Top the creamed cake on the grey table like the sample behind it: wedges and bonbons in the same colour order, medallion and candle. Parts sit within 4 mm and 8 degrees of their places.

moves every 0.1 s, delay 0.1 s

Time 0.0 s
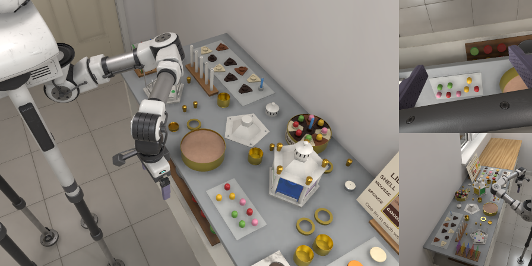C549 R471716388500600500444500583110e476667478

hold
B504501500
B516504500
B531509500
B544513500
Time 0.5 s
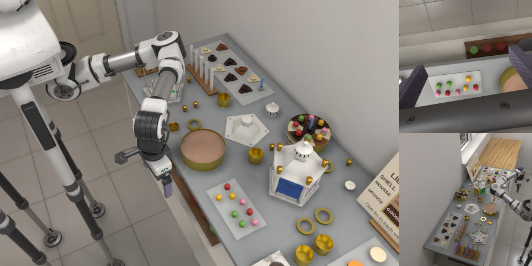C549 R474716391501600501444500583110e478667480

B552515500
B555516500
B553515500
B546513500
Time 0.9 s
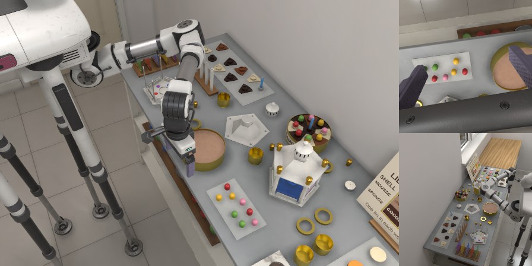C549 R489716409500600500444500583110e492667496

B535510500
B520506500
hold
hold
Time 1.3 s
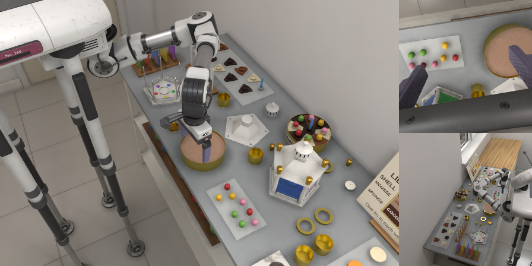C549 R499716420500600500444500583110e503667509

hold
hold
hold
hold
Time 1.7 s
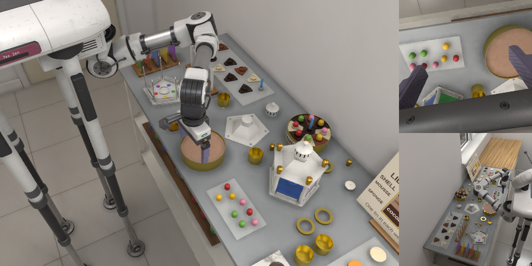C549 R498716419500600500444500583110e503667508

hold
R502500505500498500460
R505500512500496500460
R511500525500491500460
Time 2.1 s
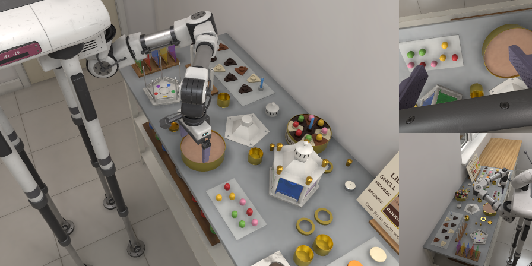C549 R498716421500600500443500582110e503667509

R516500538500486500500
R519500546500483501500
R520500549500482501460
R521500549500482500460
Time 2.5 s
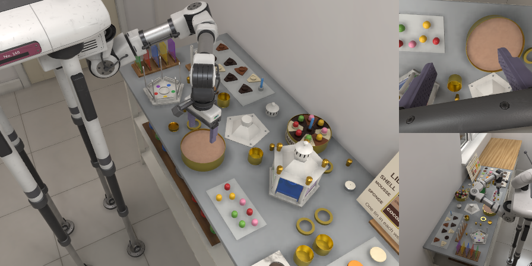C549 R505716437500600500427500568076e500667524

R521500549500482500469
R521500549501482500500
R521500549501482500500
R521500549501482500500
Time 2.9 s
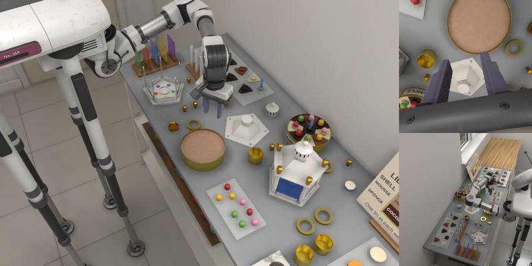C549 R514716459500600500411500546039e492668543

R521500549500483500500
R521500549500482500500
R522500549500482500500
R522500549501482500500
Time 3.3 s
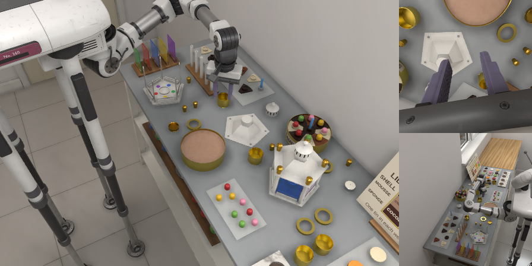C549 R523716481500600499402500520039e481669558

R521502549501482500500
R521510549500482499500
R521519549500482499500
R521529549500482500500
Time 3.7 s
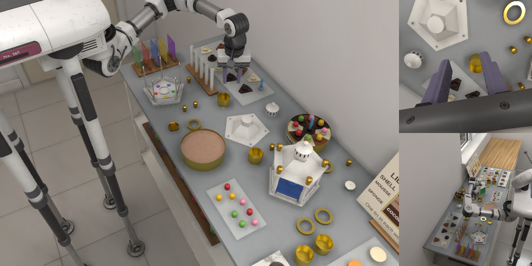C549 R532719502500600499400500493039e472670567

R521536549501482500500e488522514
R522539549501482500500e490524512
R522539549500483500500e492521509
R521539549500483499500
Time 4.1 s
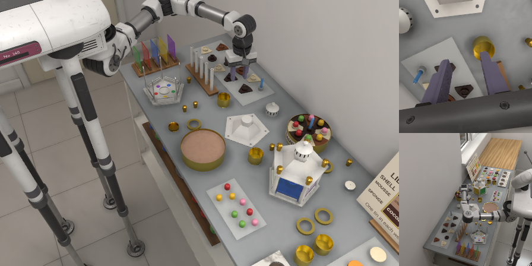C549 R541734524499600500406499467039e466679573

R521539549500482499500
R521539548500482499500
R520539544501484500500
R514538532501488500500
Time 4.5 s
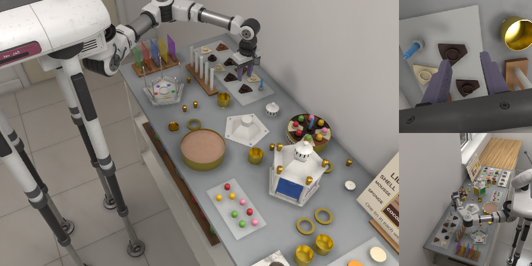C549 R549752545500600499418499443039e464688576

R509534518500493499500
R504524507
R502513502
R501505500
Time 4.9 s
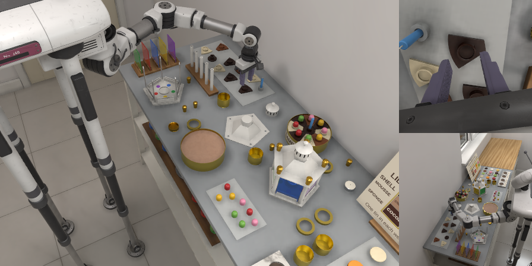C549 R552764552500600500423500436039e465695575

hold
R500500499
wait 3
R499505500
R498511499500499500500
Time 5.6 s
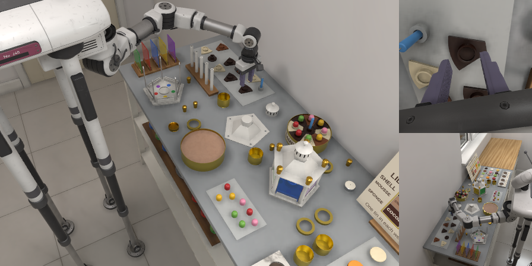C549 R552765552500600500423500436039e465695575

R498515500
R499515500
R500512500
R500508500
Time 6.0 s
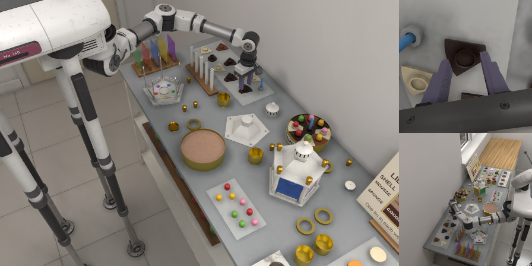C549 R551771552500600500424500435039e465698575

hold
R500501500
R500500500500500500488
hold
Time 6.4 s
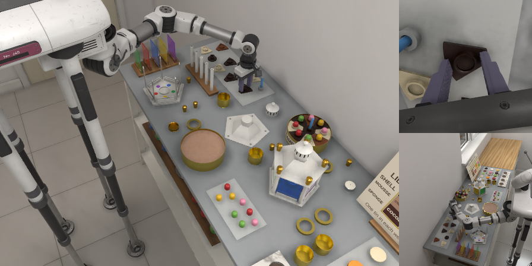C549 R551773552500600500424500436039e465699575

hold
hold
hold
hold
R500490500
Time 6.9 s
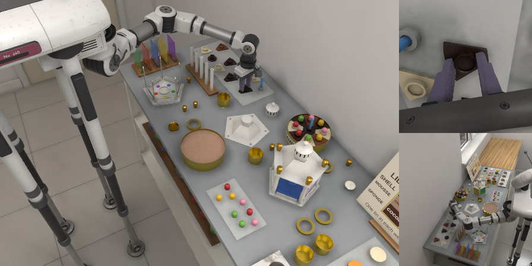C549 R551773552500600500424500436029e465699575

R500480498
R496468490500501500500
R491463479500502500500
R483471463500502500500
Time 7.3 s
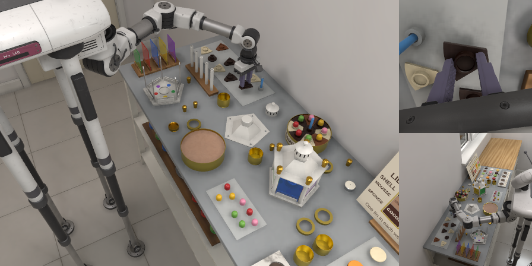C549 R550762549500600500423500436029e465695575

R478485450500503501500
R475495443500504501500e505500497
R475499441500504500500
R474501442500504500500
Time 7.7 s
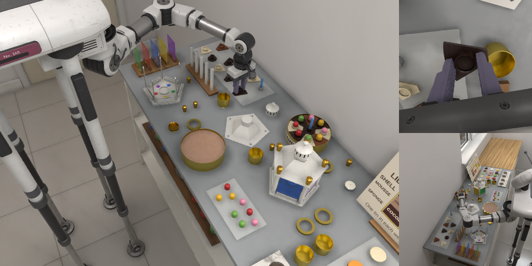C549 R541756527500600500420500440029e465691575

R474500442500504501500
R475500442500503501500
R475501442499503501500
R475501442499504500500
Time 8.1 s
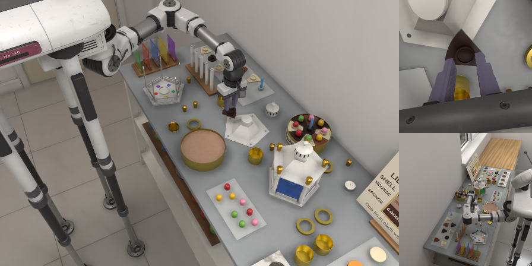C549 R531756502500600501417501444027e471690571

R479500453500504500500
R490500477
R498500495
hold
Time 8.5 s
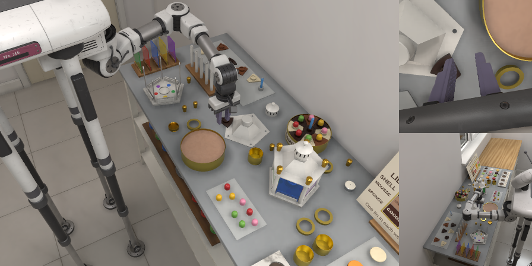C549 R524756486500600501415501448027e479690564

R500500500500500500512
R500500501500502500500
R501500504500506499500
R503500509500515499500
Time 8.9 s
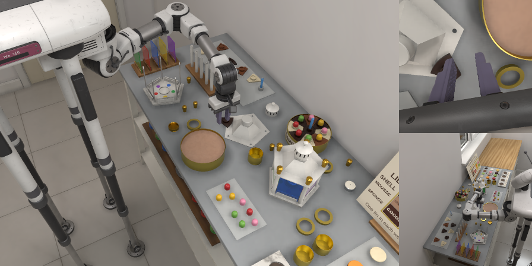C549 R524756487500600501414501450027e479690564

R504500514500524498500
R504501517500530497500
R504502518500533497500
R505508519501533498500
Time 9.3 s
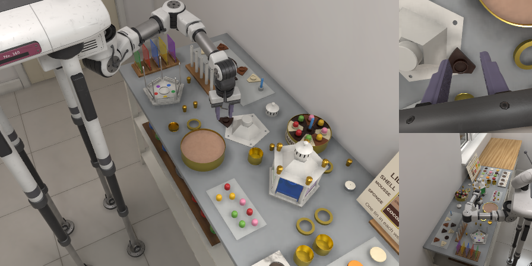C549 R526757493504600500401504485039e475689568

R505516519502533497500
R504521518502533497500
R504521517502531497500
R503517512501522498500
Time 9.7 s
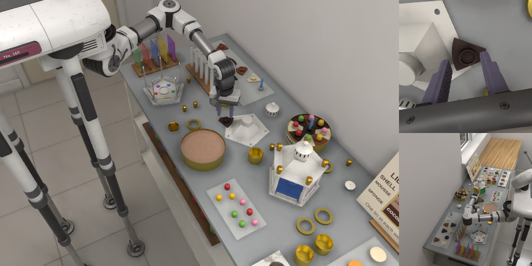C549 R527764501507600500406507533039e470691572

R502513505
R501508501
hold
hold
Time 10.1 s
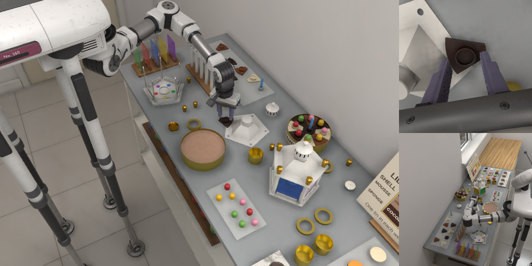C549 R528769503509600499412508546039e468693573

hold
R500502499
R500504500
R501506500
R501506500
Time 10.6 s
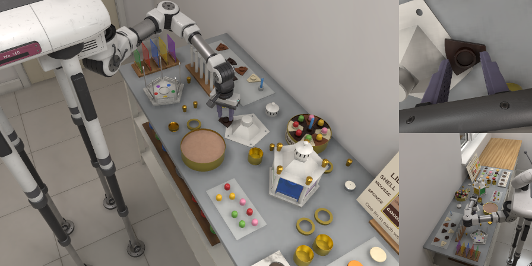C549 R528770503509600499411508546039e468694573

R500506500
R500505500
R501504500
R501503500
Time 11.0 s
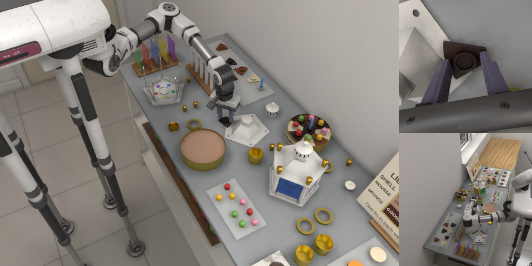C549 R529772503509600499411508546039e468695573

R500502500
hold
hold
R500500500500500500488
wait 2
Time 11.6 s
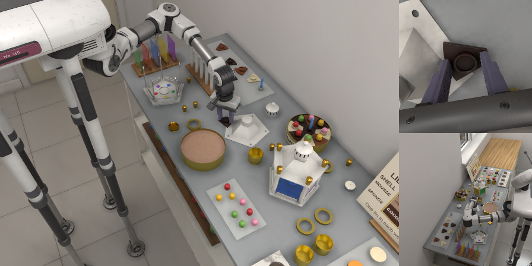C549 R529773503509600499411508546039e469695573

hold
hold
hold
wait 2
R500494500
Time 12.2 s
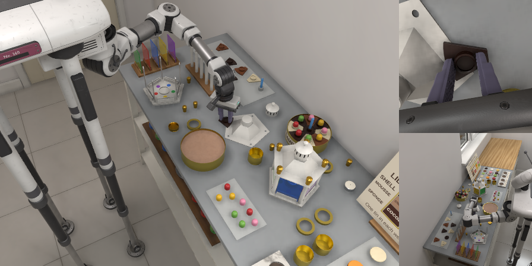C549 R529773503509600499411508546029e469695573

R500488500500500501500
R499486501501500505500
R498486500501500508500
R498483499500500506500
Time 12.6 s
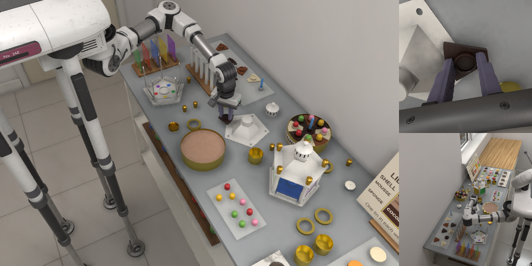C549 R528768503504600500411503546029e469693572

R498479497500498503500
R495478486500489501500
R491481472500478500500e513495489
R486489458500466500500e520499483
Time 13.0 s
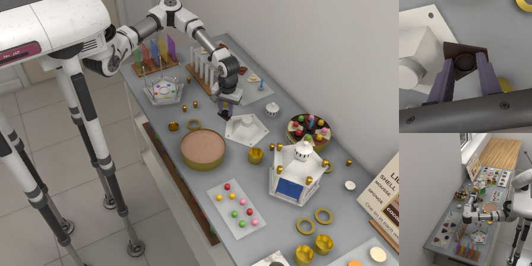C549 R527759499500600500406500535029e472689570

R482496448500458500500e527500475
R480500444500455500500e530502470
R482501447500457501500e529505469
R487501461500468501500
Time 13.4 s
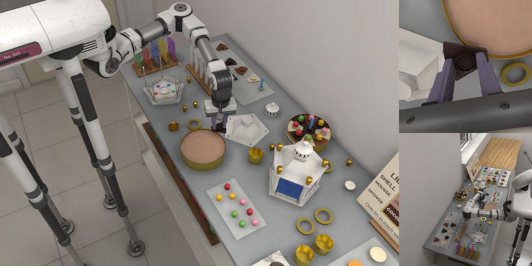C549 R519758477500600500403500475029e482689561

R491502476500480500500
R496502490500490500500
hold
hold
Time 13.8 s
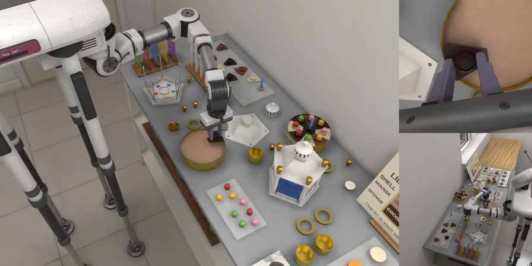C549 R516758467500600500413500451029e489690553

R500500500
hold
R501501500
R501503500
R501505499
R501506499
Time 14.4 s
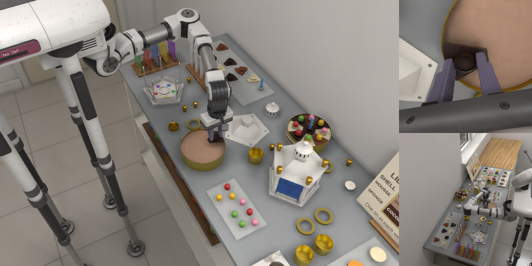C549 R517759467500600500413500451029e489690553

R501505499
R500505500
R500504500
R501503500
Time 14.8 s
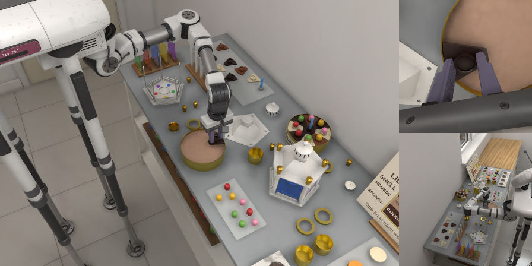C549 R517761467500600500413500451029e489691552

R501503500
R500502500500500500505
hold
hold
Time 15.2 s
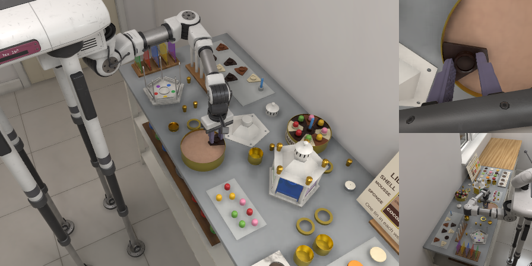C549 R517762467500600500413500451029e489692552

hold
hold
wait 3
R500494502
R500486506500500500505
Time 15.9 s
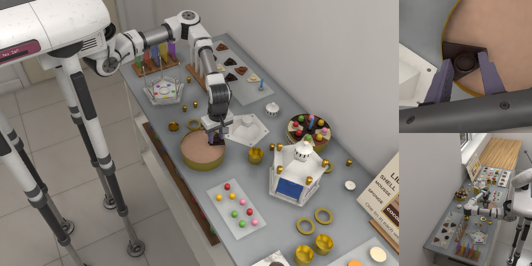C549 R517762467500600500413500451034e489692552

R501475519
R503465533500499500500
R504461545500498500500
R504462550500498500500
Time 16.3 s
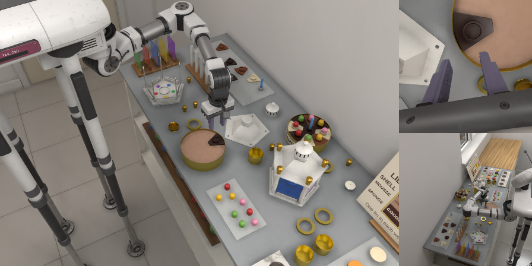C549 R518750478500600500413500450039e484686559

R504472553500498500500
R504482553500498500500
R504492554
R504497554500498500500e465504522
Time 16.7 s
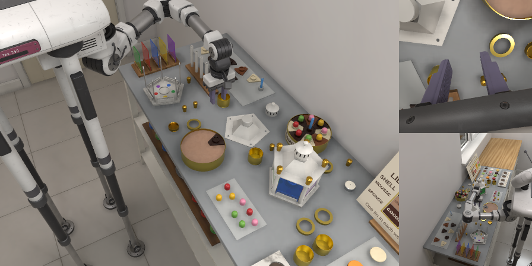C549 R519739501500600499415500448039e468680572

R505500554
R505501554501498500500
R504501553501498500500
R504500553500498500500
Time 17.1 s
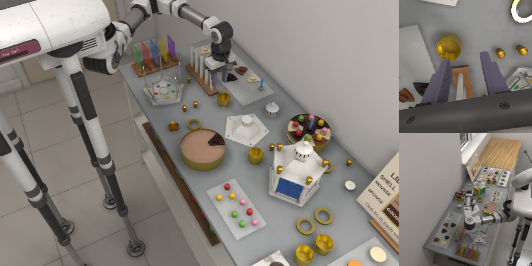C549 R521739524500600500416500445039e453681581

R505500554500498500500
R505500554501498500500
R504500553501498500500
R504501553500498500500
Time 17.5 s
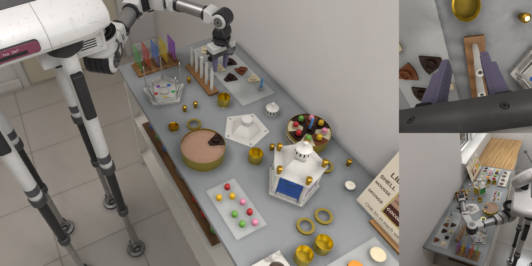C549 R522739547500600500418500443039e442682585

R505505554500498500500
R505510554501498500500
R505515553501498499500
R505519554500497499500
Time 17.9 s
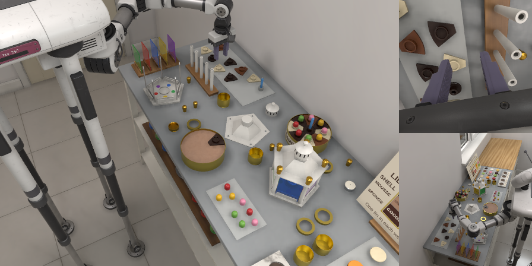C549 R524742571500600500419499441039e436684587

R505521554
R505521554501498500500
R505522553501498500500
R505522553501498499500
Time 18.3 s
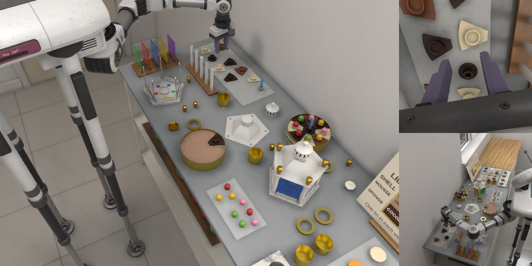C549 R525751594500600499422499438039e435688587

R505521554501498499500
R505521553501498500500
R505520552501498500500
R506519547
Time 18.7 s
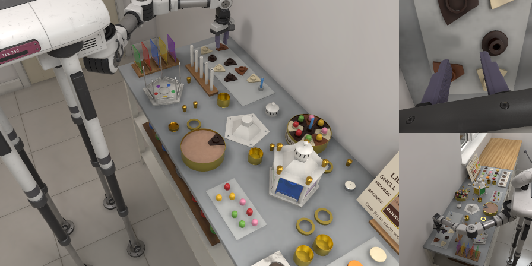C549 R526761617499600499423499436039e441693586

R505513534501499499500
R503507518
R502503507
hold
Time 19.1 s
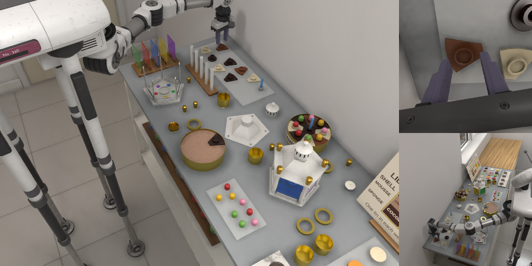C549 R527766630500600500424500435039e451697582

hold
hold
R499503502
R499508503
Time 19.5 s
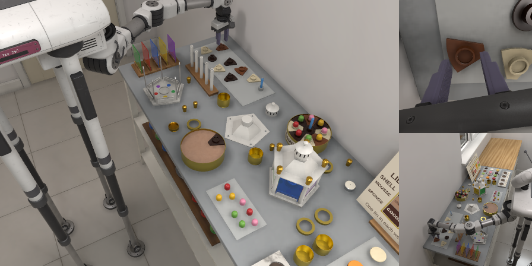C549 R528766630500600500424500435039e452697582

R500512502
R500513501
R500512500
R500510500
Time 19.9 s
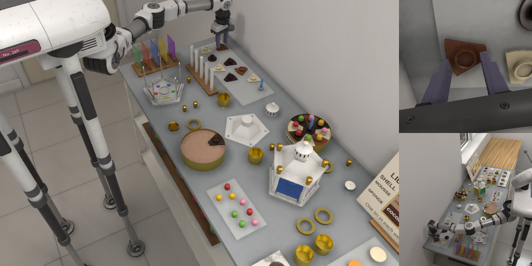C549 R527771631500600500424500435039e453699581

hold
hold
R501499500500499500488
hold
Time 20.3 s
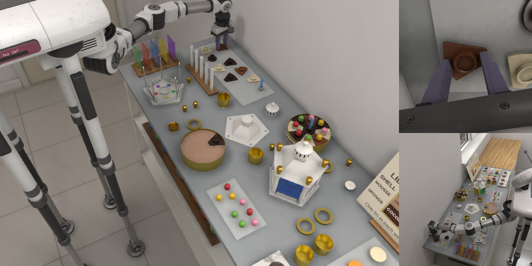C549 R527773631500600500424500435039e453701581

R500500500500500500500
hold
hold
hold
R500494499
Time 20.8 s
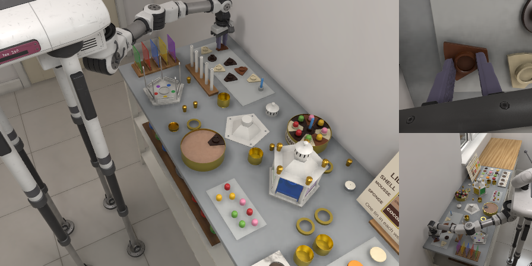C549 R527773631500600500424500434029e453701581

R500485497
R498473486500499500500
R496465473500497500500
R494460460500496500500
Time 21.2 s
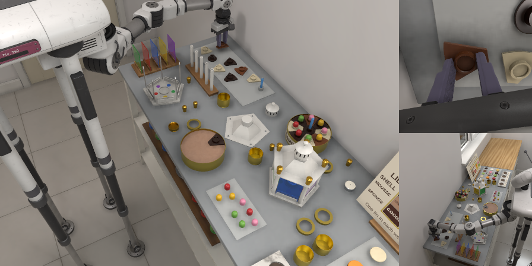C549 R527767628500600500425500434029e450697583

R492459449499495501500e470482510
R492459444499494501500
R492460444499494500500
R492464444499494500500
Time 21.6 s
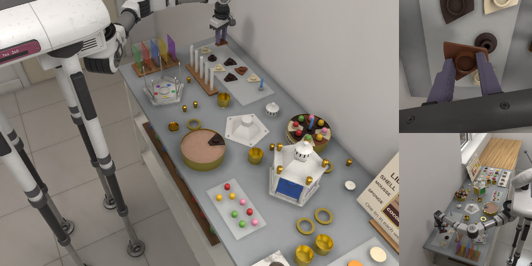C549 R525749609500600501430501429029e437689587

R492471444499494501500
R492483444499495501500
R492494445499495501500
R492500445499494500500
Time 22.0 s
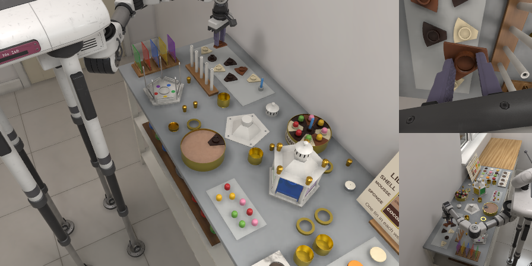C549 R522737585500600501436501423029e432682588

R493501444499494500500
R493500444499494501500
R493500444499494501500
R492500445499494500500
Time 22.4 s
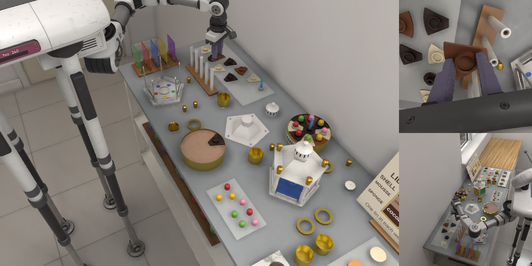C549 R519736561500600501443501418029e433680587

R492500446499495500500
R493500446500495500500e520499495
R493500445500494500500
R493500446499494501500
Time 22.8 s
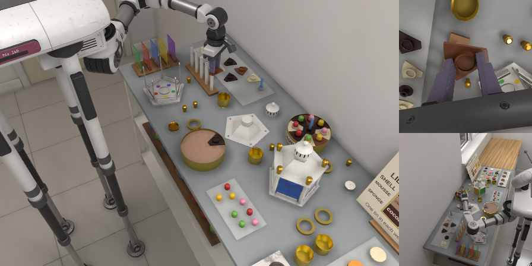C549 R516736538500600501450501413029e440679585

R493501446499495501500
R493503446500495500500
R492506446500494500500
R492514446499494500500
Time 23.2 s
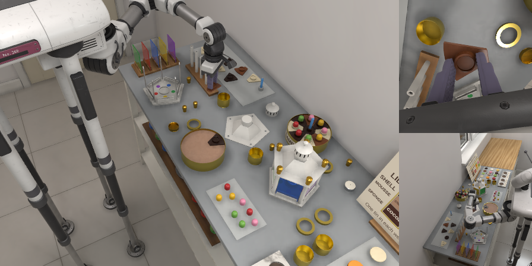C549 R514737514500600500457500409029e453677580

R493524446499494500500e541510476
R493530446500494500500e543515473
R493532447500495500500
R494532454499495500500
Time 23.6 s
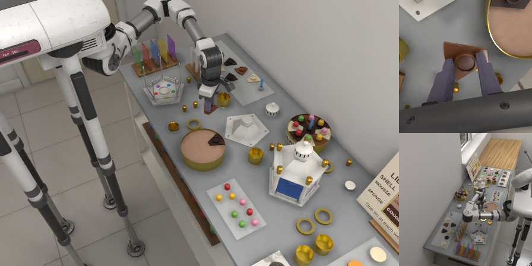C549 R511746490500600500466500406029e471680570

R495529464499496500500
R497520479
R499511491500499500500
R500505498
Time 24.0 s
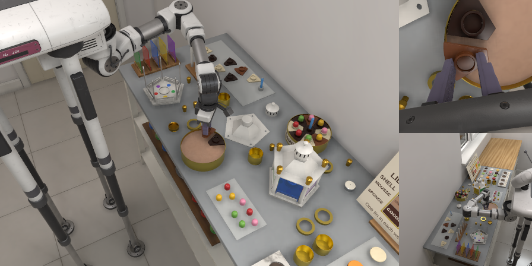C549 R509758474500600500471500404029e483686560

hold
hold
hold
hold
R500500500
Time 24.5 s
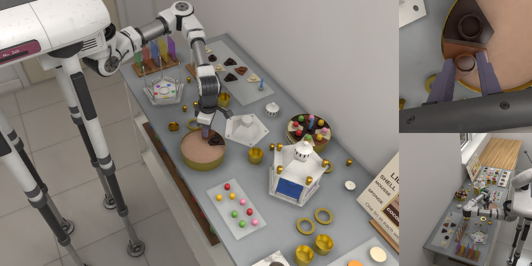C549 R509759474500600500471500404029e484687559

R501501500500501500500
R501503500
R500505500
R500505500
R501503500
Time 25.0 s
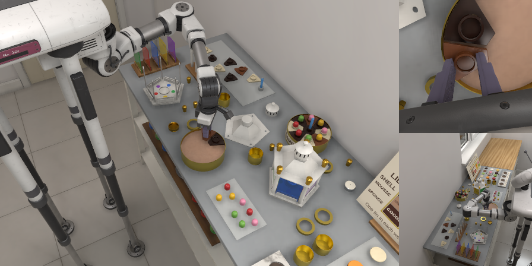C549 R509761474500600500471500404029e484687559

R501502500
R500502500500500500505
hold
hold
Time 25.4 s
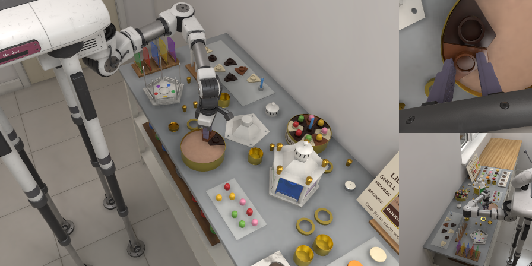C549 R509762474500600500471500404029e484688559

hold
hold
hold
R501494501
R502487505500501500505
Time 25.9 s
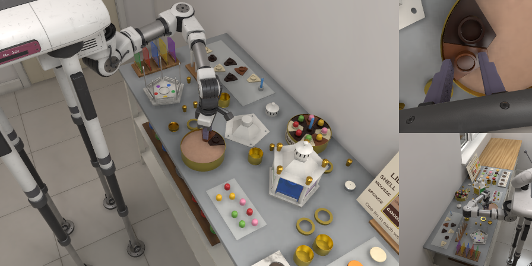C549 R509762474500600500471500404034e484688559

R504476517500503500500
R508468530500505500500
R512464542500507500500
R515466549500509500500
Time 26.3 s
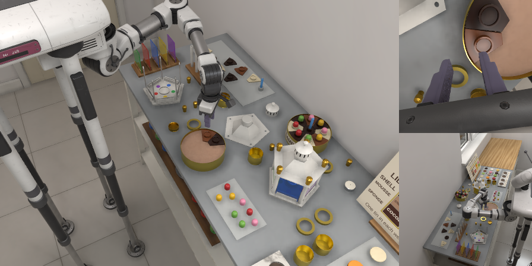C549 R512750483500600500465500406039e478682564

R516474552500510500500
R515484553500510500500
R515493553500509500500
R516499554500509500500
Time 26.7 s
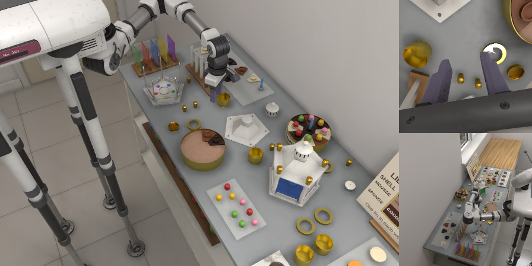C549 R518740506500600499452499412039e463677575

R516501553501510500500
R516500553501510499500
R516500553500509499500
R515500553500509500500
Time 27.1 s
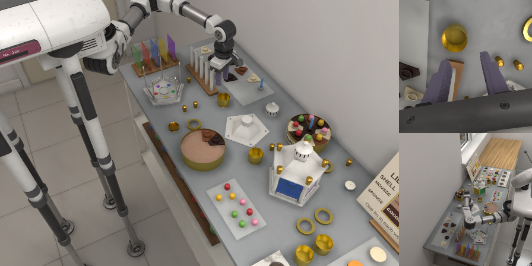C549 R524740529500600500440500420039e452679581

R515503553501510500500
R516508553501510499500
R516519553500510499500
R515531553500509500500
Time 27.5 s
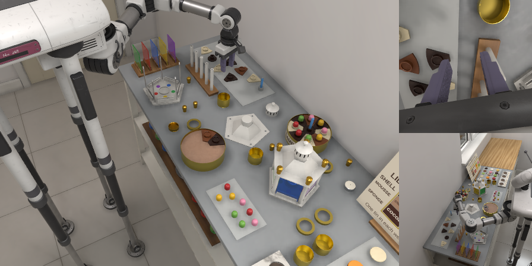C549 R531743552500600500429500429039e446681584

R513538546501508500500
R511540536501507499500
R507539521
R503537508
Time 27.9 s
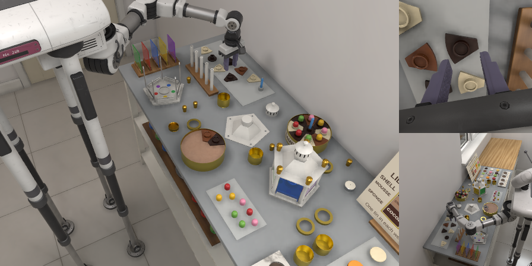C549 R535759571500600500422500437039e446690584

R502527501e503518498
R501515499e501511499
R500506499
hold
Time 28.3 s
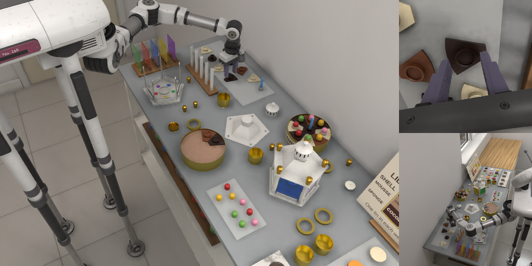C549 R536770572500600500422500437039e447697584

hold
hold
R500504500
R501508500
R501508499
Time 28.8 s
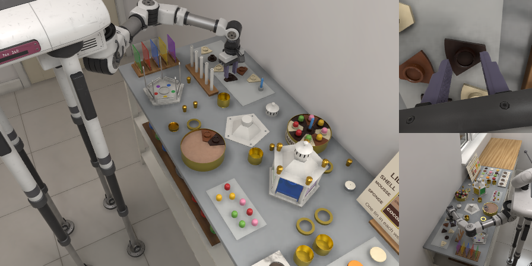C549 R536770572500600500422500437039e447697584

R500505499
R500503500
hold
R500500500
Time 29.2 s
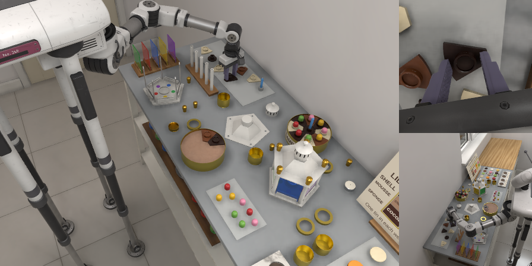C549 R536773571500600500422500437039e448698583

R500500500500500500488
hold
hold
hold
hold
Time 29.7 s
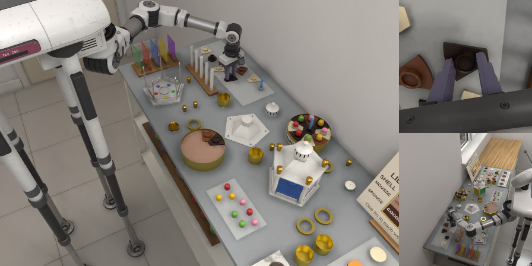C549 R536773572500600500422500437029e448698583

hold
R500494500
R500486500
R500474500
R499465500
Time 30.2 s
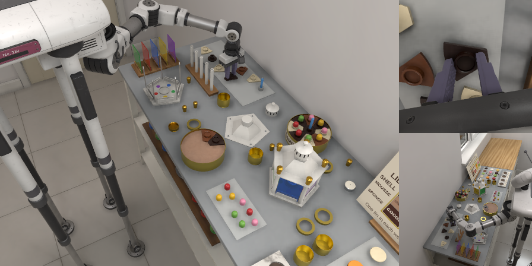C549 R536770572500600500422500437029e447697584

R499461500
R499461497500499500500
R496461488500496501500
R491462477500491501500
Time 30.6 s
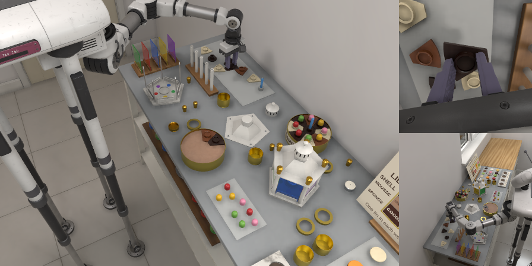C549 R536754571501600500422501437029e446689584

R485465465500486500500
R482470456499482500500
R481481451499480501500e497490500
R480493450500480501500
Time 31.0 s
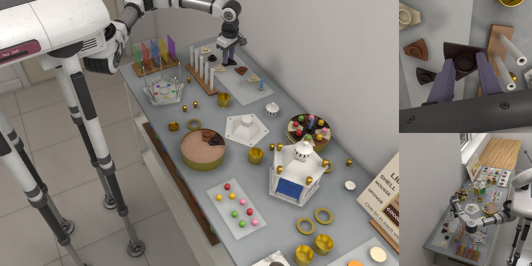C549 R530739557501600500436500423029e444680584

R480500450500480501500
R480500451499480500500
R480500450499480500500
R480500450500480501500
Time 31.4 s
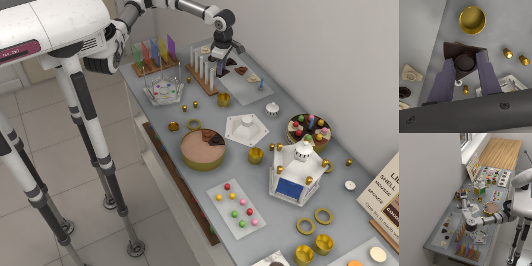C549 R522737536500600500462500408029e445677583

R481500451500480501500
R481500451499480500500
R480501451499480500500e522494488
R480502451500480501500e526497487
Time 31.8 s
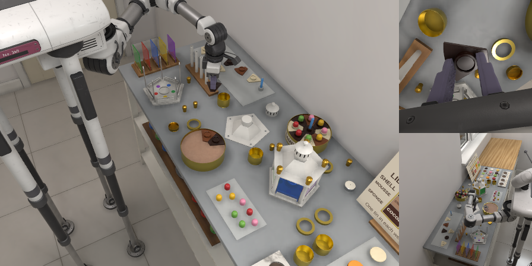C549 R514737514500600500490500400029e453673580

R481509451500480501500e530497483
R481519451500479500500e533499480
R481529452500479500500e537505476
R481535453500480500500e540512471
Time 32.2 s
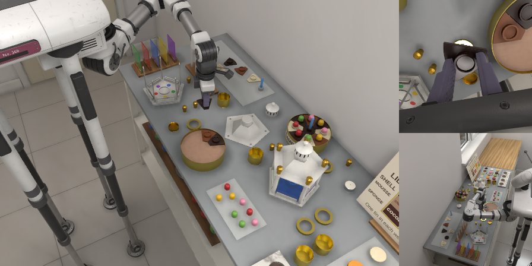C549 R506741492500600500520500402029e466671572

R484536459499483500500
R487533468499487500500
R492523482500492500500
R497513493
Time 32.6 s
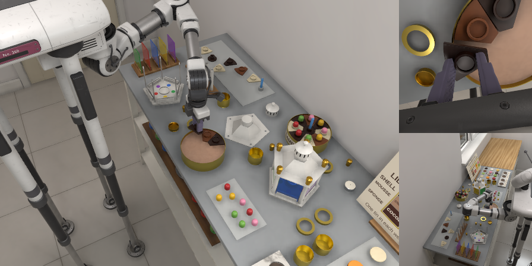C549 R499756475500600500544500410029e481677561

R500505498
hold
hold
R500500501
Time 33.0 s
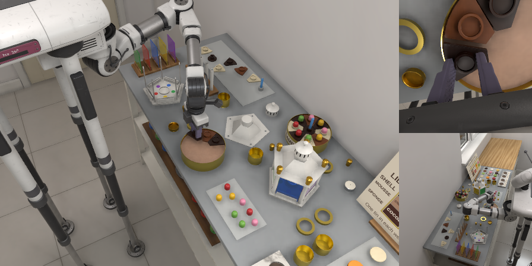C549 R498759472500600500546500411029e483679559

hold
hold
R500501500
R501502500
R501503500
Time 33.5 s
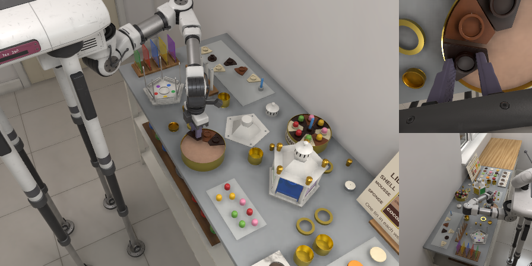C549 R498760473500600500546500411029e483679559

R500504500
R500504500
R501504501
R501503501
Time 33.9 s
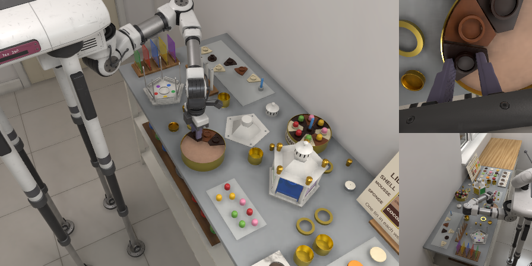C549 R498761473500600500546500411029e483680559

R500502500
R500501500500500500505
R500501500
hold
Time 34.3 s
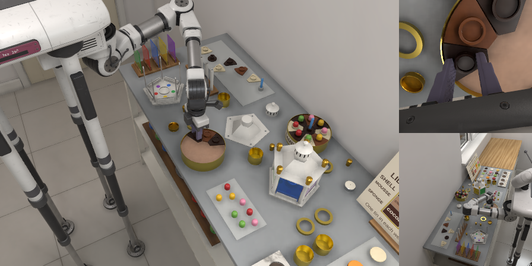C549 R499762473500600500546500411029e483681559

hold
hold
hold
R500494501
R500486504500500500505
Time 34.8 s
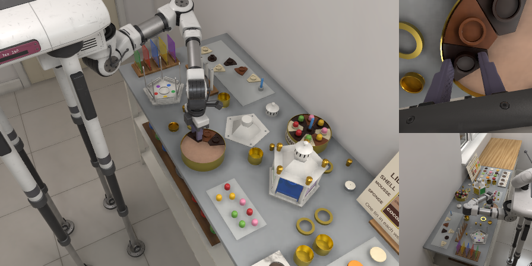C549 R499762473500600500546500411034e483681559

R501476517
R502468531
R503464543
R503465551500501500500
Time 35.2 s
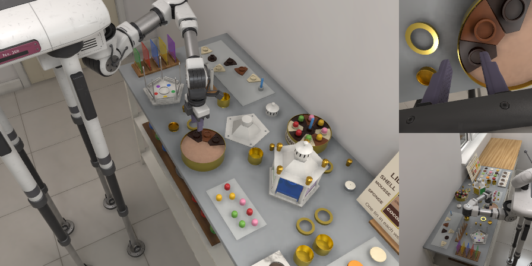C549 R499753480500600500546500411039e476675565

R503471554
R504478555500501500500
R504488555
R504497555e454507519
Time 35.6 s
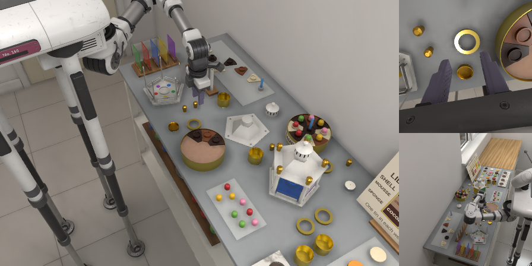C549 R500740503501600500545499411039e453669579

R504500554500501500500
R504500554
R504500554
R504500555501501500500
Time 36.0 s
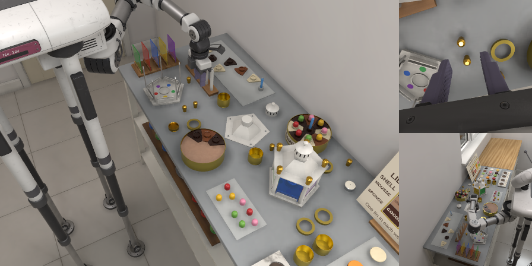C549 R501739527500600499544499410039e433672586

R504500555
R504500555
R504500554500501500500
R504500554
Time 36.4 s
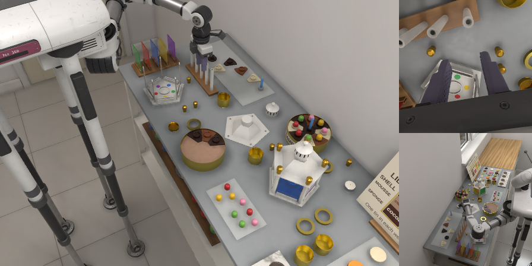C549 R503739551500600500543500410039e421674588

R504500555
R504500555501501500500
R504500555
R504501554
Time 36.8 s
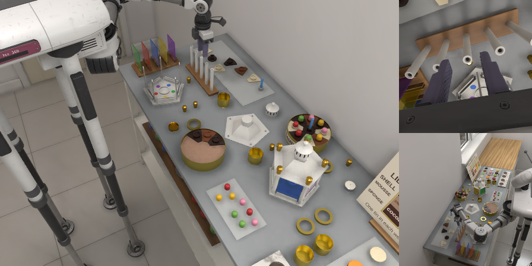C549 R504739575500600499542500409039e415675588

R504506554501501499500
R505512555
R505523555
R505534554500501500500
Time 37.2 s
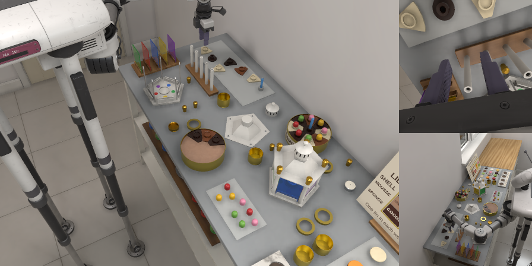C549 R505742598500600500541500409039e416679588

R504540552
R504541546
R503539531
R502536516
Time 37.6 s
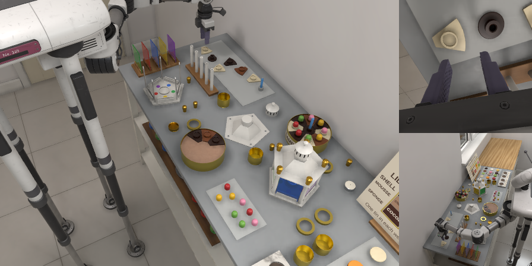C549 R506758620499600499540499408039e423688589

R501526506
R501515501501500499500
hold
hold
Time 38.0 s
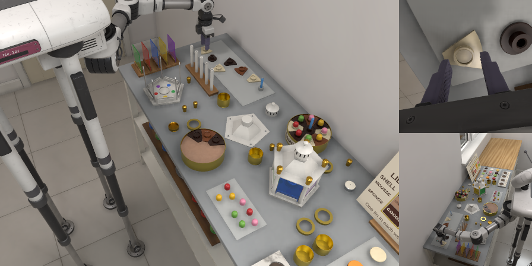C549 R507769625500600499540499408039e425695589

hold
R501505501
R501509502
R501509501
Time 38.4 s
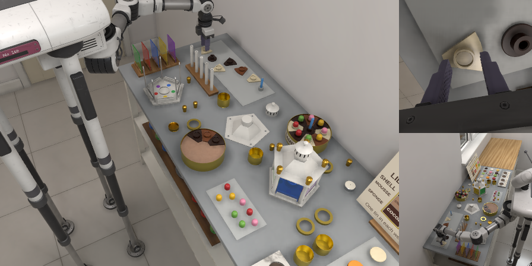C549 R507771625500600500540500408039e425695589

R501506501
hold
hold
R500500500500500500488
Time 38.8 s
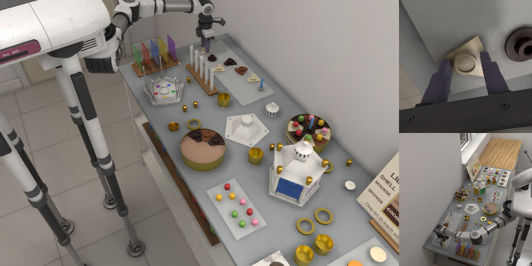C549 R507773625500600500540500408039e426697588

hold
hold
hold
hold
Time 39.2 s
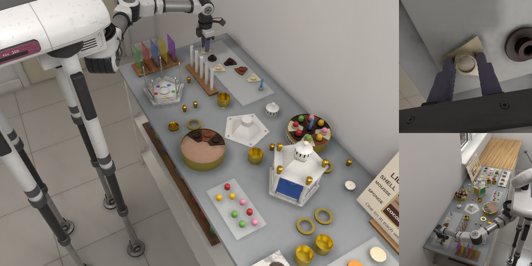C549 R507773625500600500540500408029e426697588

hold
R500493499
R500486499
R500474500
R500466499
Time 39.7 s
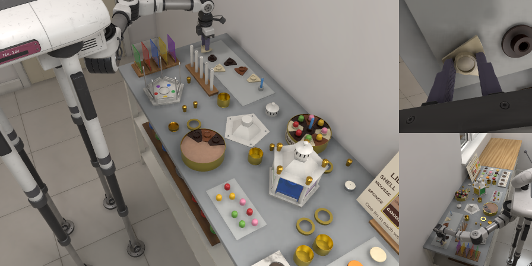C549 R507769625500600500540500408029e426695589

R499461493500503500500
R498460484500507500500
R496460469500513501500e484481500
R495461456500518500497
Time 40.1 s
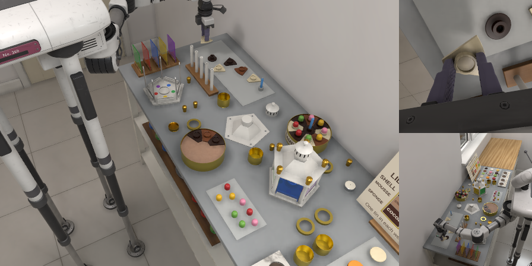C549 R507752620500600500533500406029e423686589

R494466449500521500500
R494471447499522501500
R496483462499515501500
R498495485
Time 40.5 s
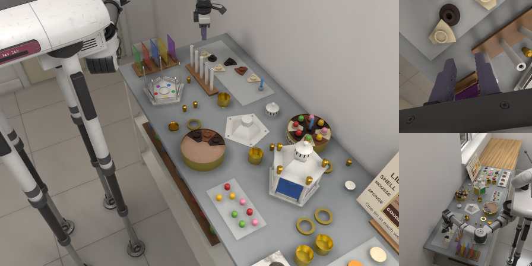C549 R505738599500600501504501400026e415678588

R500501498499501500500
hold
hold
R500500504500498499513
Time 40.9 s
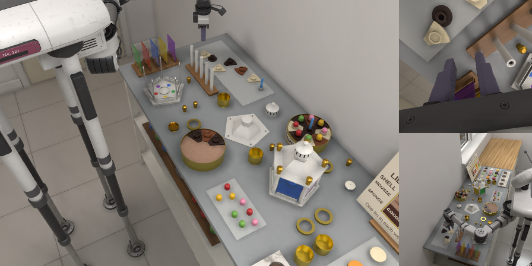C549 R504737598500600500502500400026e415678588

R500501510500495498500
R501503521499490495500
R502509528499486493500
R502522525499488494500
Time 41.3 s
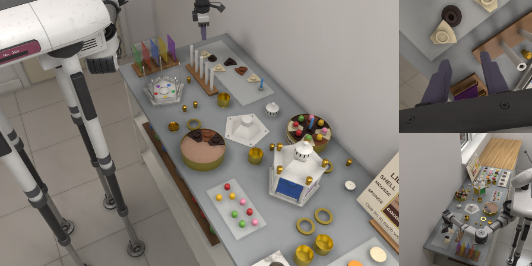C549 R505738604505600500512499401039e413679588

R501535518499492496500
R501542514499493496500
R501542514499493496500
R500540513499494497500
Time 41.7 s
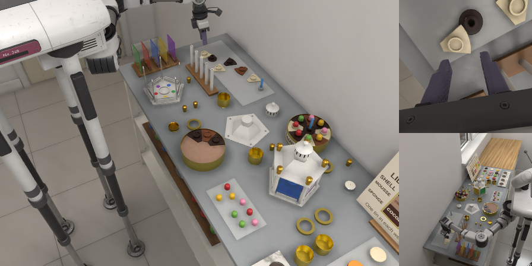C549 R505754612512599499525496403039e411688589

R500536511500495498500
R501526507500497498500
R501515502
R501505500
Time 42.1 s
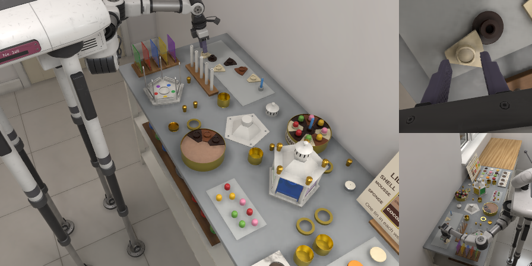C549 R505767616515599499531494405039e411696589

hold
R500500500
R500500500
hold
R501502499
R501505499500500501500
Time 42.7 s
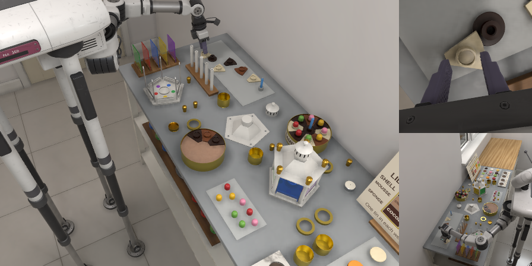C549 R505768615515599499531494405039e411697589

R501506499
R501506500
R501506500
R500505500
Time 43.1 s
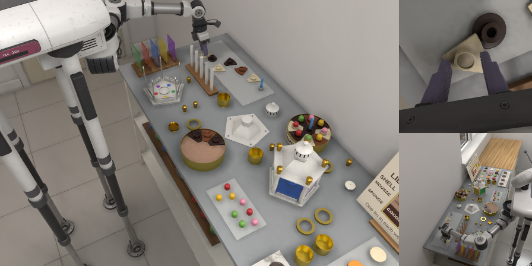C549 R506770615514599499531494405039e412698589

R500504500
hold
hold
R500500500500500500487
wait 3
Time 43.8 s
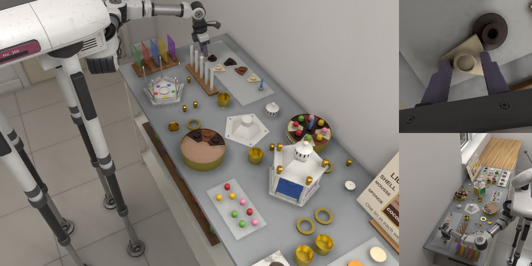C549 R506772615514599499531494405039e413699589

hold
hold
hold
hold
R500494500
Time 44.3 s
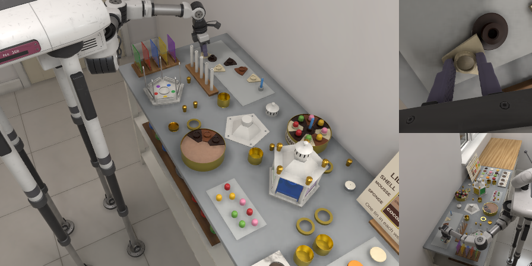C549 R506772615514599499531494405029e413699589

R500488500500500501500
R498486501501500508500
R497486500501500514500
R498486500501500511500
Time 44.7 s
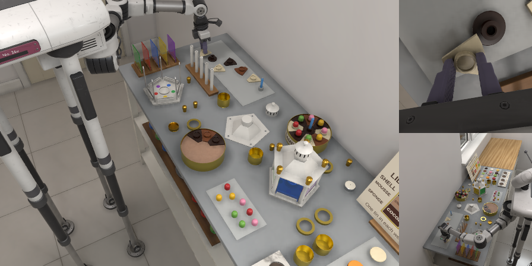C549 R505767615507600499531497405029e415696589

R499484500
R499475500
R500465499
R499460494500502500500
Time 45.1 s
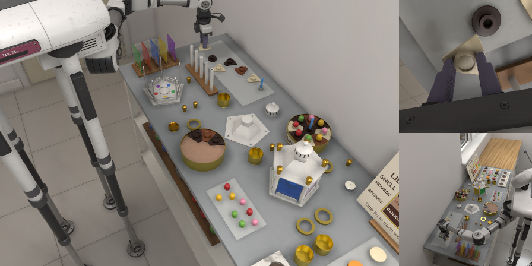C549 R505758615500600500531500405029e419689589

R498460486500506500500
R497462471500512501500
R496466458500518501500e488484498
R495478450500521500500
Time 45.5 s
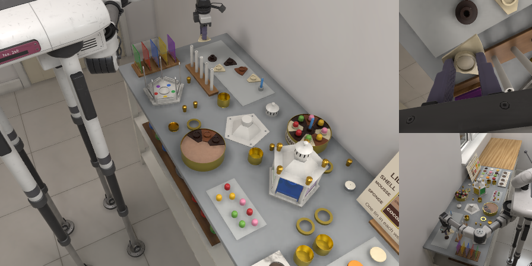C549 R504741606500600500519500402029e416680589

R494490447499522500500
R494497446499523500500
R494500446499523500500
R495501445499523501500
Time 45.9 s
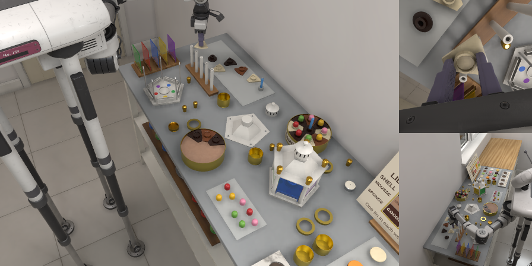C549 R502736584500600500486501401029e412677588

R495500445499523501500
R495500446500523500500
R494501447500522500500
R494501446499522500500
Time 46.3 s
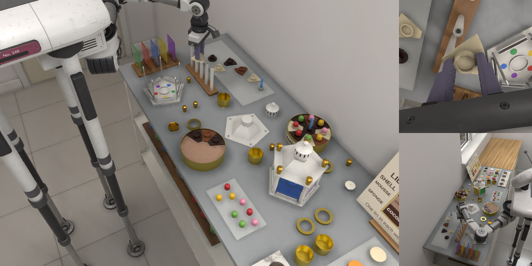C549 R500736560500600501453501412029e414676588

R495500446499523500500
R494500447499523500500
R494500447499522501500
R494500447500522501500
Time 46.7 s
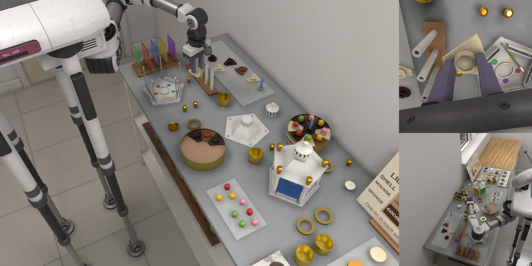C549 R498736537500600500426500433029e422676588

R495500447500523500500e538501494
R495500447499523500500e541504492
R494500447499522500500
R494501447500522500500
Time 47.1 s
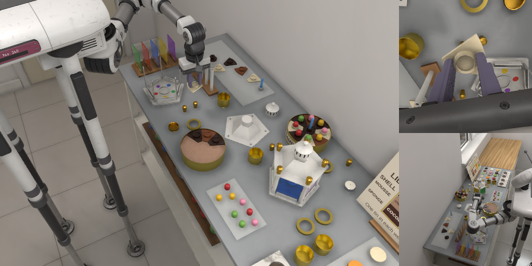C549 R496736514500600500408500461029e438676585

R495502447500523500500
R495509447499523500500
R495518447499522500500
R495528446499522500500
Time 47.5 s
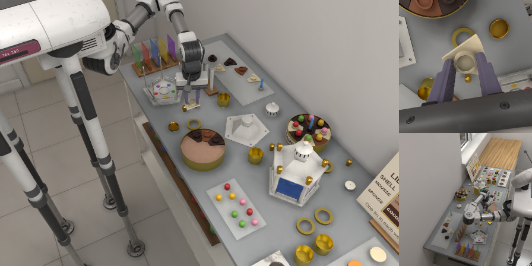C549 R494739490500600500400500494029e460675577

R495535448500522500500
R495537453500520500500
R496534461499516500500
R498524477499510500500
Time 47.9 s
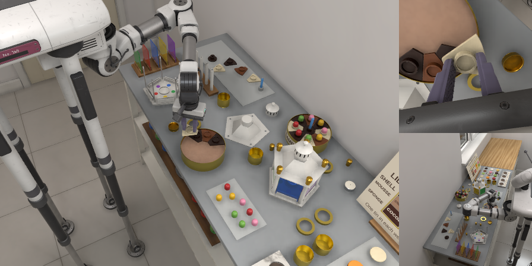C549 R492754469500600501403500525029e483682560

R499513491499504500500
R500505498
R500501499
hold
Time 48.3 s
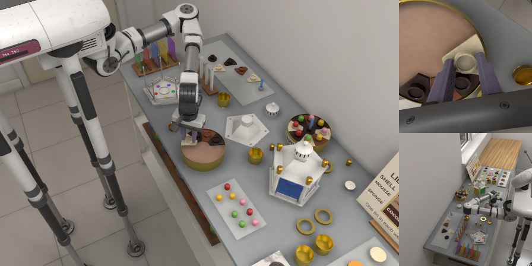C549 R492759464500600500405500531029e488686554

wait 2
R500501500
R500503500
R500504500
R500504500
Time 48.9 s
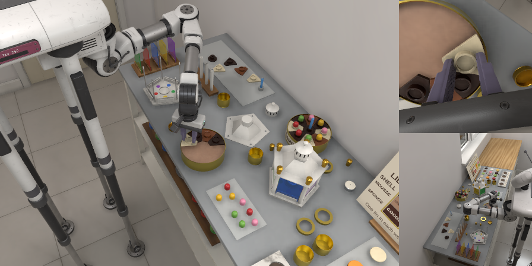C549 R492760464500600500405500531029e488686554

R500504501
R500504501
R500503501
R500501500500500500505
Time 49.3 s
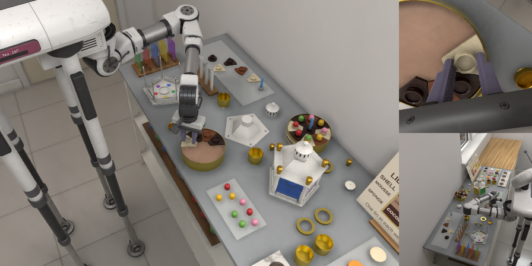C549 R492762465500600500405500531029e488687554

R500500500
hold
hold
hold
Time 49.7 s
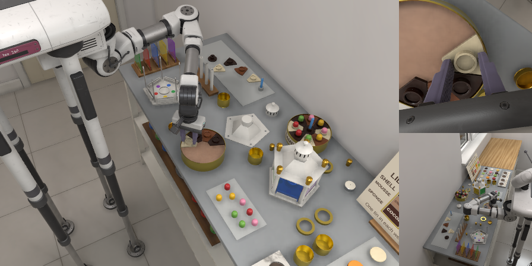C549 R492762465500600500405500531034e488687554

hold
R500495501
R501487504500499500505
R505476514500497500500
R509467525500495500500e478485523
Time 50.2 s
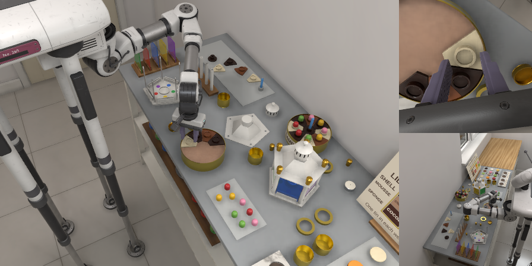C549 R492758466500600500405500530039e487686555

R512462537500493500500
R515463545500492500500
R517471549500491500500
R517481549501490500500
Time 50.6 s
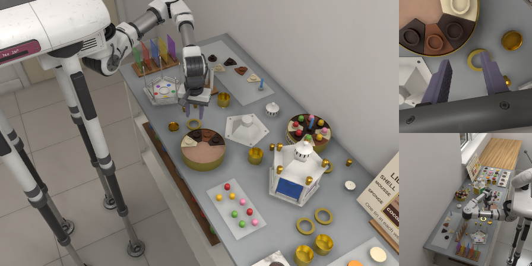C549 R498742483500600499402500520039e474678568

R517490549501490500500
R518497549500490500500
R518500550500490500500
R517500550501490500500
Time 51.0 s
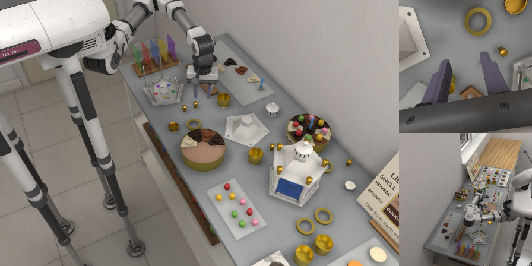C549 R505739505500600499400500505039e456676579

R517500549501490500500
R517500549500491500500
R517500549500491500500
R518500549501490499500
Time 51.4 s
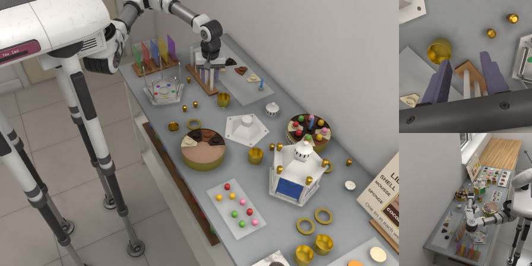C549 R512739526500600499400499490039e444677584

R518500549501490499500
R517500549500490500500e491507503
R517500549500490500500e494505502
R518502549500490500500e497502501
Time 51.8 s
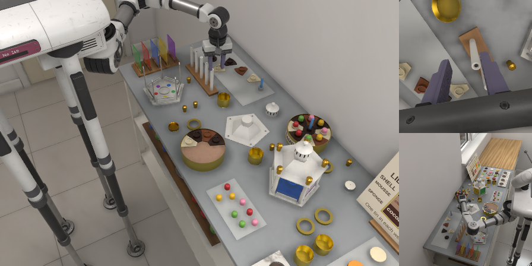C549 R519739548500600499403499475039e438679586

R518508549501491499500e499506501
R517517549501491499500
R518527549501490500500
R518535549500490500500
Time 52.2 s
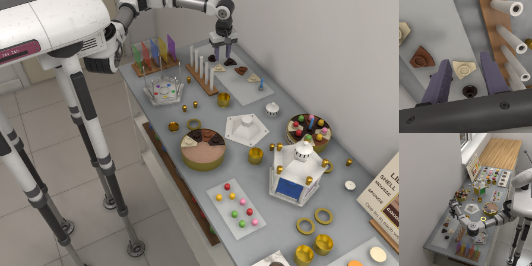C549 R526744569500600500408500462039e437682586

R518538549500490499500
R518539549501491499500
R517537546501491499500
R515534540501492499500
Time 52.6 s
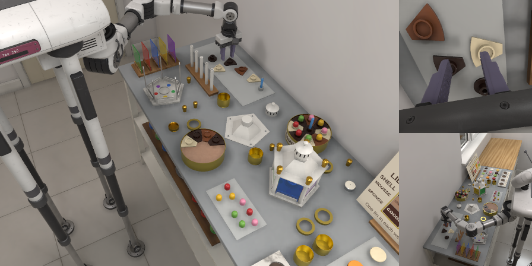C549 R533760591500600499414499449039e443691585

R510524527501495500500
R505513513501497500500
R503505504
hold
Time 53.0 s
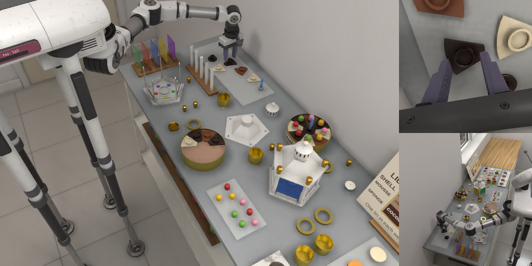C549 R536769601499600500418499442039e449696583

hold
hold
R500505500
R500509500
R500509499
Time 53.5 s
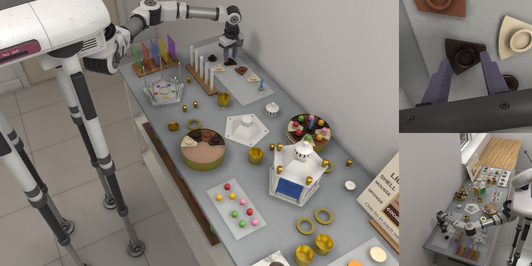C549 R537770601500600500418500443039e449697583

R500506500
R500503500
hold
R500500500500500500488
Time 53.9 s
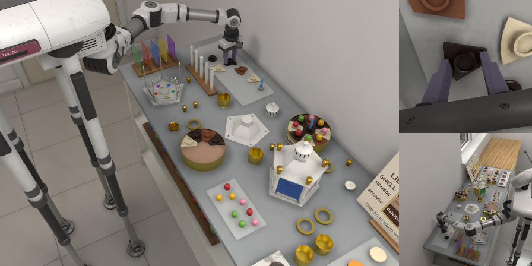C549 R537773601500600500418500443039e450699583

hold
hold
hold
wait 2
R500494499
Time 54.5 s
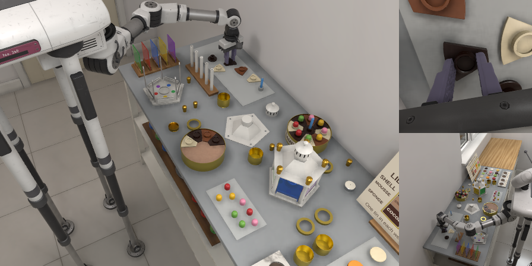C549 R537773601500600500418500443029e450699583

R499486497500502500500
R496474488500508500500
R492466477500515500500
R488461464500523500500
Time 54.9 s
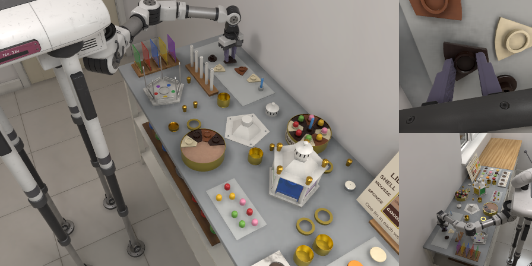C549 R536767598500600500415500447029e448695583

R485461454500529500500
R484461449500532500500
R484462448499533501500
R484464448499533501500
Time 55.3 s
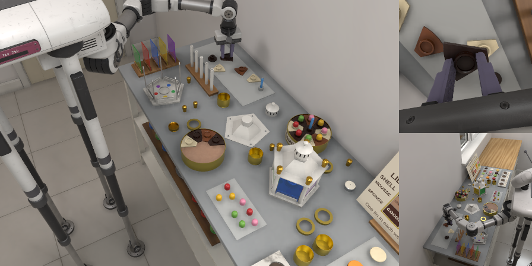C549 R531750580501600501401501484029e440686586

R484469448500533501500
R483480449500533501500
R484492449499533500500
R484499449499533500500
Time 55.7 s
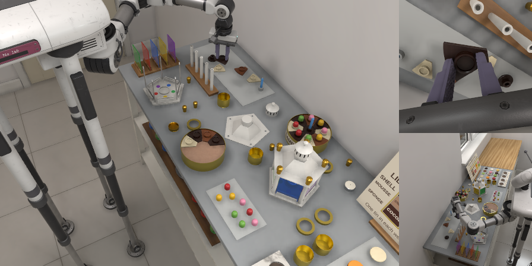C549 R524737558500600501405500533029e438678586

R484500448499533501500
R484500449500533501500e513504497
R484500449500533500500e516506496
R484500449499533500500e519504494
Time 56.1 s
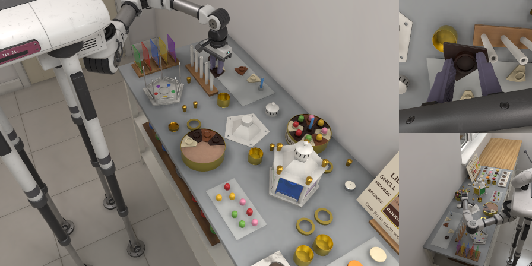C549 R517736536500600501432500574029e442679585

R484500449499532501500
R484501450500532501500
R484500450500532500500
R484500450499533500500
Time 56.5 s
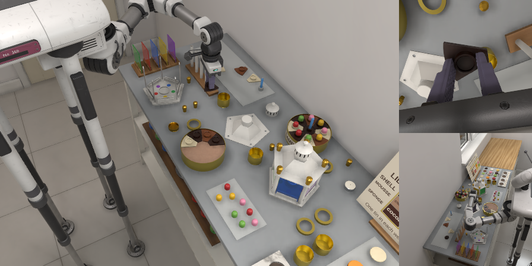C549 R511737514500600500475500597029e451680582

R484500449499533500500
R484500449500532500500
R484502450500532500500
R484510450499532500500
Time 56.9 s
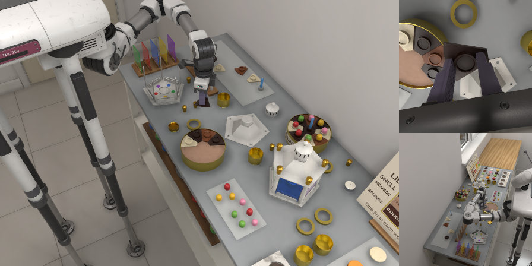C549 R504736492500600500524500597029e466680574

R484519450499532500500
R485528450500532500500
R485535451500532500500
R486536456499529500500
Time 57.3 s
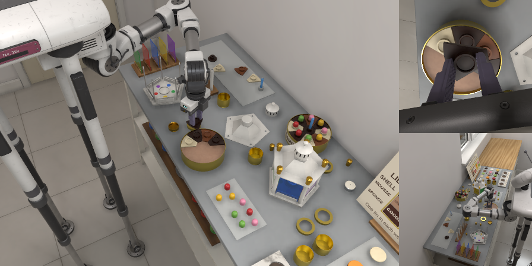C549 R497744470500600500567500574029e484684559

R489533464499523500500
R493524478500514500500
R497513491500506500500
R500505498
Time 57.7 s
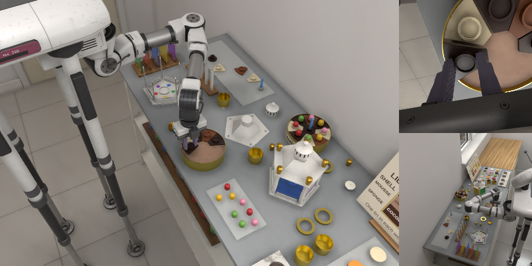C549 R493758454500600500588500547029e495691544

hold
R500500500
hold
hold
R500501500
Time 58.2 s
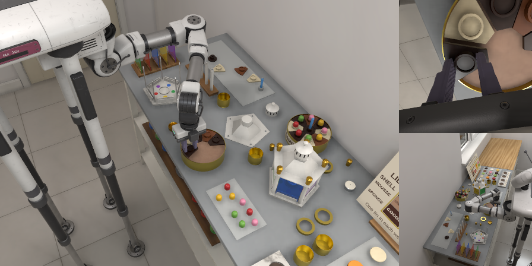C549 R493759454500600500589500546029e495691544

R501503501
R501504501
R500504500
R499504500
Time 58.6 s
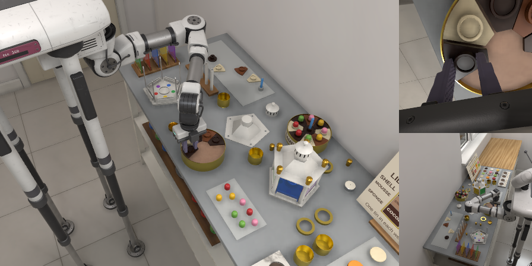C549 R493761454500600500589500546029e495692544

R499504501
R499503501
R499502500500500500505
hold
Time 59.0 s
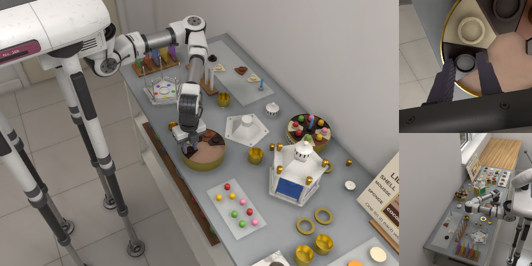C549 R492762454500600500589500546029e495693544

hold
hold
hold
hold
R501494501
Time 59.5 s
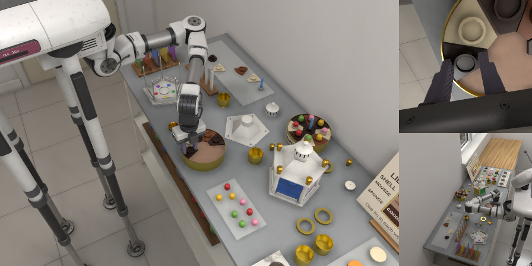C549 R492762454500600500589500546034e495693544

R501487504500498500505e497497506
R504477516500489500500
R507469529500480500500
R509465541500473500500
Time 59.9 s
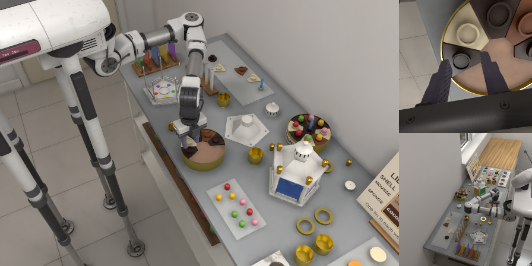C549 R494755459500600500583500555039e493691547

R511465549500468500500
R512470552500465501500
R513477553501464501500
R513487553501464500500
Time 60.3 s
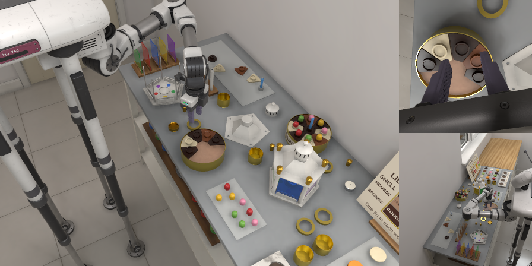C549 R498741480500600499548501588039e477683565

R513496552500465500500
R513500552500465500500e458502525
R513500552501465500500e460504522
R513500552501465500500e462501518
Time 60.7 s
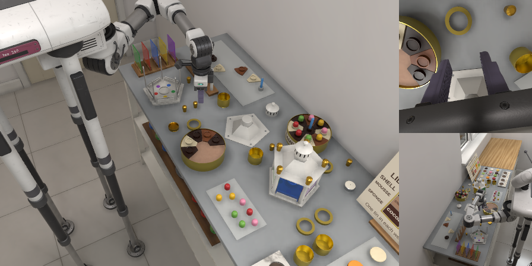C549 R504739503500600500496500600039e458681579

R513500552500465500500
R513500553500465500500
R513500553501465500500
R513500553501465500500
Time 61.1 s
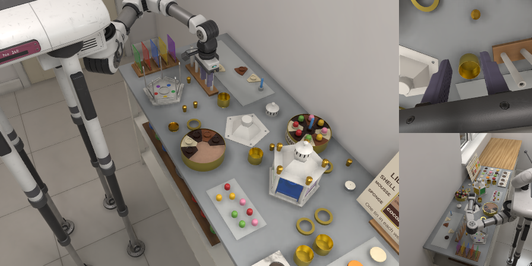C549 R509739526500600499446501584039e442681585

R513500552500465500500
R513500552500464500500
R513500553501464500500
R513500553501465500500
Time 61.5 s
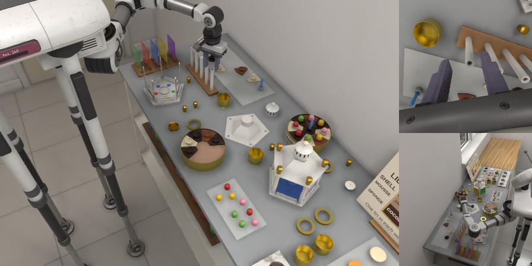C549 R514739549500600499410500544039e433680587

R513501552500465500500
R513506552500465500500
R513513552501466500500
R512524549501468499500
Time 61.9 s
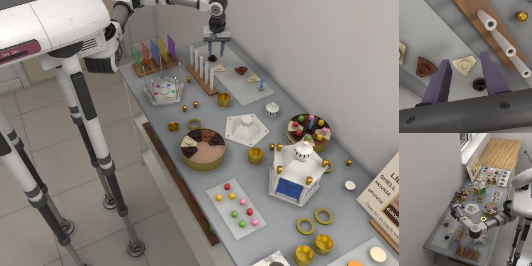C549 R519741572499600499400499492039e430680588

R511534543500471499500
R507540528500481500500
R504541513501491500500
R502539504
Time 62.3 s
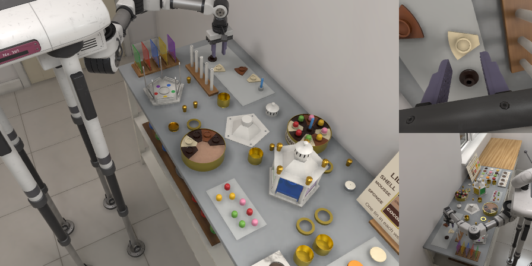C549 R522755588499600499409499458039e432687588

R501535501
R500525499
R500514499
R500505499
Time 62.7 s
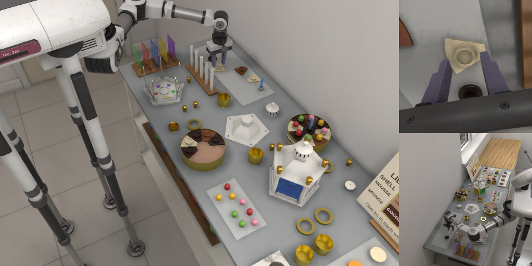C549 R523768588500600500410500457039e434694588

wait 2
R500500500
R500501500
R500505501500499500500
R501509501e501509499
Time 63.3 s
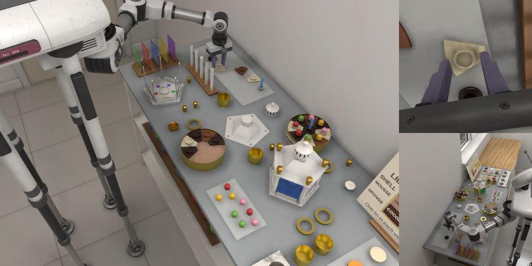C549 R523769588500600500410500457039e434694587

R501508501
R500505500
R500503500
hold
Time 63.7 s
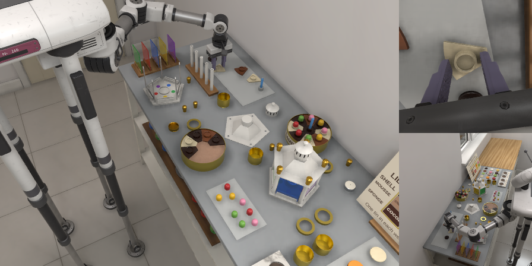C549 R523772588500600500410500456039e434697587

R500500500
R500500500500500500488
hold
hold
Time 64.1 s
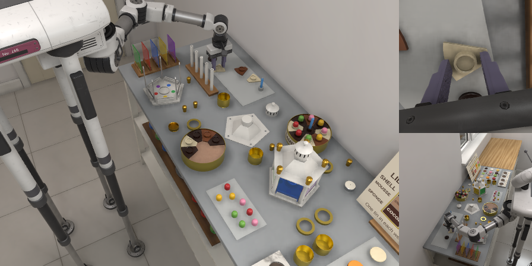C549 R523773588500600500410500456038e434697587

hold
hold
hold
R500492500
R500483500
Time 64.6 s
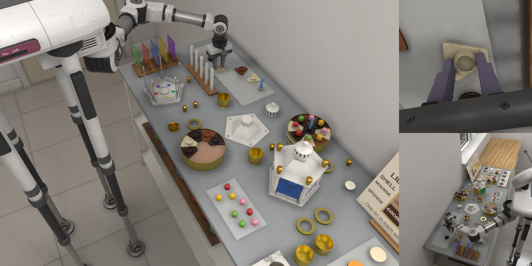C549 R523772588500600500410500456029e434697587

R500472500
R499463499
R499458499
R499457496500502500500
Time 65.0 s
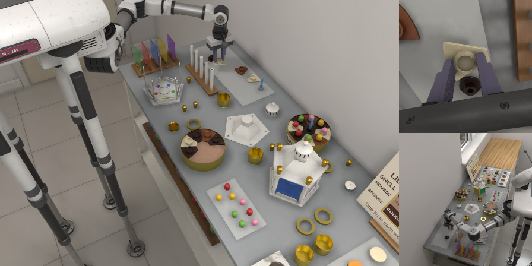C549 R523759588500600500410500456029e433691588

R497457483500508500500
R495459468500515500500
R492467455500522500500
R491477447499526501500
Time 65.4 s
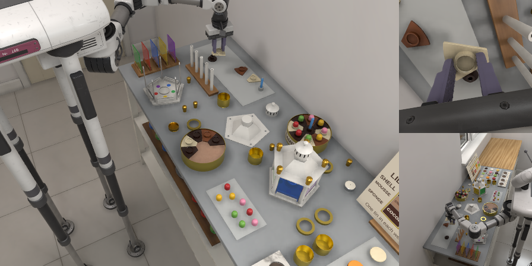C549 R521741579501600501404501471029e431682588

R490488444499527501500
R490496443500527500500
R490500443500527500500
R491501443499527501500
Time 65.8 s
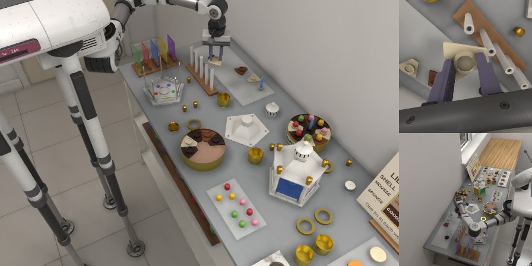C549 R517736554501600501401500511029e432678587

R491501443499527501500
R490501443500527500500
R490500443500527500500
R490500443499527500500
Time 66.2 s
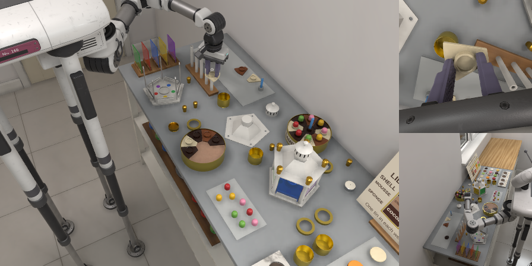C549 R514737530500600501413500550029e441678585

R490500444499527500500
R490500444500526500500e537504484
R491500444500526501500
R491500444499527501500
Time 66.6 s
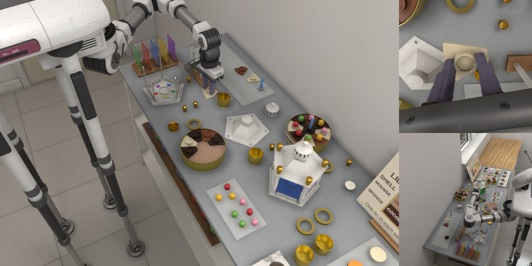C549 R510736505500600501440500580029e455678580

R491500444499527500500
R490502444500527500500
R490509444500527500500
R491518444499527500500
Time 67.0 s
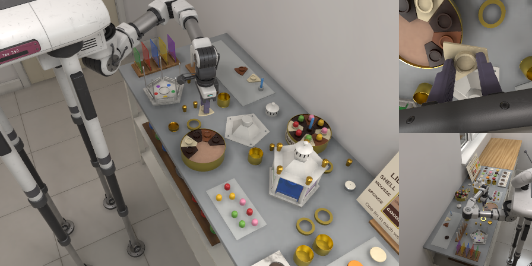C549 R506737480500600501477499597029e474678567

R491528444499527500500
R491535445499526500500
R492537451500523500500
R493534460500519500500
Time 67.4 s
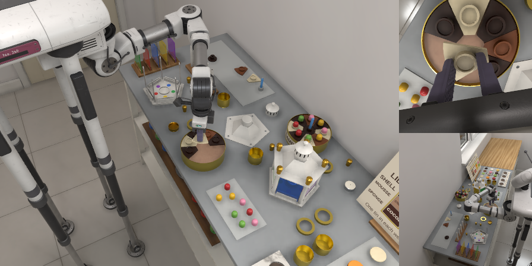C549 R502750456499600500516500599029e492684548

R496524475499512499500
R499513490
R500506499
hold
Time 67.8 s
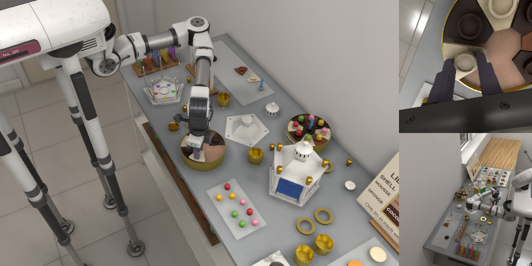C549 R501759447500600500531500595029e498689537

R500500500
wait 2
R501501500
R501502500500501500500
R500504500
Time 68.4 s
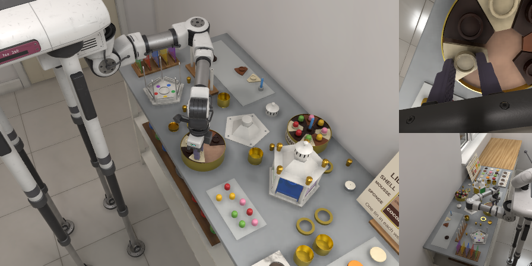C549 R501760447500600500530500595029e498690537

R500504500
R499504500
R498504500
R499503500
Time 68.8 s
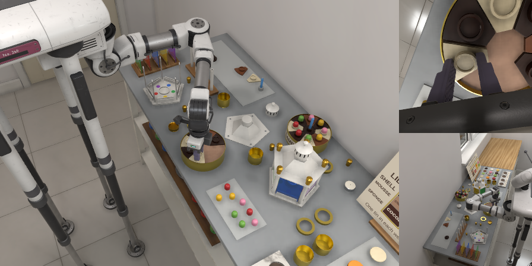C549 R501762447500600500531500595029e498691537

R500502500500500500505
hold
hold
hold
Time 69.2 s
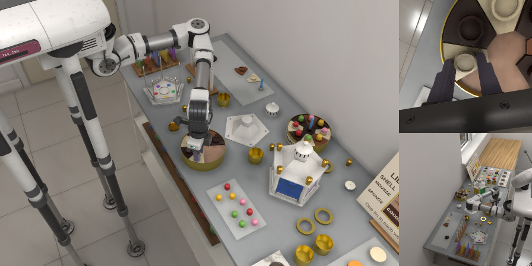C549 R501762447500600500531500595030e499691537

hold
hold
R500493501500499500500
R501484504500497500505
R506475517500491500500
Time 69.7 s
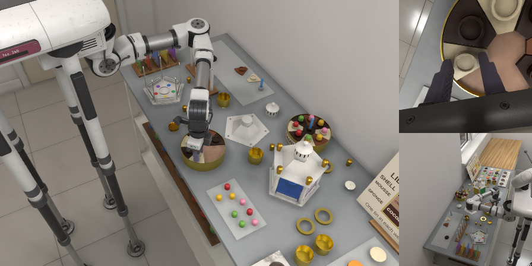C549 R501761447500600500531500595034e498690537

R512472531500484501500
R516480543500478501500
R519491550500474500500e471498543
R520498553500472500500
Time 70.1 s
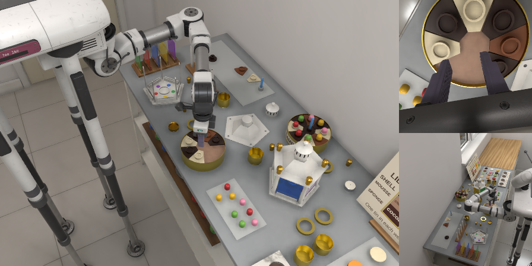C549 R505751460500600500509500600039e492685549

R520500554500472500500
R520501553501472500500
R520500553501472500500
R520500553500472500500
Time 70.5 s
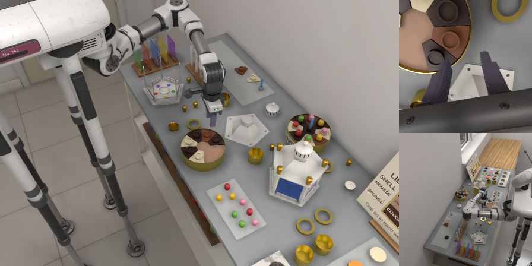C549 R513750483500600500468500595039e477685566

R521500553500472500500
R521500553501472500500
R520500553501472500500
R520500553500472500500
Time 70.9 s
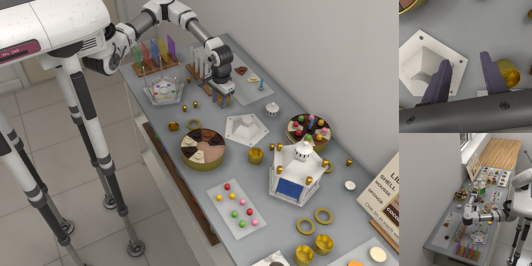C549 R522751506500600500431500573039e464684575

R520500553500472500500
R520500553500472500500e486503507
R520500553501473500500e488502506
R521500553501473500500e492502504
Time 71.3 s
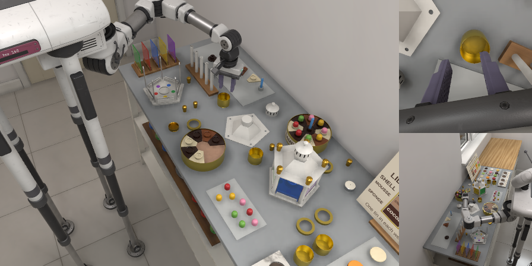C549 R530751529500600499407500538039e456684580

R521500553501472499500
R520506553500472499500
R520512553500472500500
R521521553500472500500
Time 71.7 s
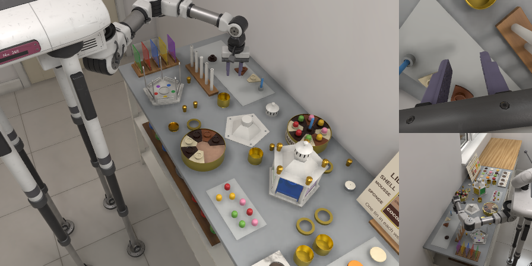C549 R538751553500600500400500497039e453686581

R521528552501473499500
R520532551501473499500
R519530547500475500500
R514522534500482500500
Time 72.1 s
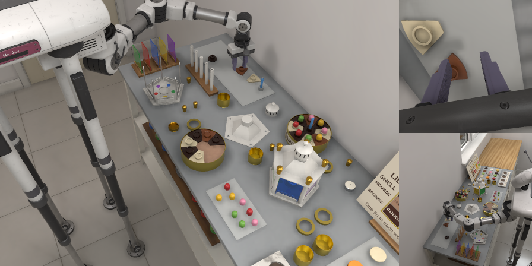C549 R547763576500600500410500456039e457692580

R508513519501490499500
R504505508501496499500
hold
hold
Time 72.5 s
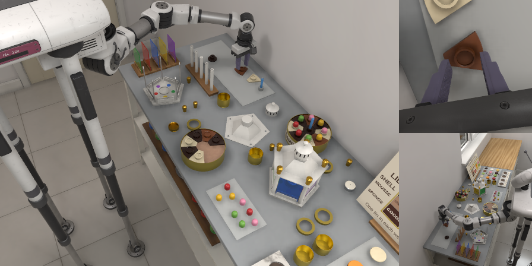C549 R550769586500600499420500440039e462696577

hold
R500505499
R500509499
R500509499
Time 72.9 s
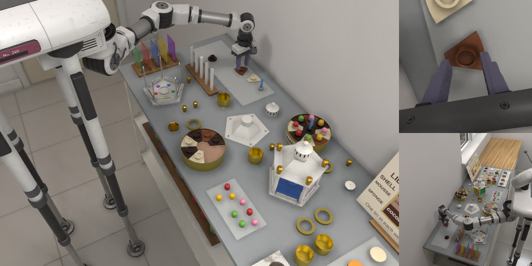C549 R550770586500600500420500441039e462696577

R500506499
hold
R500501500
R500501500500500500488
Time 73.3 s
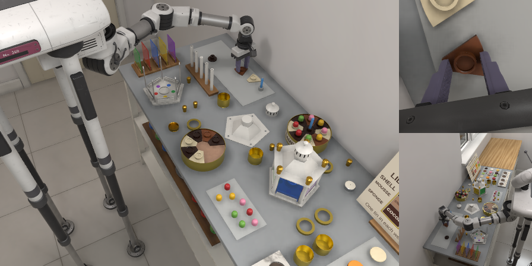C549 R550773585500600500420500441039e462698577

hold
R500500500
hold
hold
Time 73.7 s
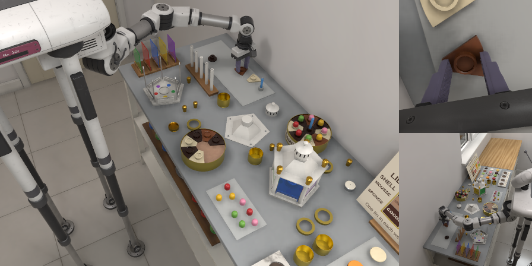C549 R550773585500600500420500441038e462698577

hold
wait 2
R500493499
R499484496
R495471485500496500500
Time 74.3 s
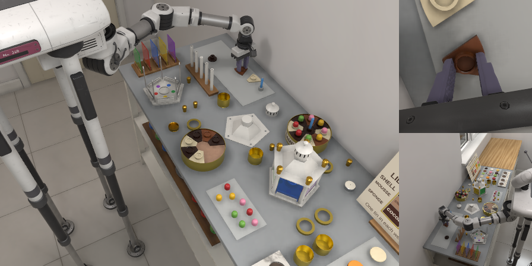C549 R550772585500600500420500441029e462697577

R491462472500491500500
R487460458500488501500
R484464449500485501500
R483476445499484500500
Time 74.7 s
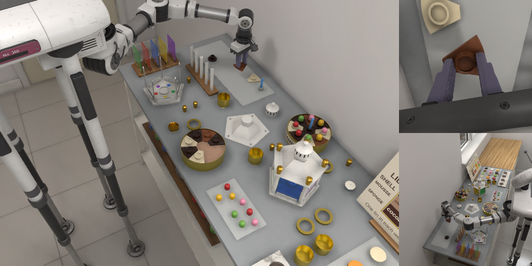C549 R547757574500600500427500432029e457689579

R483489445499484501500e495495502
R483497444499483501500
R483500444500483501500
R483501445500484501500
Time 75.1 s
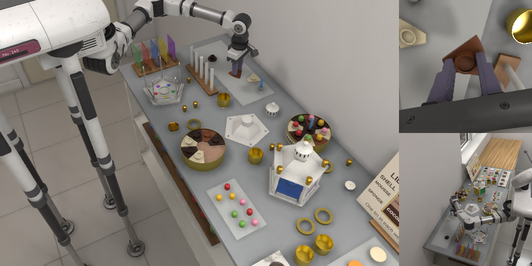C549 R540750550500600500445500416029e455684580

R484501445499484500500
R484501446499484500500
R483500445500484501500
R483500445500483501500
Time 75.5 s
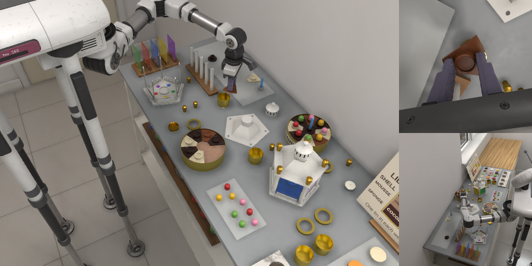C549 R534751527501600500467500406029e460683578

R483500445499483500500
R483500446499484500500
R484500446500484500500
R484500446500483501500e530502475
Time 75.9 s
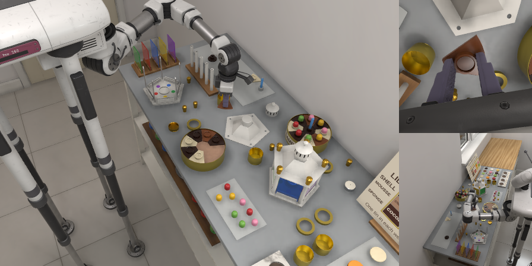C549 R527750503500600500491500400029e469681572

R484500445500483501500
R483500445499484500500
R483500446499484500500
R484501446500483500500
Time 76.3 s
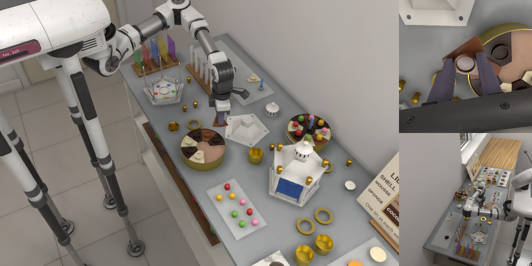C549 R520750479500600500515500401029e482681560

R484503447500484500500
R485512451500485500500
R488520458500487500500
R492520473500492500500
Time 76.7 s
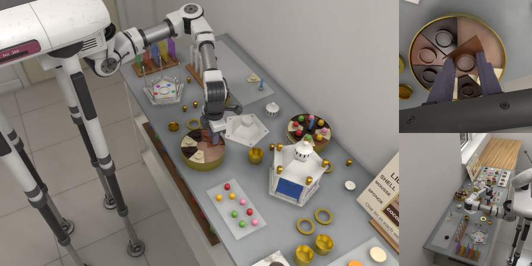C549 R513753456500600500538500408029e495682543

R496514488499497500500
R499507498
hold
hold
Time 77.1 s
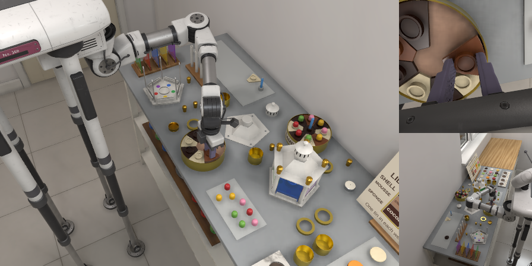C549 R511759449500600500545500411029e498685537

hold
R500501500500499500500
R501503500
R501504499500499500500
R501504499
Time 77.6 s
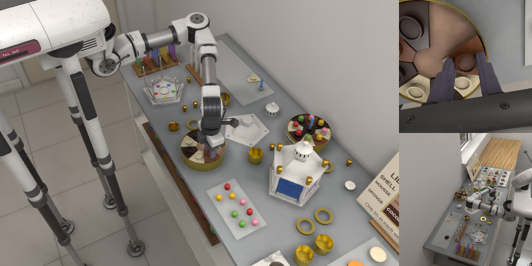C549 R511760449500600500546500411029e498685537

R500504500
R499504500
R499504499
hold
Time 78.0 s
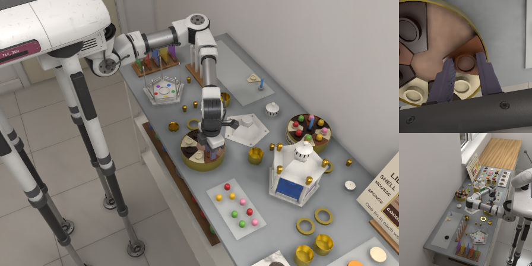C549 R511762448500600500546500411029e499686536

R500501500500500500505
hold
hold
hold
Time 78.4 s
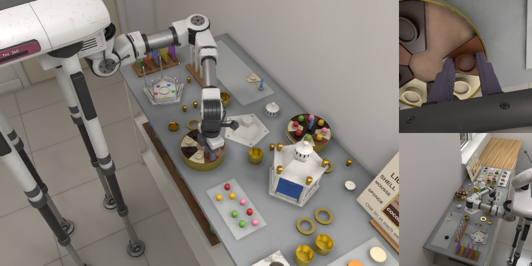C549 R511762448500600500546500411030e499687536

hold
hold
R501492501
R502485505500502500505
R508483519500507500500
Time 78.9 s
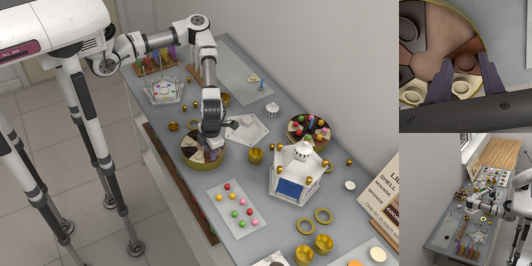C549 R511761448500600500546500411034e499686536

R515486534500512500500e484496531
R520492546500516500500e479498536
R523498552500519500500
R524500555500520500500
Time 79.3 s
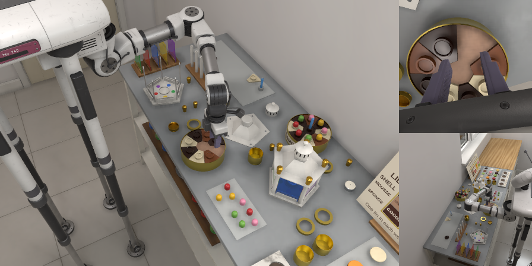C549 R517755462500600500531500405039e492684548

R524500555500520500500
R524500555500520500500
R524500554500520500500
R524500554500520499500
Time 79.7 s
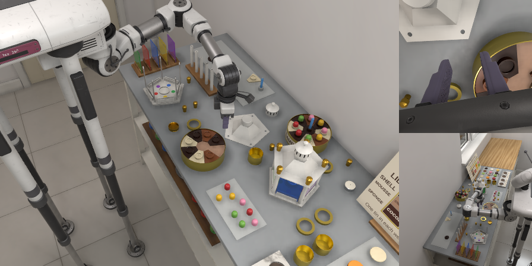C549 R527755486500600499502499400039e481683562

R524500555501520499500
R525500555501520500500
R525500554500520500500
R524500554500520499500
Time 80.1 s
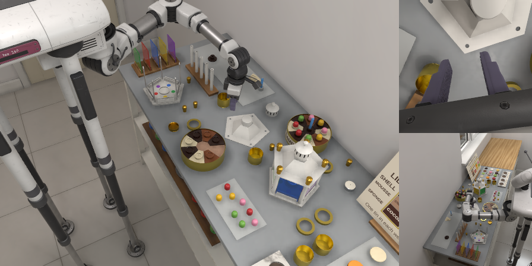C549 R537755510500600500472500404039e472683570

R524499555500520499500
R525499555501520499500
R525500554501520499500
R524500554501520500500
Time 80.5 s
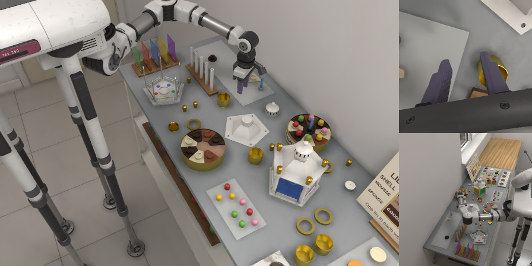C549 R547755533500600500446500416039e467685574

R524501555500520500500
R524505554500520499500
R524511551501519499500
R519523540501515499500
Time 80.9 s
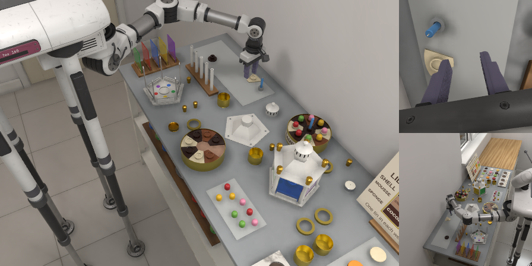C549 R557756557500600499424499436039e469687573

R513532526501510499500
R507528513501505500500
R503517504
R500508500
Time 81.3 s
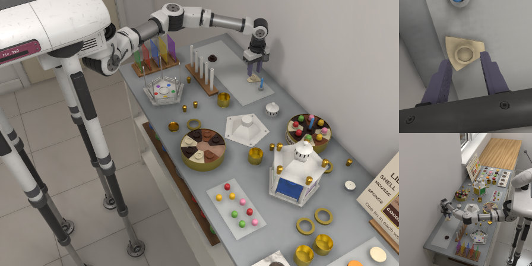C549 R563767570499600500414499449039e474694569

R499503499500500499500
hold
hold
R501504499
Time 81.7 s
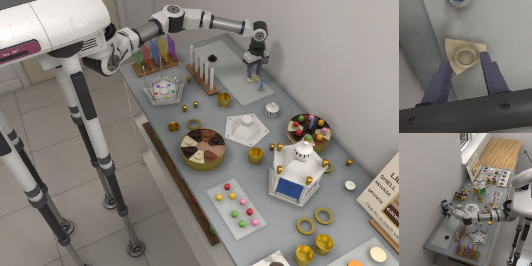C549 R563769570500600500414500449039e473695569

R500509499
R500509499
R500506500
hold
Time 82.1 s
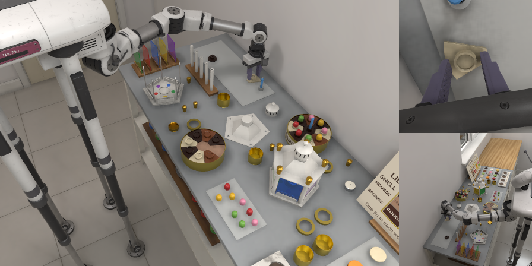C549 R563772570500600500414500449039e474697569

hold
R500500500500500500488
hold
hold
hold
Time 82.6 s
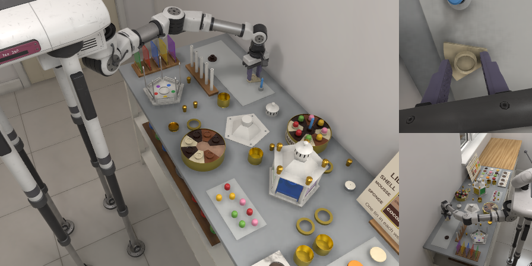C549 R563773570500600500414500449038e474697568

hold
hold
R500492500
R500483500
R499471499
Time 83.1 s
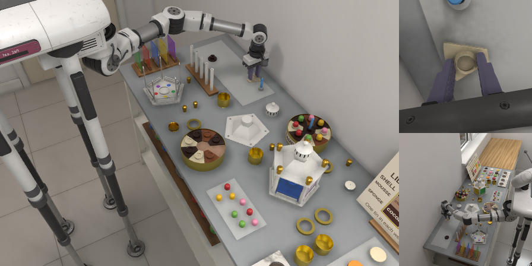C549 R563772570500600500414500449029e474697569

R498462495500501500500
R493459483500504501500
R487464468500507501500
R482478456500509500500
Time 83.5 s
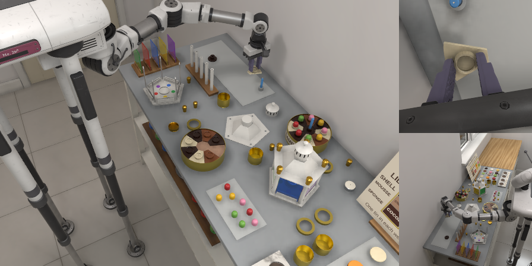C549 R561757567500600500413500451029e472688570

R479491449500511500500
R477499446500512501500
R477500446499511501500
R477500445499511500500e500501500
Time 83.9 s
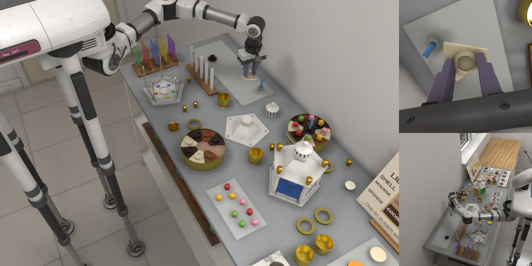C549 R553751546500600501406500465029e468683573

R477501445500512500500e503502498
R477501445500512501500
R478500445499512501500
R478500446499512500500
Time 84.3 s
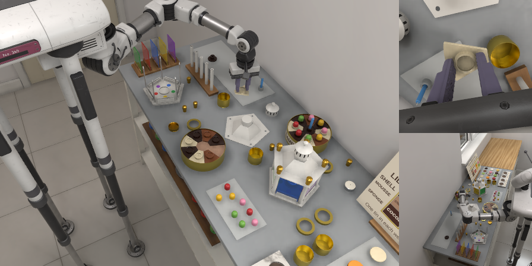C549 R544751522500600501402500482029e469683572

R478500446500511500500
R477500446500511501500
R477501446500512501500
R478500446499512500500
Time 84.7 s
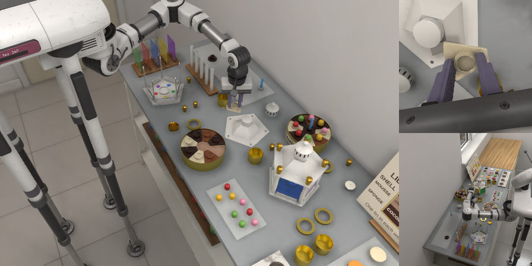C549 R534751498500600500400500499029e476682566

R478500446499511500500
R478501446500511500500
R478503447500512500500
R479511451500511501500
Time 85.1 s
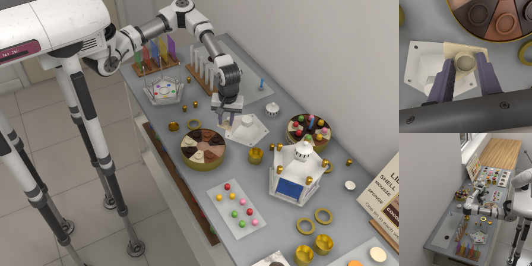C549 R525751475500600500401500516029e486682556

R482519458499509501500
R489520473499506500500
R496515488
R499507496
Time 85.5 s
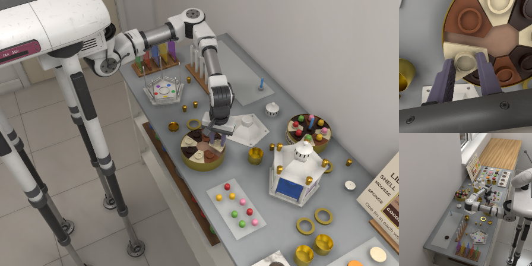C549 R518757457500600500404500530029e495685543

hold
hold
R500500501
R500502501
R501503501
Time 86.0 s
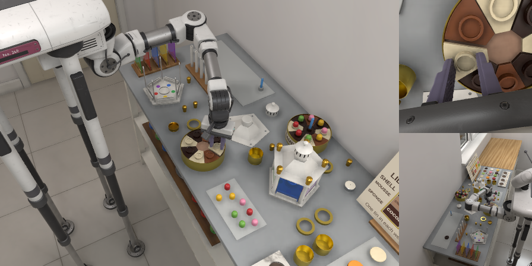C549 R518759456500600500405500530029e495686543

R501504501
R500504500
R500504500
R500504500
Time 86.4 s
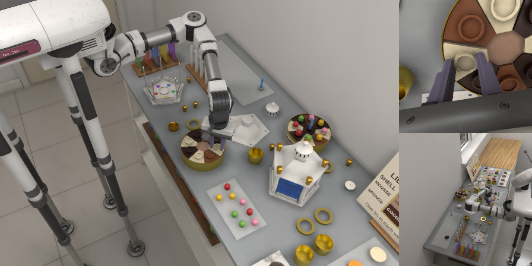C549 R518761456500600500405500530029e495687543

R500503500
R500502500500500500505
hold
hold
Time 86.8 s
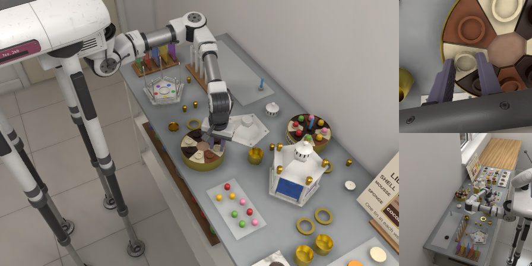C549 R518762456500600500405500530029e496688543

hold
hold
hold
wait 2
R501491498500500500497
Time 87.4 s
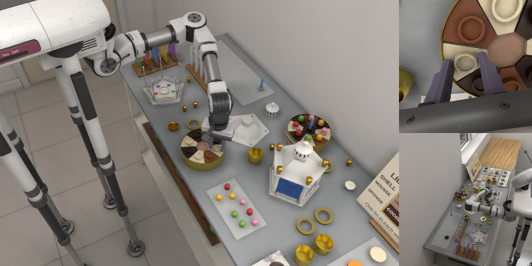C549 R518762456500600500405500530034e496688543

R503482494
R509477479e509495482
R516479462e516495465
R522487450e520496449
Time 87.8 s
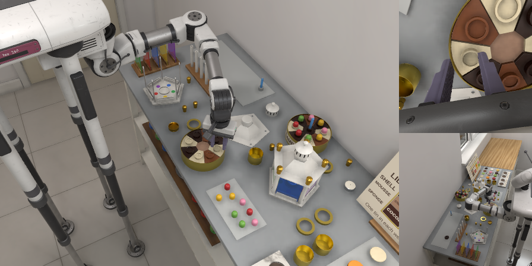C549 R520756452500600500405500530031e497686539

R524495444e519501442
R525499442
R525500442
R525500442
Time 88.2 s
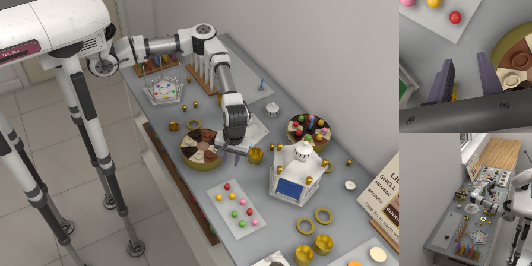C549 R530752430499600500405499530031e505686516

R525501442
R524505446
R521512452
R515525469
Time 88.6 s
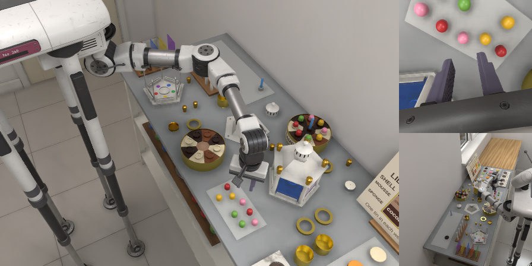C549 R540753405499600501405499530031e506688488

R508535486
R504530496
R501519499499500499500
R500509500
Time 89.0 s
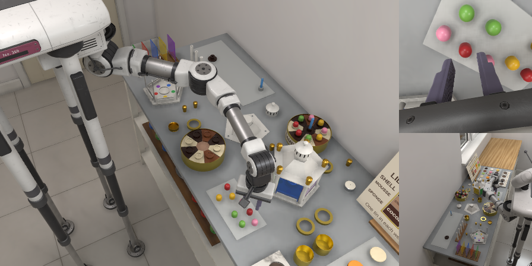C549 R544765397499600501405499530031e504695476

hold
hold
hold
R499508500
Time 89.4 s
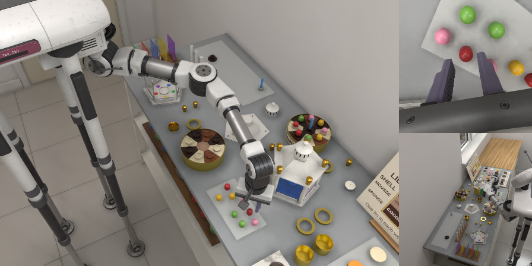C549 R544767397500600500405500530031e504696477

R499516499
R499516499
R499510500
R499504500
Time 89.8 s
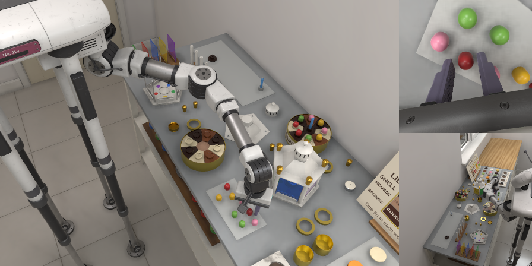C549 R544773397500600500405500530031e504698476

R500501500
hold
R500500500500500500486
hold
hold
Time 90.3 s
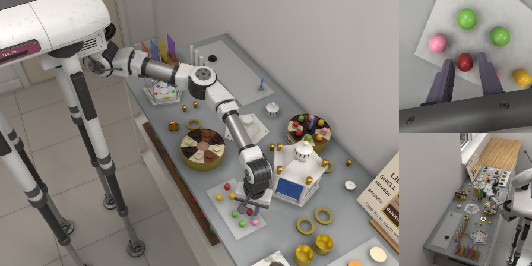C549 R544773397500600500405500530029e504699476

hold
hold
hold
R500492500
R500483500
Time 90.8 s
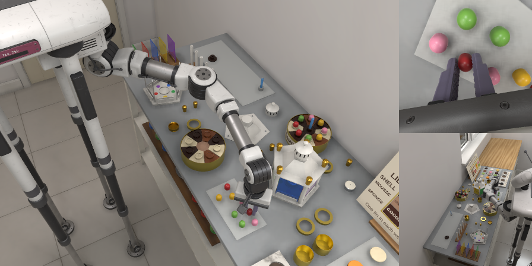C549 R544773397500600500405500530019e504699476

R500470500
R497463503
R490468514
R481479526
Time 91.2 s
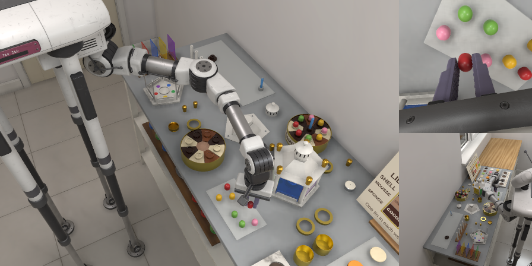C549 R543760398500600500405500530019e504693478

R473490537
R466497545
R463501549
R463502549501500501500e497499554
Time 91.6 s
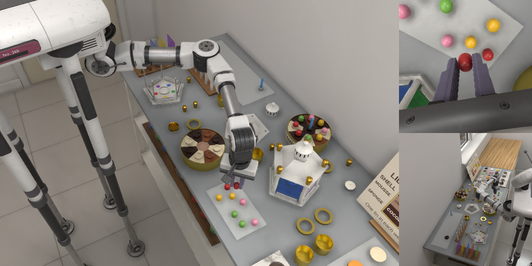C549 R531756414501600499405501530019e507688498

R463502548
R463501548
R464501549
R463501549
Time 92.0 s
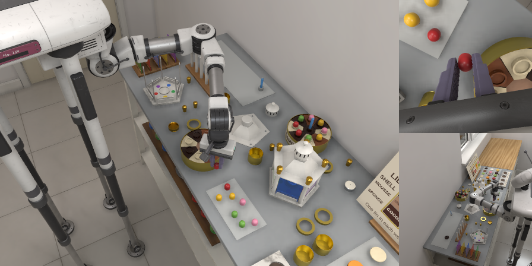C549 R515756434501600500405501530019e504686521

R463501548
R464501548
R466501545
R469502540
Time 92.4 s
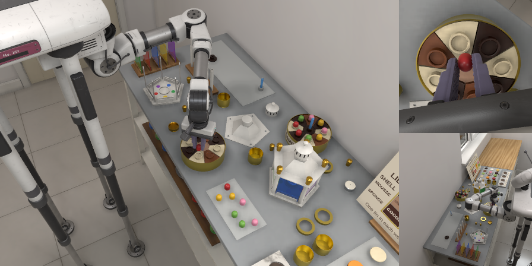C549 R499756455501600500405501530019e496684542

R479505527e483503525
R489507514
hold
hold
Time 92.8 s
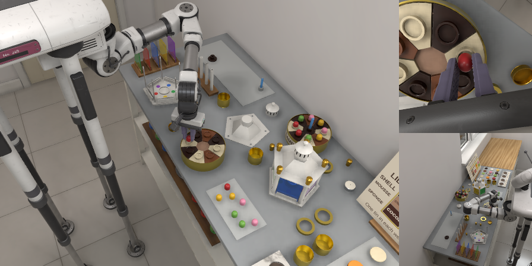C549 R491758464501600500405501530019e488684554

R500500500
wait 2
R500502500
R501503500
R501504500
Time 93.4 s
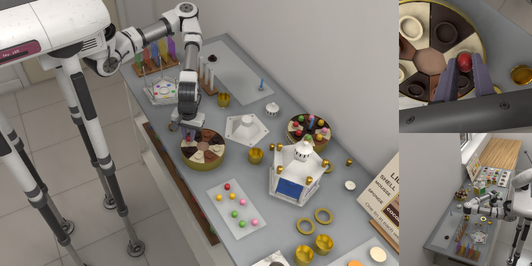C549 R491758464500600500405500530019e488685554

R500503500
R500503500
R500503500500500500507
hold
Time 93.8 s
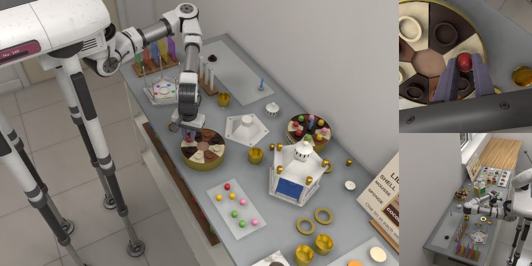C549 R492760465500600500405500530019e488685554

hold
hold
hold
hold
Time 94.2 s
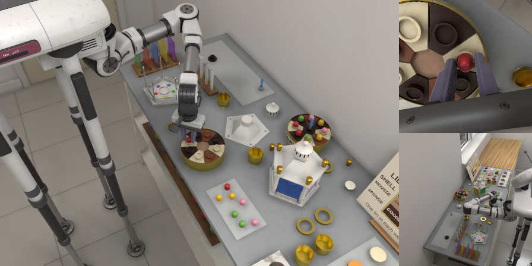C549 R492760465500600500405500530026e488686554

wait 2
R500492500
R501484499500500500505
R507483492
R514487482
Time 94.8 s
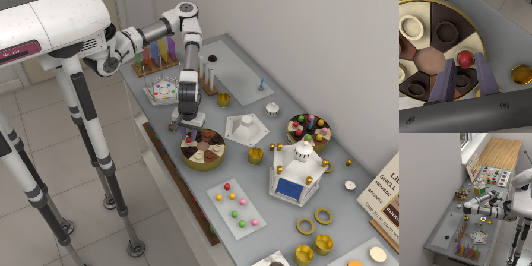C549 R492757464500600500405500530026e488684554

R525493468
R533498458
R536500453
R537501452
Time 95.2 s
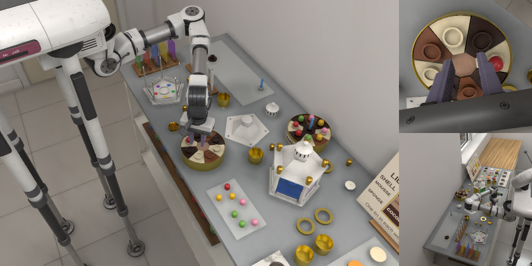C549 R502753452500600500405500530031e496683541

R538505452
R537511452
R534524456
R529533463
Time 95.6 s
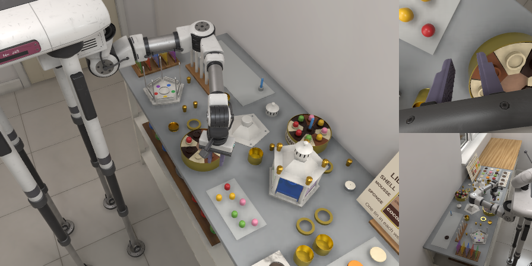C549 R518755432499600500405499530031e504685520

R518529478
R508518491
R503508498
R501503500
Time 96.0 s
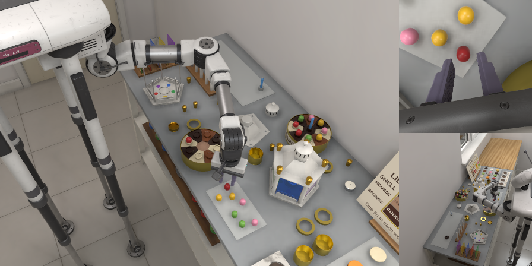C549 R526767421499600501405499530031e506692508

hold
hold
R500508500
R501515500
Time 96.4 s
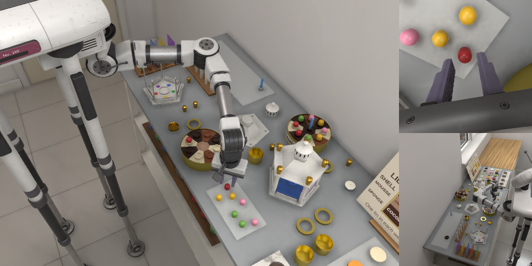C549 R526767421500600500405500530031e506692508

R500515500
R500510500
R500505500
hold
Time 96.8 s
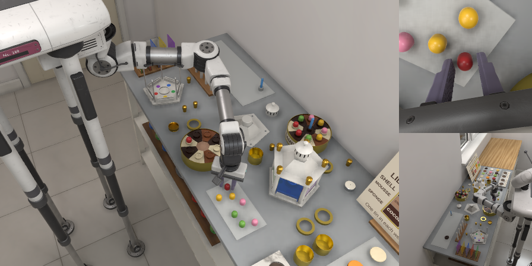C549 R526773421500600500405500530031e506695507

hold
R500500500500500500486
hold
hold
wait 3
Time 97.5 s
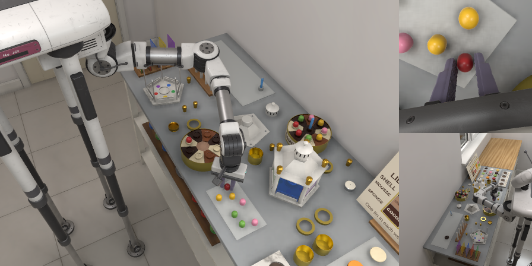C549 R526773421500600500405500530020e506695507

hold
hold
R500491500
R498481502
R490469510e499487514
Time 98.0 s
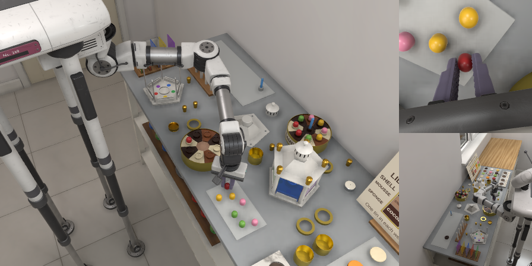C549 R526771421500600500405500530019e506695507

R480463520
R469469531
R461480539
R457491543
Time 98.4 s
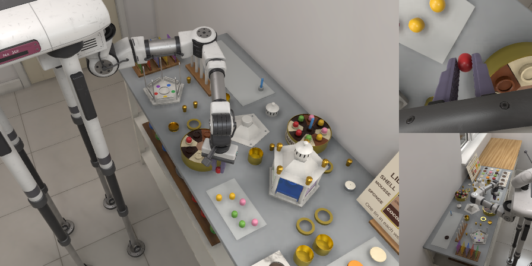C549 R516757431500600500405501530019e505688518

R456498544
R457501542
R462502537
R474505525
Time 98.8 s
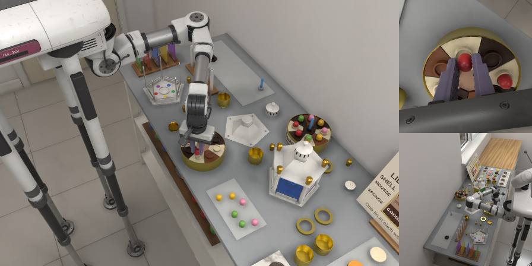C549 R498756449501600500405501530019e498684537

R487507512
R495505504
hold
hold
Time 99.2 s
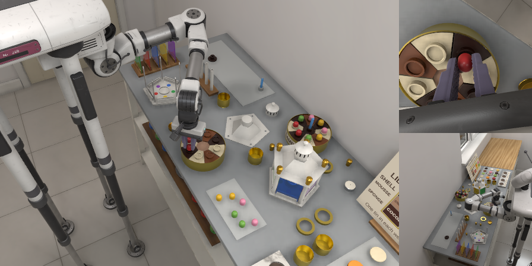C549 R492758454500600500405500530019e495684543

hold
R500502500
R501503501
R501504501
R500504501
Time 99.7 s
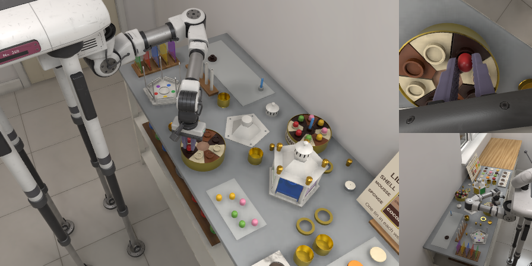C549 R492758454500600500405500530019e495685543

R500504500
R500503500
R500502500500500500508
hold
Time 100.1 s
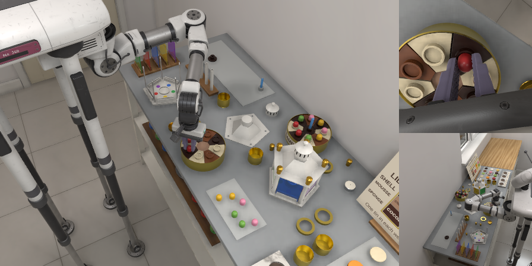C549 R492760454500600500405500530019e495685543

hold
hold
hold
hold
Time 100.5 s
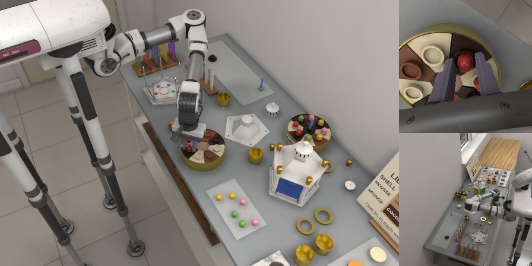C549 R492760454500600500405500530027e495685543

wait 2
R500492500
R501485498500500500504
R506483490
R513486479
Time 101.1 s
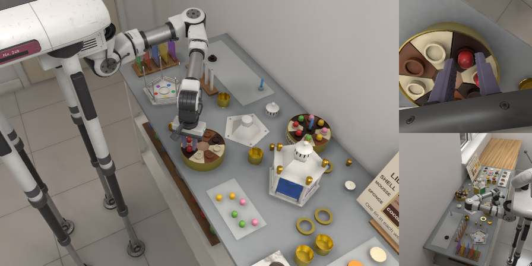C549 R493757454500600500405500530027e495684543

R522492465e516503466
R528497455
R531500450
R532500449
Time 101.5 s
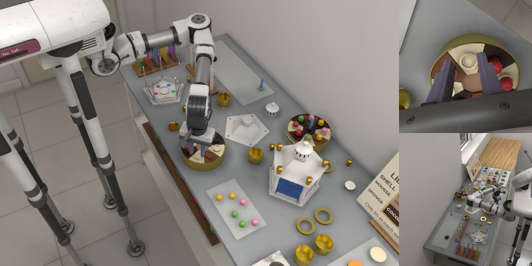C549 R501753440500600500405500530031e501684530

R532500449
R532501449
R532508450
R532517450499500499500
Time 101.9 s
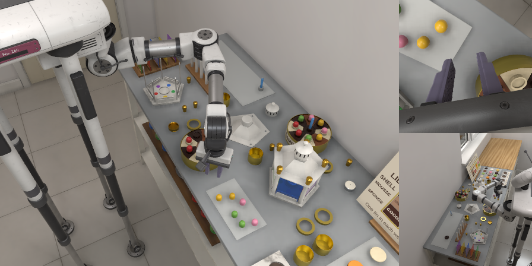C549 R515753419499600501405499530031e506685508

R531526451
R528531455
R520525469
R511515484
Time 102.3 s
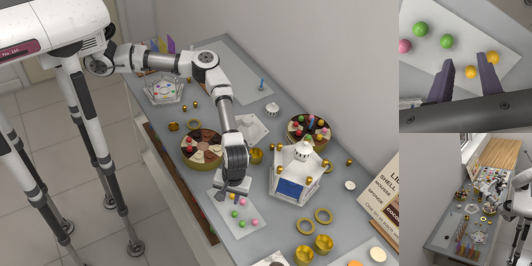C549 R528763398499600500405499530031e506692485

R505506494
R502502498
hold
hold
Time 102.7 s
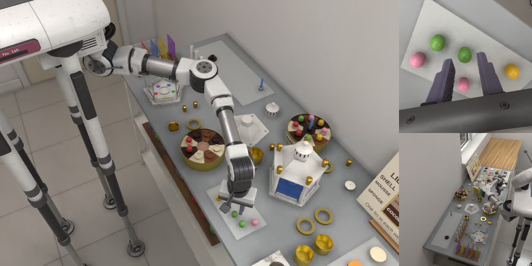C549 R531767394500600500405500530031e505694479

R500509501
R500516501
R500516500
R501510499
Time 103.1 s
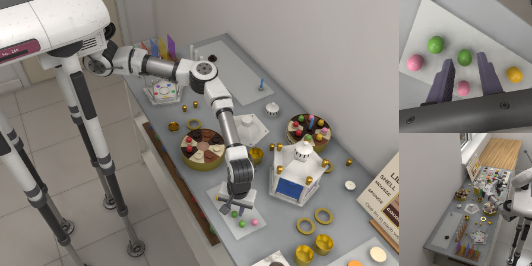C549 R531771394500600500405500530031e505696479

R500505500
hold
hold
R500500500500500500486
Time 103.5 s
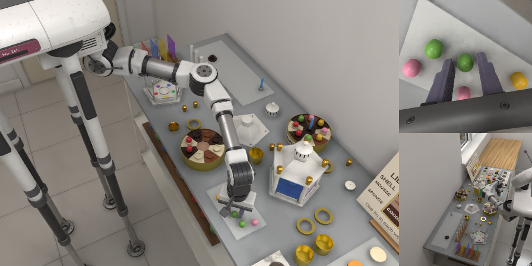C549 R531773394500600500405500530031e504698479

hold
hold
hold
hold
hold
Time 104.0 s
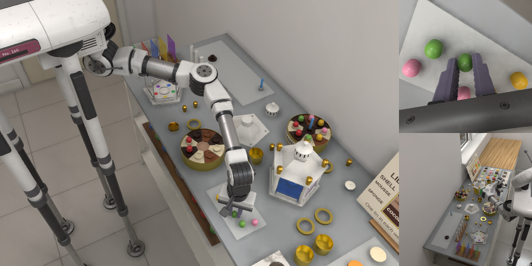C549 R531773394500600500405500530019e504698479

R500493501
R498484504
R491474516
R483467530
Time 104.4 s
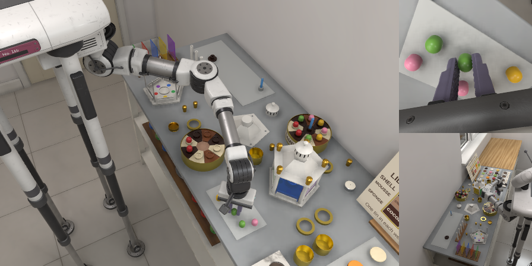C549 R530769396500600500405500530019e505696480

R477467542
R472474549
R470486553e499490557
R470495554e495496556
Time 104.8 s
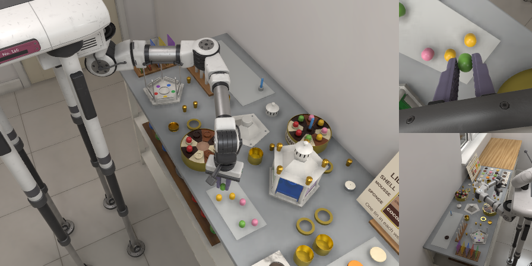C549 R520756414501600499405501530019e507687500

R470500554501500501500e492497554
R470501553e489496552
R471500550e486495549
R474502545e485498544
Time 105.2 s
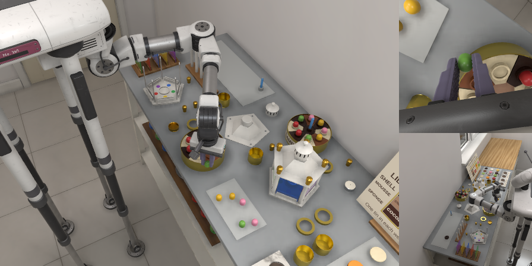C549 R507756436501600500405501530019e503685523

R483504530
R491506515
R496506505
hold
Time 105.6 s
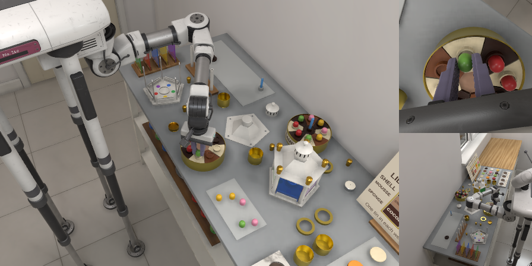C549 R500758447501600500405501530019e499685536

hold
hold
R500501500
R501502501
R501503501
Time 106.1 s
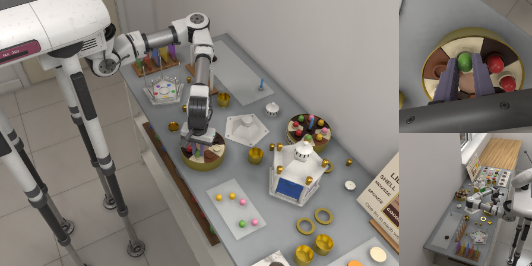C549 R500758447500600500405500530019e499685536

R501504500
R500504500
R500503500
R500502500500500500508
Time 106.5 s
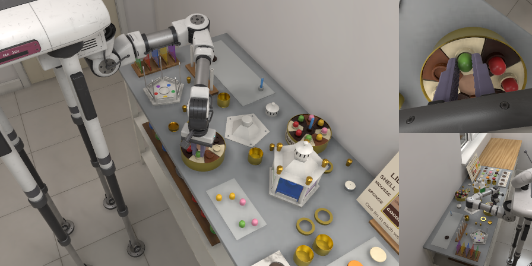C549 R501760447500600500405500530019e499686536

hold
hold
hold
hold
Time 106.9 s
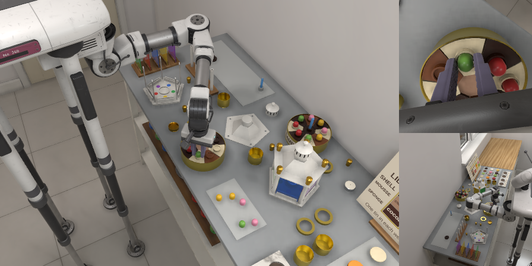C549 R501760447500600500405500530027e499686536

hold
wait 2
R500493500
R500486499500500500504
R503484493
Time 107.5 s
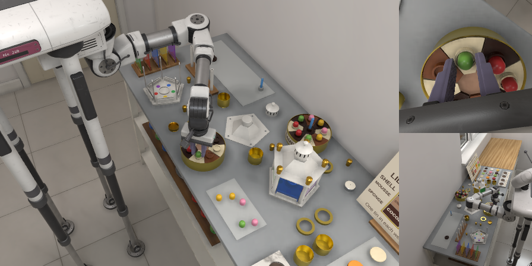C549 R501758447500600500405500530027e499686536

R507486484
R515491469
R520499456
R523510450
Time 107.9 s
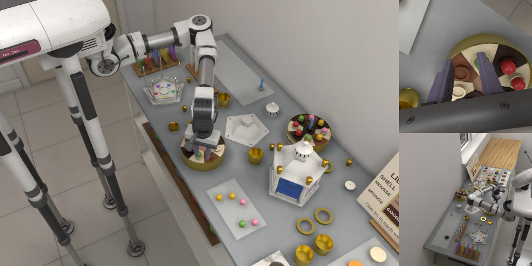C549 R505753438500600500405500530031e501683530

R524519449
R523526451
R521529455
R515523469
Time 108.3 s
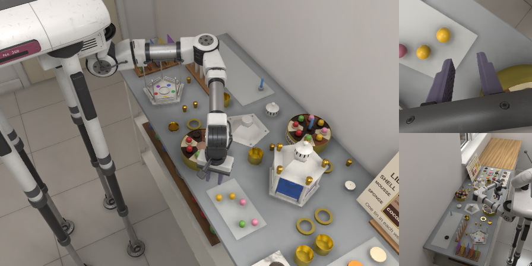C549 R515762416499600501405499530031e506688507

R508514484
R503507495
hold
hold
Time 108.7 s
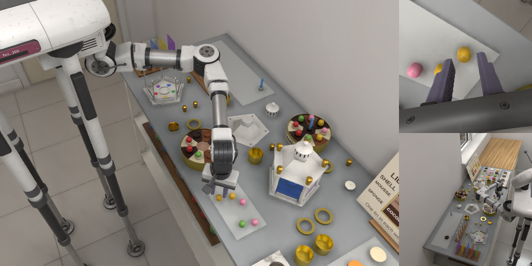C549 R518767410500600501405500530031e507693498

hold
R501507499
R501514499
R501515499
R501510500
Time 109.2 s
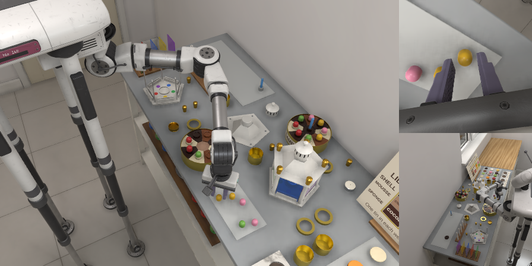C549 R518770410500600500405500530031e507694498

R500505500
hold
hold
R500500500500500500486
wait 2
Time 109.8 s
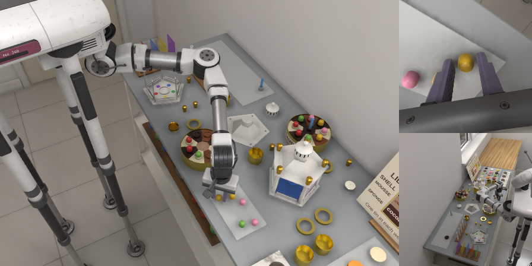C549 R519773410500600500405500530031e507696497

hold
hold
hold
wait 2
R499494502
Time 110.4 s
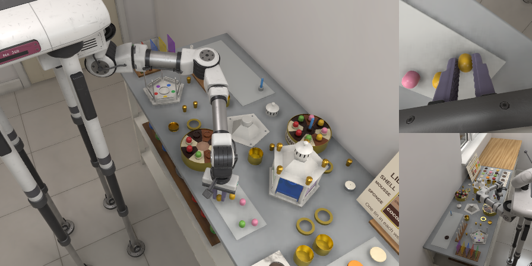C549 R519773410500600500405500530019e507696497

R499486505
R497475517
R494467530
R492466542e496482547
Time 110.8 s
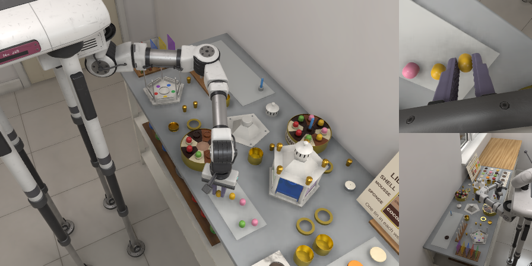C549 R518767413500600500405500530019e507692501

R490471549e493486550
R490482552e489488553
R490493551e486491551
R491502544e486498543
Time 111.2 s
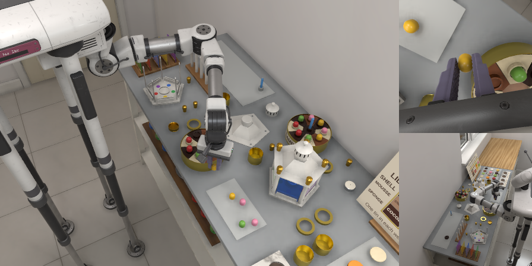C549 R514755433501600500405501530019e504685522

R494502534e488500533
R496506519
R498509507
R500507501
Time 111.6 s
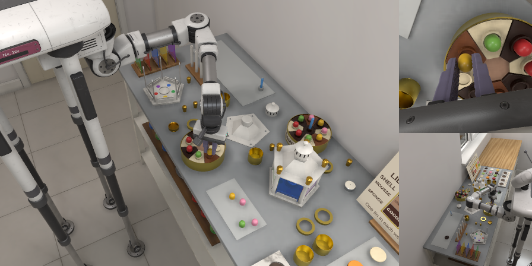C549 R511756447500600500405500530019e499685536

hold
R500500500
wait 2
R500502500
R500503501
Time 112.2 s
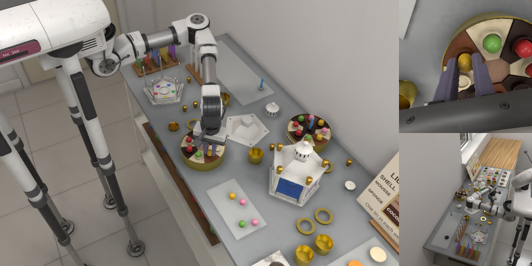C549 R511758448500600500405500530019e499686536

R500504501
R500504500
R500504500
R500503500500500500508
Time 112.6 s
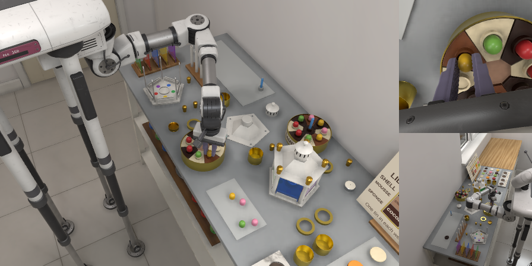C549 R511759448500600500405500530019e499687536

hold
hold
hold
hold
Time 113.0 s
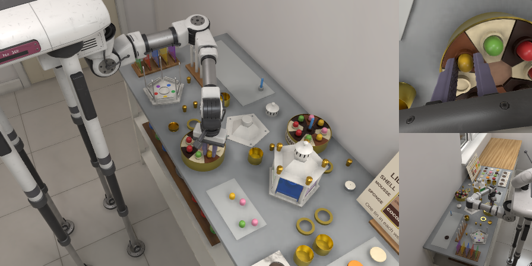C549 R511760448500600500405500530027e499687536

hold
R500492500
R501485498500500500504
R506484491
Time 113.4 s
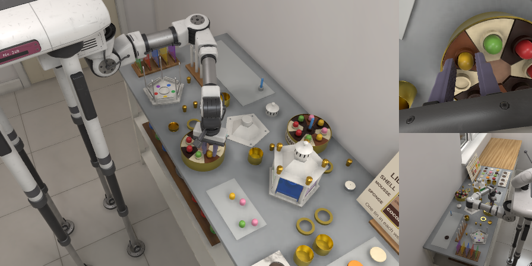C549 R511758448500600500405500530031e499686536

R512486481500502500500
R519491467500504500500
R525497456500505500500
R528500451500505500500
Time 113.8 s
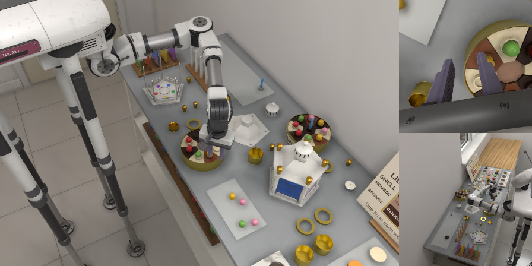C549 R517753437500600500406500533031e502684528

R529500450499505500500
R529500450499505499500
R529500450500505499500
R529500450500505499500
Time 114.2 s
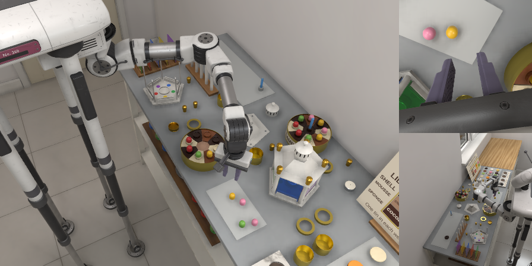C549 R530753416499600500408499540031e507686506

R530501450499505499500
R530506450499506499500
R528514453499505499500
R521526464499504499500
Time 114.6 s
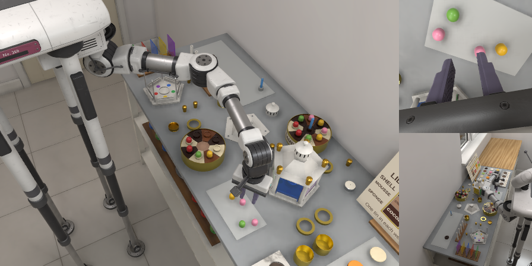C549 R542755395499600500412499548031e505688480

R514533477
R507527490500501499500
R503516497
R501507500
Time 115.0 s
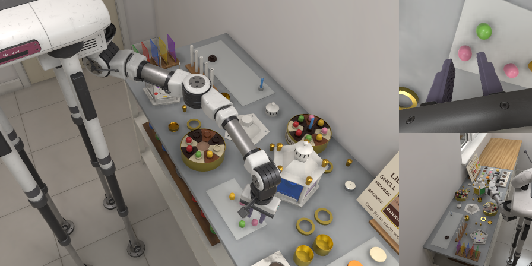C549 R547766387499600500413499550031e499696462

hold
hold
hold
R500509500
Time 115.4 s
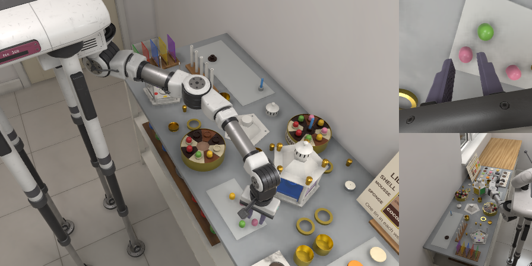C549 R547767387500600500413500550031e499697462

R500516500
R500516500
R500510500
R500505500
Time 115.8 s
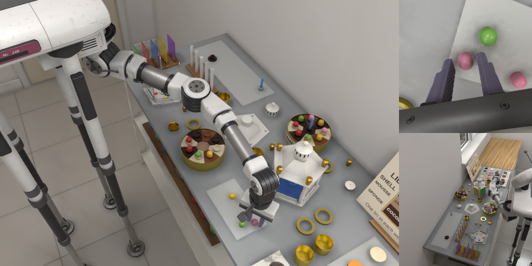C549 R547773387500600500413500550031e498699461

hold
hold
R500500500500500500486
hold
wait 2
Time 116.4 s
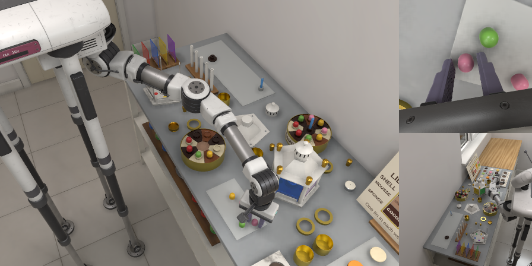C549 R547773387500600500413500550031e498700461

hold
hold
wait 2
R500492501
R500482501
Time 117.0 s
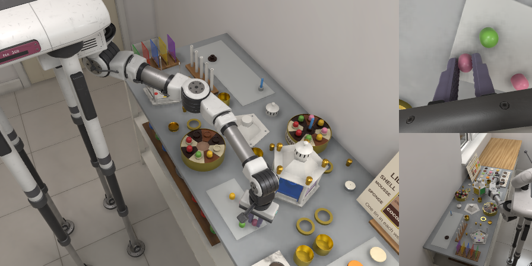C549 R547773387500600500413500550019e498700461

R499468503
R496460507
R490462523
R484471539
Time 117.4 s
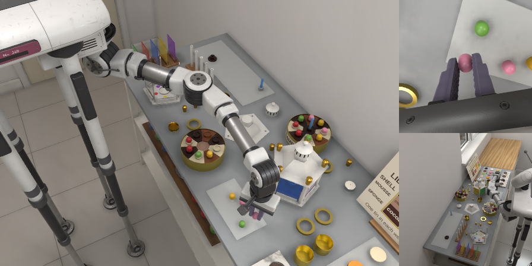C549 R547761388500600500413500550019e501693466

R479485552
R476495556
R476501558
R476501558501500501500
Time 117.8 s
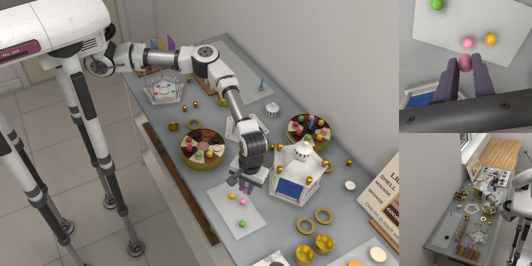C549 R538753408501600499413501550019e507687493

R476501558
R476501557e490498560
R476502557e486500559
R476502556e482498557
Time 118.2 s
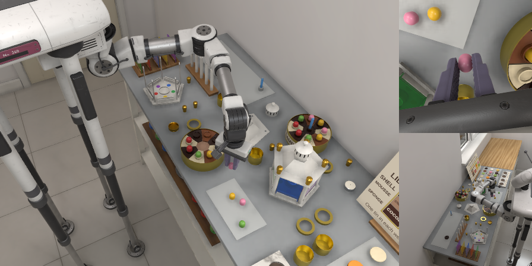C549 R528753432501600500413501550019e504685519

R478503550e481498549
R482506541e482501540
R490511524
R497513510
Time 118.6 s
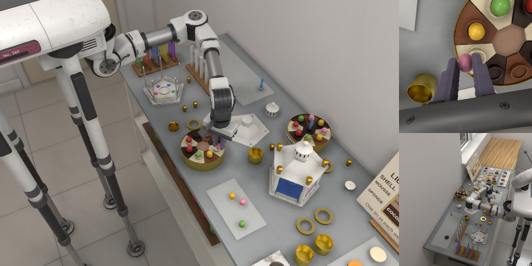C549 R518754454501600499413501550019e496684541

R500509502
R500503500
hold
hold
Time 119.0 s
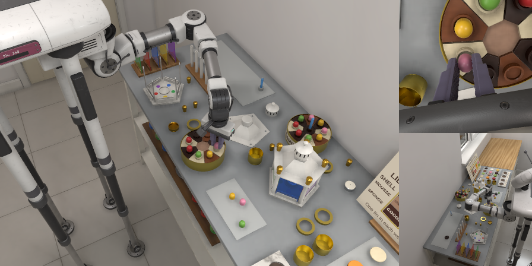C549 R517758456500600500413500550019e495686543

R500501500
R501503500
R501504500
R500504500
R500503500
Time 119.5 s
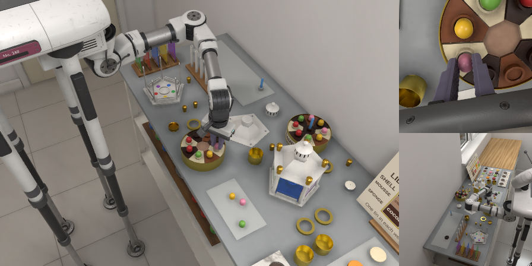C549 R518759456500600500413500550019e495686543

R500503500
R500503500500500500508
hold
hold
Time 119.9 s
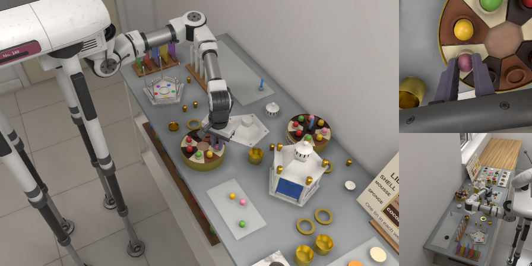C549 R518760456500600500413500550019e496687543

hold
hold
hold
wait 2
R500492500
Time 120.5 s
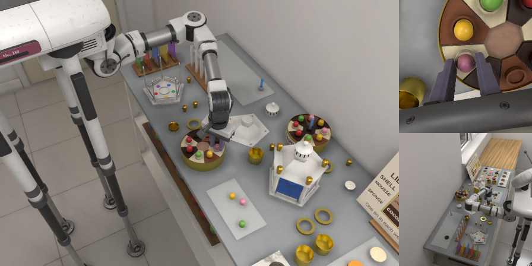C549 R518760456500600500413500550027e496687543

R500485499500499500504
R502484491500496500500
R506486480500492500500
R510491464500486500500
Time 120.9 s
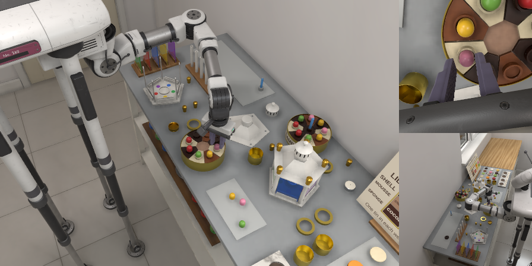C549 R518756455500600500412500548027e496685542

R513497453500481500500
R514500446500478500500
R514501445500478500500
R514507446500478500500
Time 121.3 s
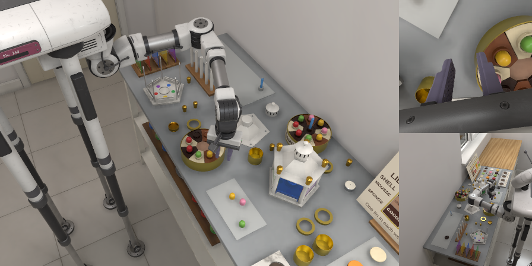C549 R523753436500600500403500523031e503684523

R514515449500479500500
R511525459499484499500
R508532472499489499500
R505526487500494499500
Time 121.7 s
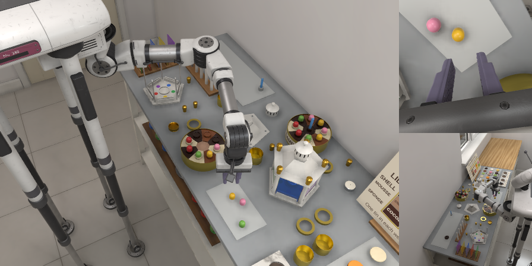C549 R529759415499600500400499494031e507688502

R502516496
R500507500
R500502500499500500500
R500500500
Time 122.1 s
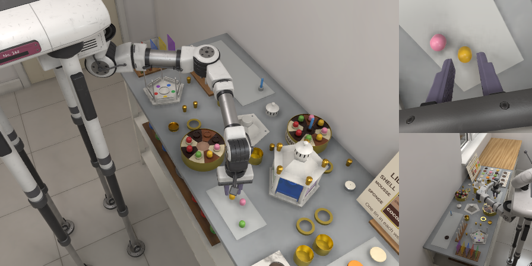C549 R530767412500600501401500489031e507692497

hold
R500502500
R501508500
R501515500
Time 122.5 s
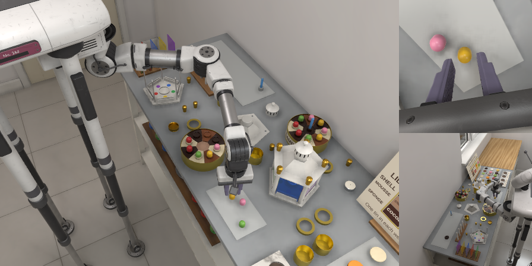C549 R530768412500600500401500489031e507693498

R500514500
R500509500
R500505500
hold
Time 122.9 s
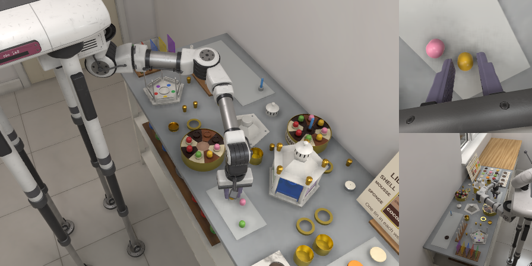C549 R530773411500600500401500489031e507695497

hold
R500500500500500500487
hold
hold
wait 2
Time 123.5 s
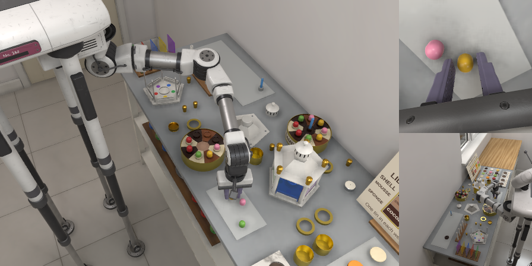C549 R530773411500600500401500489024e507696497

hold
hold
hold
R500492500
R500483501
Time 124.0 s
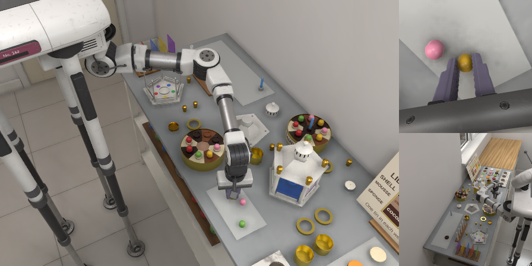C549 R530773412500600500401500489019e507696497

R499472504
R498463510
R494460525e499480529
R491465541e497483542
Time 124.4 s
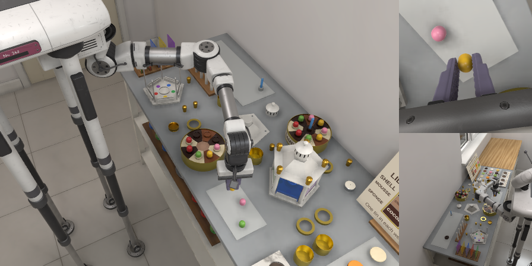C549 R529760415500600500401500489019e507690500

R488479551
R487492555
R487498556
R487500557
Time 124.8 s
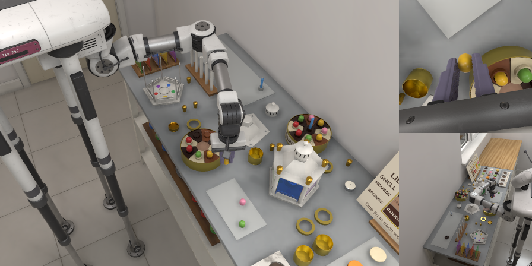C549 R524752437501600499401500489019e504684521

R487501557
R487502555501500501500
R489507545
R492513533
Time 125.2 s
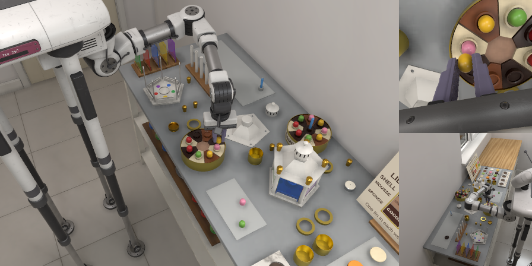C549 R518752460500600500401500489019e494682544

R496515518
R499513507
R500508501
hold
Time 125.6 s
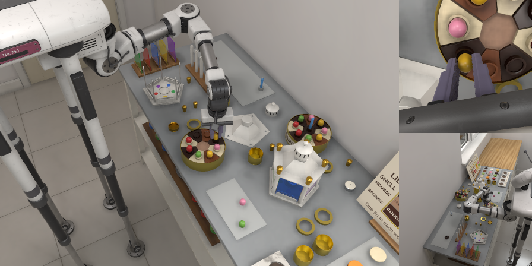C549 R517758467500600500401500489019e489684552

hold
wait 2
R501502500
R501504500
R501504500
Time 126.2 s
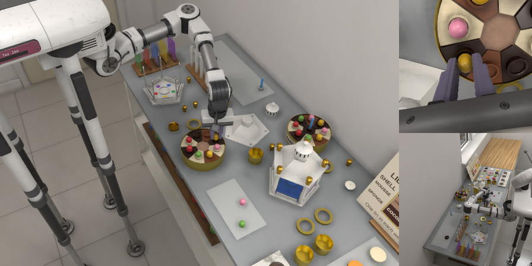C549 R517759467500600500401500489019e490685552

R500503500
R500503500
R500503500500500500507
hold
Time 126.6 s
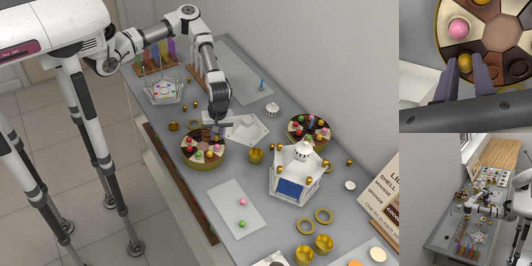C549 R517760467500600500401500489019e490685552

hold
hold
hold
hold
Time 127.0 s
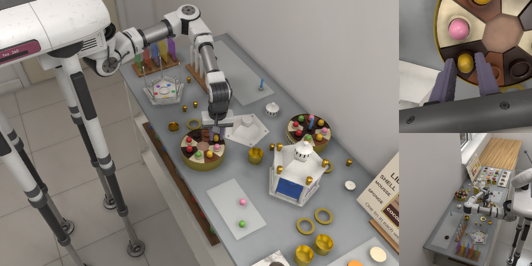C549 R517760467500600500401500489026e490686551

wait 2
R500491500
R500482498500500500505
R504482487
R509488474
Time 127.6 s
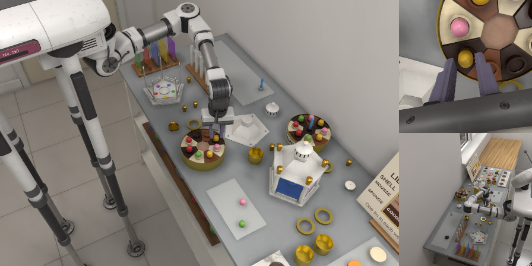C549 R517756466500600500401500489026e490684551

R515494458
R519498446
R520500440
R520500439e520508443
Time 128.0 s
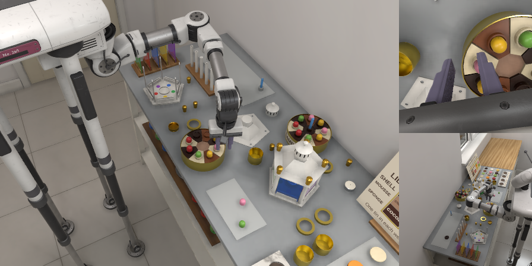C549 R524753447499600500401499489031e499683536

R521500439
R521500439499500499500
R521503441
R519509445
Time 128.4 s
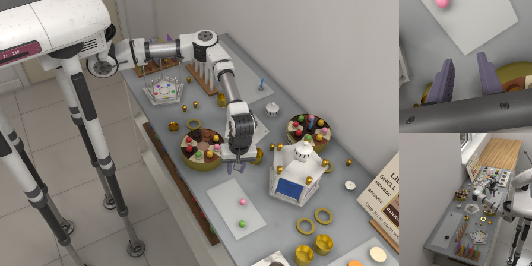C549 R533753421499600500401499489031e506686510

R514523460
R509533477
R505530491
R502519498
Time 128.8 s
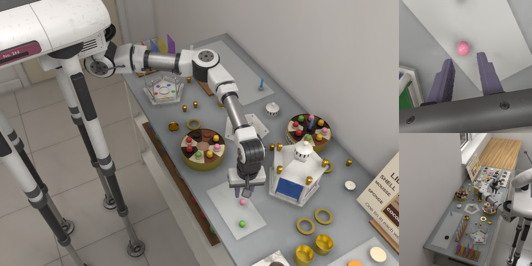C549 R539764406499600500401499489031e506692490

R500509501
hold
hold
R500500500
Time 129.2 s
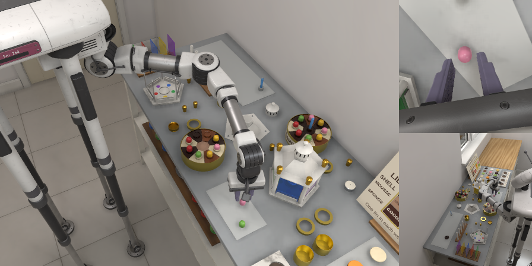C549 R539767406500600500401500489031e506694489

R500502500
R501508499
R501515499
R500515500
R500510500
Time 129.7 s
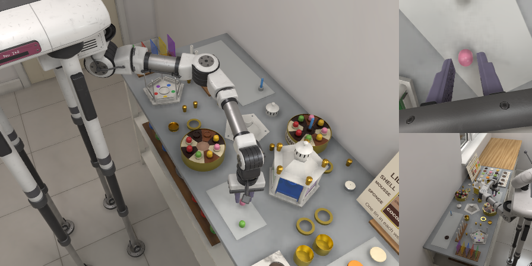C549 R539771406500600500401500489031e506696488

R500504500
hold
R500500500500500500486
hold
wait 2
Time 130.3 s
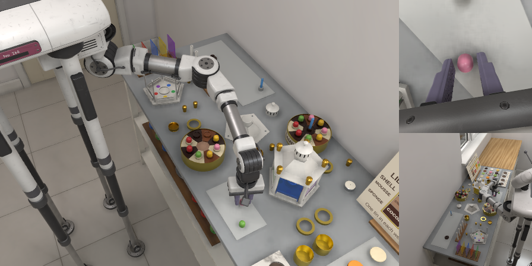C549 R539773406500600500401500489031e506697488

hold
hold
hold
hold
R500492500
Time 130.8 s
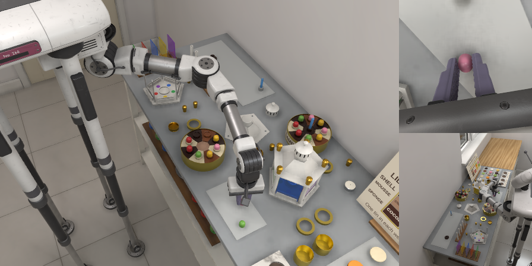C549 R539773406500600500401500489019e506697488

R500481501
R500468502
R497461506
R491461520
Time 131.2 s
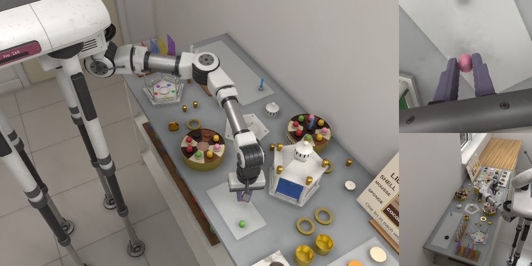C549 R539766406500600500401500489019e506693489

R484467536
R480481548
R477494555
R475500557
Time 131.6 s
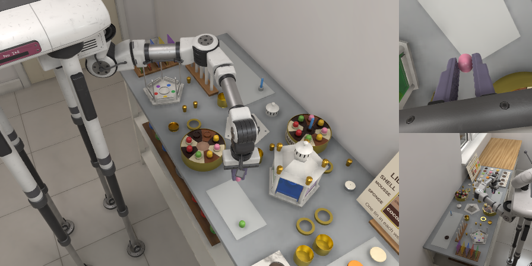C549 R533752419501600499401501489019e506685506

R475501557
R475501557501500501500e483499556
R475501558
R475501557
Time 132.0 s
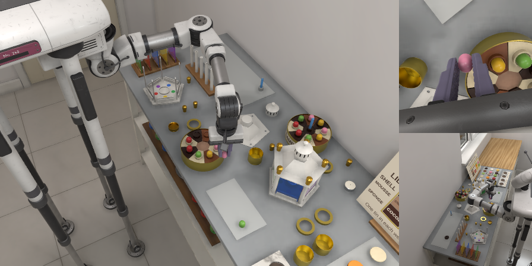C549 R522752444501600500401501489019e501683531

R475502556
R478507550
R482512541
R490515524
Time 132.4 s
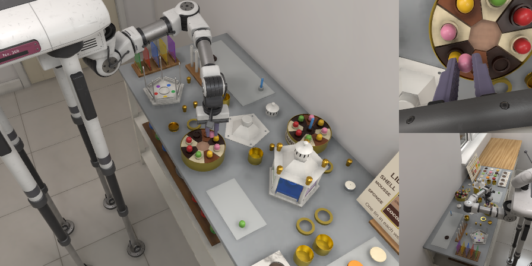C549 R512753467501600500401501489019e488682553

R496514510
R499509502
hold
hold
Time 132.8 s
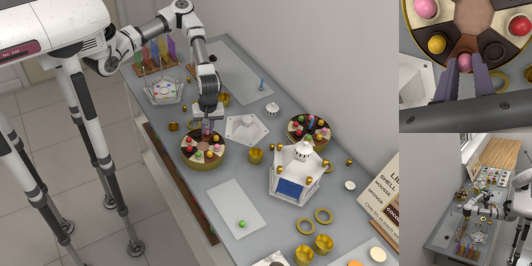C549 R509758473500600500401500489019e484684559

hold
R500501500
R500502500
R500503500
R501503500
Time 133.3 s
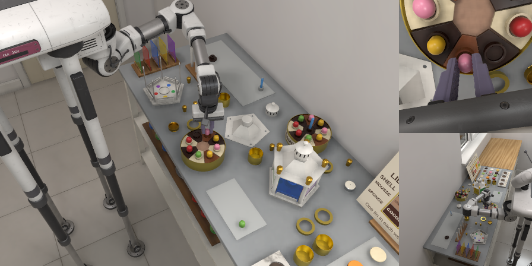C549 R509758473500600500401500489019e484684559

R501503500
R500503500
R500503500500500500508
hold
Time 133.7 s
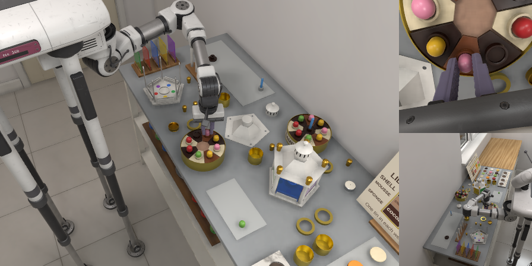C549 R509760473500600500401500489019e484685559

hold
R500500500
hold
hold
hold
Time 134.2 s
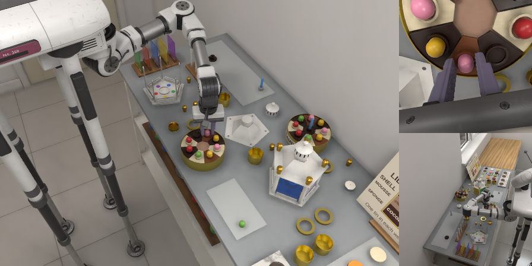C549 R509760473500600500401500489027e484685559

R500491500
R501483497500500500504
R504483485
R509488471
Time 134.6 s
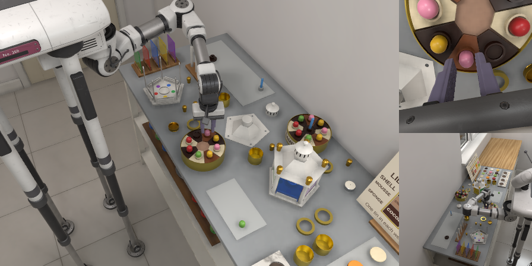C549 R509755472500600500401500489027e484683558

R514494455
R517498444
R518500440e530506445
R518500439e526509442
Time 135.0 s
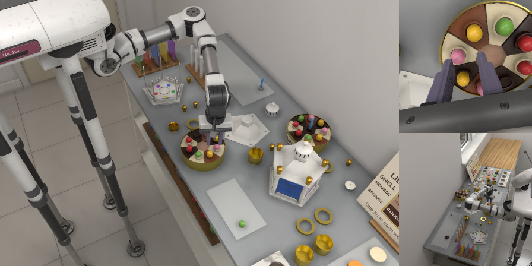C549 R516753452500600500401500489031e495682542

R518500439
R519500439
R519500439
R519501439499500499500
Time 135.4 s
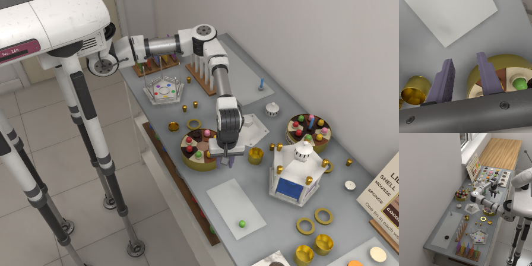C549 R524753426499600501401499489031e505685517

R519509439
R519518439
R519526440
R517530445
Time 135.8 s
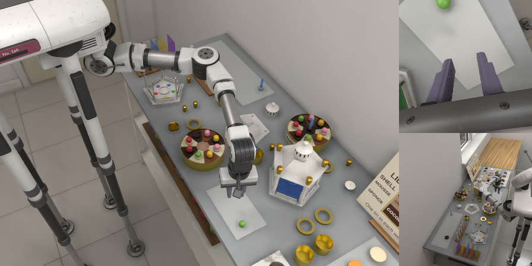C549 R532758400499600501401499489031e506689489

R512524461
R508515478
R505507492
hold
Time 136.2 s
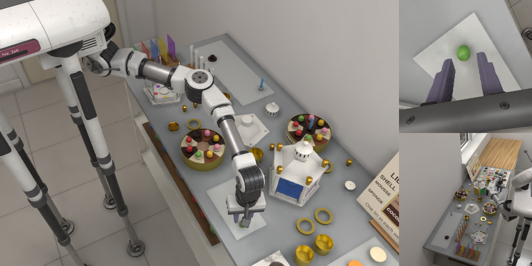C549 R537767385499600501401499489031e501695467

hold
hold
R501508500
R501516500
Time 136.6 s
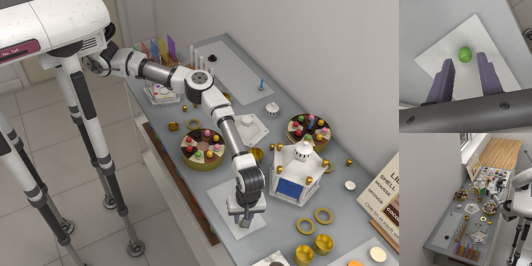C549 R537768385500600500401500489031e501696467

R500516500
R500511500
R500505500
hold
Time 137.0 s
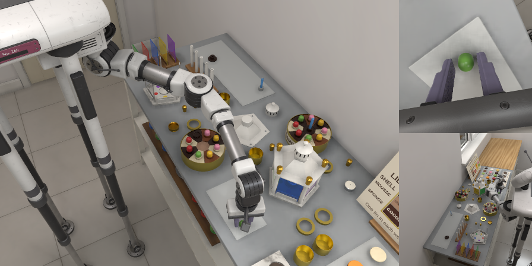C549 R537774385500600500401500489031e500699466

hold
R500500500499500500486
hold
R500500500500500500500
hold
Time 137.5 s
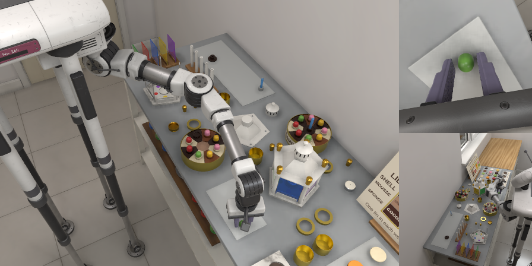C549 R537774385500600500401500489031e501699467

hold
hold
hold
hold
R499492501
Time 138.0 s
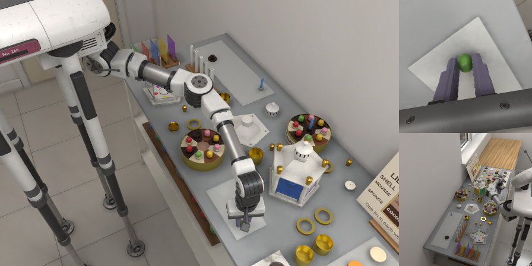C549 R537774385500600500401500489019e500699467

R498482504
R493470516
R487462530
R482461544
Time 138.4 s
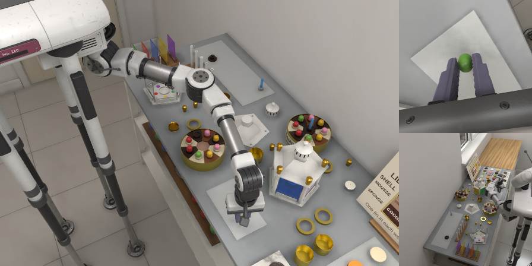C549 R535766388500600500401500489019e503695472

R478465552
R477478556501500501500
R476492556
R476499555
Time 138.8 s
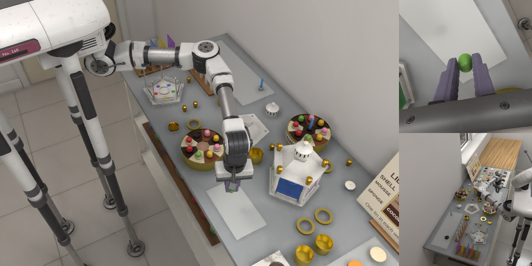C549 R527752409501600499401501489019e507685497

R476501555e493498557
R477501555e489499557
R477500556e485498556
R476500555e482496553
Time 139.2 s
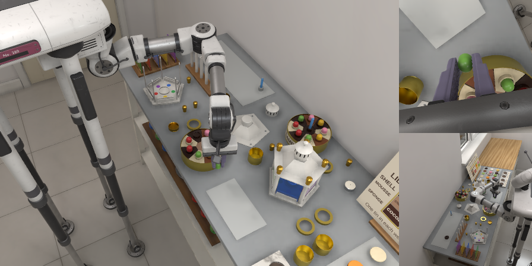C549 R517752432501600499401501489019e504684521

R476501555e478498553
R476501555
R477502554
R479507549
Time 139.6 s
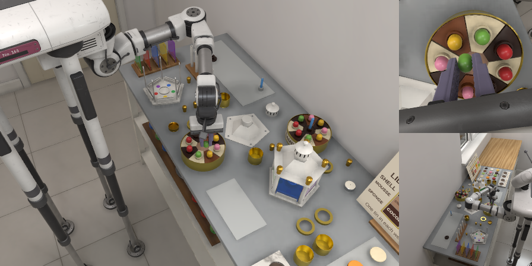C549 R506752455501600499401501489019e494682545

R483512541
R489514524
R495513510
R499508502
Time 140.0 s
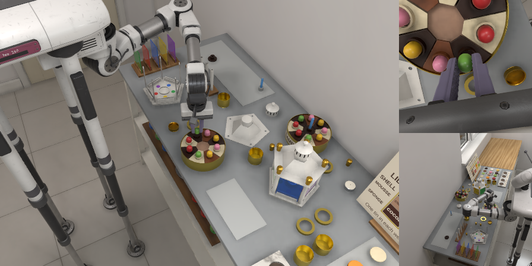C549 R499756472501600499401500489019e482683560

R500503501
hold
hold
R501500500
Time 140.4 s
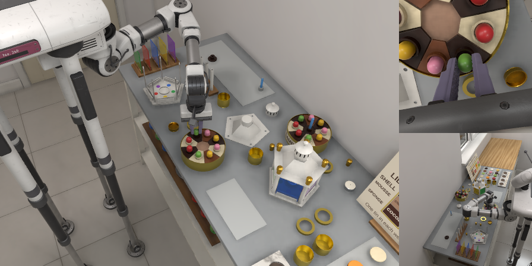C549 R498758473500600500401500489019e482684561

R501502500
R501503500
R501503500
R501503500
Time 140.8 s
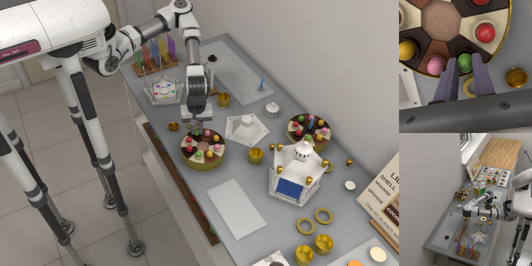C549 R499759473500600500401500489019e482684561

R500504499
R500503499500500500508
R500502500
hold
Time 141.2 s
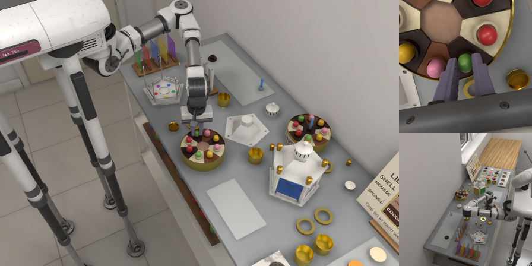C549 R499760473500600500401500489019e483685560

hold
hold
hold
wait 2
R500492501
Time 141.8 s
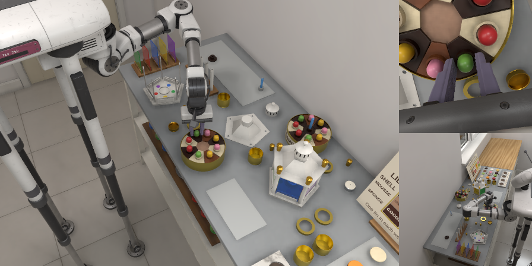C549 R499760473500600500401500489027e483685560

R500483504500500500507
R502472516
R504463531
R506461545
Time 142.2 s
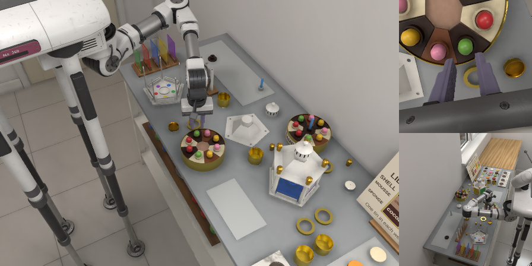C549 R499751478500600500401500489027e479681563

R507465553e451488534
R508478557
R508491558
R508499558
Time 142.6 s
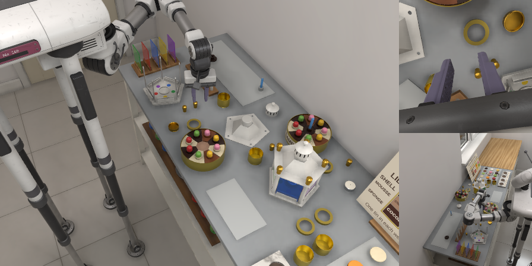C549 R502739501500600499401500489034e459675577

R508500557
R508500557
R509500558
R509500558
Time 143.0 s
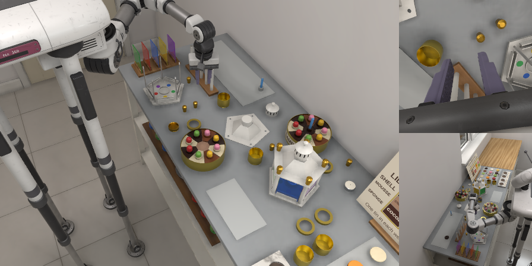C549 R505739526500600499401500489034e440677585

R508500557
R508500557
R508500557
R508500557
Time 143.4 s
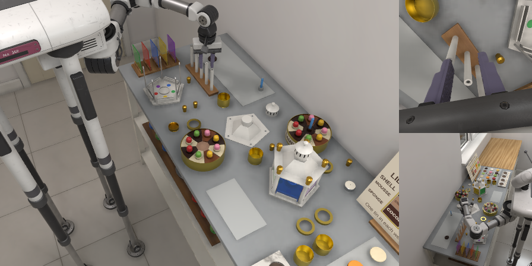C549 R508739551500600499401499489034e427679588

R508501558
R508502558501500499500
R509505558
R509517558
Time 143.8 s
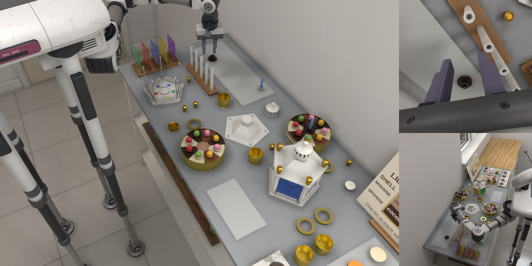C549 R511739576500600499401500489034e422681589

R508530557
R508538555
R508541550
R506542536
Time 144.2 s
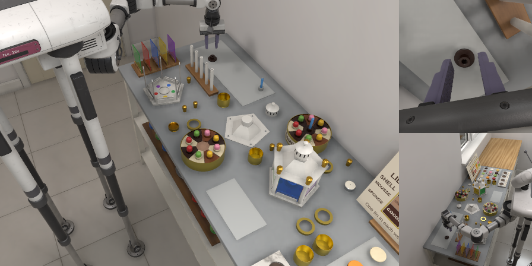C549 R514752600499600499401499489034e424687589

R504540519
R503529507
R501516502
R501507499
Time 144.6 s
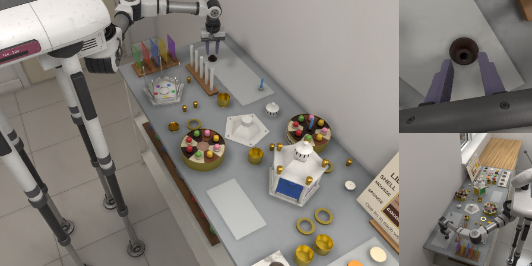C549 R515767608499600499401499489034e428695588

hold
hold
hold
R501506500
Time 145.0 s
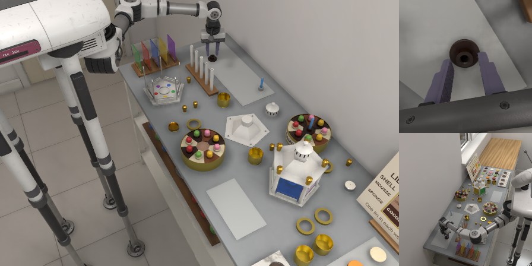C549 R515768608500600500401500489034e428696588

R501511500
R501511500
R500508500
hold
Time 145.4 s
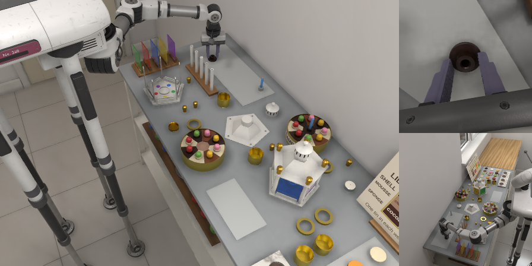C549 R516772608500600500401500489034e429698588

R500501500
R500500500500499500487
hold
hold
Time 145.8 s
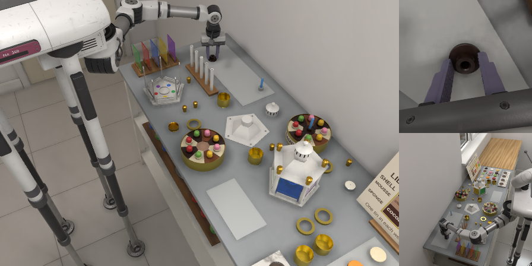C549 R516773608500600500401500488034e429698588

hold
hold
hold
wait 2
R500493500
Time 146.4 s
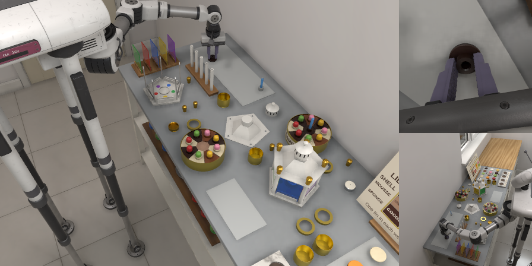C549 R516773608500600500401500488023e429698588

R500485500
R500473498
R499465492
R498460478e490483503
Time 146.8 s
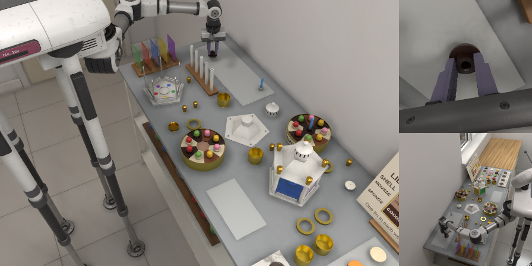C549 R516764607500600500401500488023e428695588

R497459463
R496459452
R495460446
R494465444
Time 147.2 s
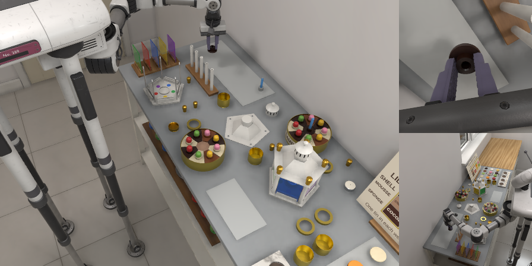C549 R515746591500600500401500488023e425687589

R494472444
R495484444
R495494444
R495500445
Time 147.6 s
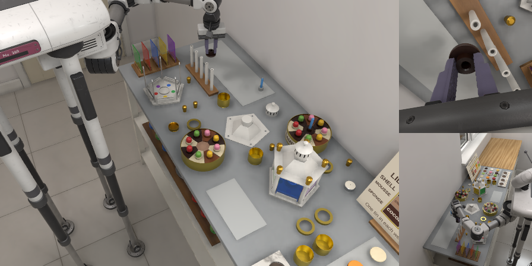C549 R513736567500600501401500488023e424679588

R495501445
R495500445499501501500
R495500445
R495500445
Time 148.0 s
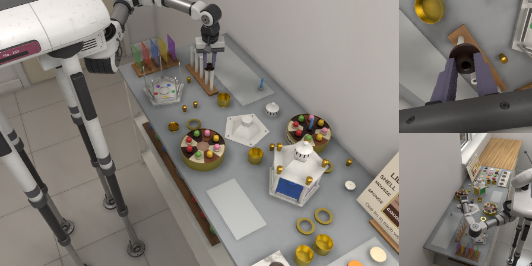C549 R511736543500600500401500489023e431677587

R495500445e529499493
R495500445
R495500445
R495500446
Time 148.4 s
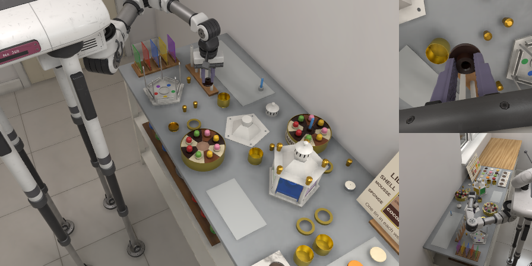C549 R509736519500600500401500489023e444676584

R495500446
R496500446
R496502445
R495509445
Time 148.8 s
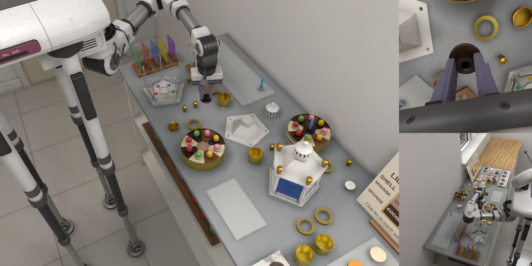C549 R507736495500600500401500489023e461673575

R495517446
R496527446e544513462
R496535448e542519459
R496538458e533521464
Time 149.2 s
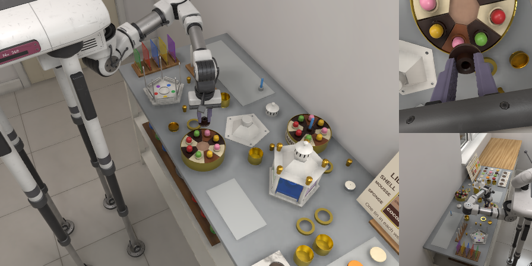C549 R506745471500600500401500489023e481675560

R497536471
R499525485
R500514495
hold
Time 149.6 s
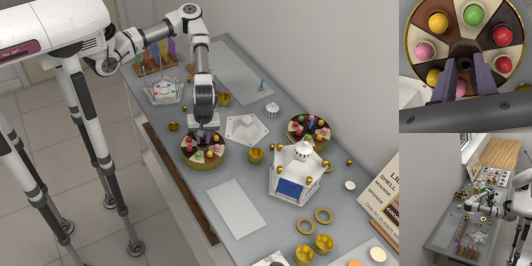C549 R505758461500600500401500489023e492683548

R500502500
hold
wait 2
R500501501
R500502501500499500500
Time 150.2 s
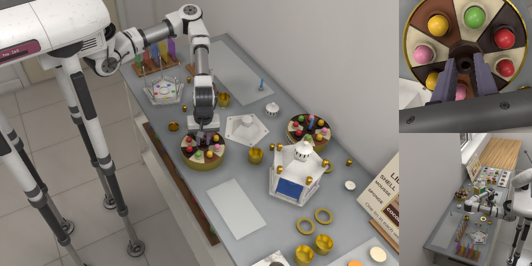C549 R505759460500600500401500489023e492684548

R500504500
R500505500
R500505500
R500503500500500500507
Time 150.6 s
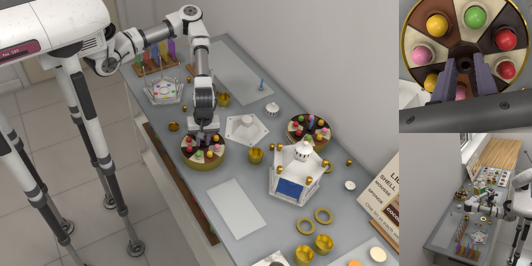C549 R505761461500600500401500488023e492684548

hold
hold
R500500500
hold
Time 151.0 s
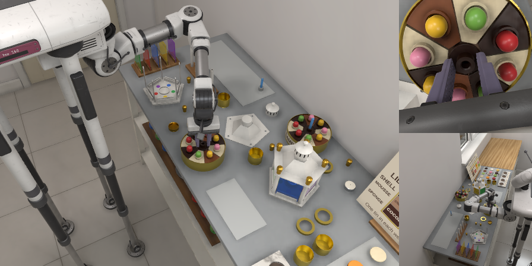C549 R505762461500600500401500488030e492685548

hold
R500492500500500500494
R501484501
R506480508
R513481518
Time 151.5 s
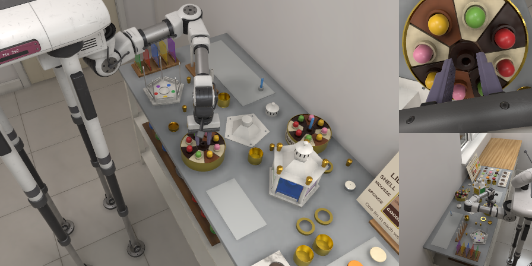C549 R505758461500600500401500488030e492683549

R523488532
R531496542
R535500548
R535500549
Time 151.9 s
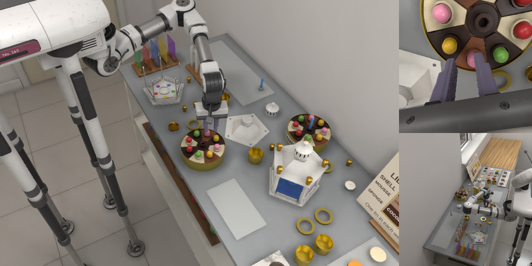C549 R514753473500600500401500488024e484680558

R535500548
R536500548
R536500549
R536500549
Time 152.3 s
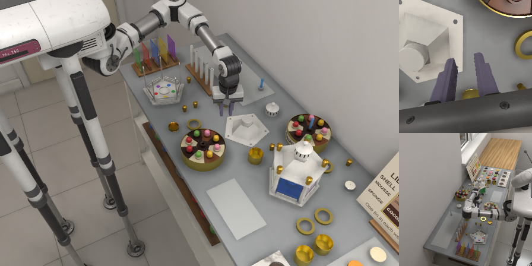C549 R529753495499600500401499488024e476680566

R536500548
R536500548
R536500549
R536500549
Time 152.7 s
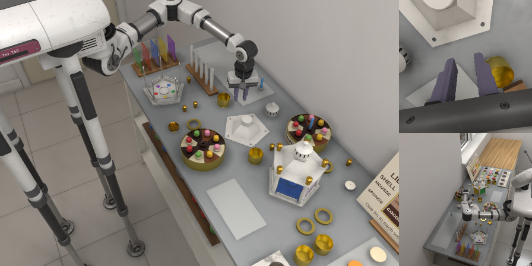C549 R544753516499600500401499488024e473682569

R536500548500500499500
R535500547
R535500547501500499500
R533500544
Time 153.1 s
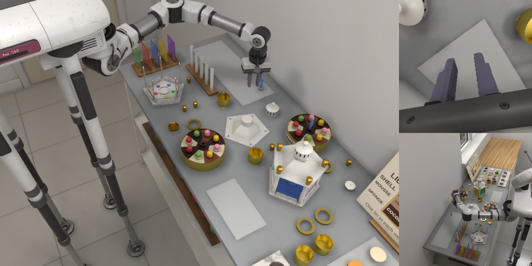C549 R559753538499600499401499488024e475684568

R524503532
R515506518
R507505507
hold
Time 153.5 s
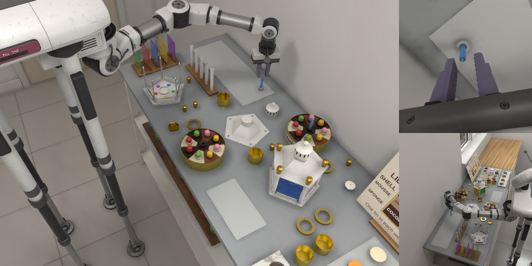C549 R569755552499600500401499488024e480687563

hold
hold
R501507500
R501514501
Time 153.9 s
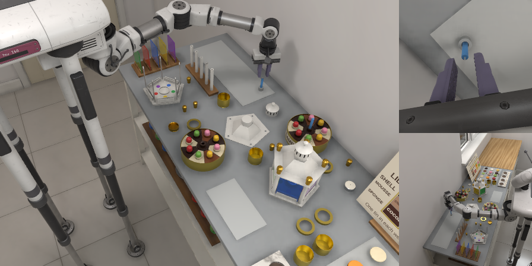C549 R570755553500600500401500488024e481687563

R500518500
R500517500
R500514500
R500509500
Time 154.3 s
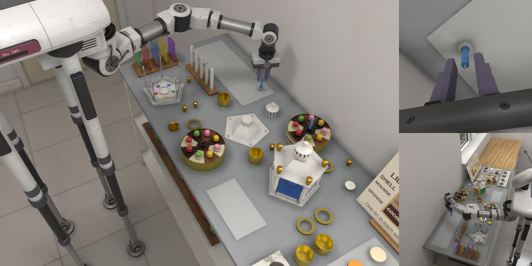C549 R570762553499600500401499488024e481690562

R500505500
hold
hold
R500500500500500500484
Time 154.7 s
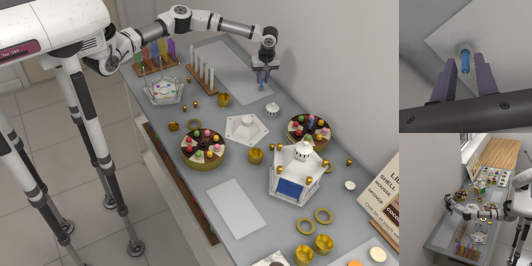C549 R570765553500600500401500488024e481692562

hold
hold
hold
hold
hold
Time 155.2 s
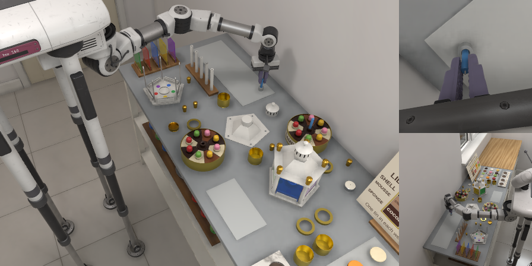C549 R570765553500600500401500488009e481692562

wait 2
R500497500
R500494500
R500488500
R499484499
R495485494
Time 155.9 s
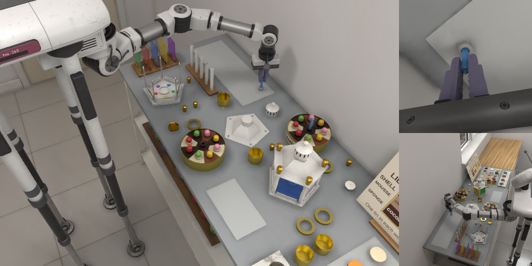C549 R570762553500600500401500488009e481690562

R489488486
R479486471
R470481458
R465479452
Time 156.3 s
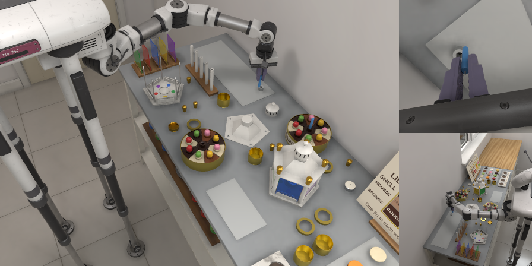C549 R565756546500600500401500488009e477686565

R463480450e487486509
R462481449e492488505
R463481449
R463486449
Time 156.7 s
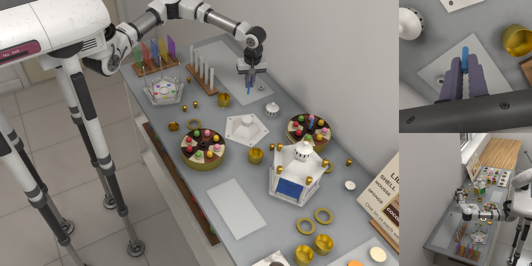C549 R550747525501600501401501488009e472679569

R463493449
R463498449
R463499449
R463500449499500501500
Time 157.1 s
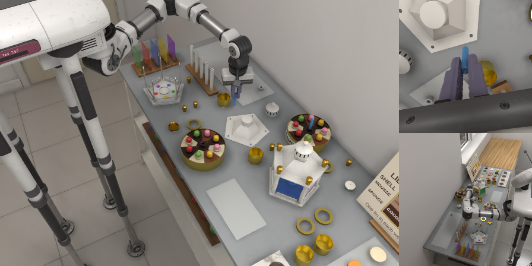C549 R534743503501600501401501488009e473675568

R463500450
R464500450
R464501450
R465503452
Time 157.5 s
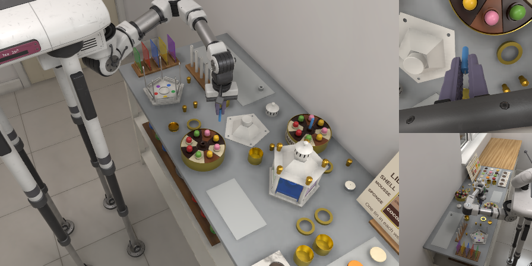C549 R519742481501600500401501488009e479672561

R468507456
R477511469500500501500
R487512483
R495508493
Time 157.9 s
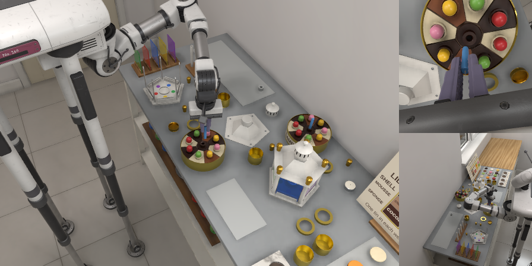C549 R506745462500600500401500488009e489672550

hold
hold
hold
R500501500
R501502500
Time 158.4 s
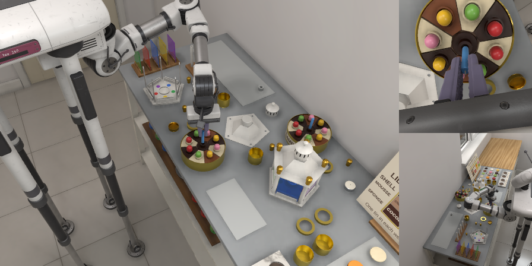C549 R505747461500600500401500488009e490673548

R501503500
R500504501
R500504500
R500504500
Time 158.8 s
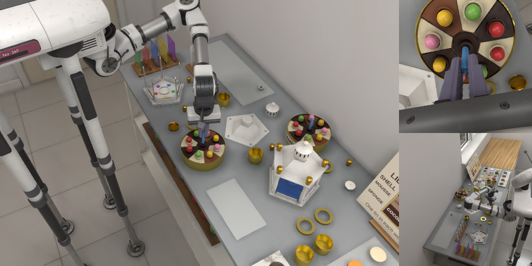C549 R505749461500600500401500488009e490674548

R500505500
R500506500
R500506500
R500505500
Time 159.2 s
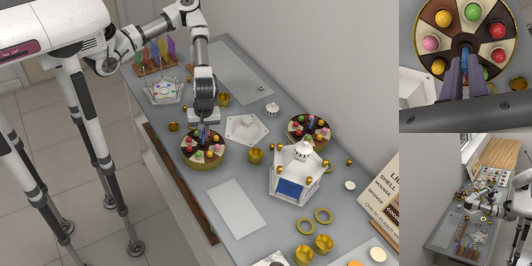C549 R505751461500600500401500488009e491675548

R500503500500500500509
hold
hold
hold
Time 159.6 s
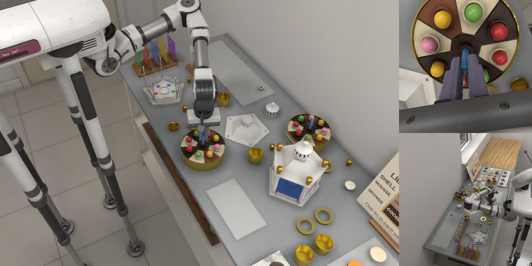C549 R505752461500600500401500488009e491675548

hold
hold
hold
hold
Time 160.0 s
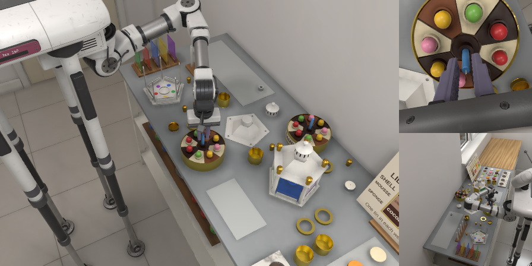C549 R505752461500600500401500488018e491675548

hold
hold
hold
hold
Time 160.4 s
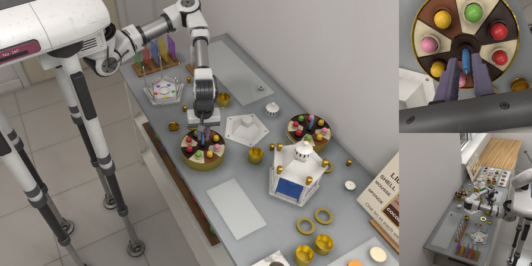C549 R505752461500600500401500488018e491675548

hold
hold
hold
R500495500500500500508
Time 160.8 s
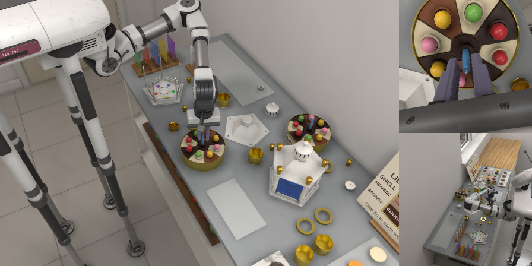C549 R505752461500600500401500488018e491675548

R500489500500500500532e498497503
R500478500e497493502
R500469499500500500540
R500463493500500500531
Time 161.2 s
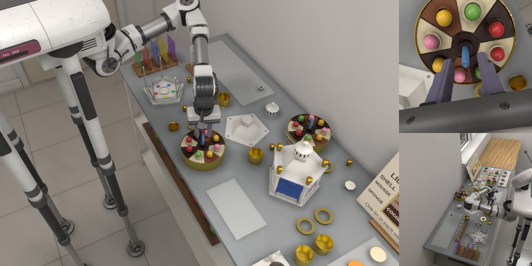C549 R505747461500600500401500488039e490674549

R501463486
R502469478
R503476474
R502484478
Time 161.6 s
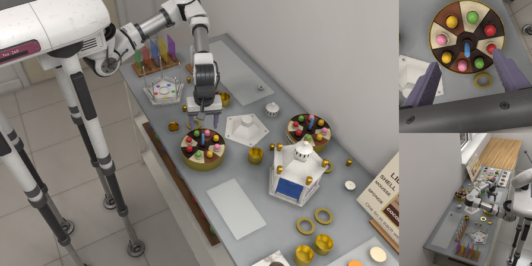C549 R505732455500600500401500488070e491666544

R501491486
R501497493
hold
hold
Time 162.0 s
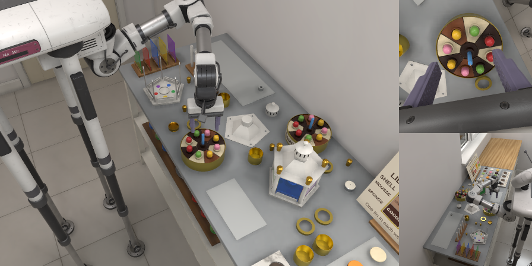C549 R506727448500600500401500488070e494664538

hold
hold
hold
hold
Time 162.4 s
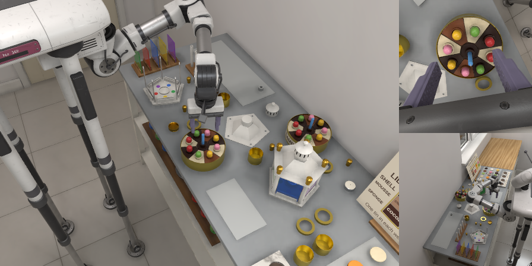C549 R506727448500600500401500488070e494664538

hold
hold
hold
hold
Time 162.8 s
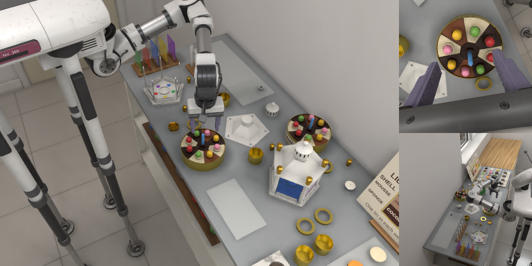C549 R506727448500600500401500488070e494664538

done
